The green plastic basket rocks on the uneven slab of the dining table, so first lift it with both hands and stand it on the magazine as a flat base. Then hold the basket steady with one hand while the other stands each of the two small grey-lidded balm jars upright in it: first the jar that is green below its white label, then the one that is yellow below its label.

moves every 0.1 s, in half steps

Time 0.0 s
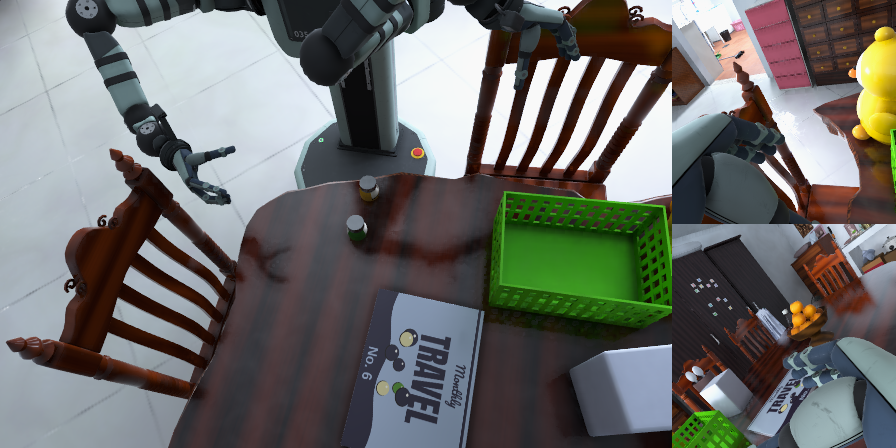C561 R422661370600501497497499400081t513490603i518589604m503590605r489590602e350629451 L558633386523589460411502454080t513510603i518411604m503411605r489410602e475627400

R502498502 L502500502
hold
L506502500504504500500
L512506497508508501500e504496498
L520512495514514501500e506492498
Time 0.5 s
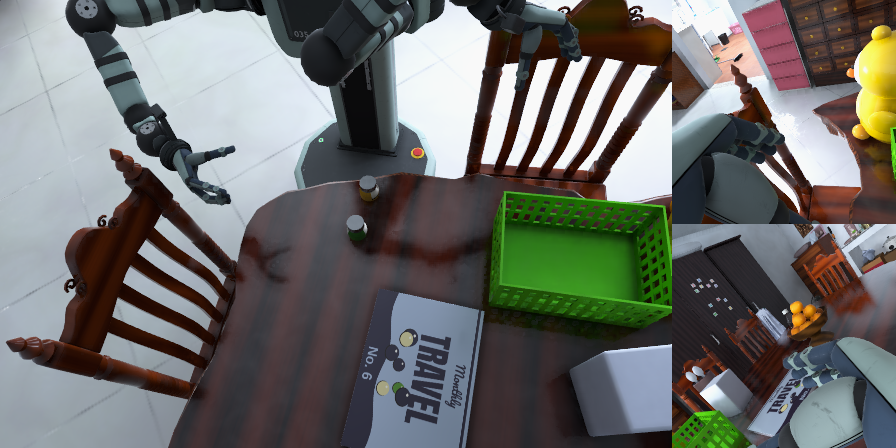C561 R422661370600501497497499400081t513490603i518589604m503590605r489590602e350629451 L559633386522590461410503456080t513510603i518411604m503411605r489410602e475626399

L527518492520520499500e508490499
L531524490528528500500e510490497
L535530488532534500500e512486497
L539536486536538500500e516484495
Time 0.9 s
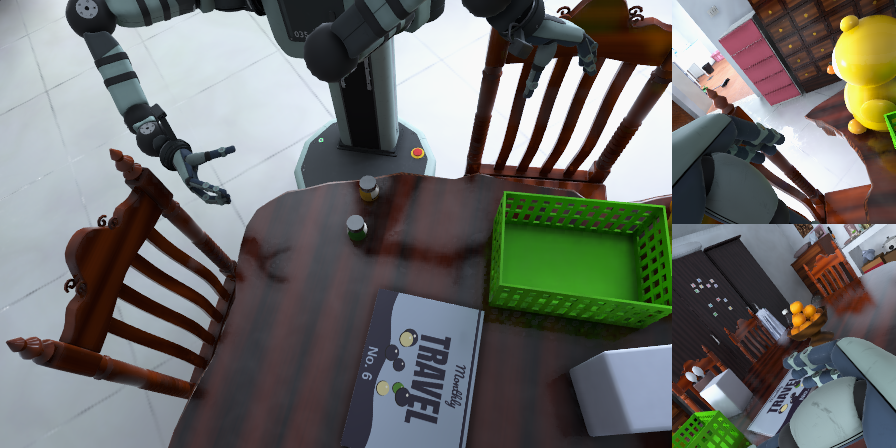C561 R422661370600501497497499400081t513490603i518589604m503590605r489590602e350629452 L564638384516595474404509473080t513510603i518411604m503411605r489410602e477624399

L541542485540544499500e516484495
L541546481544550499500e518482495
L539552480546554499500e518480497
L537556478546558497500e518480497
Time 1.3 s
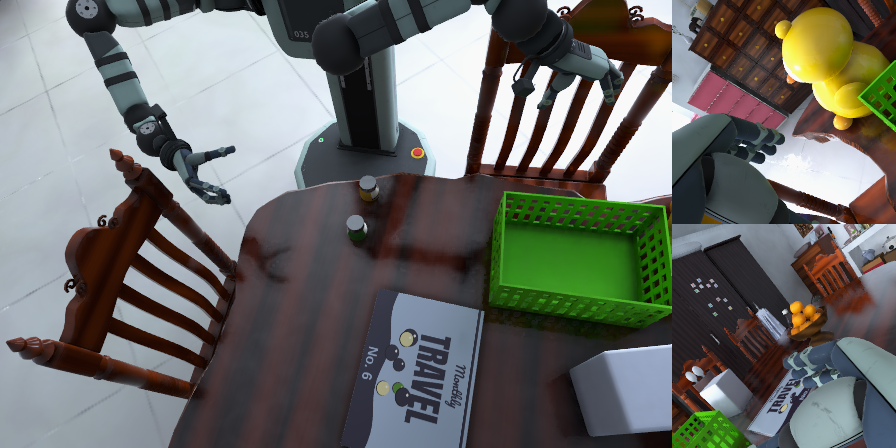C561 R422661370600501497497499400081t513490603i518589604m503590605r489590602e350629452 L573649380513599503402512515080t513510603i518411604m503411605r489410602e482619398

L532558476548562495500e516480499
L526560474548564495500e518480499
L520560469547568493500e518482499
L514558467543568493500e518482499
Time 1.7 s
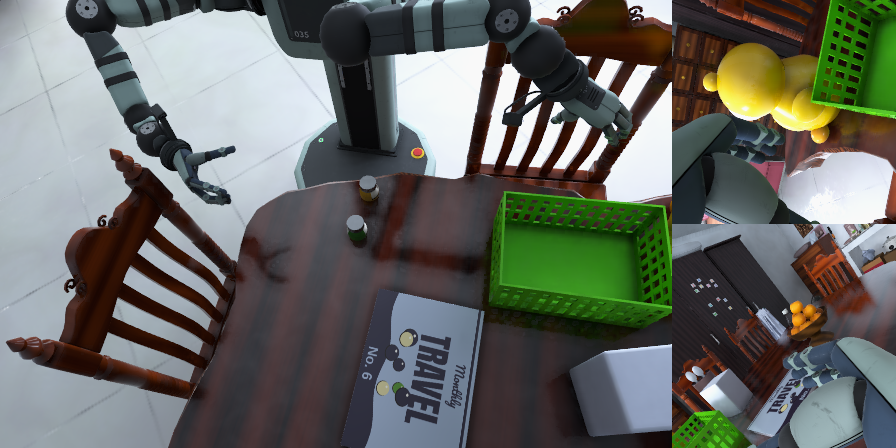C561 R422661370600501497497499400081t513490603i518589604m503590605r489590602e350629452 L579660376522594527417504556080t513510603i518411604m503411605r489410602e486615398

L508554464541566491500e516482501
L502550464537564488500e514484503
L496544464533560488500e512484503
L492538465529554488500e512486503
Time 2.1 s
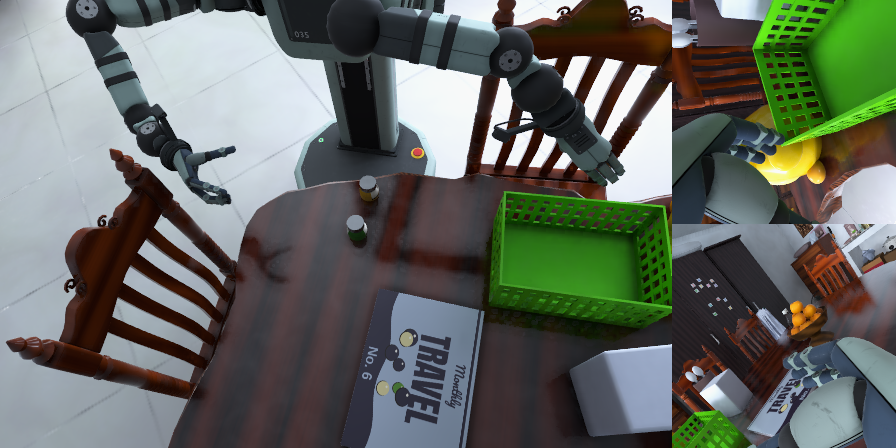C561 R422661370600501497497499400081t513490603i518589604m503590605r489590602e350629452 L581672367547580537456485589080t513510603i518411604m503411605r489410602e489611398

L488532465525550490500e510488503
L488526469519542491500e510488503
L490520475515534491500e508492501
L491514481510526493500e504496500
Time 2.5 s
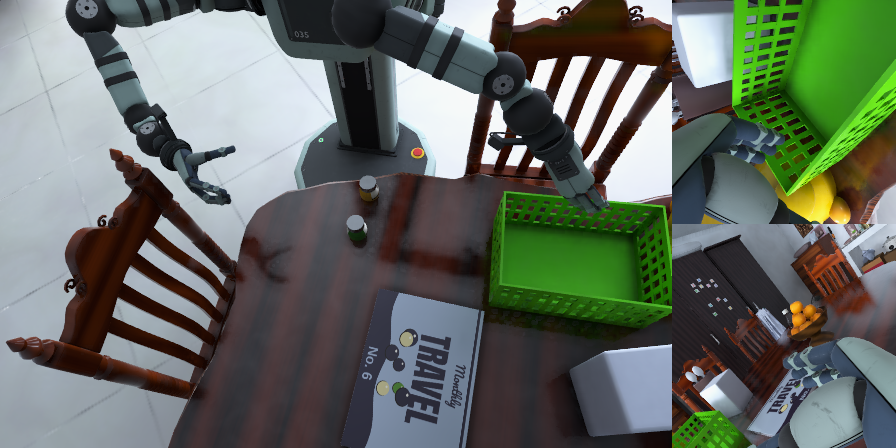C561 R422661370600501497497499400081t513490603i518589604m503590605r489590602e350629452 L579677360564571531484473595080t513510603i518411604m503411605r489410602e491608399

L493508488506518494500e502498500
L496504494504510496500e502498500
hold
hold
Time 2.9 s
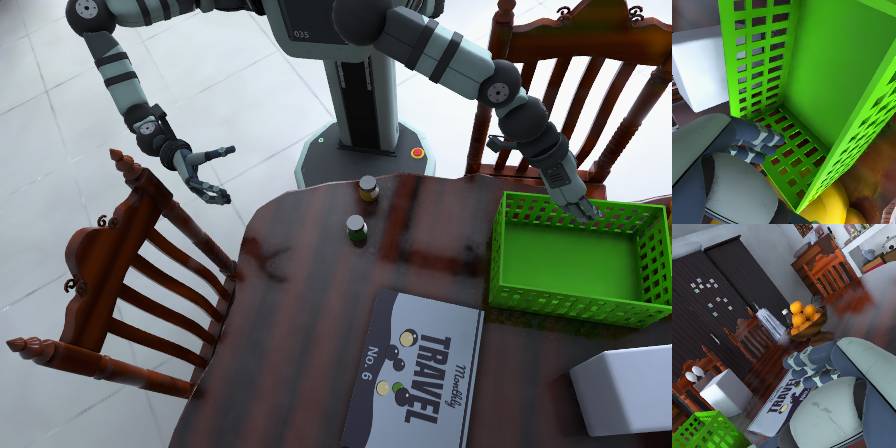C561 R422661370600501497497499400081t513490603i518589604m503590605r489590602e350629452 L578679358569567527492470595080t513510603i518411604m503411605r489410602e491607399

hold
hold
hold
L502498504
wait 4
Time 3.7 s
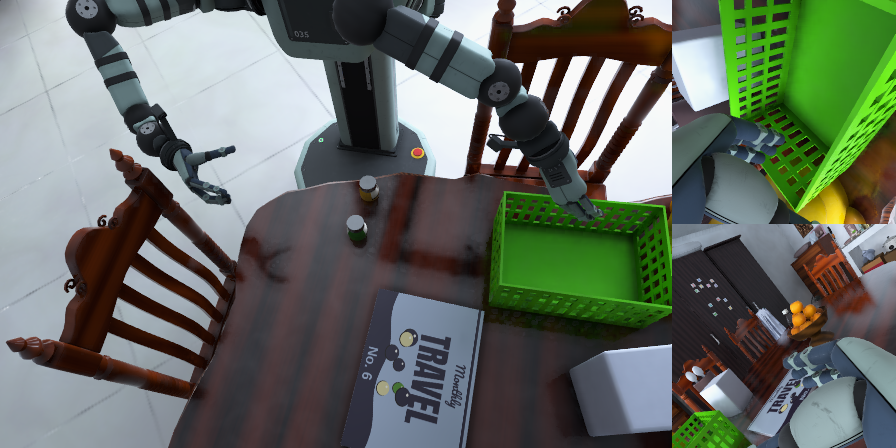C561 R422661370600501497497499400081t513490603i518589604m503590605r489590602e350629451 L578678358568568528491470595080t513510603i518411604m503411605r489410602e491607399

Re492520507
R502500502e483540517
Re483544519
Re487538517
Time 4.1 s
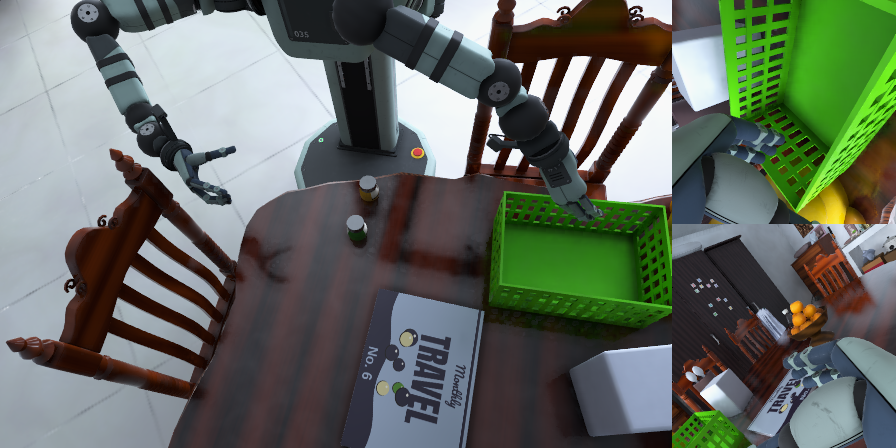C561 R422661370600501497497499400081t513490603i518589604m503590605r489590602e348635455 L578678358568568528491470595080t513510603i518411604m503411605r489410602e491607399

R502498502e489538511
Re491538511
Re493538514
Re495536510 Le500500500
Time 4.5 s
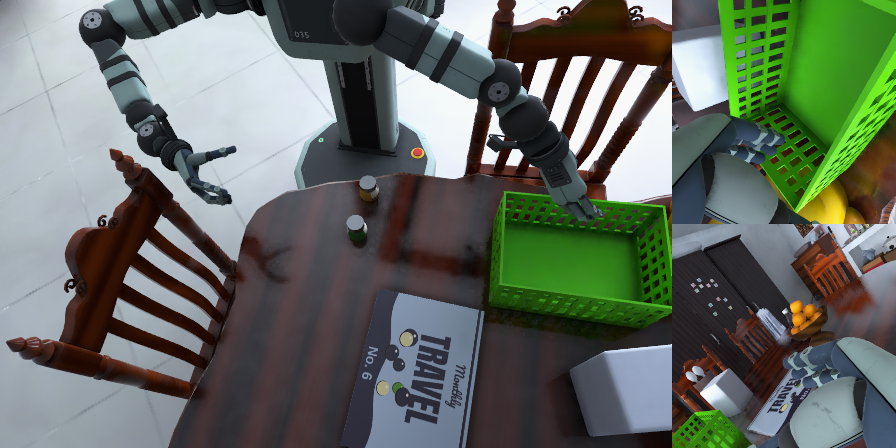C561 R422661370600501497497499400081t513490603i518589604m503590605r489590602e346643458 L578678358568568528491470595080t513510603i518411604m503411605r489410602e492607399

R502498502e497534508 L500498502e500498500
Re500536506 Le500504498
Re502536504
R506500502498498502500t500503501i500497501m500497500r500497500 L502502502t500497501i500503501m500503500r500504500
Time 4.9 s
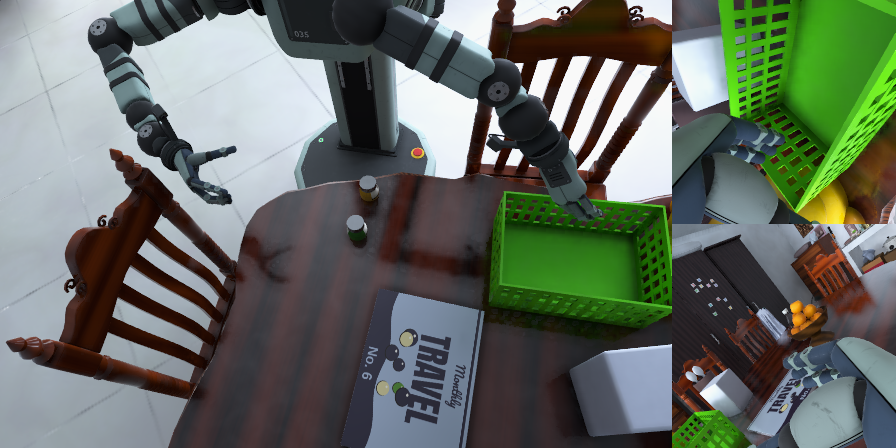C561 R422661370600501497497499400081t513490603i518589604m503590605r489590602e345650460 L578678358568568528491470595080t513510603i518411604m503411605r489410602e491607399

R512500505494498502500t500507501i500493501m500493500r500493500e502518498 L500506502t500496501i500505501m500505500r500505500
R522500505490496505500t500510501i500491501m500490500r500490500 L500514502t500495501m500505500r500505500
R534502508484494507500t500510500i500490500m500489500r500490500 L500520502t500495500i500505500m500505500r500505500
R543502511479492509500t500510500i500490500m500489500r500490500 L502526502t500495500i500505500m500505500r500505500
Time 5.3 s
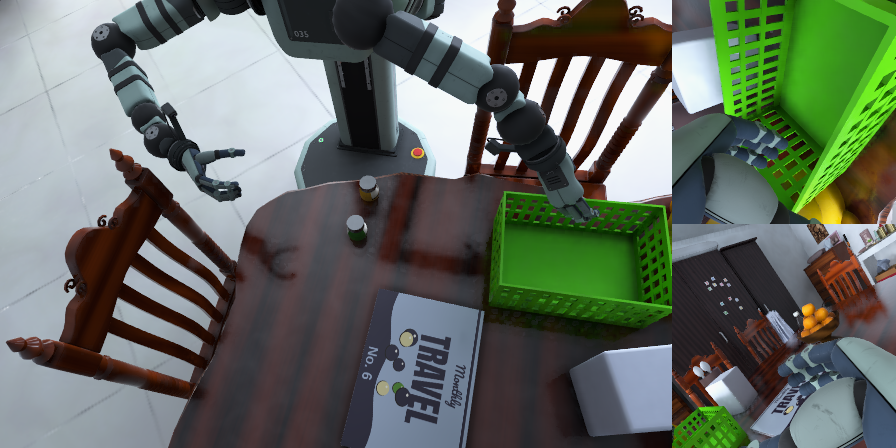C561 R427662371600505500500490401063t513501605i518577606m503577605r490578602e346653459 L578682358568568527491470595073t513504604i518418605m503417605r490417602e491609398

R549506513475492510500t500510500i500490500m500489500r500490500 L502530502t500495500i500505500m500505500r500505500
R551506513473492512500t500511500i500490500m500489500r500489500 L502528502t500495500i500505500m500505500r500505500
R549504511473492512500t500511500i500490500m500489500r500489500 L500524502t500495500i500505500m500505500r500505500
R549504511473492512500t500505500i500498500m500499500r500494500 L500520502t500495500i500505500m500505500r500505500
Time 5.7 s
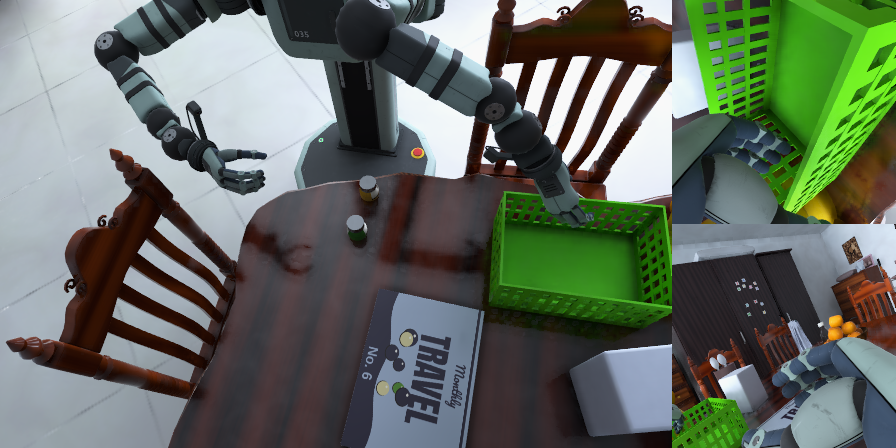C561 R437664373599514504508472404038t513514605i518564606m503564605r490565602e348654454 L578688358568568528491470595061t513498604i518425605m503423605r490424602e492612396

R549504511473492512500t500499500i500499500m500499500r500499500 L500518502t500495500i500505500m500505500r500505500
R548504509473492512500t500500499i500497500m500498500r500498500 L502516502t500495500i500505500m500505500r500505500
R546506507473492510500t500501500i500498500m500499500 L502512502t500495500i500505500m500505500r500505500
R546506507473492510500t500509499i500495499m500498499 L500510502t500495500i500505500m500505500r500505500
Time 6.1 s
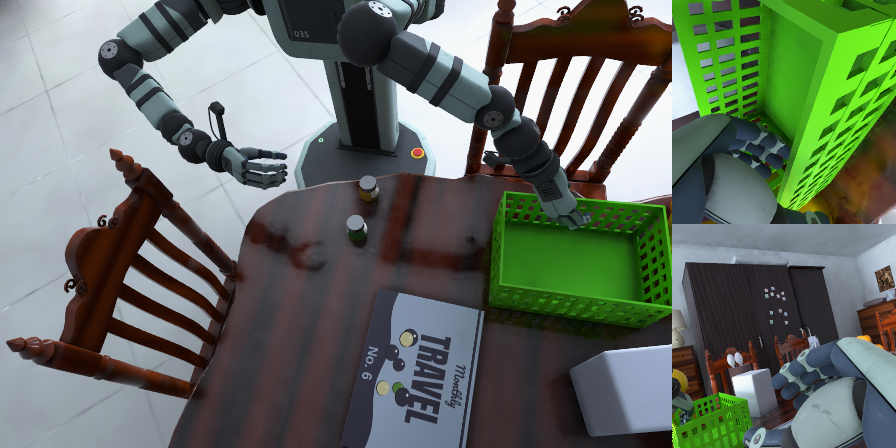C561 R448665375597523506516454413036t513515604i518563606m503564605r490562602e352655448 L578691358568567528491470595049t513492604i517431605m504430605r490430602e492614395

R546504507475490512500t500501500i500499500m500498500 L500508502t500495500i500505500m500505500r500505500
R544502505475490512500t500501500i500499500m500499500 L500506502t500495500i500505500m500505500r500505500
R542504503473492512500i500501500m500499500 L500504502t500496500i500505500m500505500r500505500
R542506501473492512500 Lt500496500i500505500m500505500r500505500
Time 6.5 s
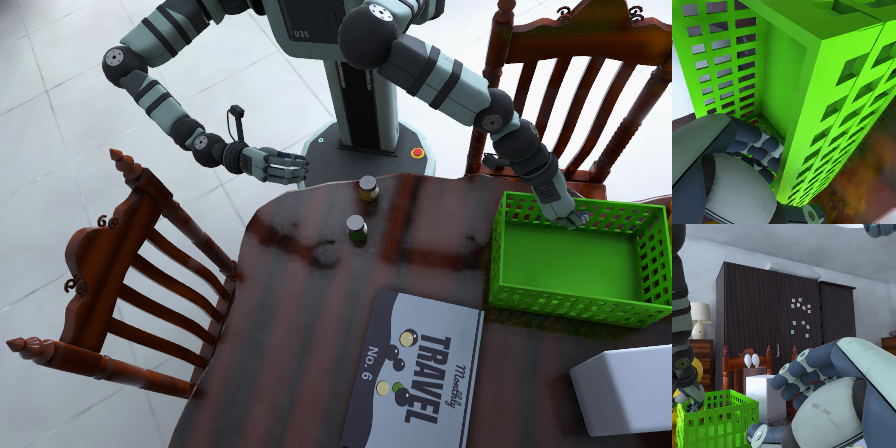C561 R457667375594533507526440424032t513517604i518561605m503562605r490562602e356654441 L578692358568568528491470595037t513486604i517437605m504436605r490436602e492615394

R540506499473492512500 L500500502t500496500i500505500m500505500r500505500
R540506499473492512500e528504470 Lt500496500i500505500m500505500r500505500
R538504496473490512500 Lt500496500i500505500m500505500r500505500
R538504496473490510500 Lt500496500i500505500m500505500r500505500
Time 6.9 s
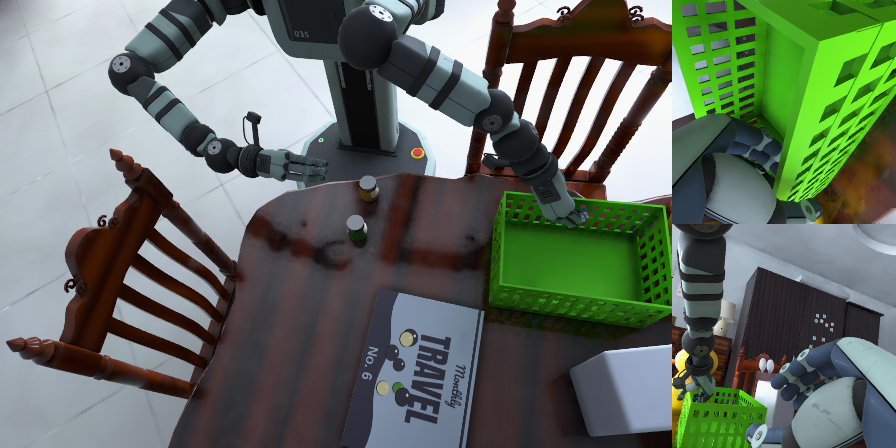C561 R465668374590543506537430439032t513517604i518562605m503562605r490562602e362654435 L578693358568568528491470595026t513482604i517444605m504442605r490442602e492615394

R538504496473492510500 Lt500496500i500505500m500505500r500505500
R538506496475492512500 Lt500496500i500506500m500505500r500505500
R536504496473492512500 Lt500495500i500506500m500505500r500505500
R536504496473490512500 Lt500495500i500506500m500505500r500505500
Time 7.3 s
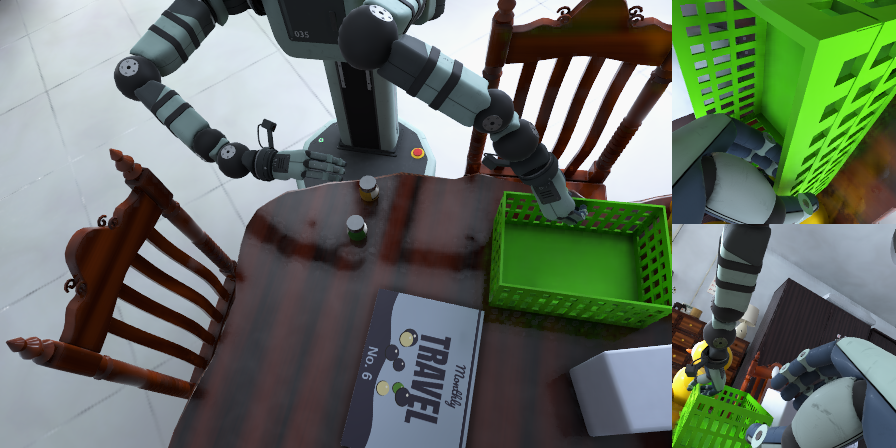C561 R473670373586551502546423456032t513517604i518562605m503562605r490562602e368652429 L578693358568568528491470595015t513477605i517450606m504448605r490449602e492615394

R536506496475490512500 Lt500495500i500506500m500505500r500505500
R536504496473492512500 Lt500495500i500502500m500505500r500505500
R536504496473492512500 Lt500495500i500500499m500505500r500505500
R536504496473492512500 Lt499500500m500505500r500505500
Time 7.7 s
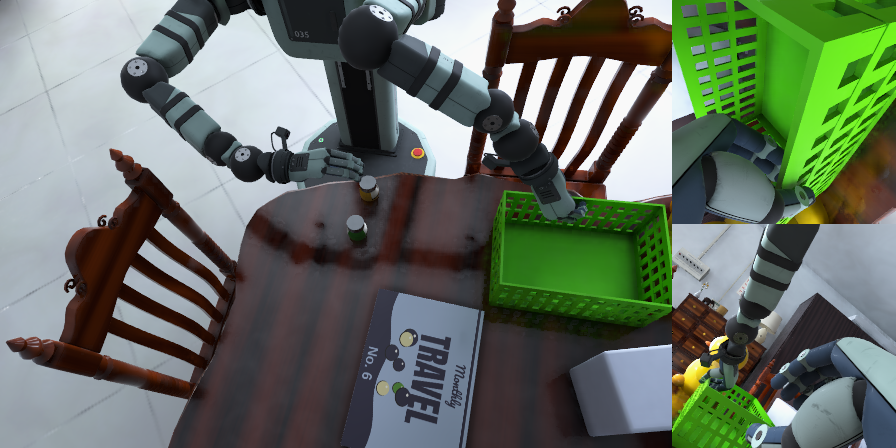C561 R481671371581558497556421475032t513517604i518562605m503562605r490562602e375648423 L578692358568568527492470595006t513472605i517453605m504454606r490455602e492615394

R538506496473492512500 Lt500496499i500505499m500501499r500506500
R538506496473492510500 Lt501488496i500509498m500503498r500502499
R538504498475490510500 Lt502481493i499512496m500504497r500503499
R536506498475490512500 L498498504500502500500t502481492m500505497r501504498
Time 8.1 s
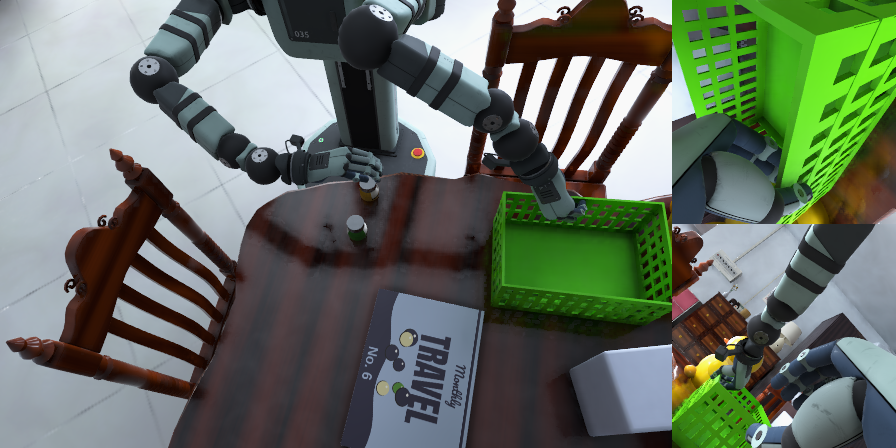C561 R489673370577564490563423494032t513517604i518562605m503562605r490562602e383645419 L578693358569568527492470595001t513469604i517456605m503455605r489457603e492615394

R536504496473492512500 L496498508500506500500i499511495r501504498
R538504498473492512500 L491496513500512500500t501483494i499512495
R538506498473492512500 L487494519500520500500
R536506498473492512500 L485494523500528500500m500503499r500501500
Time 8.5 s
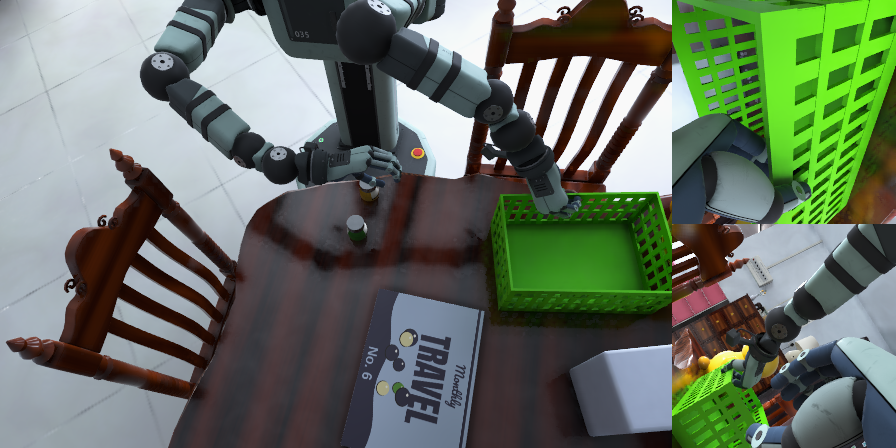C561 R498675369571568482570430512032t513517604i518562605m503562605r490562602e392641416 L576692361571568519504470595000t513468604i515455605m503457604r490459601e492613396

R536504498473492512500 L486496527500534500500
R536504498473490510500 L488496529500536500500t501485494i502514494
R538506498473490510500e543494491 L492496528500536500500e528480502
R538506496473492512500e543496493 L494496526500536500500
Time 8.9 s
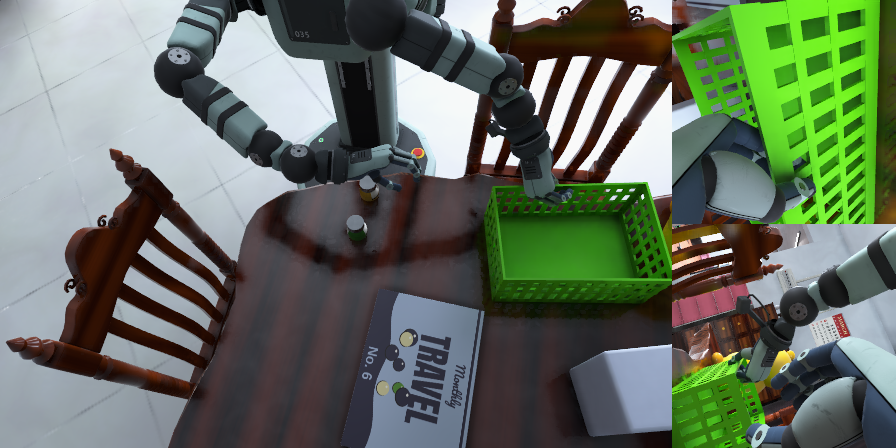C561 R506676368567569473574440530032t513517604i518562605m503562605r490562602e401638413 L574692365573568499528470591000t518469604i523456606m503459603r490460601e496608397

R536504496473492512500e542492495 L495498522500536500500t495484493i494512494r500501500
R536504496473492512500 L497498520500536500500
R536506498473492512500 L499498516502538500500
R536506498473492510500 L501498512502538498500t498485494i498514494r500501499
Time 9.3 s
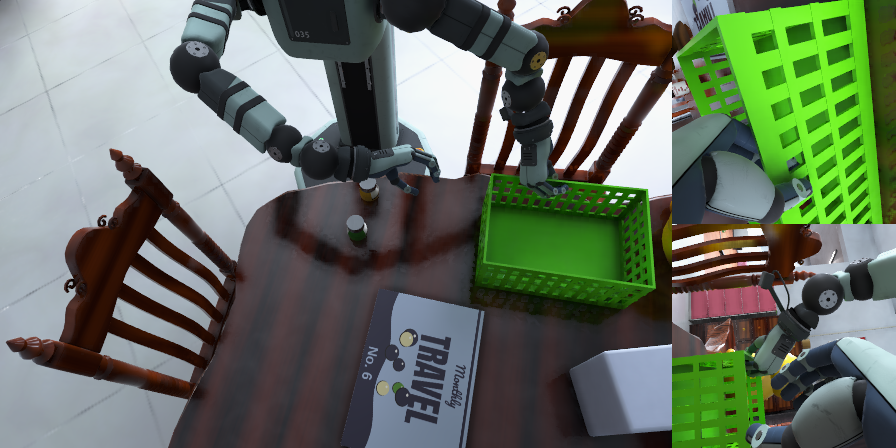C561 R513677367563569465576452544032t513517604i518562605m503562605r490562602e410635413 L573692368571568482549471582000t515467603i518454606m503459603r490461601e509602397

R536506496473492510500 L501498510500538498500
R534504496475492510500 L499498508500538500500t497487495i498516493m501502499
R532506498477492511500 L500498504500538500500i496514494m500501500
R526504500481494509500 L500498502502536498500
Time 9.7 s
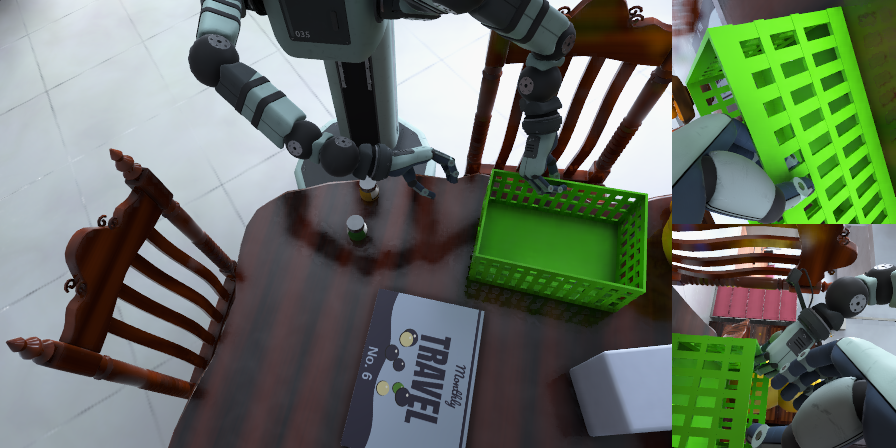C561 R522679365560566456576469557032t513517604i518562605m503562605r490562602e420633413 L573692368562568461571471564000t516467603i518454606m504460603r490461600e525599400

R518502499486496507500 L498498502502534498500i498516493
R508500501492498503500 L498498502500528500500
L498498502500518500500t496487495m501501499
L498498502500510500500
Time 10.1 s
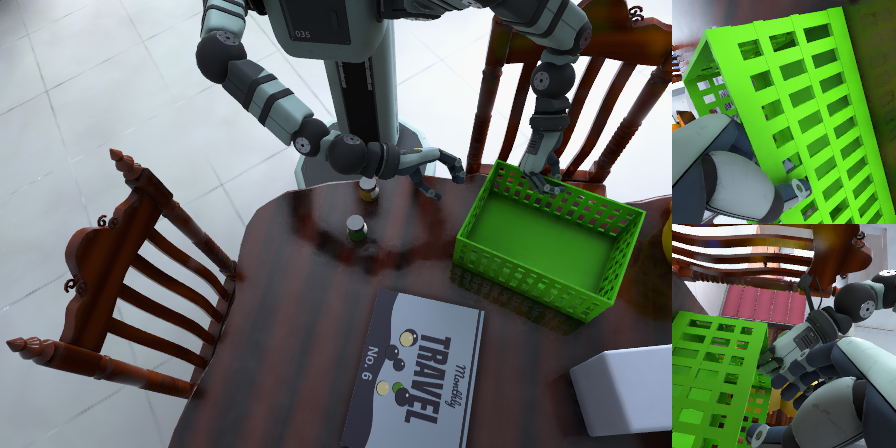C561 R524680365559565453576474559032t513517604i518562605m503562605r490562602e424632414 L573692367555568452581470551000t514467603i514454606m503459604r490461600e533599401

hold
hold
hold
Lt496487495i502516493m500503498
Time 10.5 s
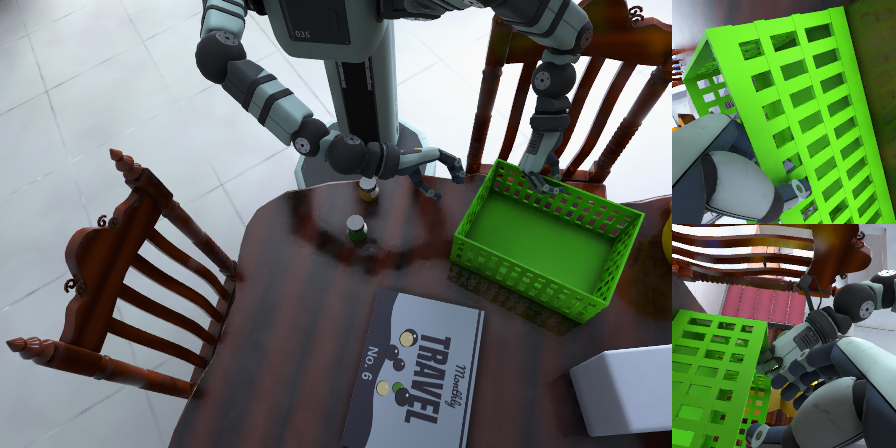C561 R524680365559565453576473559032t513517604i518562605m503562605r490562602e424632414 L573692367554568451582471550000t514467604i514454606m504458603r490461600e534599402

hold
R498496506 L498496502
hold
hold
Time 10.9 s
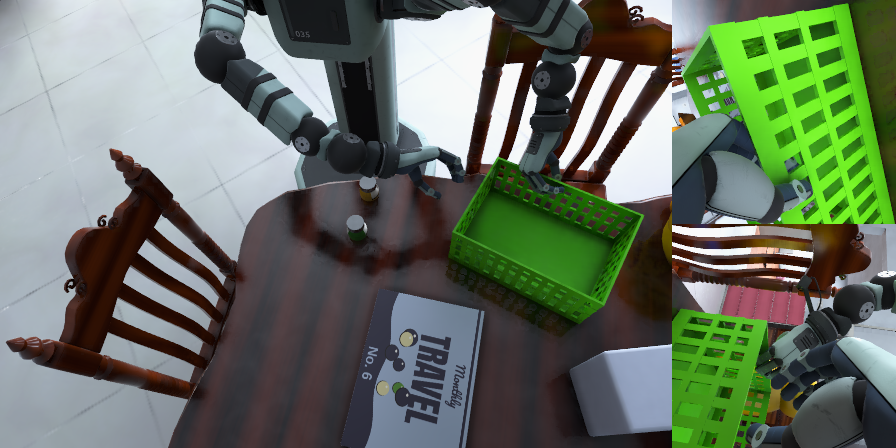C561 R523679366559565453576473559032t513517604i518562605m503562605r490562602e423632414 L573692367555568451582471550000t514468604i517454606m504459603r490461600e534599402

R498498502
hold
hold
R498498502504502498500 L498500502
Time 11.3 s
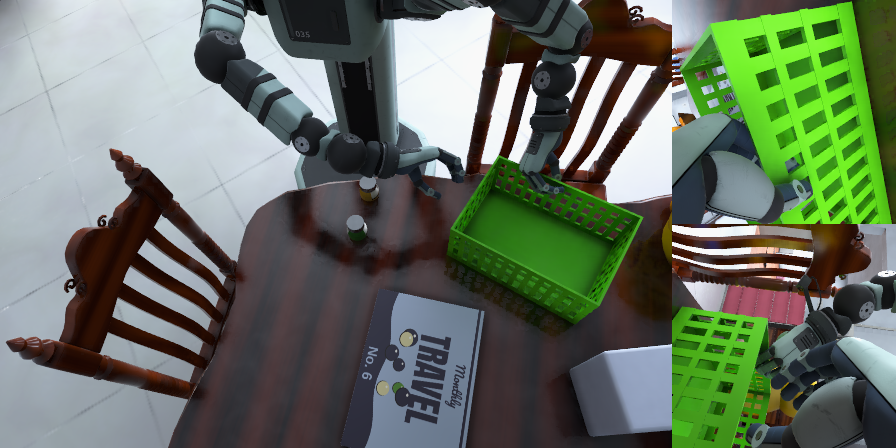C561 R523679365559565453576473559032t513517604i518562605m503562605r490562602e423632414 L573692367555568451582471550000t514468604i517454606m504459603r490461600e534599402

R498498502508506497500 L498504502t496490496i499511495m500501499
R496498500514510495500 Lt498497499i500504499
R496500500520514493500 Lt500501500i500499500m500499500
R498500500525518490500 Lr500499500
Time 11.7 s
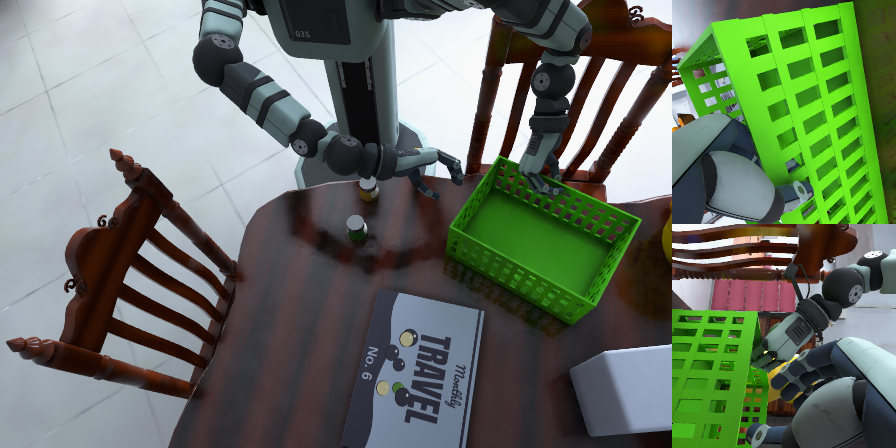C561 R523680365558569457579463549032t513517604i518562605m503562605r490562602e422634413 L572692367555568451582471550001t515469604i517453606m504458603r490461600e534600401

R498500500529520490500 Lt500501500i500499500m500499500r500498500
R498498498529522490500e486524495 L500498502500496500500m500499500r500498500
R496498498529522490500 L500498502498490500500t500503500i500497500m500497501r500496500
R496500500529520488500 L500498502498482498500t499507500i500491499m500491501r500492500
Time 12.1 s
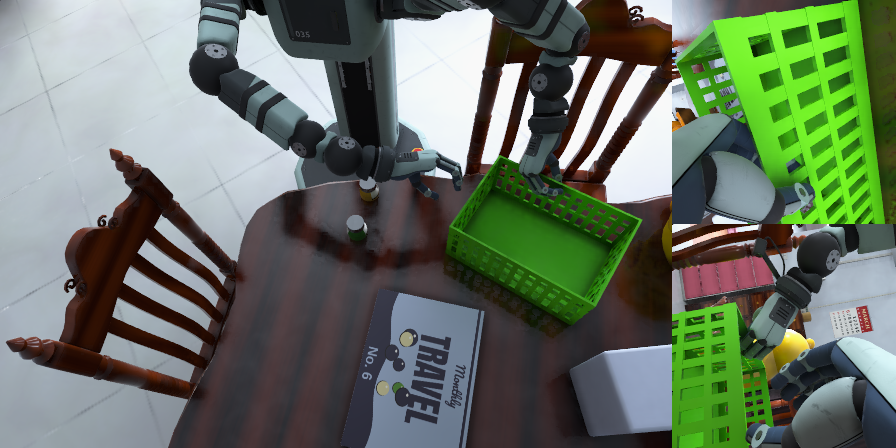C561 R523680364558573463582449526032t513517604i518562605m503562605r490562602e418638412 L573692367557568453579471554006t515472604i517451606m504456603r490458600e533599401

R498498498529520488500 L500498500496476498500t498510500i500489499m500487502r500489501
R498500498529520490500 L500498498496470500500t498507500i500493499r500486502
R498498498529520490500 L502498498496466500500t499503500m499493501
R496500498529520490500 L500498498494464498500
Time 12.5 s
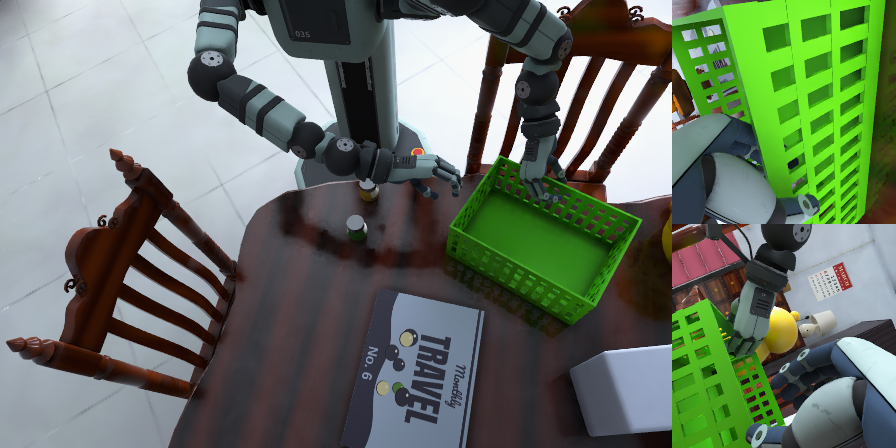C561 R522680363558575470580440505032t513517604i518562605m503562605r490562602e416641412 L573693367565566464567472569023t513479604i517442605m504444605r490444602e525600399

R494500498529522488500 L500498500494464498500
R496500498529522488500 L500498500494466500500e423524483
R500500498529520490500 L502498498496466500500
R504500494529520490500 L500498498496468500500
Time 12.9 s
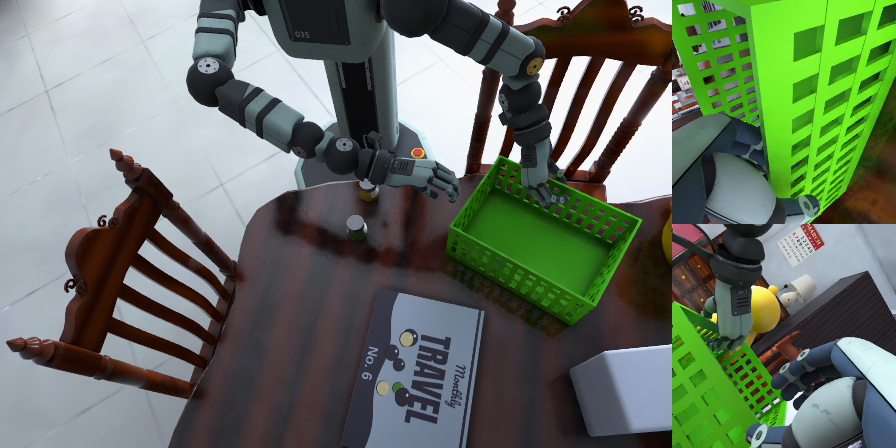C561 R522680362561577479573436476032t513517604i518562605m503562605r490562602e414644412 L574693367574564482544474586024t513479604i517442605m503443605r490443602e509604396

R507500488529522490500 L500498498496470500500t500498500m500502500r500502500
R513500485529522490500 L500498500496478500500t500495500i501503500m500505500r500505500
R519502481529520490500 L500496500496486500500
R523504477529518490500 Lt500496500i500503500m500505500r500505500
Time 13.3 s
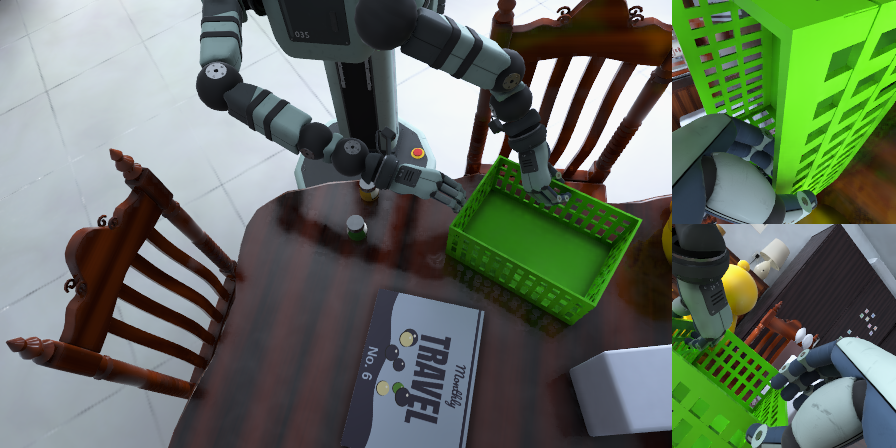C561 R525681359564576486563439452032t513517604i518562605m503562605r490562602e418648412 L575692366576564491531476592016t513475604i518445605m503447605r490447602e499608396

R524508473527518490500 L500498502t500497500i500503500m500505500r500505500
R521520477523516491500 Lt500497500i500503500m500505500r500505500
R517530483514512495500t500501500i500499500m500499500r500498500 Lt499496500i500503500m500505500r500505500
R508536493508508497500t500504500i500495500m500496500r500495500 Li500503500m501500500r500505500
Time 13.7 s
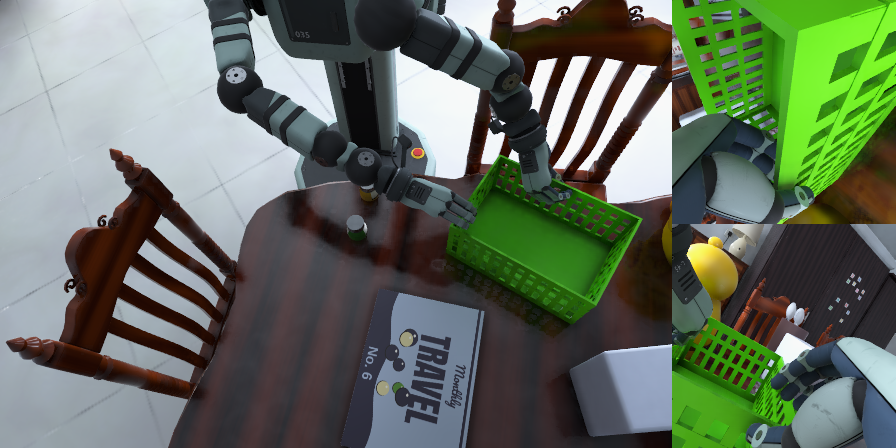C561 R530687354566574491554444437031t513517604i518561605m503561605r490561602e426652413 L575692366576564491531476592008t513471604i518448605m503452606r490453602e499608396

R502536498t500504500m500496500r500495500 Lt500496500i500504500r500505500
R498526500t500504500i500495500m500496500r500495500 Lt500501500r500501500
R498516502t500504500i500495500m500496500r500494500 Li500504500m500499500r500500499
Ri500495500m500496500 Li500504500
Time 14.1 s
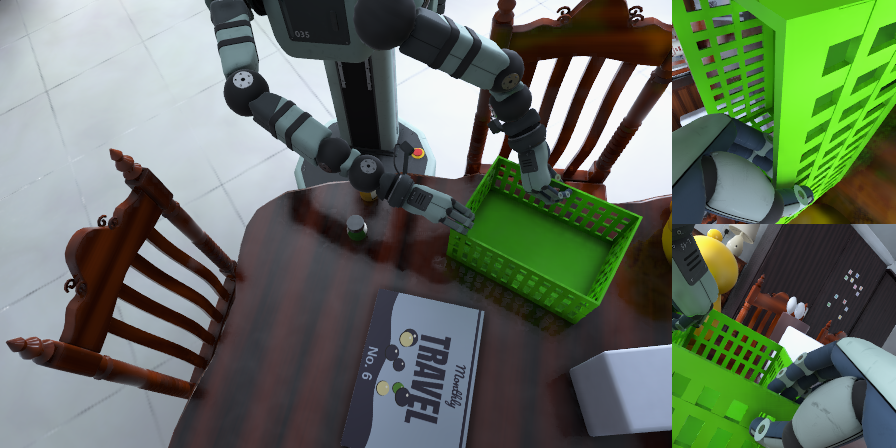C561 R530691354567574491553444437020t513522604i518554605m503556605r490556603e428656414 L574692366576564491531476592007t513472604i518452605m504451605r490454603e499608396

Rt500504500i500495500m500496500r499494499 Li500504500
R496502500t500499500i500495500m500496500r499494499 Lt500496499i500501499m500501499
Ri500495500m500496500r499494499 Lt501488497i499504498m500504499r500502499
Ri500495500m500496500 Lt502482493i499508496m500505498
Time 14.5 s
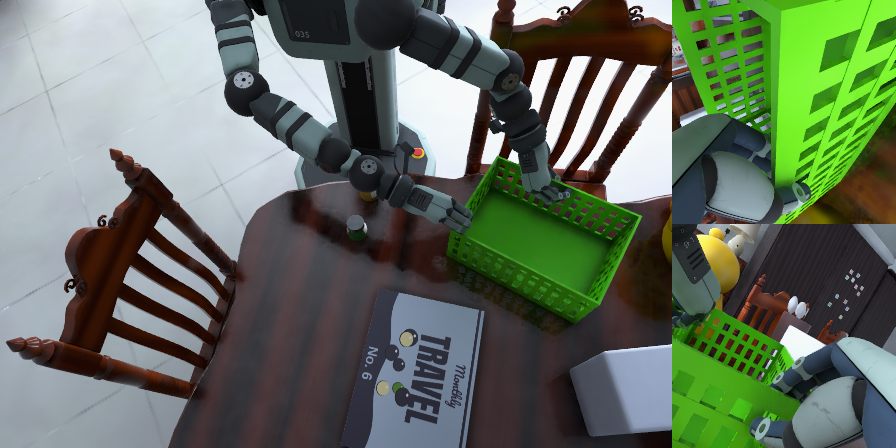C561 R531691354567574491553444437015t513522604i518548605m504551605r490552602e428656414 L575692366576564491531476592002t513468604i517454605m504452605r490454602e499608396

Ri500495500m500495500r500494500 Lt502483493i499509496m500505498r500503499
Ri500495500m500495500 Li500510496
Ri500495500m500495500r500494500
Rm500495500r500494499
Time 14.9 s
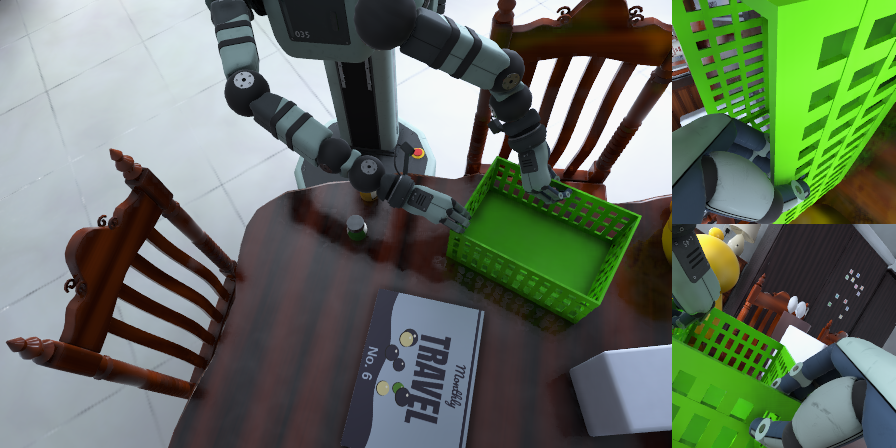C561 R531691354567574491553444437011t513521604i518545606m504546605r490548603e428656414 L574692366576564490532476592001t513467603i518454605m504453604r489454602e499608396

Rt500505500i500496499m500500499r500492499 L500496502
R496490502t501513497i499492496m500499498e498504500 L500488502
R494480502t502520494i499487494m500498498r499496500 L500478502
R496472502t502521493i499488494 L502472504
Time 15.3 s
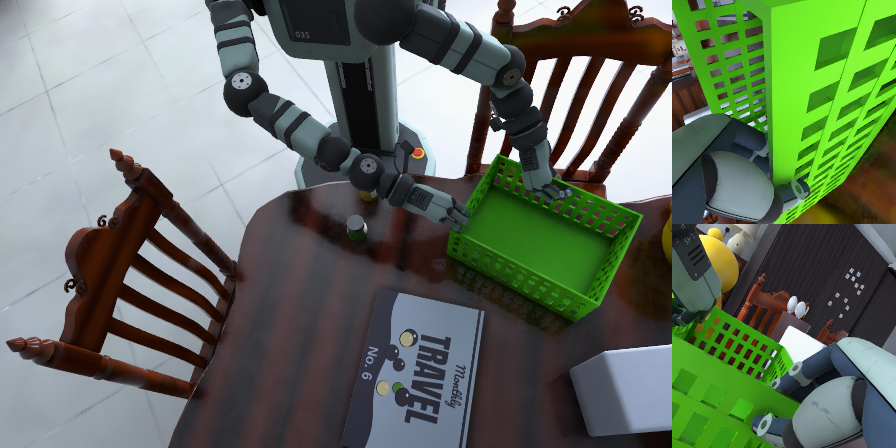C561 R530689354566574491554445436005t513524604i519541605m503542603r489542603e427656414 L574690366576564490532476592001t513467603i519454604m504453604r489454602e498606397

R496470502t502521493i498489496m500497499r500498500 L502472504
R498478504t502518494m500497499r501495498 L500482504
Rt501508498i497491496r502492496 L498492502500498500500
R498498502t502508498i499490496m501494497r502491496 Li498508497r501504498
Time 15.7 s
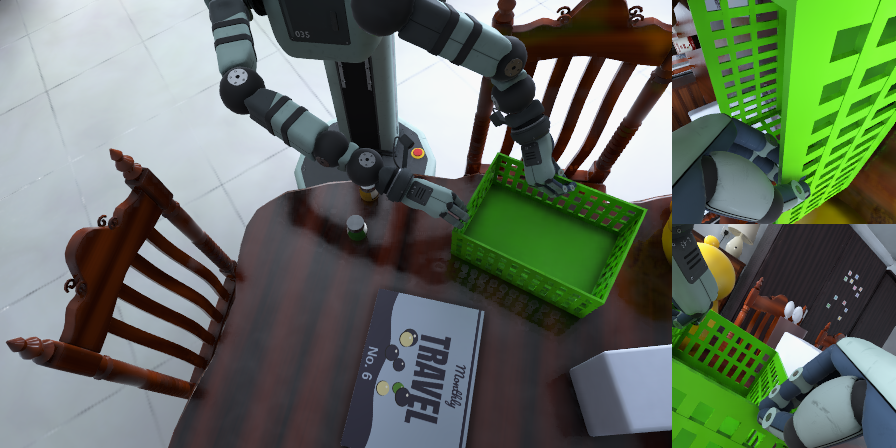C561 R530686354567574491553444437000t513531603i516535603m503543604r488544604e426654414 L575687367576564491531476592000t513467603i519455604m504454604r489454602e498604399

Rt502509497i500497499m501494497r503489495
R498498502500500500500t502512496i500496498
Rm500496498
R500500502t502514495i500494497m500495498r502490495
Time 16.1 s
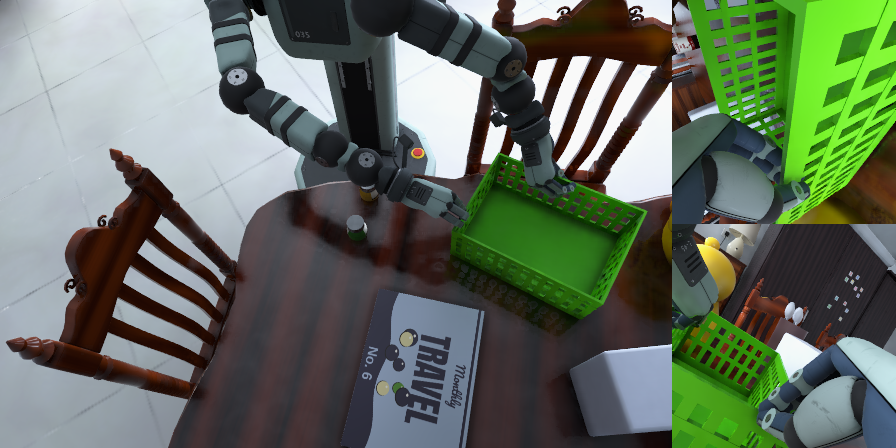C561 R530685354567574491554444437000t512530603i516535603m504540603r489543604e426654414 L575687366576564491531476592000t513467603i517455604m504454604r490454602e498604399

Rt502515495m500496499
Rt502513496i500494497m500497500r501491495
Rt502508498i501497499m500500501
Rt502504499i501500500m500502502r501493496
Rm500502501r502494497
Rt500501500m500501501r501497499 L500500502
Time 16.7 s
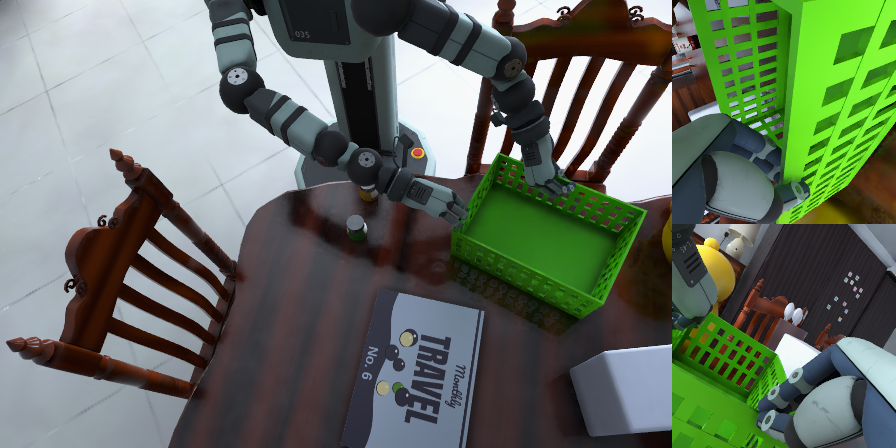C561 R530685354567574491553444437000t511529604i517536603m504539603r488543604e427653414 L575687367576564491531476592000t513467603i517455604m504454604r490454602e498604399

Rt499500500m500500499r501500500 L500502502
R498508502t500499500i500501501r500501500 L498506502
R498514502m500501500 L498510502
R498520502r500500499 L498512502
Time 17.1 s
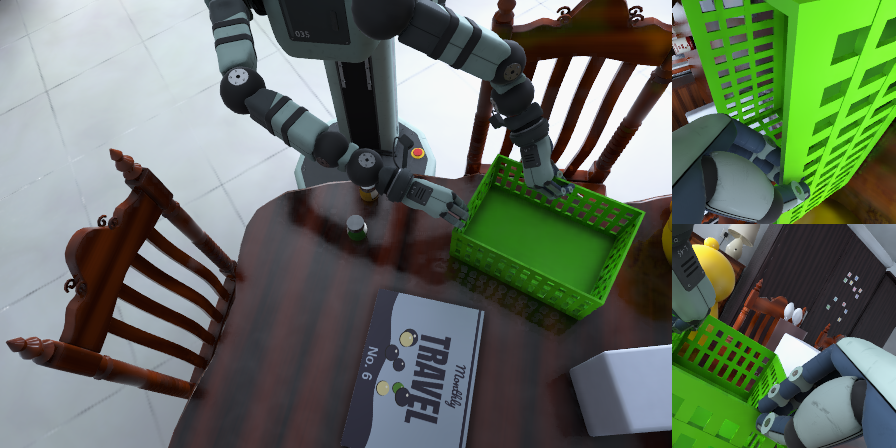C561 R530686354567573491553443437000t511527604i517537604m504540603r488545604e427654414 L575689367576564491531476592000t512468604i517455604m504454604r490455602e498605398

R498526502t501498500i499502501m500503501r500502499 L500512502
R496530500t501494500i500508501m500509502r500503498 L500510500
R496532498502500504500t501491500i500514501m499515502r501507498 L498508498t501483493r500502499
R496530504502502504500t501495500i500516501m499516503r501510498 L498506500502504498500
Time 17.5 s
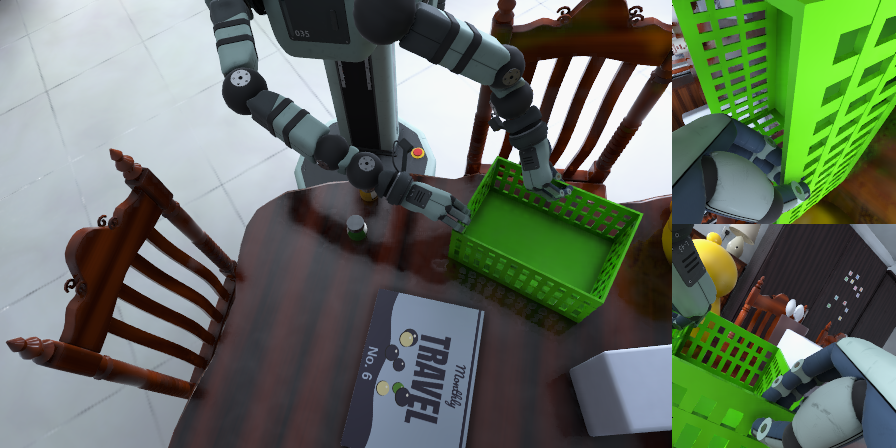C561 R530690354566574491554444437017t512521604i517548605m504552604r489551602e427655414 L575691366576564491531476592000t512468603i517455605m504454604r490455601e499607397

R497514520500504502500t501499501i500513500m499509502r502508499 L500500502500510498500
R494498534498510502500t501502501i500506500m500501501 L499498510500516500500
R491496542498514502500t501503500i500501500m500497500r500500501 L499498512500520500500
R493498548496516502500t500503500r500498500 L499498510500524500500
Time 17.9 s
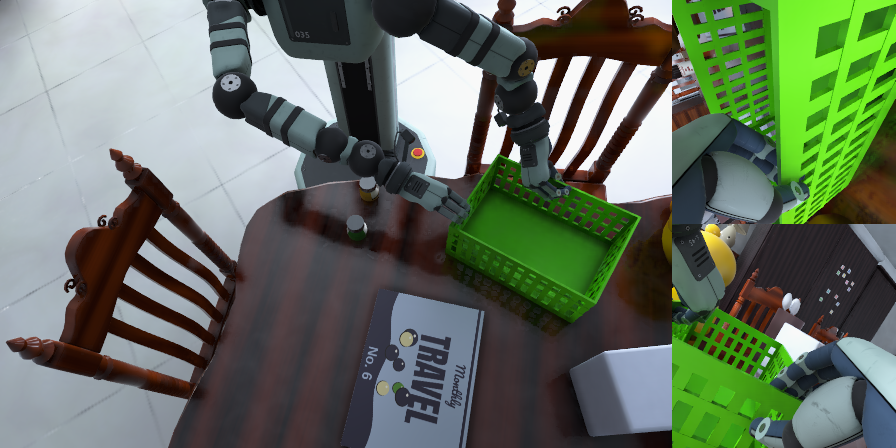C561 R529690359565575486550444434022t513522605i517556605m503556605r490558602e422656413 L574691367575564483541476588000t512467603i517455605m504454604r490456601e506604397

R493498550496516504500i500498500r500497500 L500498506500526500500i500509496m500502499r500500501
R493500550498518506500m500499500r500497500e480506501 L500498506500528498500
R495500550498518504500 L498498506500528498500
R497500550496518504500r500497500 L496498504500528498500t502484493r500502499
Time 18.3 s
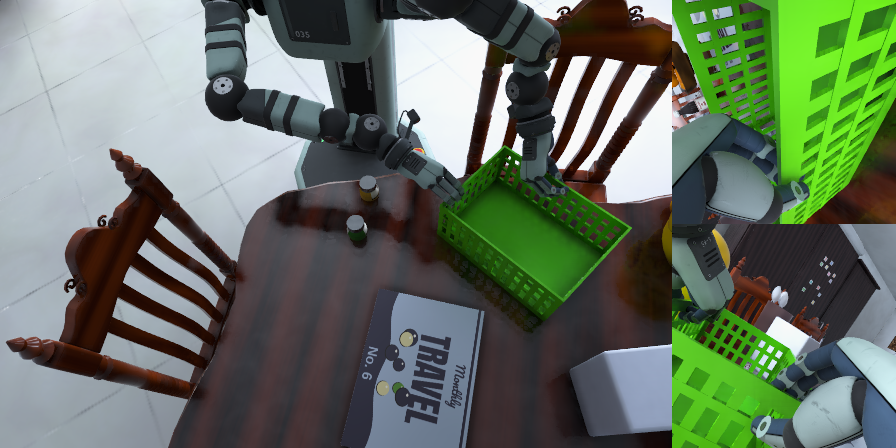C561 R528690370560576475542444429019t512524605i517555605m503555605r490555603e418657413 L574691367569564466560476577000t512467603i517455604m504454604r490455602e520600399

R499500548496518504500i501499500 L496500502500528500500
R499500544498516504500r500499499 L496500502500528500500
R501500540498514504500 L496500504500524500500
R502498532498512504500 L494500502500520498500
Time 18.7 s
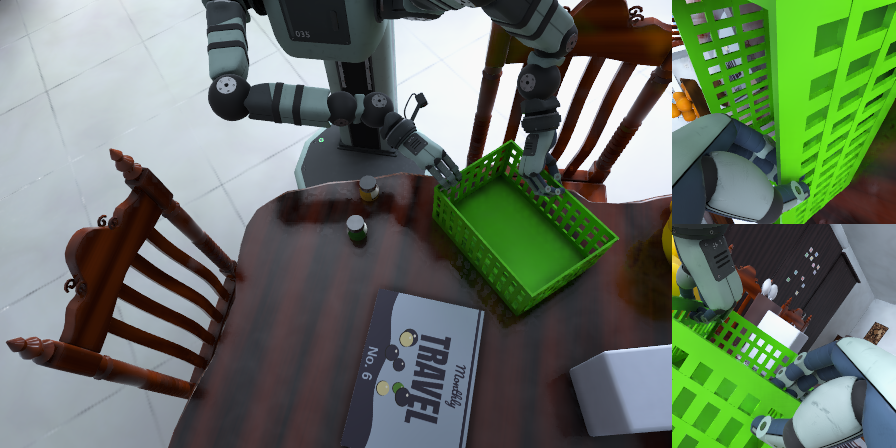C561 R528690378554578467535444425019t512524605i518555605m503555605r490554602e419657413 L572691367561564454573476564000t512467603i517455604m504454604r489456601e531599401

R500498524498510502500t500499500i500499500m500501500r500502500 L494500500500516498500
R499494516498506502500t500496500i500504500m500505500r500506500 L496498500500510500500
R499486508496500502500t500494500i499507500m500507500r500508500
R500472506494494506500i499507500
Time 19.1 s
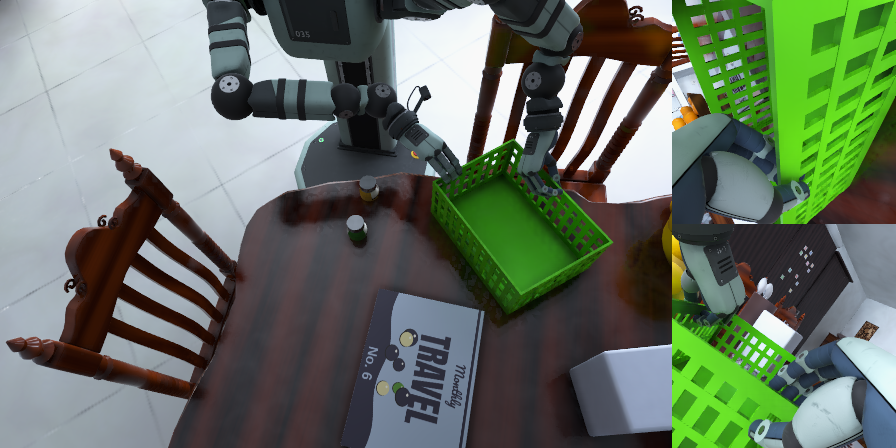C561 R528689381552578464534443426028t512519605i518560606m503560605r490561602e421657413 L572691366558564450577476559000t512467603i517455604m504454604r489456601e535599402

R498460504492490507500t500497500i500503500e492488497 Lt501486495i500508497m500501500r500501500
R496456502487486509500 Lt501494498i500503499
R494462500485482511500 Lt500501500i499500500m500500499r500499500
R494474496483478515500 Li500499500m500499500
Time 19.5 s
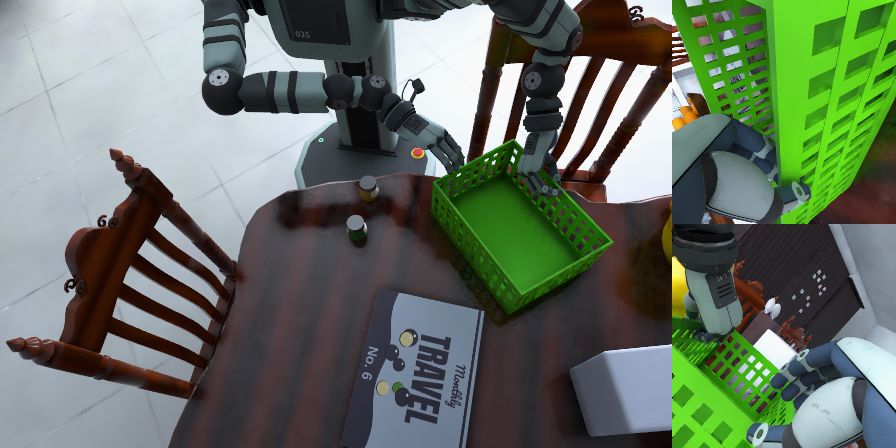C561 R527681381550578462545440434032t512518605i518562606m503562605r490562602e418652412 L572691366558564450577476559002t512469604i517454605m504454604r489456602e534599402

R493484492479476517500 L500500502i500499500
R491490489479474517500 L500502504t500500499i500499500m500498501r500498500
R491494489479474517500 L500506506500498500500t500502500i500498500m500497500r500497500
R491494489477474517500 L498508506t500504500i500496500m500496500r500496500
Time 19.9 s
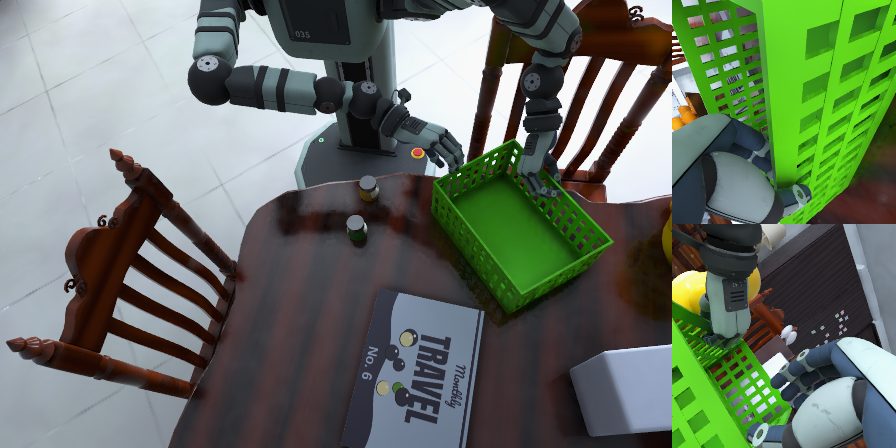C561 R526679378548578459563438454032t512517605i518562606m503562605r490562602e415644412 L572692367559564450577476560005t512470603i517452605m504452604r489454601e535599402

R491494489477474517500 L500506504t500502501i501499501m500499501r500500501
R491494489479474517500 L500504504t500497501i501503501m500503501r500504501
R491496489479474517500e492484501
R491496489479474517500 Lt501495500i500507499m500505500r500504500
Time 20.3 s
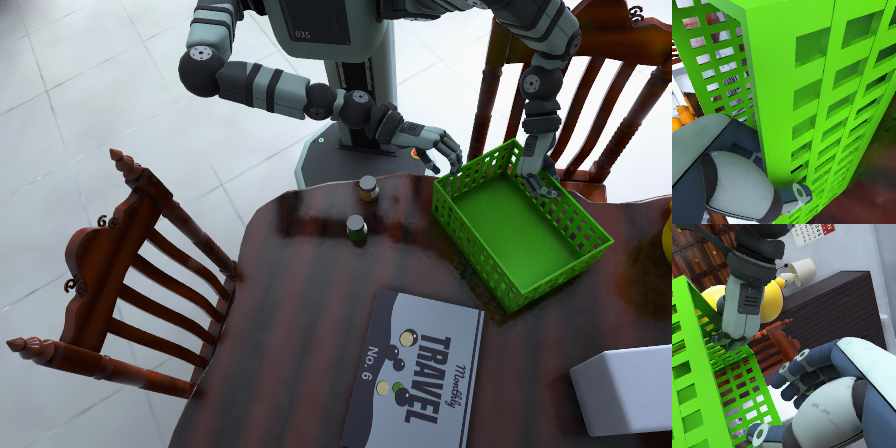C561 R524678375546576455579441481032t512517605i518562606m503562605r490562602e413638412 L572693367559564450576476560004t512469605i518453606m504453605r489456603e536600402

R493496488479474517500 Lt501494500m500505500
R495498488477474519500 Lt501497499i499503499m499500500r500503500
R497500490477474519500 Lt501489496i499506498m500501499r500503499
R497502490479474517500 Lt502482492i499510495m500503497r501504498
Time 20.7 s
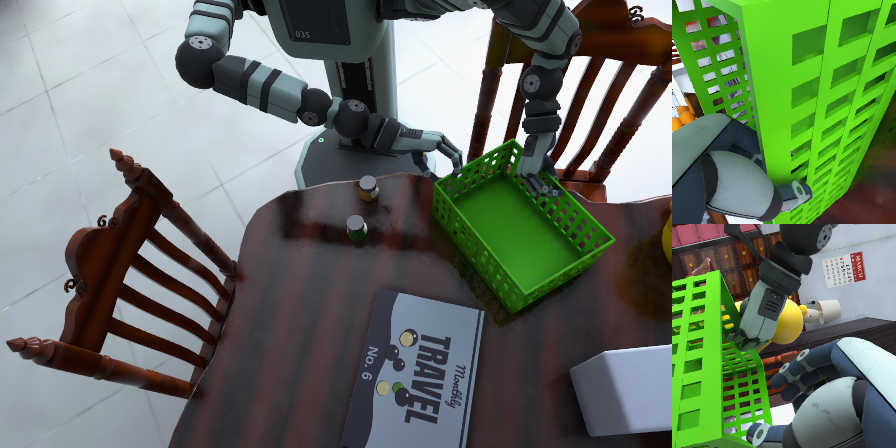C561 R523678372545575451587451506032t512517605i518562606m503562605r490562602e414633413 L572693367559564450577476560001t513468605i518455606m503455605r489457603e536600402

R497500488479474517500 Lt502479491i499512495m501505497r501504498
R497500486479474517500
R497502488479476517500 Lt501481492
R497502488477476517500 Li499512495
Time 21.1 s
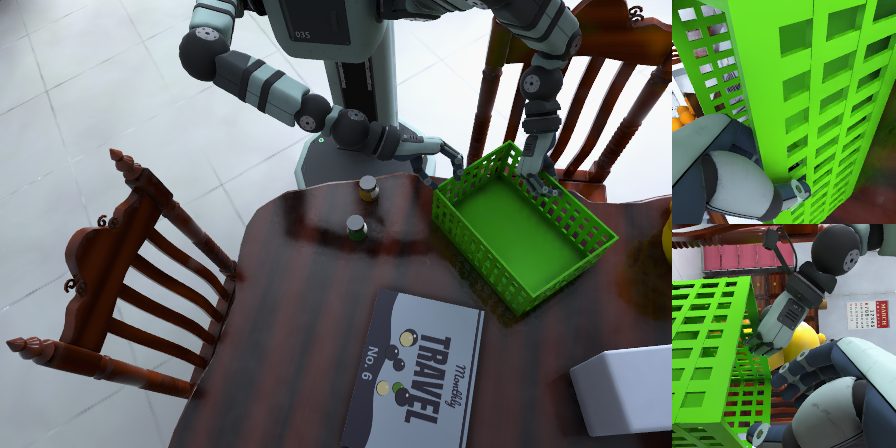C561 R523679369546572448589465529032t512517605i518562606m503562605r490562602e417630414 L572693367559564450577476560000t513467604i517455606m504456604r489458602e536600402

R497502488477474517500
R497500488479474517500
R497500490481478515500
R498500494487484511500
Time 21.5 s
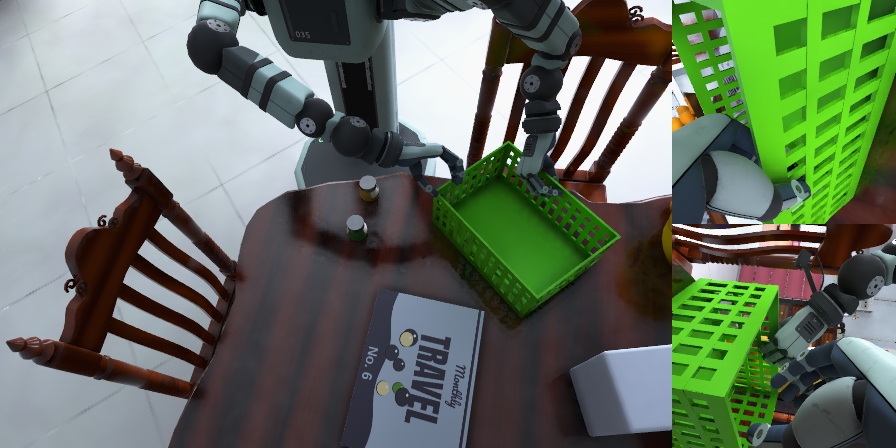C561 R523680366547569445585481549032t512517605i518562606m503562605r490562602e422627415 L572693367559564450576476560000t513467604i517455606m504456604r489458602e536600402

R498500496492490507500
hold
R498498502498498502500 Lm500503499
hold
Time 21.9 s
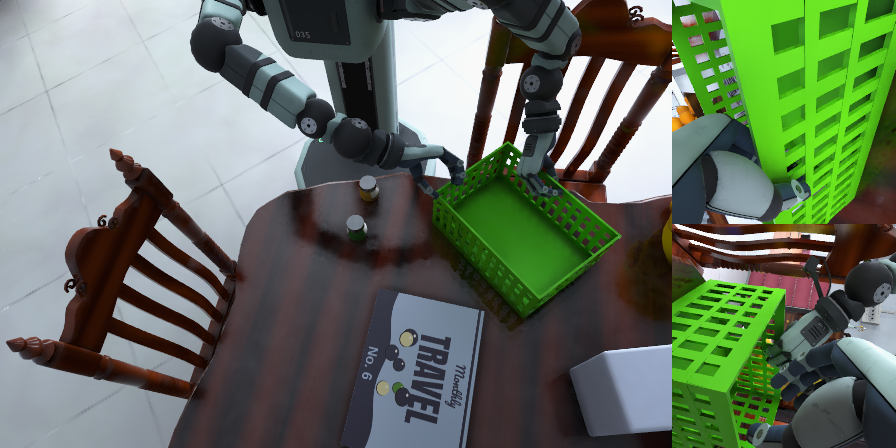C561 R523680365547569445584484552032t512517605i518562606m503562605r490562602e424626415 L572693367559564450576476560000t513467604i517455606m504456604r489458602e536600402

hold
R500506494498504500500
R505516482494508500500
R508530474492510501500
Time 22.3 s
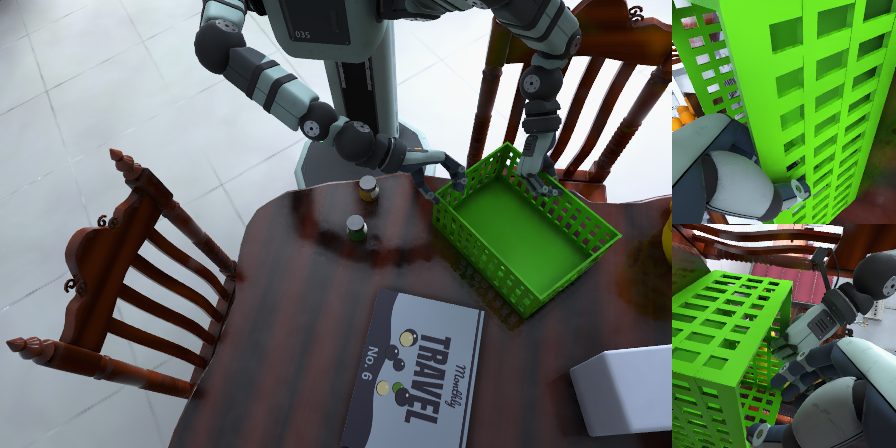C561 R523681363546568443585485550032t512517605i518562606m503562605r490562602e425628415 L572693367559564450576476560000t513467604i517455606m504456605r489458602e536600402

R510540473490512501500t500503500i500497500m500498500r500499500
R505544480t500506500i500494500m500495500r500496500
R503542490496506500500i500494500
R500528498t500505500i500494500m500495500r500496500
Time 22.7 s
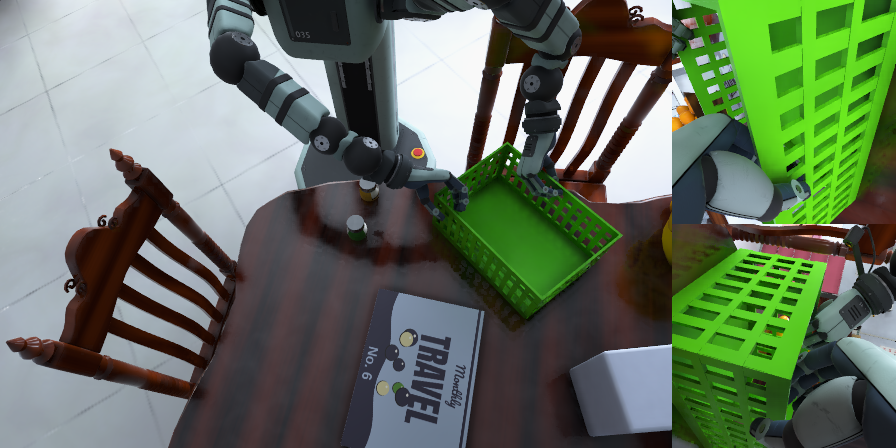C561 R525691358541566437588488545022t512523605i518556606m503557605r490559602e429634414 L572693367559564450576476560000t513467604i517455606m504456605r489458602e536600402

R498516502498500500500t500504500i500494500m500495500r500496500
Rt500504500i500494500m500495500r500496500
R498500502t500505500i500494500m500495500r500496500 Lt500481492
Rt500505500i500494500m500495500r500496500
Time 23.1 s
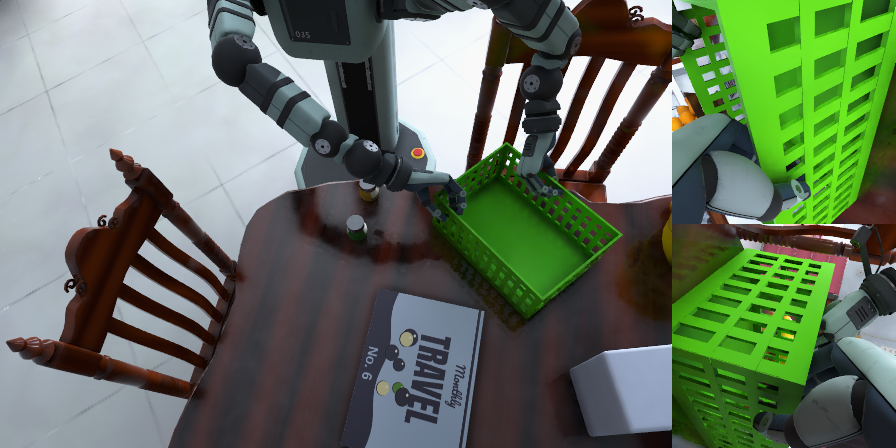C561 R525693358541565436588489546010t512528605i518549606m503551605r490554602e430636414 L572693367559564450576476560000t512467604i517455606m504456605r489458602e536600402

Rt500505500i500493500m500495500r500496500
Rt500505500i500493499m500495500r500496500
Rt500505500m500500499r500496500
Ri500497499m500499499r500496500
Rt501508497i499494498m500497499r500499500
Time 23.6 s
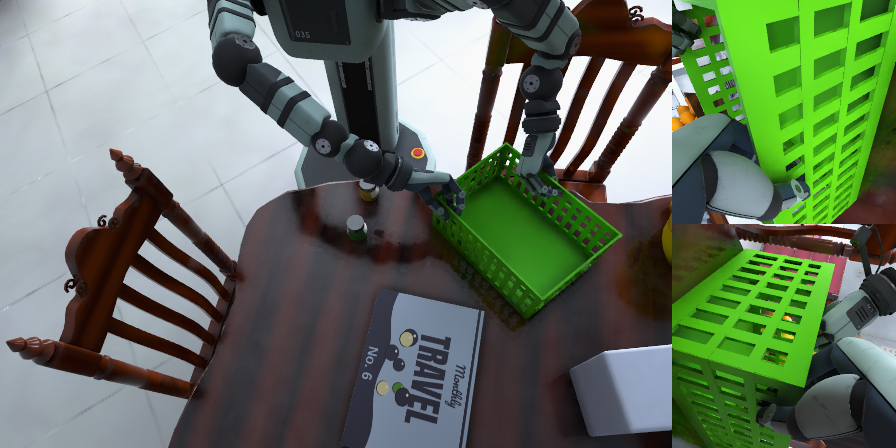C561 R525693358541565437588488546001t512532605i518545606m503548605r490550602e430636414 L572693367559564450576476560000t512467604i517455606m504456605r489458602e536600402

Rt502515493i498489496m501494498r500498499
R498498502t503520490i498486494m501493497r500497499 L500496502
R498488502t503519491e496502500 L500486502
R498476502t503519492 L500476504
R496470502m500495498 L498472504
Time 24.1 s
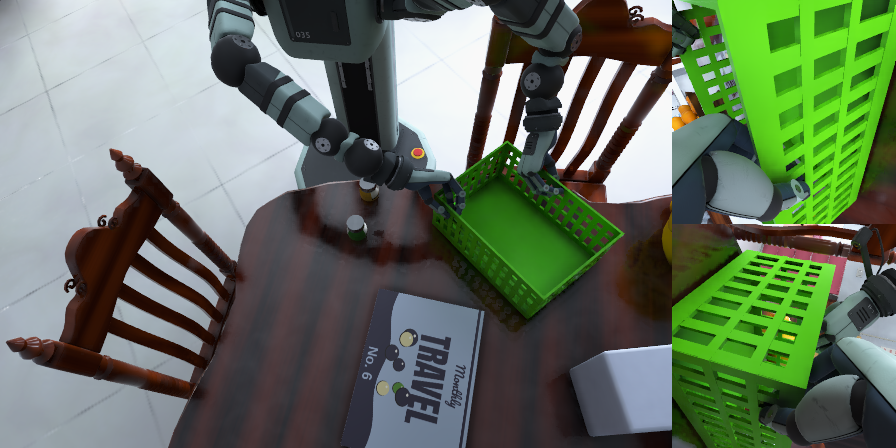C561 R525691358541566437588489546000t511533604i514544605m504546605r489549602e429635414 L572691367559564450576476560000t512467604i517454606m504456605r489458602e534598403

R496472504r501497499 L500474504t499482492i500513494
R498482502 L500482502
hold
hold
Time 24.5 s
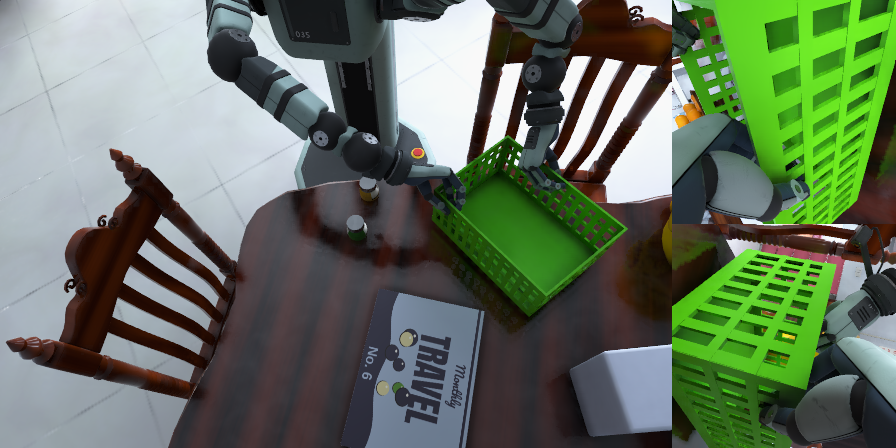C561 R525687358541566437588489546000t511533604i514544605m503547605r490549602e429633414 L572687367559564450576476560000t512467604i517454605m504456605r489458602e532596404

hold
R494494508500504500500 L498494502
R487488511500506500500 L492490499500504500500
R473480516498510500500 L478482497500508500500
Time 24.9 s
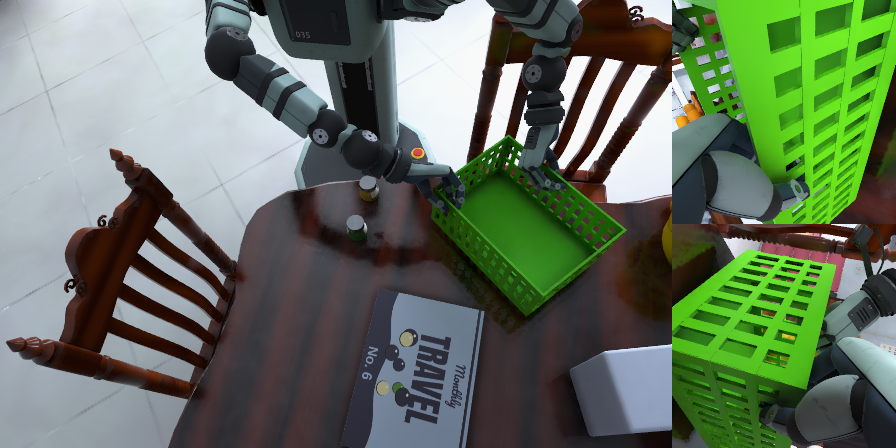C561 R524687359540566436589489544000t511533604i514544605m503547605r490549602e428631414 L571687367558564450577476559000t512467604i517454605m504456605r489458602e532596404

R460476524500514500500 L464478492500512500500e481482513
R446474529500520500500 L449474485500516500500e477474521
R436474528500522498500t504517493i502488495m500496498r500498499 L439474478500520500500e467478514
R435478518500522500500t504514495i503489496m500497499 L434478466500520500500e456490503
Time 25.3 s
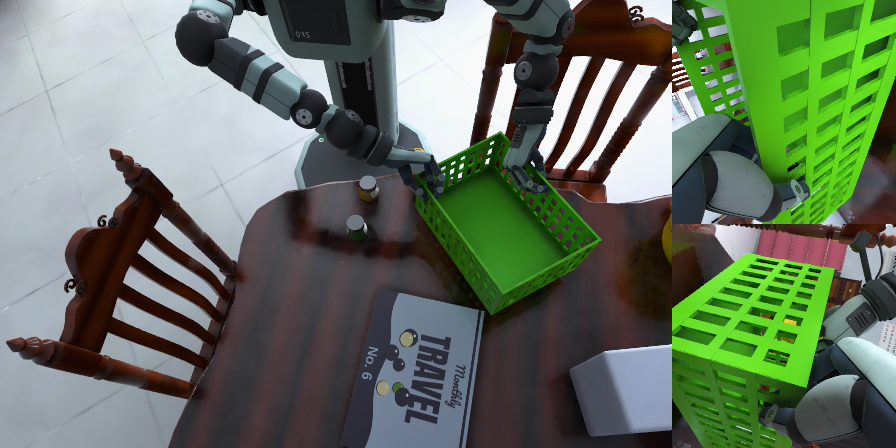C561 R513682364531566432594489532000t511533604i514544605m503546605r490549602e417621416 L561682363552564444583476550000t512467604i517455605m504455605r489458602e526591408

R438482504500520500500t504516494i502488496 L435482452500520500500e450500495
R445486486500520500500t503514495i501491497 L440486436500518500500
R454488471500518500500t502516494m500496498e474496502 L447490424500516502500i500512495r501504498
R461488455500516500500t502518493i500489496e486504499 L451492415500516502500
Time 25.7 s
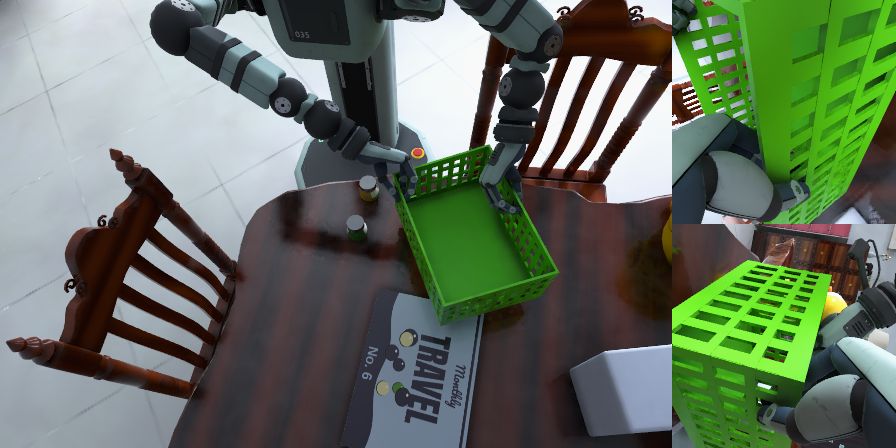C561 R501679361521566428598489518000t513533604i518544606m503546605r490548602e409617417 L548679350544564437589476538000t512467604i518455605m504455605r489457603e516592406

R465490446500516500500t503520491i499489495e496506498 L458492409500516500500i499511496
R468492442498516502500m500496498e502510496 L458492407500514500500i498509496
R470492442498514502500 L456492405500512500500
R469494444498514500500t502519492m501495498 L454496407500514500500
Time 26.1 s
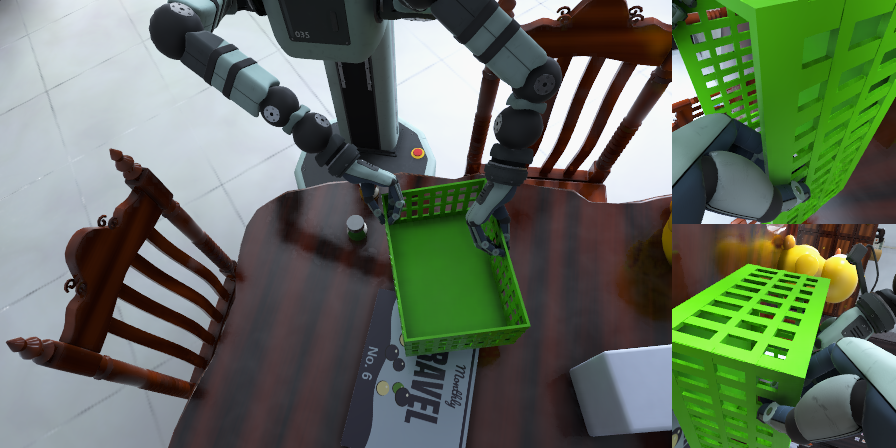C561 R494678348511567426599490506000t513534604i518544606m503546605r490548602e409619417 L539678330537565433593476528000t512468604i518455605m504455605r489457602e513597401

R469496444498516500500 L454500409498514500500
R474504442498516500500 L458506409498512500500
R478510440498514500500 L460512407500512500500
R484518439498514500500 L466520406500512500500
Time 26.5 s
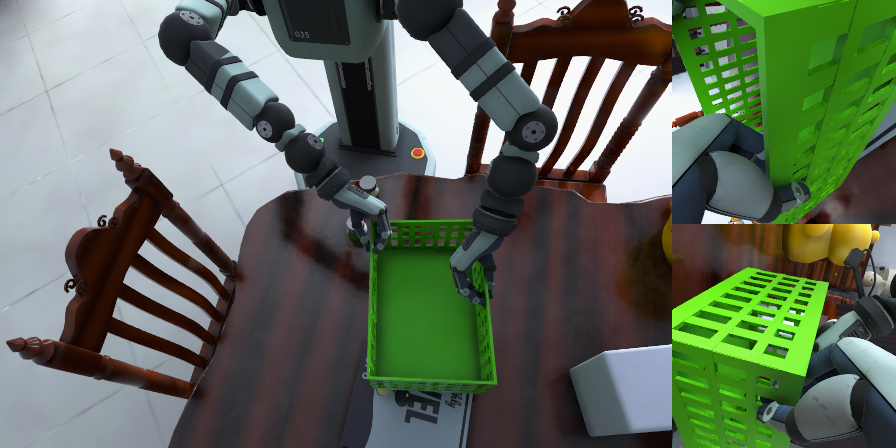C561 R488679334503567425599490494000t514533604i518544606m504546605r490548602e412623415 L529680310528565430596476517000t512468604i517455605m504455605r489456603e516607394

R490524439498512500500 L472526410498510500500
R497530446498510500500 L479530421498508498500
R501532456498506500500 L486530437498506498500
R502528472498504500500t500519492 L491526457
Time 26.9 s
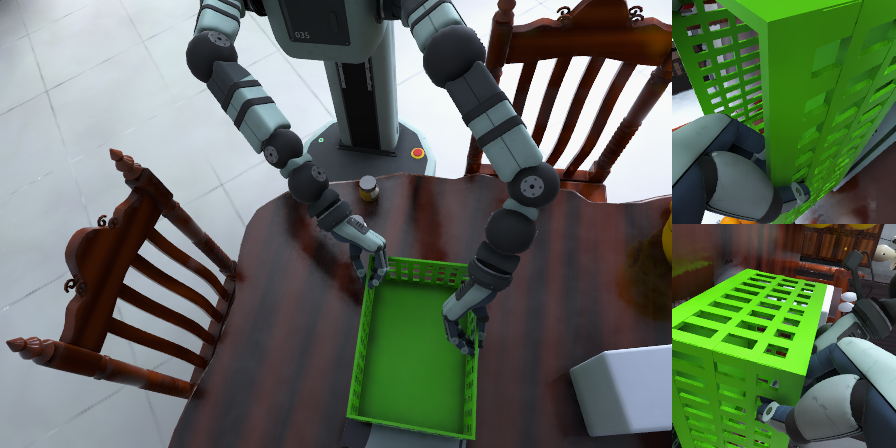C561 R486685323496567426599490486000t514533604i518544606m504546605r490548602e421633413 L525686294523565428597477509001t511468604i517455605m504455605r489456603e525625387

R503522486 L494522474498500498500
R502514496 L495512488
R504508502 L496506496t500485495i500507498m500502499r501504498
L498504500t500495498i500502499m500501499r500501499
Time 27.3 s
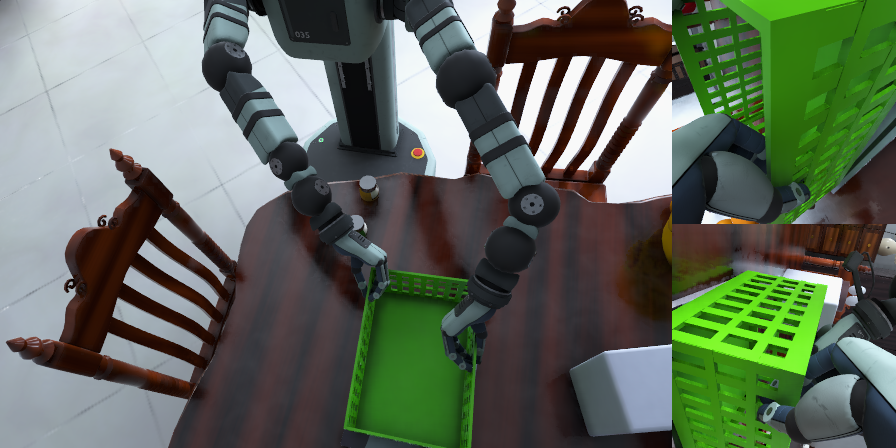C561 R486690318495567426598490484000t513533604i518544606m504546605r490548601e425638413 L523690288521565427597477507001t511468604i518455605m504455605r489456603e529633386

R504502506 L498506502t500501500i500499500m500499500r500499500
R504502506498498500500
Li500499500
R502498504 Lt501500500i500499500m500499500r500499500
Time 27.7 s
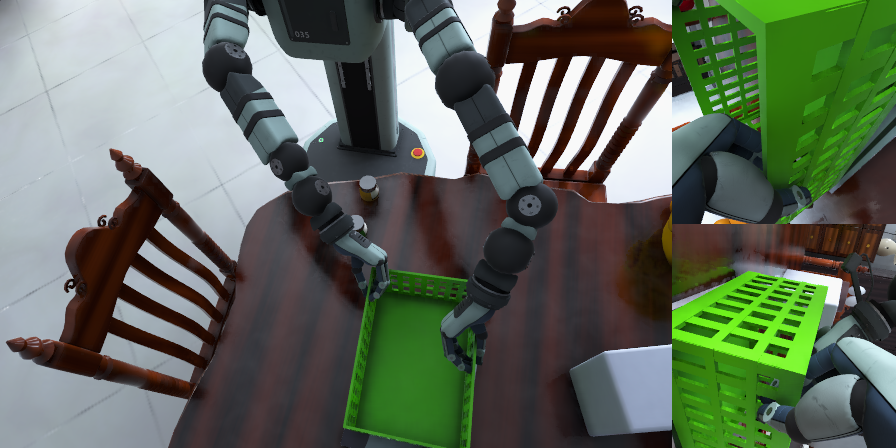C561 R486690319495567426598490484000t513533604i518544606m504546605r490548601e425638413 L523691288522565427597477508005t511471604i518454605m504453605r489454603e528634385

Lt501502500i500497500m500496500r500497500
Lt501504500i500495500m500495500r500495500
Lt501504500
Li500498500r500498500
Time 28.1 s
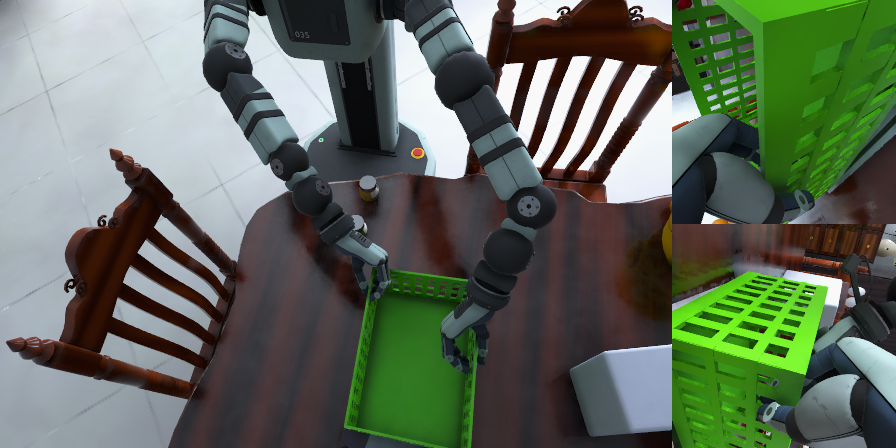C561 R486690319495567426598490484000t513533604i518544606m504546605r490548601e425638413 L524691288523565427597476509013t511475604i518449605m504449605r489450603e528634385

hold
Lr500501500
Lm500501500
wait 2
Lt500499499
hold
L498498506
Lt500499500
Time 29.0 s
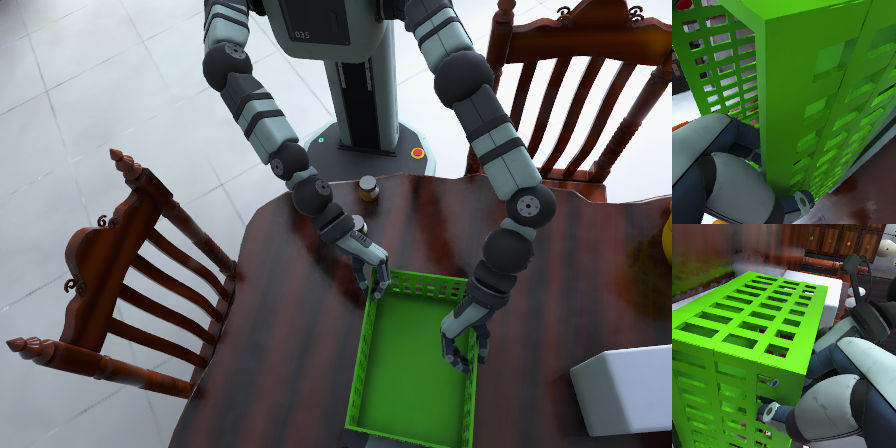C561 R486690319495567426598490485000t513533604i518544606m504546605r490548601e425638413 L523691288523565427597476509013t512475603i518449605m504449605r489451603e528633385

L498496506
Rt500518492m500495497 L498498506
hold
Rt499516493i499490496 Lt500502501i500497500m500496500r500496500
Rt499513495i499491497m500496498 L498492504t500507501i500493500m500492501r500490500
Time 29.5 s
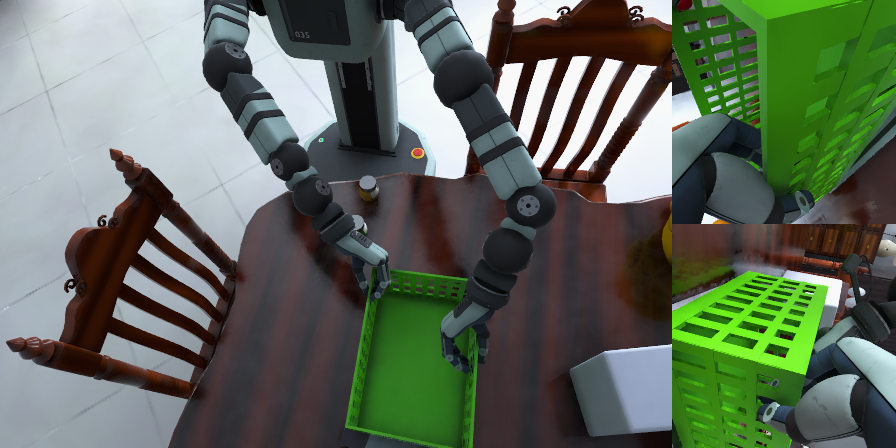C561 R486690319495567426598490485000t513533604i519544606m503546605r490548601e425638413 L523691288522565427597476509014t512475604i518448605m504448605r489450603e528633385

Rt498511496i499492498m500497499r499500500 L500482504t501510501i500491500m500491501r500489500
Rt498510497i498493498 L502464506500498502500t501509500
Rt499509497m500497499 L503448510500496504500t501503500
R498498504t499509497i499495498m500498499 L499438520501492508500t500499500
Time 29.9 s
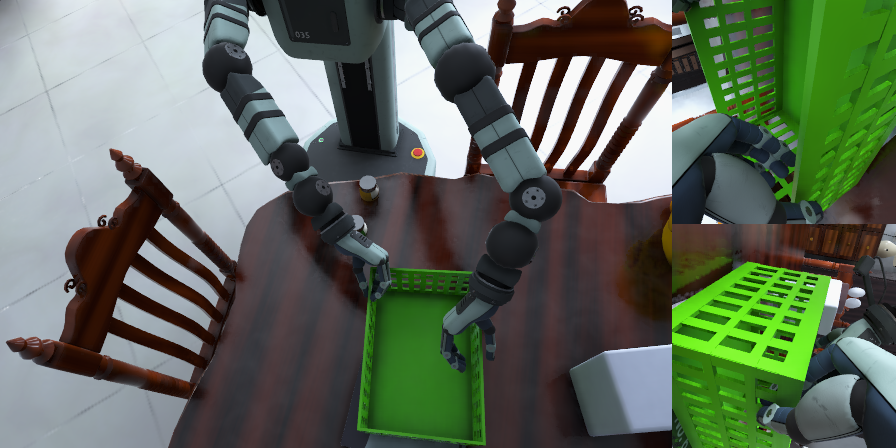C561 R487690319496567426598490485000t512532605i518543606m503546605r489548602e425638413 L524686288522565428597477510032t512484605i518440605m504440606r489439603e528629386

Rr501500500 L492438530505486512500
Rt499506498i500496498m500499499 L487450541507480518500
L487468549509476523500t500499500
Rt499507498 L487482553510474525500
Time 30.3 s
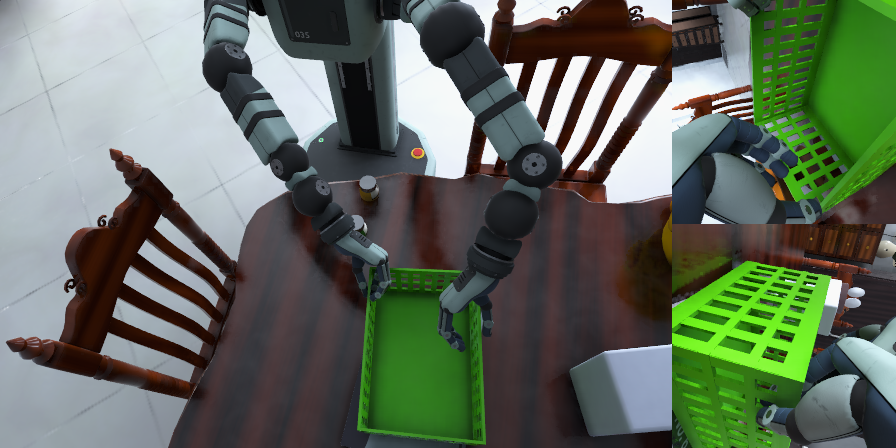C561 R486690319496567425598489485001t512531605i518543606m503546605r490548602e425638413 L523676295523570433597487520030t512483605i518439605m504440606r489439603e522613391

Rt499508497 L487490549510476525500
L492494532505484516500e501472516
Le521486509
Le534492506
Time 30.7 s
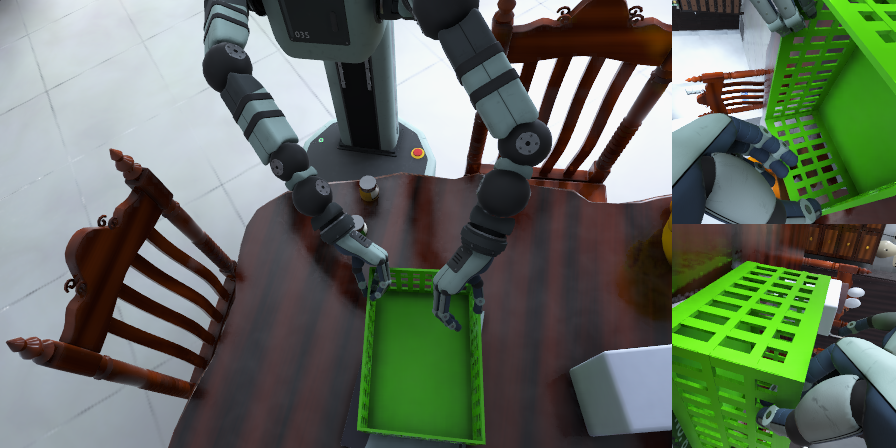C561 R486690319496567425598489485001t512531605i518543606m503546605r490548602e425638413 L521674303522577440594499534030t512482605i518439605m504440606r489439603e521605395

L500498502502498500500e534494506
L495496518503490508500t500504500i500496500m499496500r500496499e521484513
L489496539507480518500t500507500i500493500m499492500r500493499
L485496551508476525500t500510500i500490500m500490500r500490500
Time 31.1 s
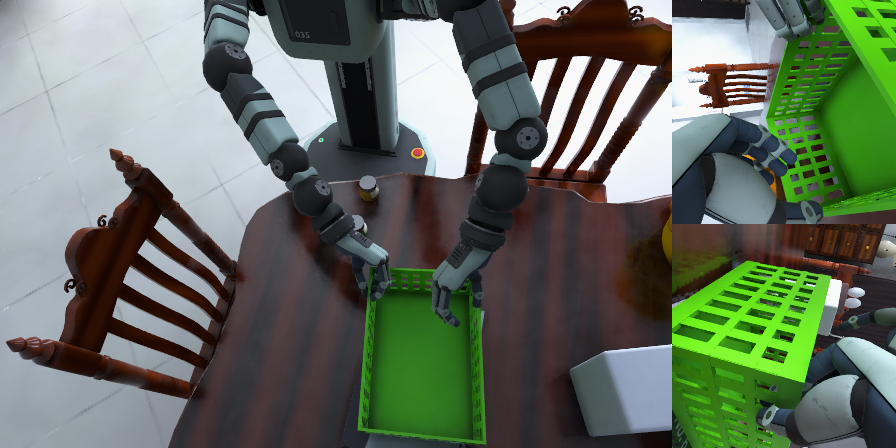C561 R487690319496567425598489485001t512531605i518543606m503546604r490548602e425638413 L520674307521580444591504540037t512485605i518436605m503436606r489435602e525600399

L485496551510474525500t500509500i500491500m500491500r500491500
L485500549510472525500
L485502549510472527500
L483502551510474527500
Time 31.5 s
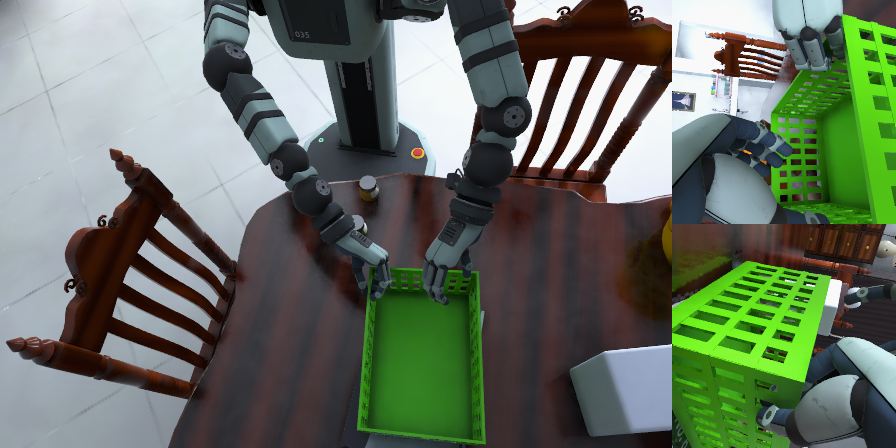C561 R486690319496567425598489485001t512531605i518543606m503546604r490548602e425638413 L517675318516587454579517558054t512494605i518427605m503427606r489427602e525593405

L483504549510474527500
L483506549508472525500
L483510549508472525500
L483510549510474527500
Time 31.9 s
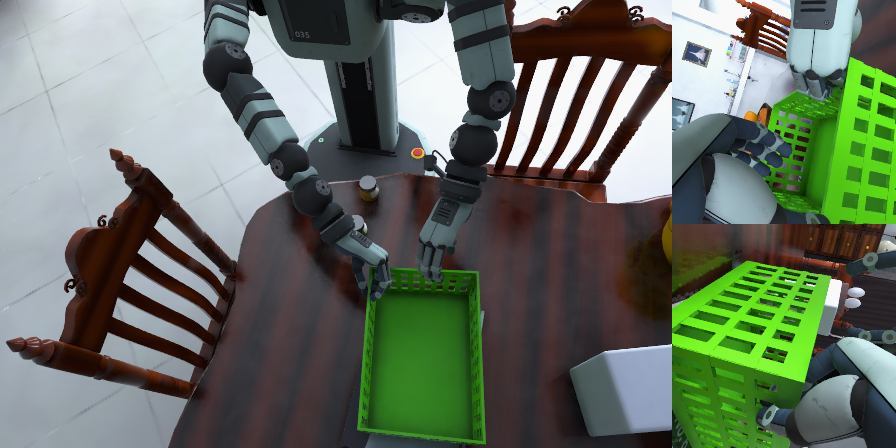C561 R486690319496567425598489485001t512531605i518543606m503546604r490548602e425638413 L514677328507592462562526574054t512494605i518427605m503427606r489426602e525588410

L483514549510474527500
L481518551510474527500
L481518551510474527500
L479520551510474527500
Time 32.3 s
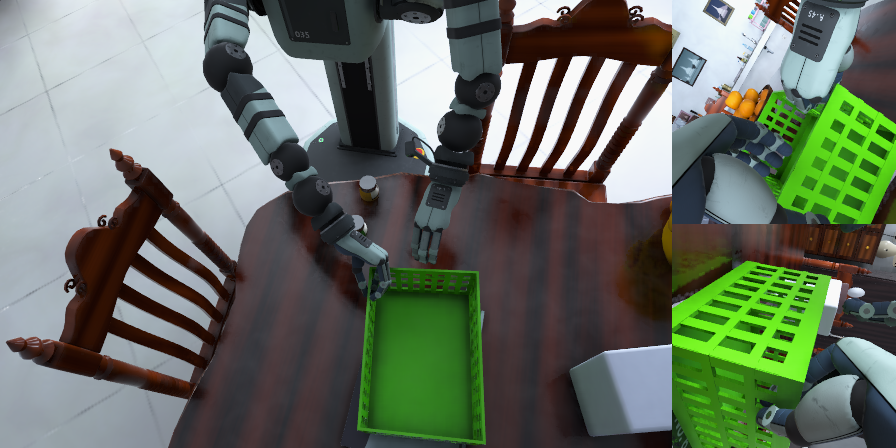C561 R486690319496567425598489485001t512531605i518543606m503546604r490548602e425638413 L510681339495595470540530587054t512494605i518427605m503427606r489426602e527586413

L477522549510474527500
L475524547510474527500
L473522544508474525500
L471522544510474525500
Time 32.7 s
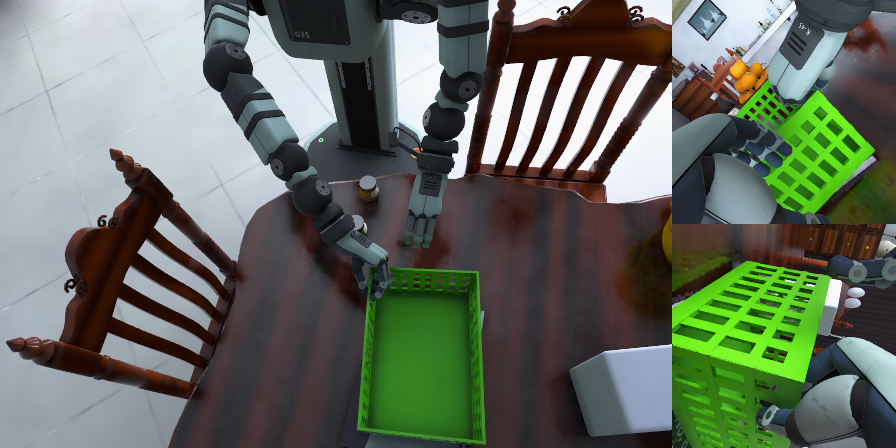C561 R486690319496567425598489485001t512531605i518543606m503546604r490548602e425638413 L505685347483595474520529594054t512494605i518427605m503427606r489426602e526586413

L467522542510474525500
Rt500509498m500499500 L462522538510472527500
L458522535510472525500
L454520531510472525500
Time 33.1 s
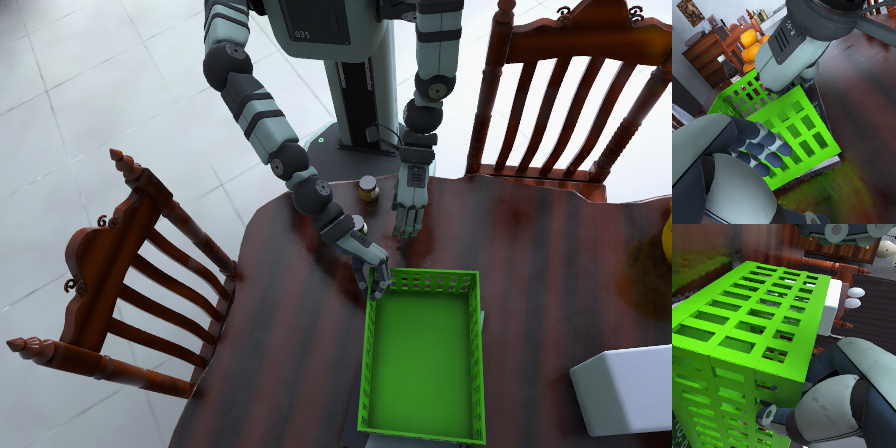C561 R486690319496566425598489485001t512531605i518543606m503546605r490548602e425638413 L497691356470592477492522597055t512494605i518427605m503427606r489426602e518587412

L450518529512472525500
L444516525512472525500e399510508
L442514522512472525500e397514515
L443512520510474525500e415516515
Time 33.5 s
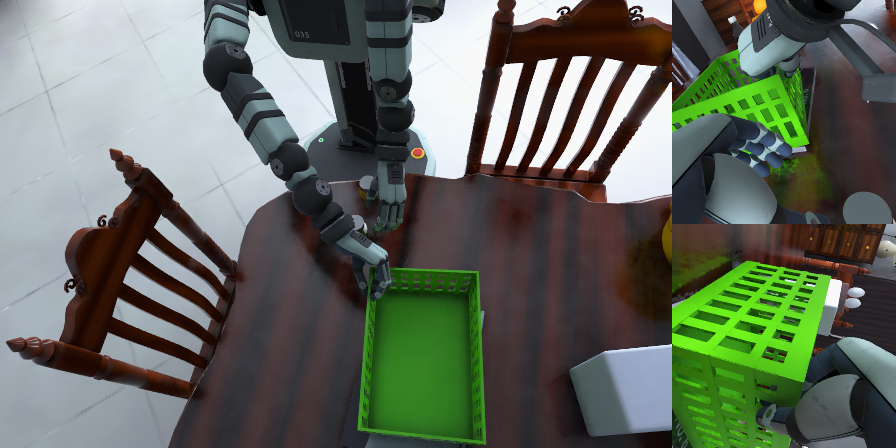C561 R486690319496566425598489485000t512531605i518543606m503546605r490548602e425638413 L487694361460589477473512595055t512494605i518427605m503427606r489426602e498588413

L449510517511476521500e447514509
L461510512509480517500e472512502
L474506506505486510500e488508497
L486500503502494506500
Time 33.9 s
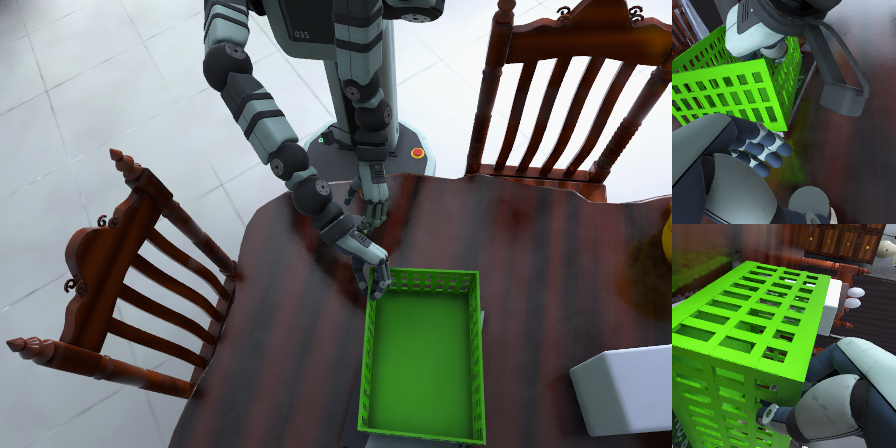C561 R486690319496566425598489485000t513532605i518543606m503546605r490548602e425638413 L477697364452584476456501590055t512494605i518427605m503427606r489426602e490590415

L494498502
hold
hold
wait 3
L502498500
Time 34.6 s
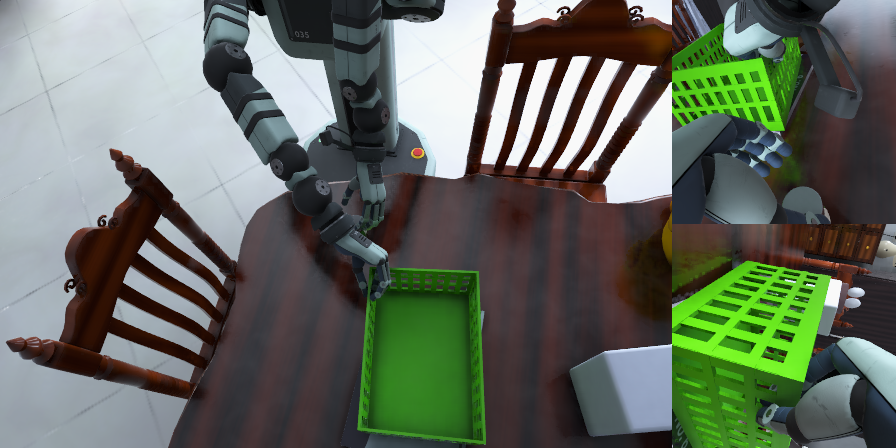C561 R486690319496566425598489485000t513532605i518543606m503546605r490548602e425638413 L476697364451584476455500590055t512494605i518427605m503427606r489426602e491591414

hold
hold
hold
L498508502
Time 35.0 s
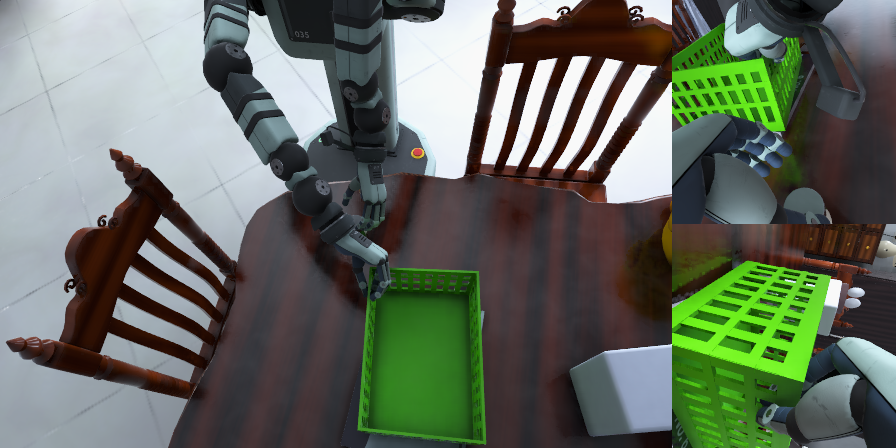C561 R486690319496566425598489485000t513532605i518543606m503546605r490548602e425638413 L477697363451584476455500590055t512494605i518427605m503427606r489426602e491590414

L498520504
L498534504e496532468
L500540504e507538456
L500540502e502538462
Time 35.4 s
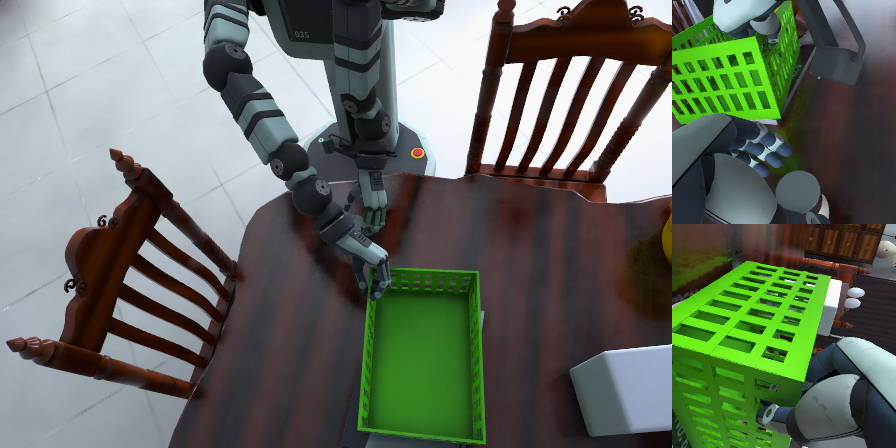C561 R486690319496567425598489485000t513532605i518543606m503546605r490548602e425638413 L476704364451584476456500590055t512494605i518427605m503427606r489426602e490596408

L500532502t500499500i500502500m500502500r500502500e492534473
L500520504t500496500i500505500m500505500r500505500
L498510502r500505500
Lt500496500i500505500m500505500r500505500
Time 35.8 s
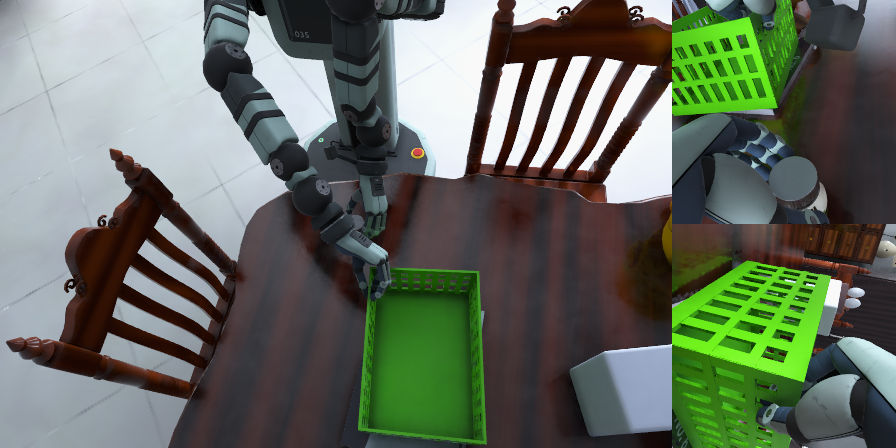C561 R486690319496566425598489485000t513532605i518543606m503546605r490548602e425638413 L476709364451584476456500590047t512491605i518431605m503431606r489431602e489601405

L500500502t500496500i500505500m500506500r500505500
Lt500496500i500505500m500506500r500505500
Lt500496500i500505500m500506500r500505500
Lt500496500i500505500m500506500r500505500
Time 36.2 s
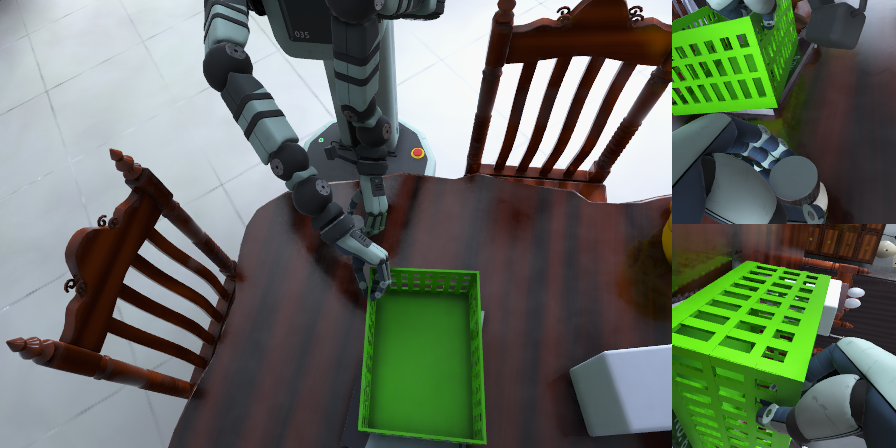C561 R486690319496566425598489485000t513532605i518543606m503546605r490548602e425638413 L476709364451584476456500590036t513486605i518437605m503439606r489437602e489601405

Lt500496500i500505500m500506500r500505500
Lt500495500i500505500m500506500r500505500
L498496502t500496499i500502499m500502499r500506500
L498488502t501489498i500504499m500502498
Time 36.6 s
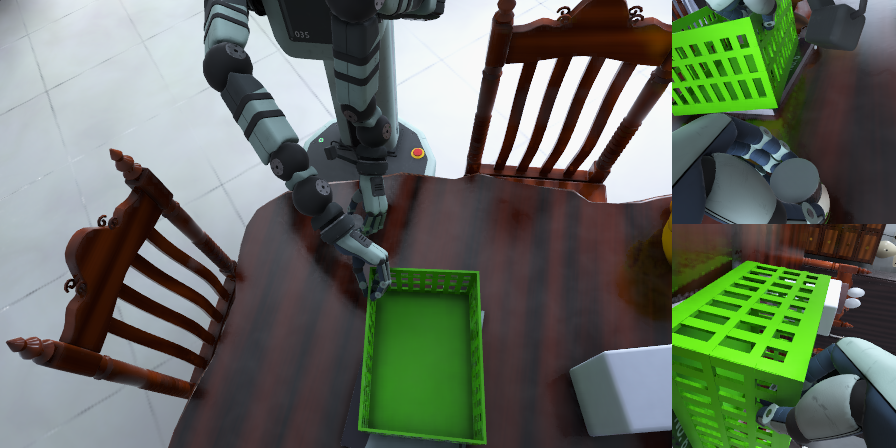C561 R486690319496566425598489485000t513532605i518543606m503546605r490548602e425638413 L476708364451584476456500590032t513486605i518440605m503442606r489443602e489601405

L498476502t501483496i499507498m500504498
L498470504t501482496i499509498m500505498
L498470504t501482496i499511498m500507498r500502500
Lt501483496
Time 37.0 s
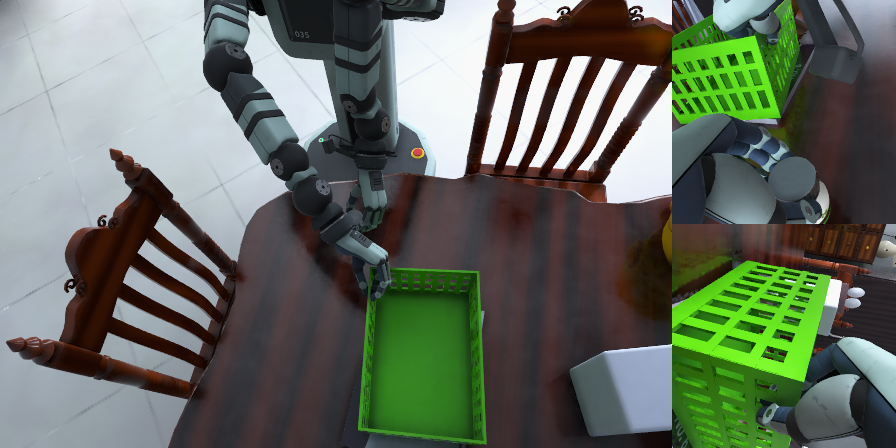C561 R486690319496566425598489485000t513532605i518543606m503546605r490548602e425638413 L476703364451584476456500590029t513483604i517440605m503442605r489446602e491596408

L500492502m501507498
Rt500509497 Li500511497
hold
L500496502
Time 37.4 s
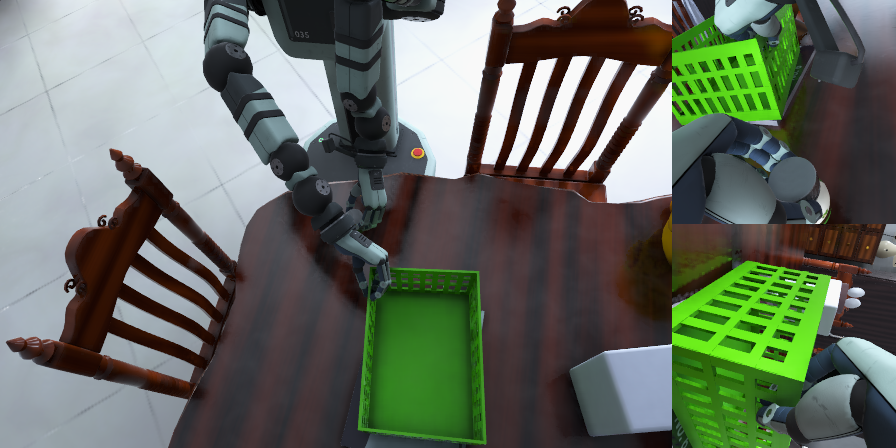C561 R486690319496567425598489485000t513532605i518543606m503546605r490548602e425638413 L476703364451584476456500590029t513483604i518440605m503442605r489447602e491596408

L506490498
L516480497
L537464490
L557450484
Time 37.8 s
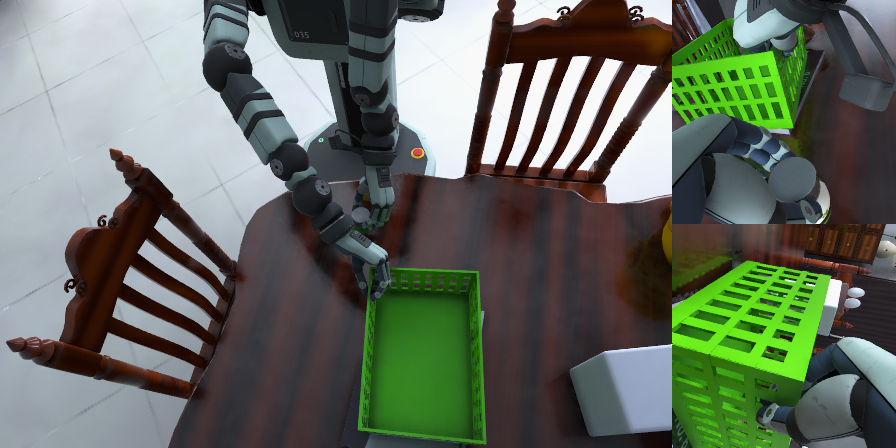C561 R486690319496566425598489485000t513532605i518544606m503546605r490548602e425638413 L482697362451584476455500590029t513483604i518440605m503442605r489447602e498592409

L572440475
L576434467500498500500
L571430456
L564426446498498498500
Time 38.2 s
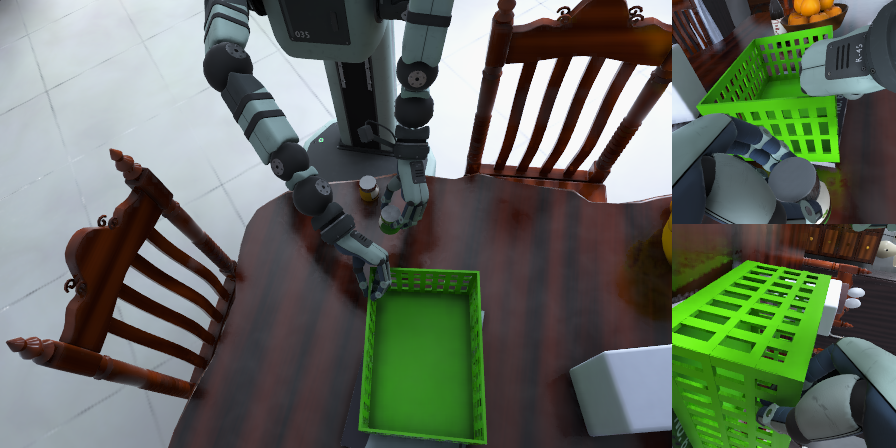C561 R487690319496566425598490485000t513532605i518544606m503546605r490548602e425638413 L497683353451584475455500589029t512483604i518440605m503442605r489447602e523583416

L554426437500496498500
L544428431500494498500
L537436420500492500500
L530446412500492500500
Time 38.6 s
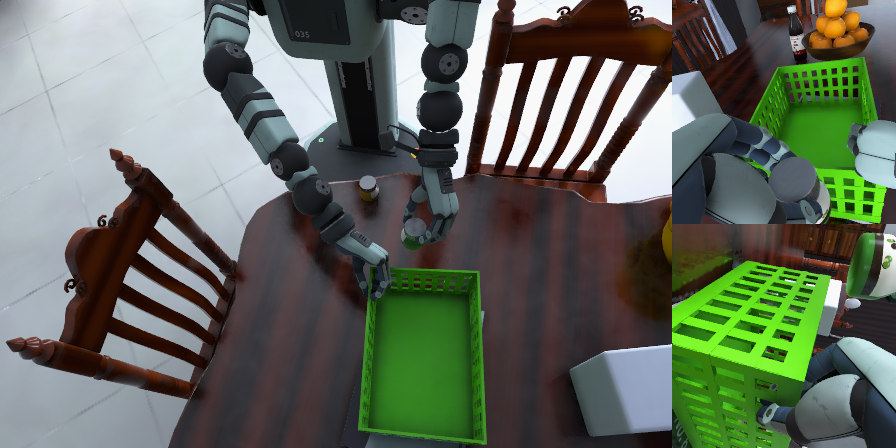C561 R486690319496566425598489485000t513532605i518544606m503546605r490548602e425638413 L506669337452584473451500587029t512483604i518440605m503442605r489447602e530581422

L524466405500492498500
L516484399498492498500
L511508396498492500500
L506524398498492500500
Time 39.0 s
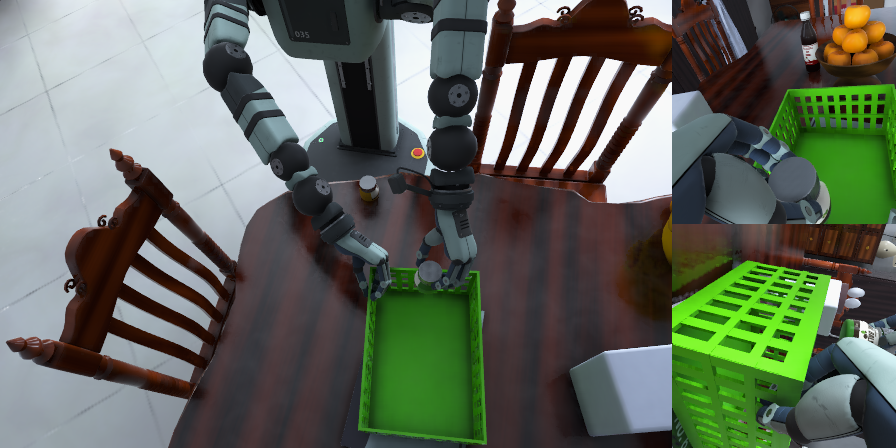C561 R486690319496566425598489485000t513532605i518544606m503546605r490548602e425638413 L509667318454584471447500585029t512483604i518440605m503442605r489447602e528588411

L500540400498492500500
L496548406498494500500
L494558411498494500500
L495566420498494500500
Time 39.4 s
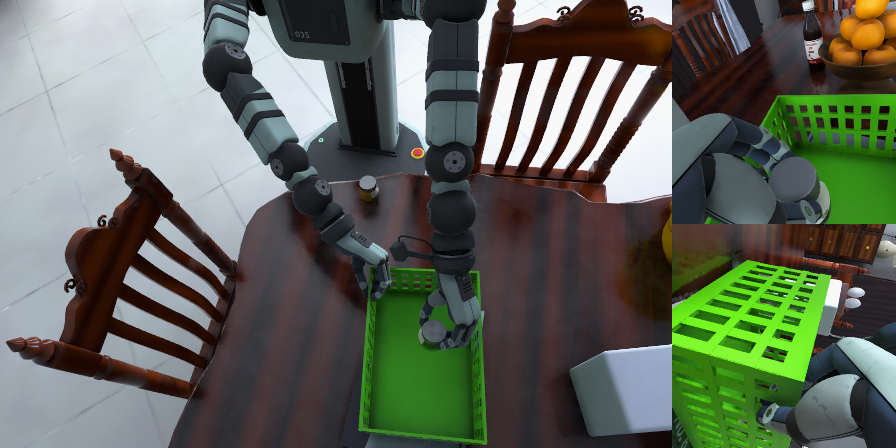C561 R486690319496566425598490485000t513532605i518544606m503546605r490548602e425638413 L508680295455584469442500582029t512483604i518440605m503442605r489447602e523605396

L494576432498494500500
L495582448
L494580470498498498500
L497570486
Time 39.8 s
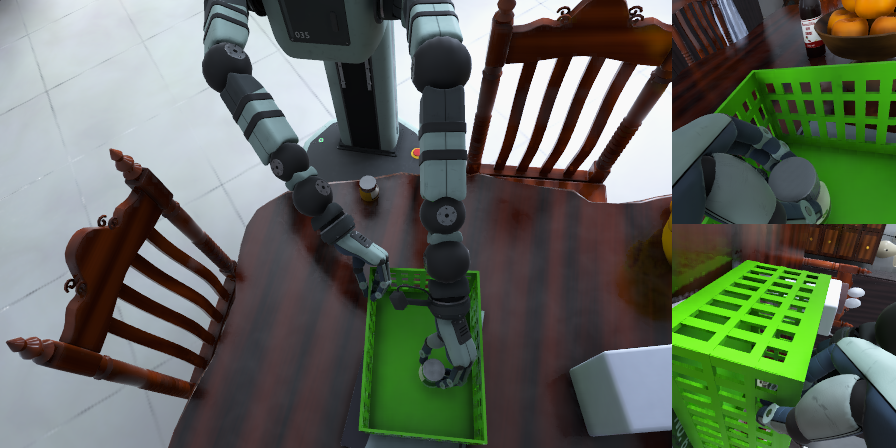C561 R486690319496566425598490485000t513532605i518544606m503546605r490548602e425638413 L508695285456584468441500580029t512483604i518440605m503442605r489447602e519626386

L498552496
L498536502
L498520504
L498510504t501487498i500508499m500505499
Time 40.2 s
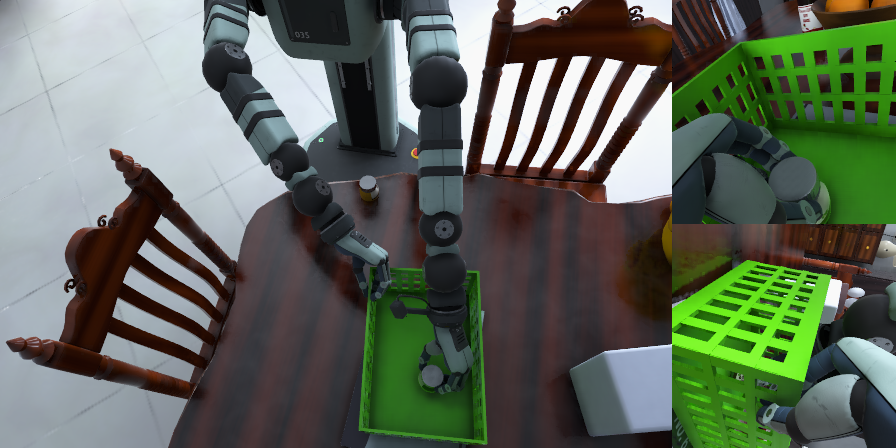C561 R486690319496566425598489485000t513532605i518544606m503546605r490549602e425638413 L507704284456584467440500580029t513483604i518440605m503442605r489447602e518633385

L500506504t500496500i500503500m500502500
L500506506t499500500i499500500m500499500
Lt499500500i500499500r500499500
Lt499500500m500498500r500498500
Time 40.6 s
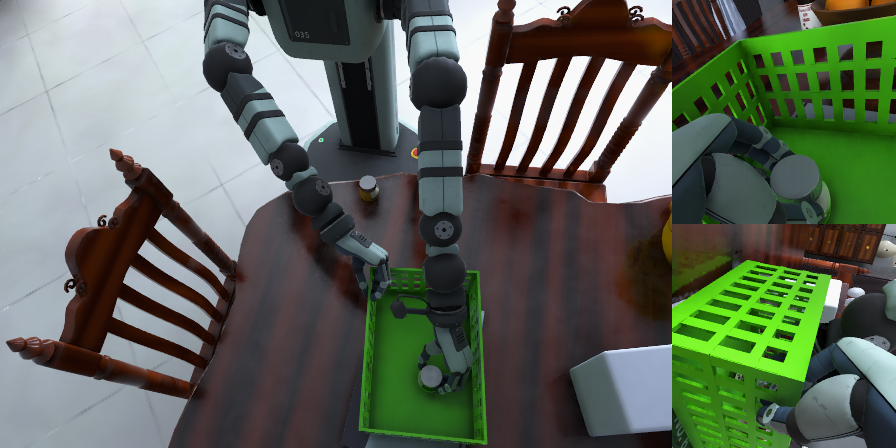C561 R486690319496566425598490485000t513532605i518544606m503546605r490549602e425638413 L507705284456584467440500580033t513485605i518439606m503441606r489446602e518634384

Lt500501500i500499500
Lt500503500i500497500m500497500r500497500
Lt500505500i500494500m500491500r500492500
Lt500503500r500490500
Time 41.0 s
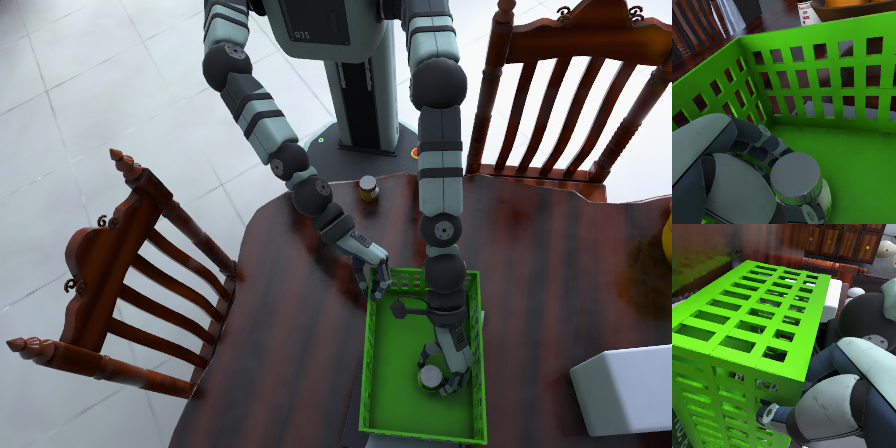C561 R486690319496566425598489485000t513532605i518544606m503546605r490549602e425638413 L507705284456584467440500580039t512488605i518436606m503436606r489442602e518634384

Lm500495500r500490500
L498494504m500499500
hold
hold
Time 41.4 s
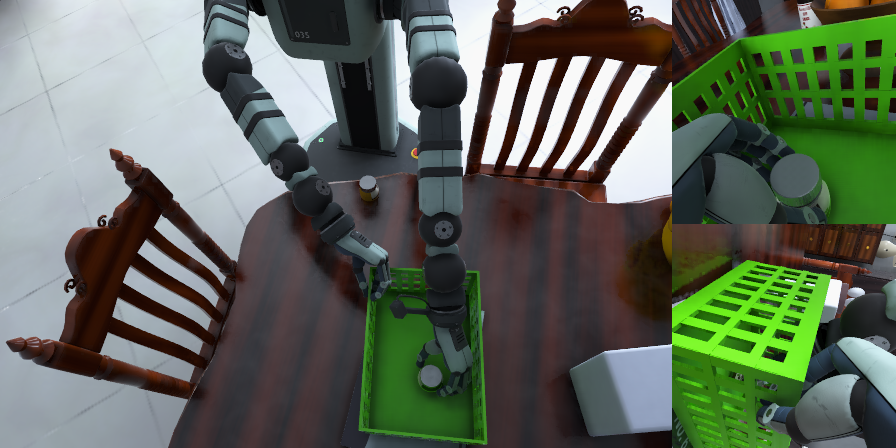C561 R486690319496566425598490485000t513532605i518544606m503546605r490549602e425638413 L507705284456584467440500580044t512489605i518433606m503432606r489433602e518634385

hold
L500490504t500501500i500498500r500498500
L500480504t500504500i500496500m500497500r500495500
L500458506
L499440512500504500500
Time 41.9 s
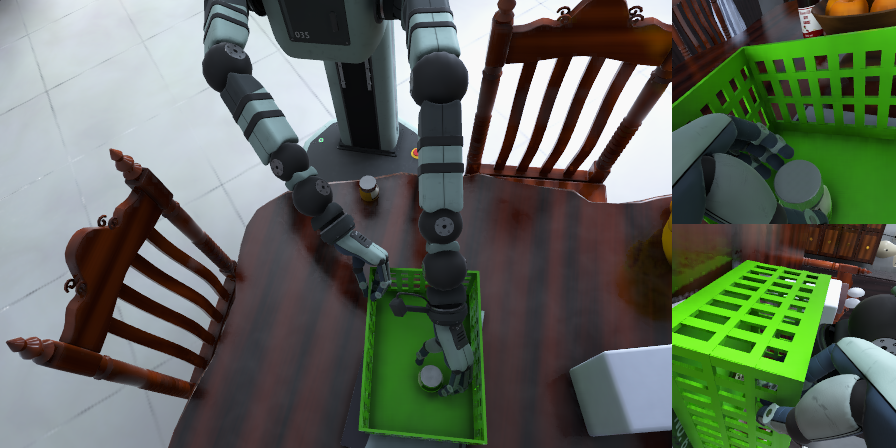C561 R486690319496566425598490485000t513532605i518544606m503546605r490549602e425638413 L507703284456584468440500580048t512491605i518430606m503430606r489429602e518630385

L500422526500512498500
L501418542498520494500
L504426560499526492500
L503440572499532492500
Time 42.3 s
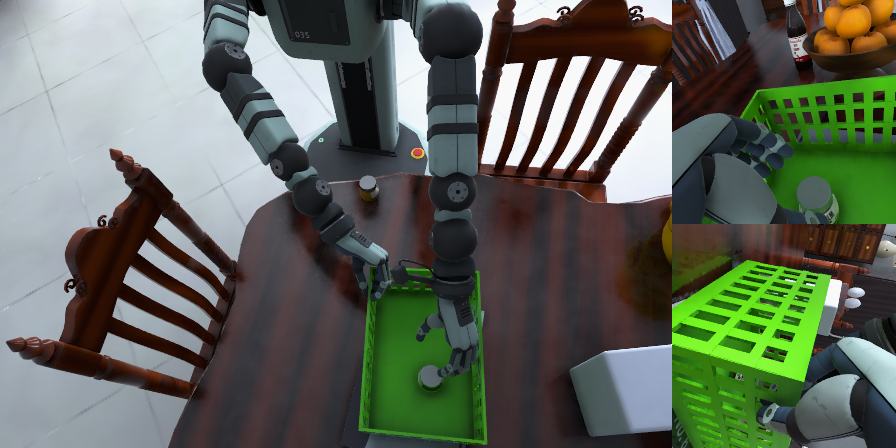C561 R486690319496566425598489485000t513532605i518544606m503546605r490549602e425638413 L508685292456585472452503587051t512493605i518429606m503429606r489428602e523613391

L505454580499536490500
L505464582497538490500
L503472584497538490500
L501478584499538490500t500502500i500498500m500498500r501499500
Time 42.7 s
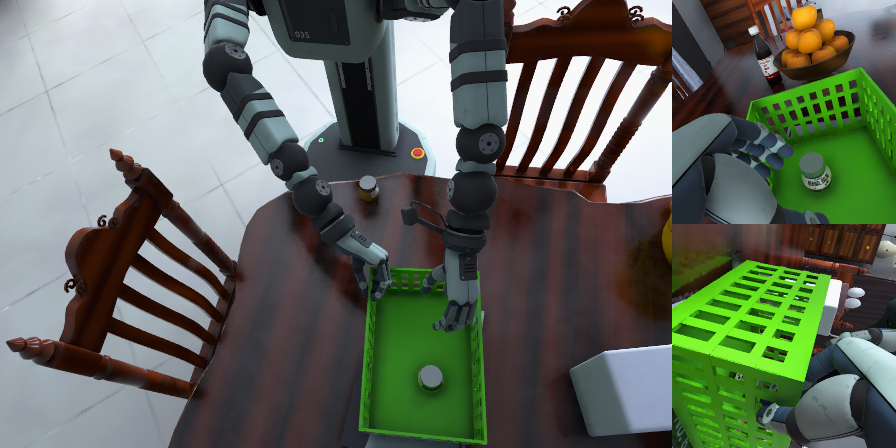C561 R486690319496566425598490485000t513532605i518544606m503546605r490549602e425638413 L510677310456588482477508597051t512493605i518429606m503429606r489428602e530598401

L501484586499538488500
L499488586497538488500r500499500
L494492588497538490500
L489498585499538490500
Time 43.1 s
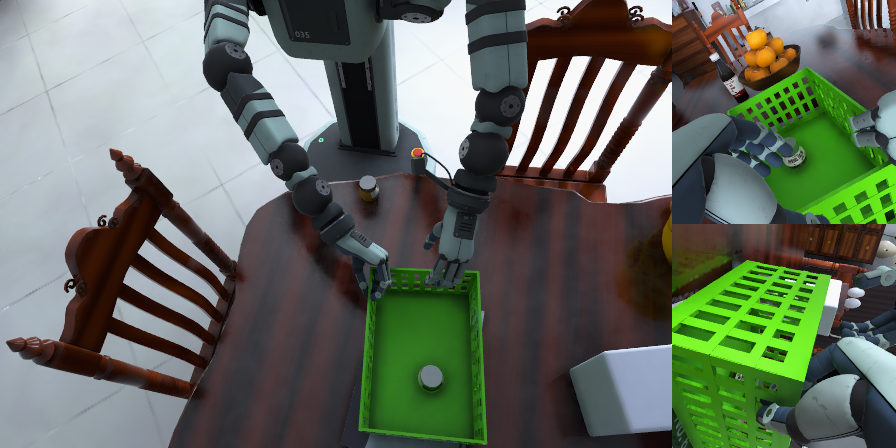C561 R486690319496566425598489485000t513532605i518544606m503546605r490549602e425638413 L510675326460591491502511599055t512495605i518427606m503427606r490427602e536591410

L485504583499536490500
L481506583497536490500
L475510581497538488500
L471514580497538488500
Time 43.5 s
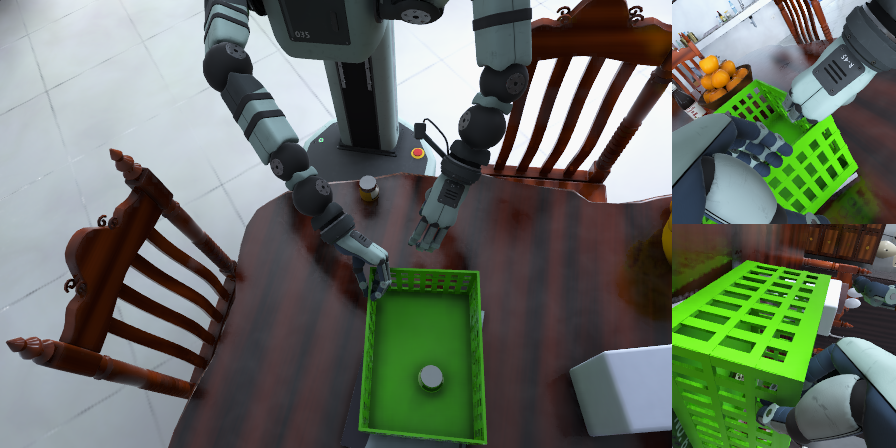C561 R486690319496566425598490485000t513532605i518544606m503546605r490549602e425638413 L507677346466594500533512594055t512495605i518427606m503427606r489427602e537586416

L465516578497538490500
L461518576497538490500
L459520574497538488500
L457522573497538488500
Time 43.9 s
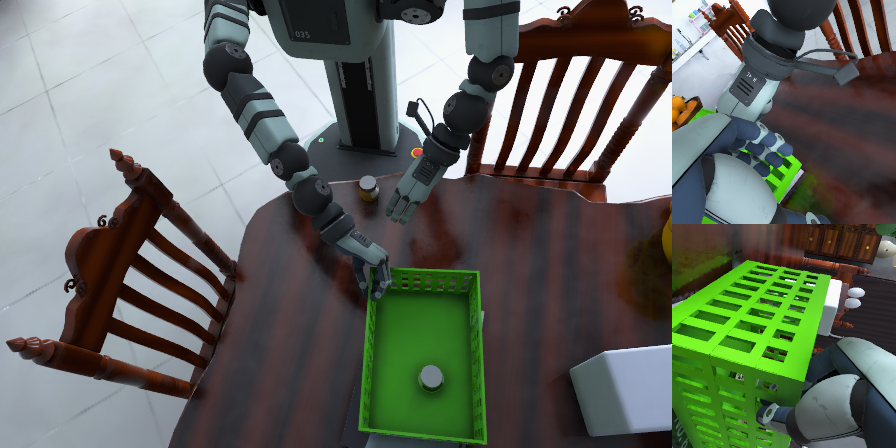C561 R486690319496566425598490485000t513532605i518544606m503546605r490549602e425638413 L499681362475597506558510581055t512495605i518427606m503427606r489427602e535584419

L455522573497536490500
L453524573499536490500
L453528573499538490500
L454534569497536490500
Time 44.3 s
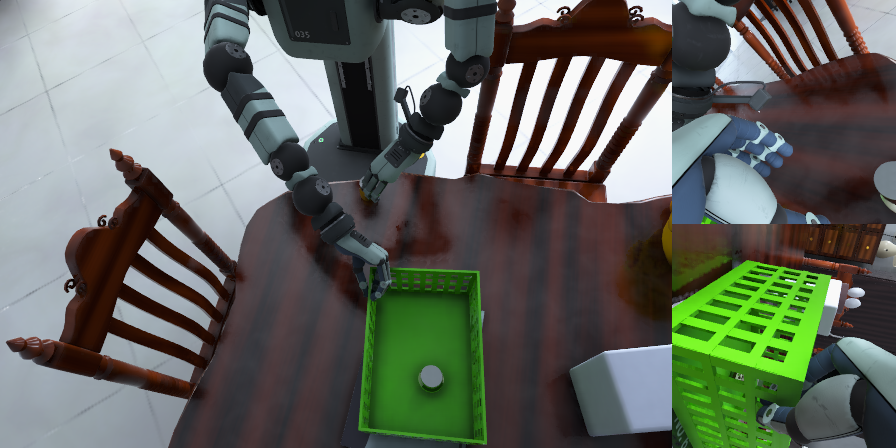C561 R486690319496566425598490485000t513532605i518544606m503546605r490549602e425638413 L490687377485598509579506561055t512495605i518427606m503427606r489427602e529583418

L460540560497530490500
L469542548499524492500
L480534531498516496500
L489522517498510498500e483516477
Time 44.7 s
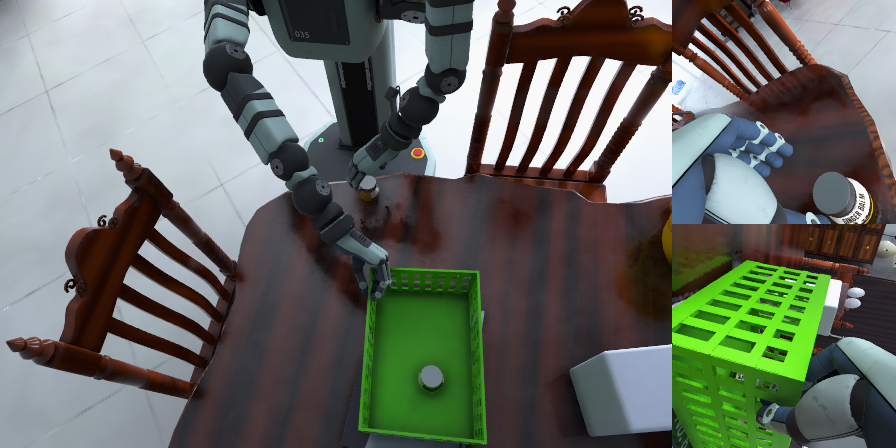C561 R486690319496567425598489485000t513532605i518544606m503546605r490549602e425638413 L484695387492599510588503547055t512495605i518427606m503427606r489427602e523586413

L495510510
hold
hold
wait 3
L498500500
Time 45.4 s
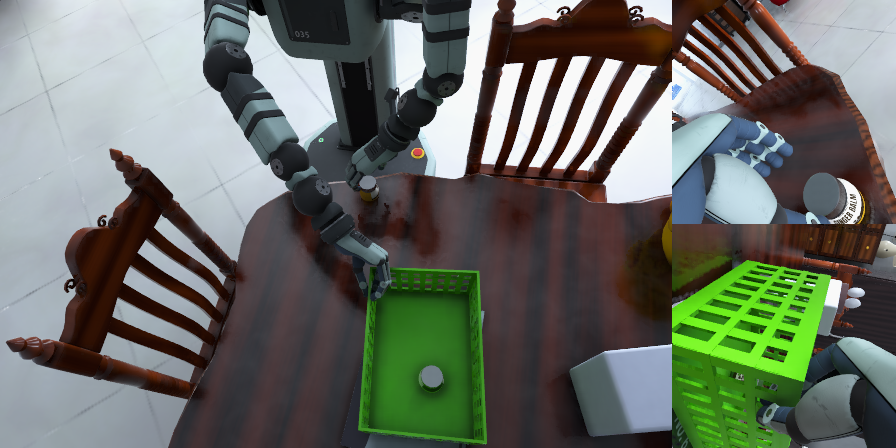C561 R486690319496566425598490485000t513532605i518544606m503546605r490549602e425638413 L484697388493599510590502544055t512495605i518427606m503427606r489427602e522587412

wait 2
L500500502
hold
L500500502
L498508502
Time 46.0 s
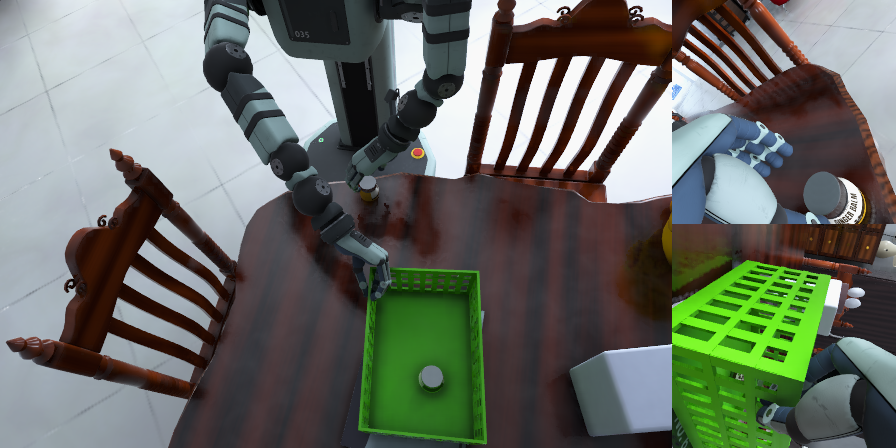C561 R486690319496566425598490485000t513532605i518544606m503546605r490549602e425638413 L484697388493599509590502544055t512495605i518427606m503427606r489427602e522587411

L498518504
L500530504502498498500
L500538504
L500538504
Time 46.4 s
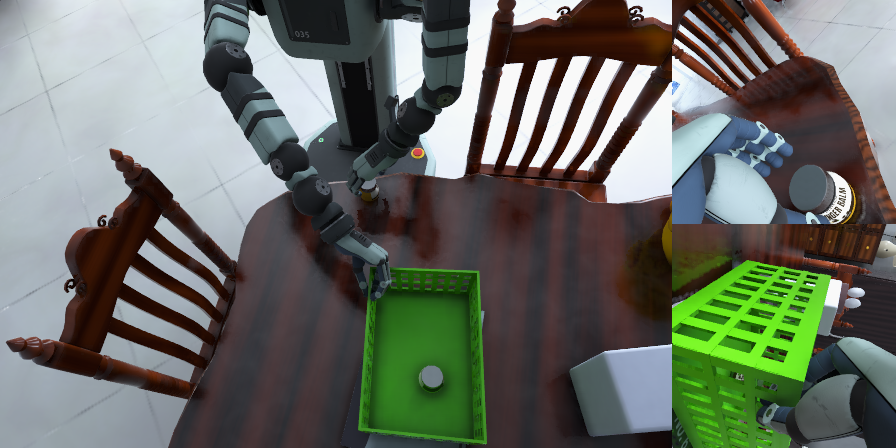C561 R486690319496566425598489485000t513532605i518544606m503546605r490549602e425638413 L484703388493599511589501545055t512495605i518427606m503427606r489427602e521592406

L500530502t500499500m500502500r500502500
L498520502t500496500i500503500m500505500r500505500
L498510502r500505500
Lt500496500i500503500m500505500r500505500
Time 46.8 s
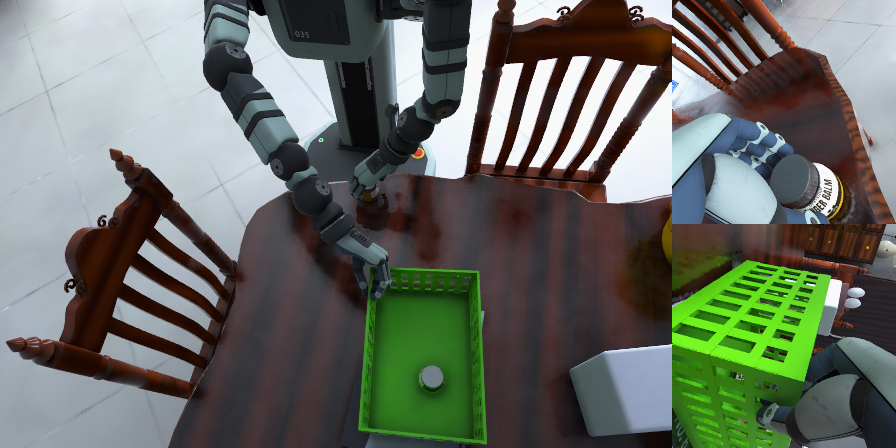C561 R486690319496566425598490485000t513532605i518544606m503546605r490549602e425638413 L483708388493599511589501545049t512492605i518429606m503431606r489431602e522596402

Lt500497500i500504500m500506500r500505500
Rm501497499 Lt500496500i500504500m500506500r500505500
Lt500496500i500504500m500506500r500505500
Lt500496500i500506500m500506500r500505500
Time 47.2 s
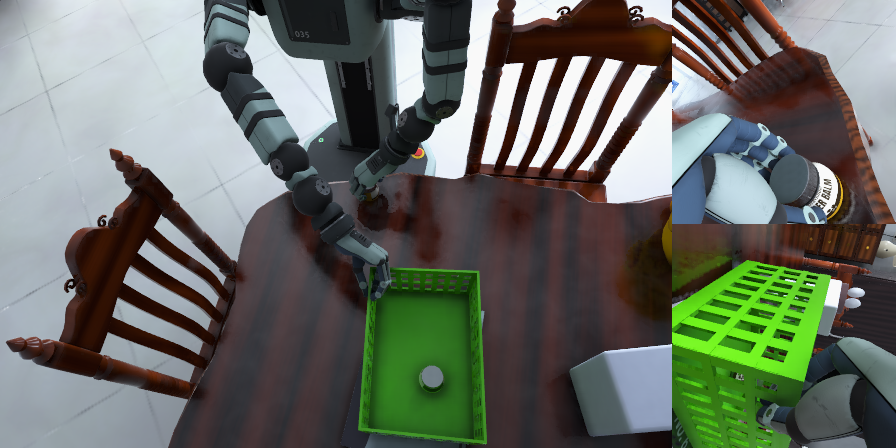C561 R486690319496566425598490485000t513532605i518544606m504546605r490549602e425638413 L483708388493599510589502545039t512488605i518434606m503438606r489437602e522596402

Lt500496500i500506500m500506500r500505500
Rt500506498i499496499m500499499r500501500 Lt500496500i500506500m500506500r500505500
L500496502t500500499i500507500m500501500r500505500
Rt500507498m500498499 L500488502t500499500i500502500m500502499r500505500
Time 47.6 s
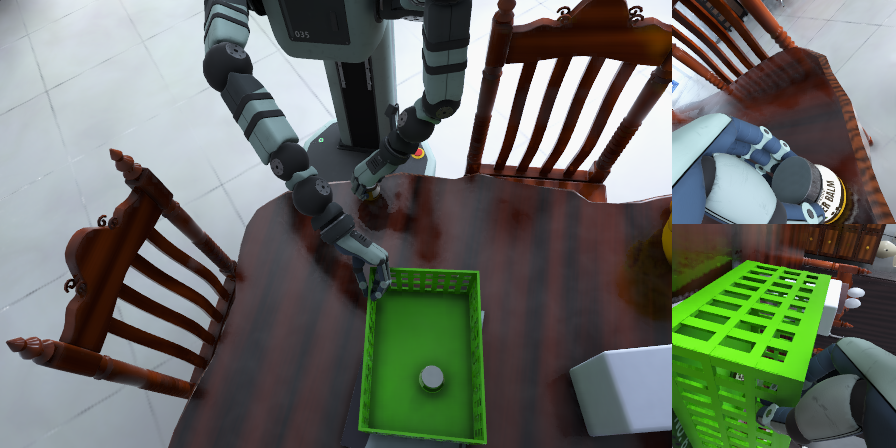C561 R486690319496566425598490485001t513532605i518544606m504546605r490549602e425638413 L484708388493599510589501545032t512486605i518440606m503442606r489443602e522596402

L498476504t501491499i499504499m500504499r500505500
L498470504t501484497i499506498m500505498
L500470502t501482496i500508497m500505498
L500482502t501482496i500510497m500506498
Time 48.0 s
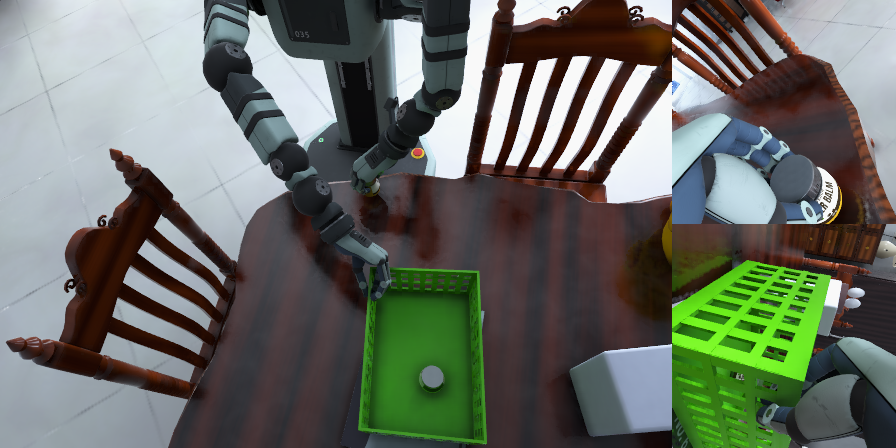C561 R486690319496566425598489485001t513532605i518544606m504546605r490549602e425638413 L483704389493599510589501545029t513484604i517440606m503444606r489448602e522591406

L500492502i500512497
hold
hold
L500488498
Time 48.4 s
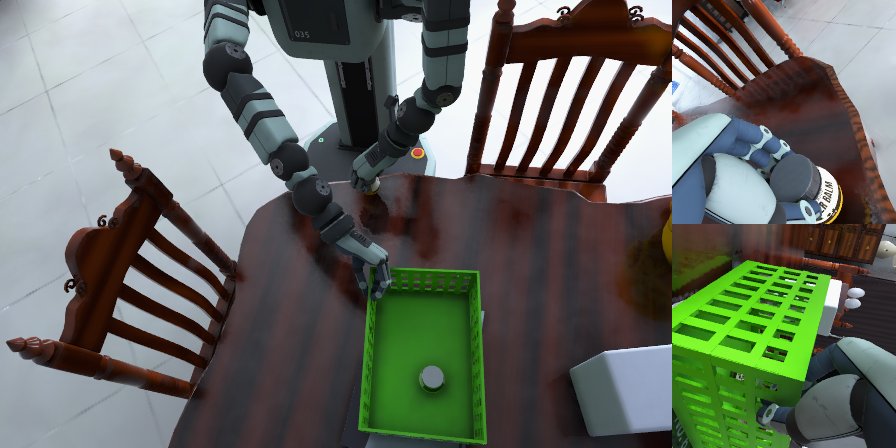C561 R486690319496566425598489485001t513532605i518544606m504546605r490549602e425638413 L484702389493599510589501545028t512483604i518440605m503444606r489448602e522591407

L503474492
L512456477500496500500
L519442461500492500500
L528436444500490500500
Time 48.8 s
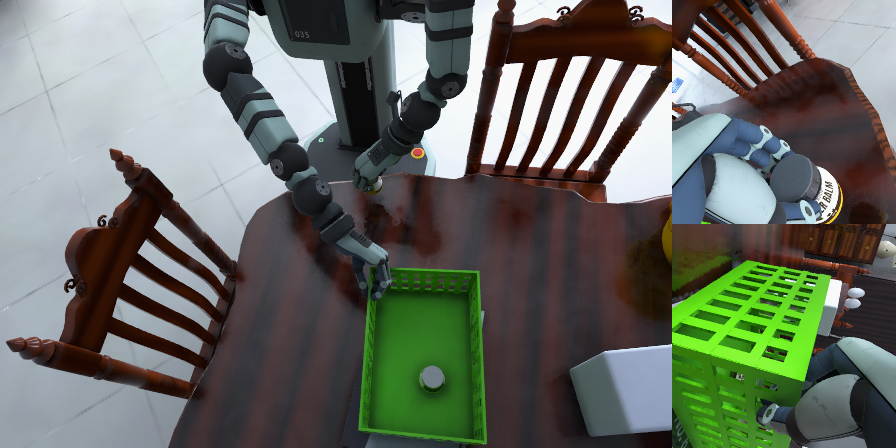C561 R486690319496566425598489485001t513532605i518544606m504546605r490549602e425638413 L486694384493599510588501548028t512483604i518440605m503444606r489448602e523585413

L535434430500488500500
L541438420500486500500
L543440417500486500500
L542444414500486500500
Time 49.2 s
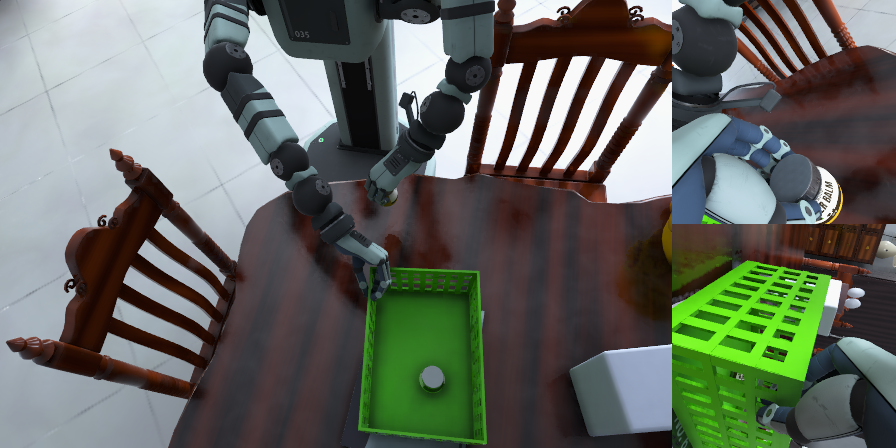C561 R486690319496566425598489485001t513532605i518544606m504546605r490549602e425638413 L494681367492599510583501556028t512483604i518440605m503444606r489448602e527583418

L542446412498486500500
L540450412498486500500
L540452410500484500500
L534460408500484500500
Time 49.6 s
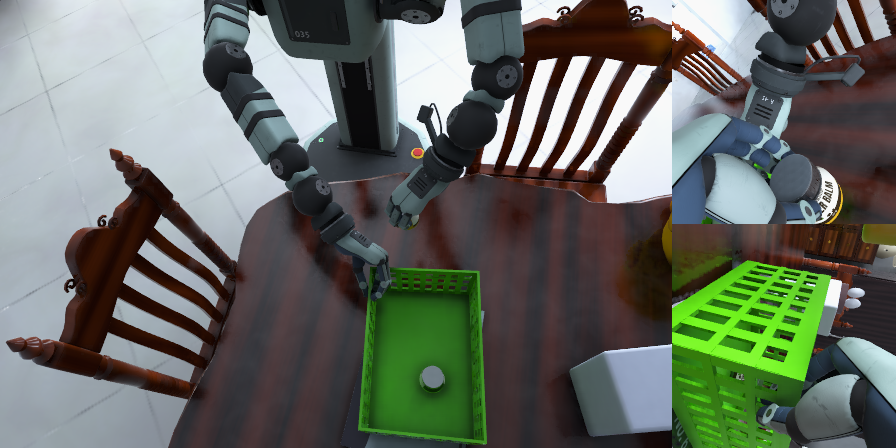C561 R486690319496566425598490485001t513532605i518544606m504546605r490549602e425638413 L503670348491599509576501564028t512483604i518440605m503444606r489448602e532586415

L532466404498484500500
L526480401498482500500
L520496401500480500500
L514522405500482500500
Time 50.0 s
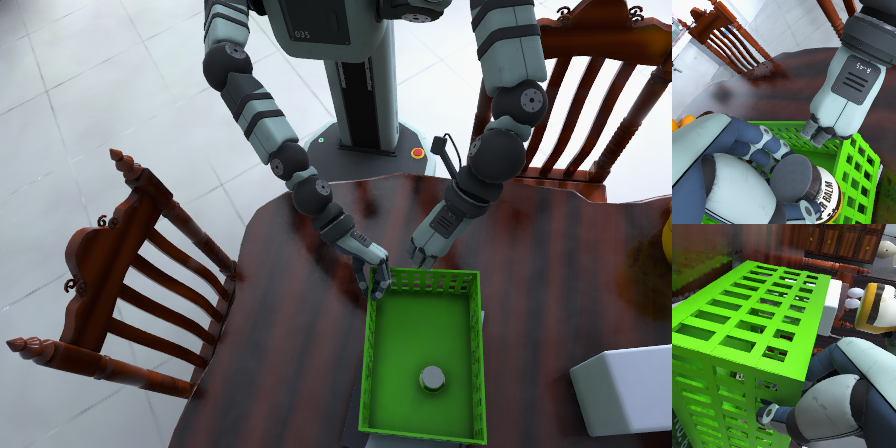C561 R486690319496566425598490485001t513532605i518544606m504546605r490549602e425638413 L508666329490599508569501572028t512483604i518440605m503444606r489448602e535595405

Rm500499500 L510544410498482500500
L503564426498484498500
L498580442498486498500
Rt500508497m500498499 L497592460498488500500
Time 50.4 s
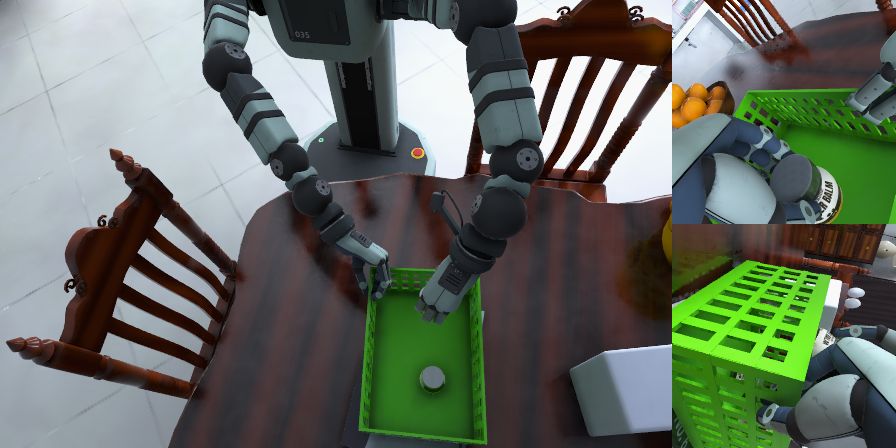C561 R486690319496566425598489485001t513532605i518544606m504547606r490549602e425638413 L509679309489599507559501581028t512483604i518440605m503444606r489448602e533612393

L498596474498490500500
L497588488
L496574498
L500554502
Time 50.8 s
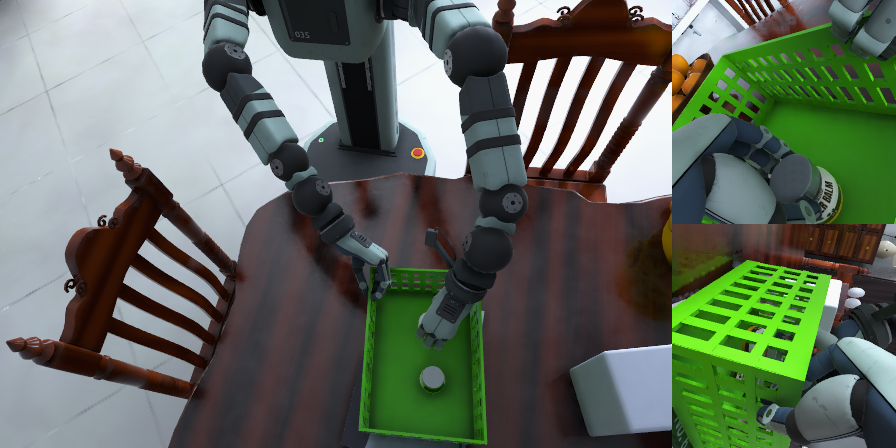C561 R486690319496566425598489485001t513532605i518544606m504547605r490549602e425638413 L508699305489599506555501583028t512483604i518440605m503444606r489448602e532626388

L500536502498500500500
L500520504
L498510504t502488498i499509498m501504498
L498502504t501496500i500503500m500501500
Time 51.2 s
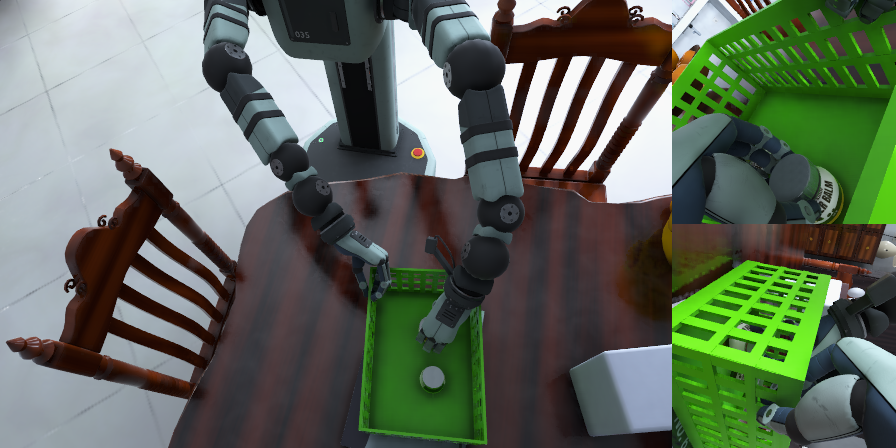C561 R486690319496566425598490485001t513532605i518544606m504547605r490549602e425638413 L508704305489599505555502583027t512483604i518441605m503444605r489448602e531630387

Rt500506498 Lt500501500i500499500m500499500
L498502504t500501500r500499500
Lt500501500i500499500m500498500r500498500
Lt500501500i500498500m500498500r500498500
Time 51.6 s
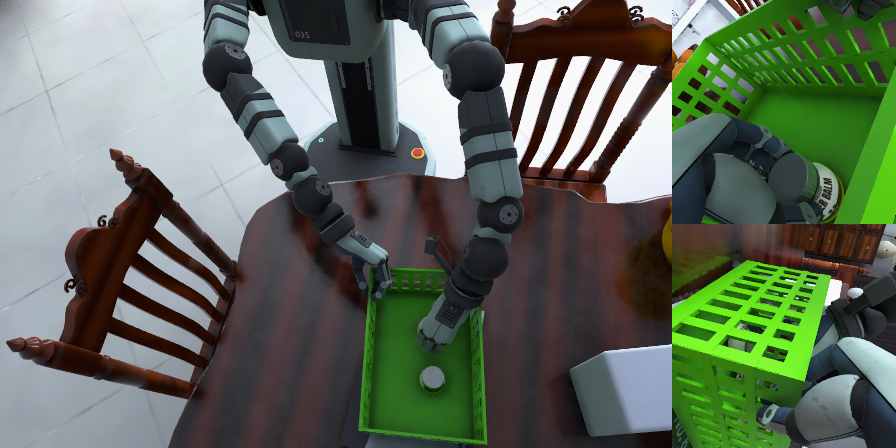C561 R486690319496566425598489485001t513532605i518544606m504547605r490549602e425638413 L508705305489599506555502583031t512485604i518440605m503443605r489448602e531630387

Lt500503500i500496500m500496500r500496500
Lt500506500i500493500m500492500r500491500
Lm500491500r500490500
L500496506t500502500r500489500
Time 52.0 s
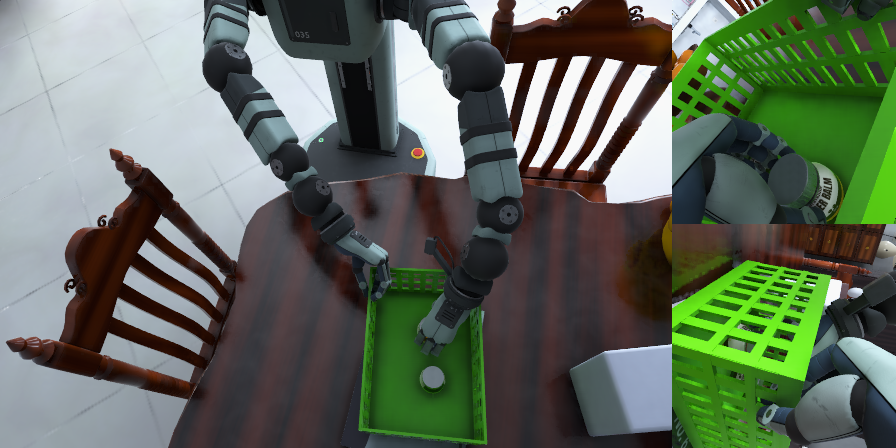C561 R486690319496566425598489485001t513532605i518544606m504547605r490549602e425638413 L508705305489599506555502583043t512490604i518433605m503435605r489439602e531630387

Li499499500
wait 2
Lt500499500
hold
L500492504t500503500i500497500m500497500r500497500
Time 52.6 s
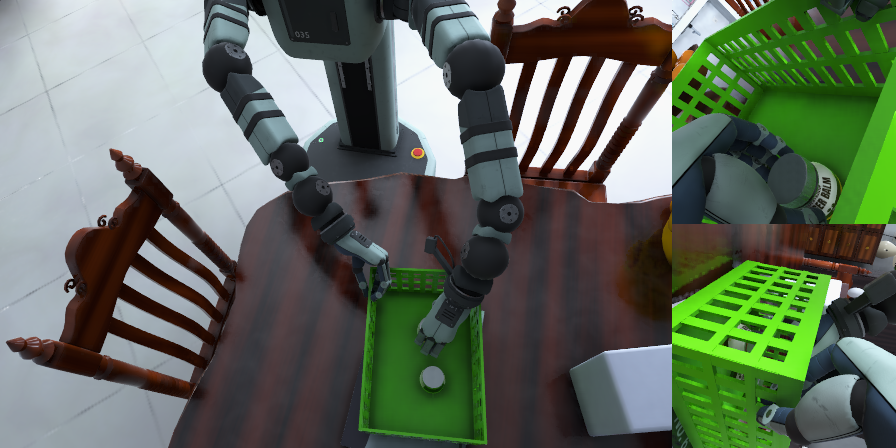C561 R486690319496566425598489485001t513532605i518544606m504547605r490549602e425638413 L508705305489599506555502583044t512489604i517432605m503432605r489432602e531630387

L498484504i500496500m500496500r500496500
Rt500503499i500498499m500499500 L498466506
Rt500501500i500501500m500500501 L498446506
Rt500499500m500501500r500501500 L501424512
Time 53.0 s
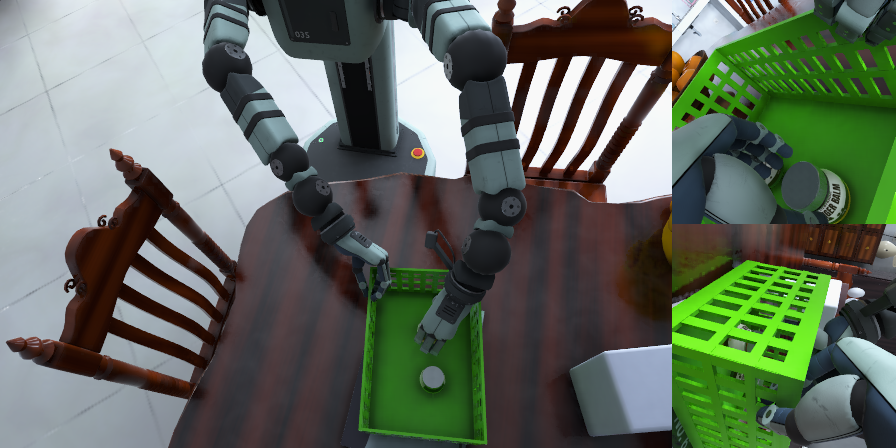C561 R486690319496566425598489485001t513532605i518545606m504547606r490549602e425638413 L508700305489599506555502583051t512492604i517429605m503429605r489428602e532625388

L506410524
Rt500499500i500501500m500501499r500502500 L509402541
Rt500498500m500502500r500502500 L513404555
R498494504t500497500i500503500m500503500r500503500 L516410563
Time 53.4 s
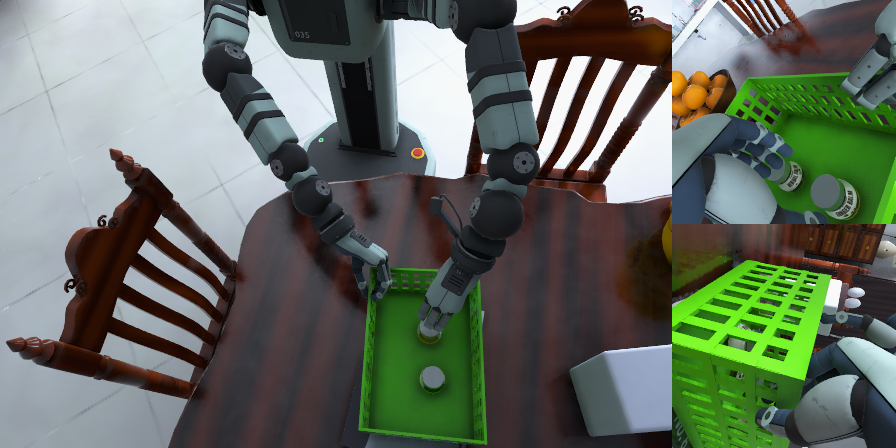C561 R486690319496566425598490485004t513530605i518546606m504548605r490551602e425638413 L510682311489599505555502584051t512492604i517428605m503429605r489428602e533607396

R498488504t500494500i500508500m500506500r500506500 L520412567
R498472506t500492500i500516500m500509500r500509500 L520420567t501503500i500497500m500497500r500497500
R496450508t500490500i500513499m500510500r500510500 L518428563t501507500i500494500m500494500r500494500
R489436515498502500500t500490500i500509499m500510500r500511500e476458504 L513444551t500510500i500491500m500491500r500491500
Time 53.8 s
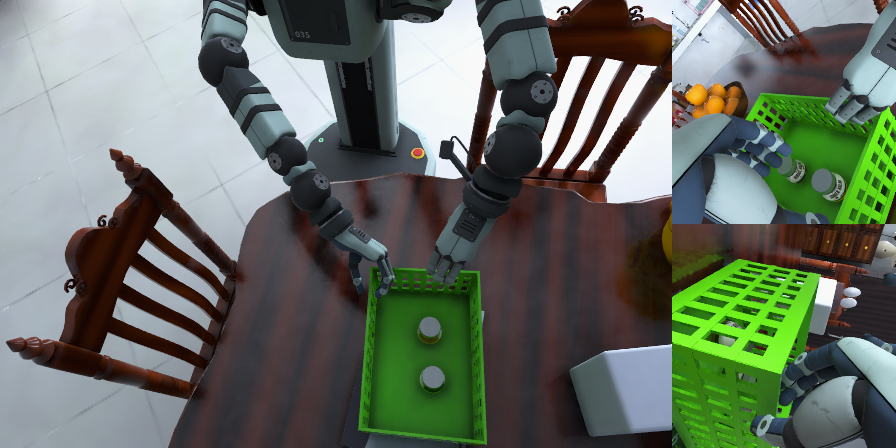C561 R486685319495566425598490485024t513522605i518559606m504558605r490560602e424634413 L516662326489599505555502584057t513495604i517425605m503426605r489425602e536591410

R482430531t500494500m500506500r500507500e455446507 L508462533t500511500i500490500m501490500r500490500
R471432546498500498500m500502500r500502500 L503480518t500511499i500492500m501489500r500490500
R462438560 Lt500508499i500493499m500491500
R455444571r500498500 L500496504500500502500i500496499r500495500
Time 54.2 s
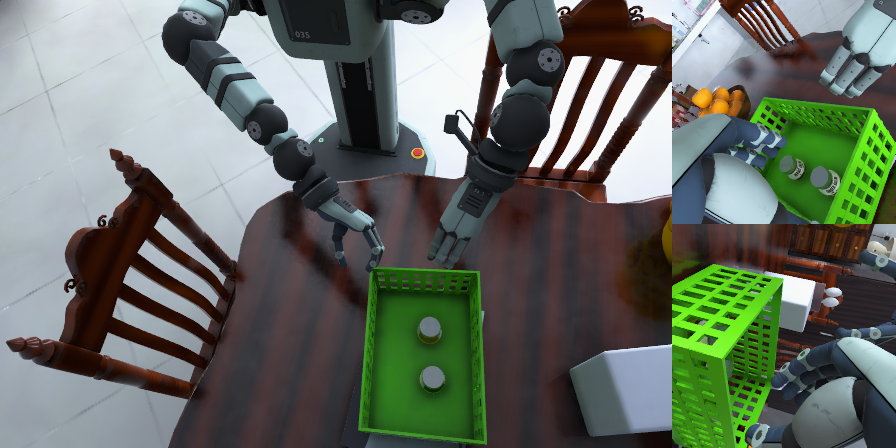C561 R481671328496565424598489485034t512516605i518563605m504563605r490566602e411620416 L517657331490599505555501584080t513509604i518413605m504413606r489413602e536588415

R453446575502500500500r500497500
R455450571t500497500i500502500m500503500r500501500
R458458563t500494500i500506500m500506500r500505500 Li500499500
R467468550502500500500t500491500i500509500m500509500r500509500
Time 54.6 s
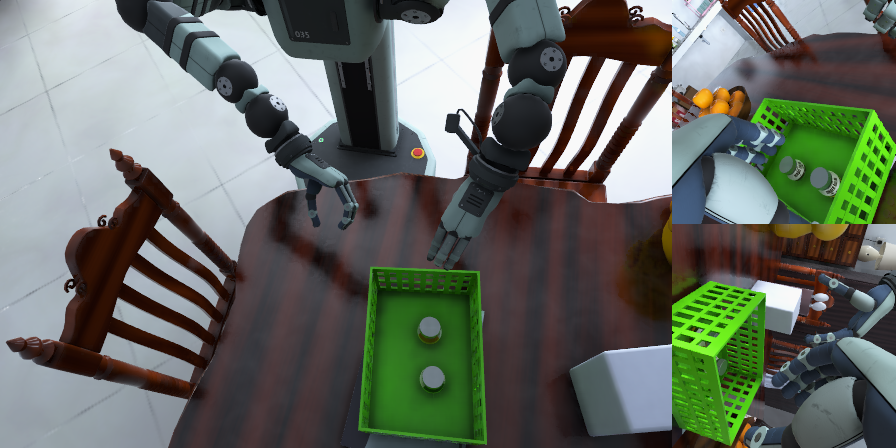C561 R472661340496565424598489485037t512515605i518564605m504564605r490565602e397607425 L517657331488599505555502584080t512510603i518411604m503410606r489410602e537588415

R478478533t500489500i500510500m500510500r500510500
R489488517t500489500i500511500m500511500r500511500
R496494508t500489500i500511500m500511500r500510500
Rt500489499i500510500m500511500r500508500
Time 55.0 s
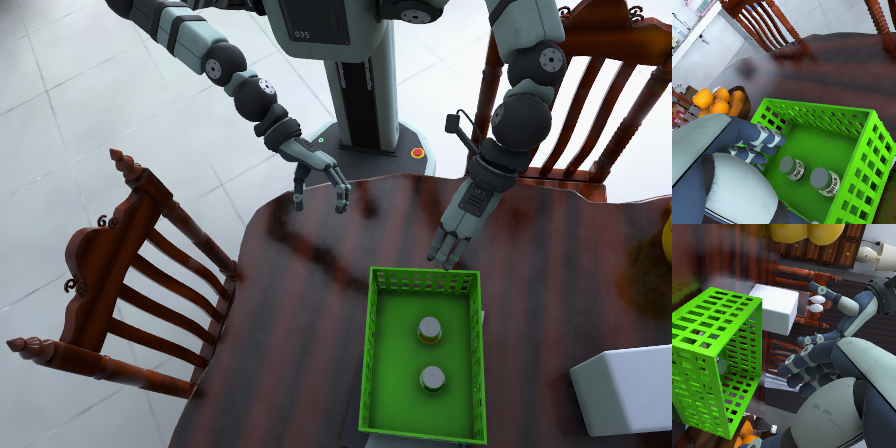C561 R468657346496566425598489485067t512500605i518579606m504579606r490580602e393604428 L517657331488599505555502584080t512510603i518412605m503410606r489410602e537588415

Rt500489498i500510499m500511500r500507500
Rr500506500
Rr500505500
L498498502
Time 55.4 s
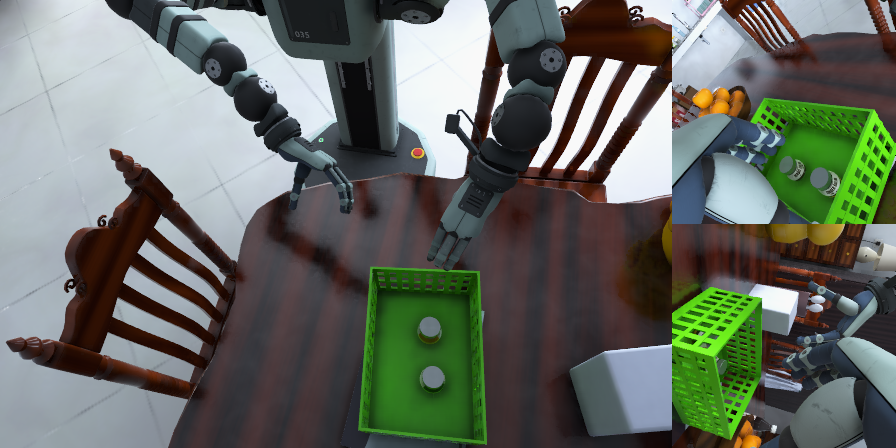C561 R468657346496566425598489485081t512490603i518588605m504589606r490588602e393604428 L517657331488599505555502584080t512510603i518412605m503410606r489410602e537588415

hold
hold
hold
hold
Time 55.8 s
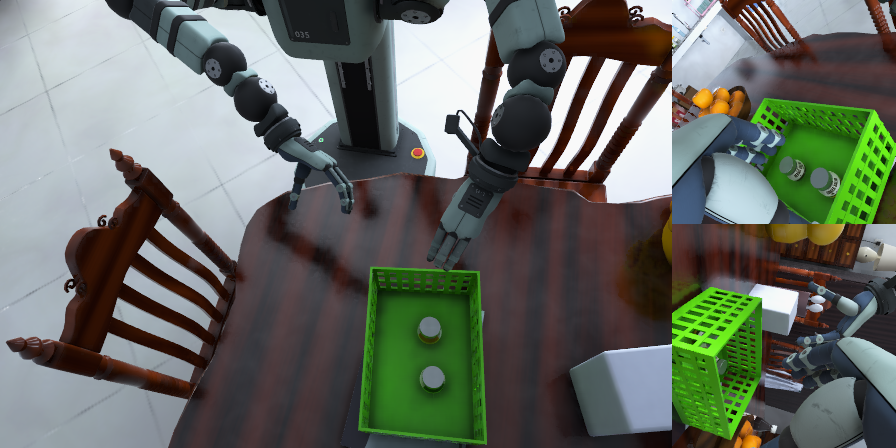C561 R468657346496566425598489485081t512489603i518588605m504590606r490590602e393604428 L517657331488599505555502584080t512510603i518412605m503410606r489410602e537588414

hold
hold
hold
hold
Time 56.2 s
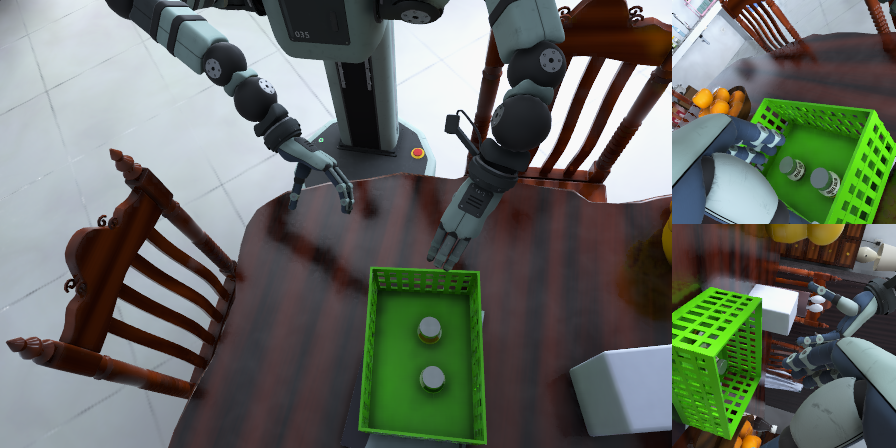C561 R468657346496566425598489485081t512489603i518588605m504590606r490590602e393604428 L517657331489599505555502584080t512510603i518412605m503410606r489410602e537588414

done
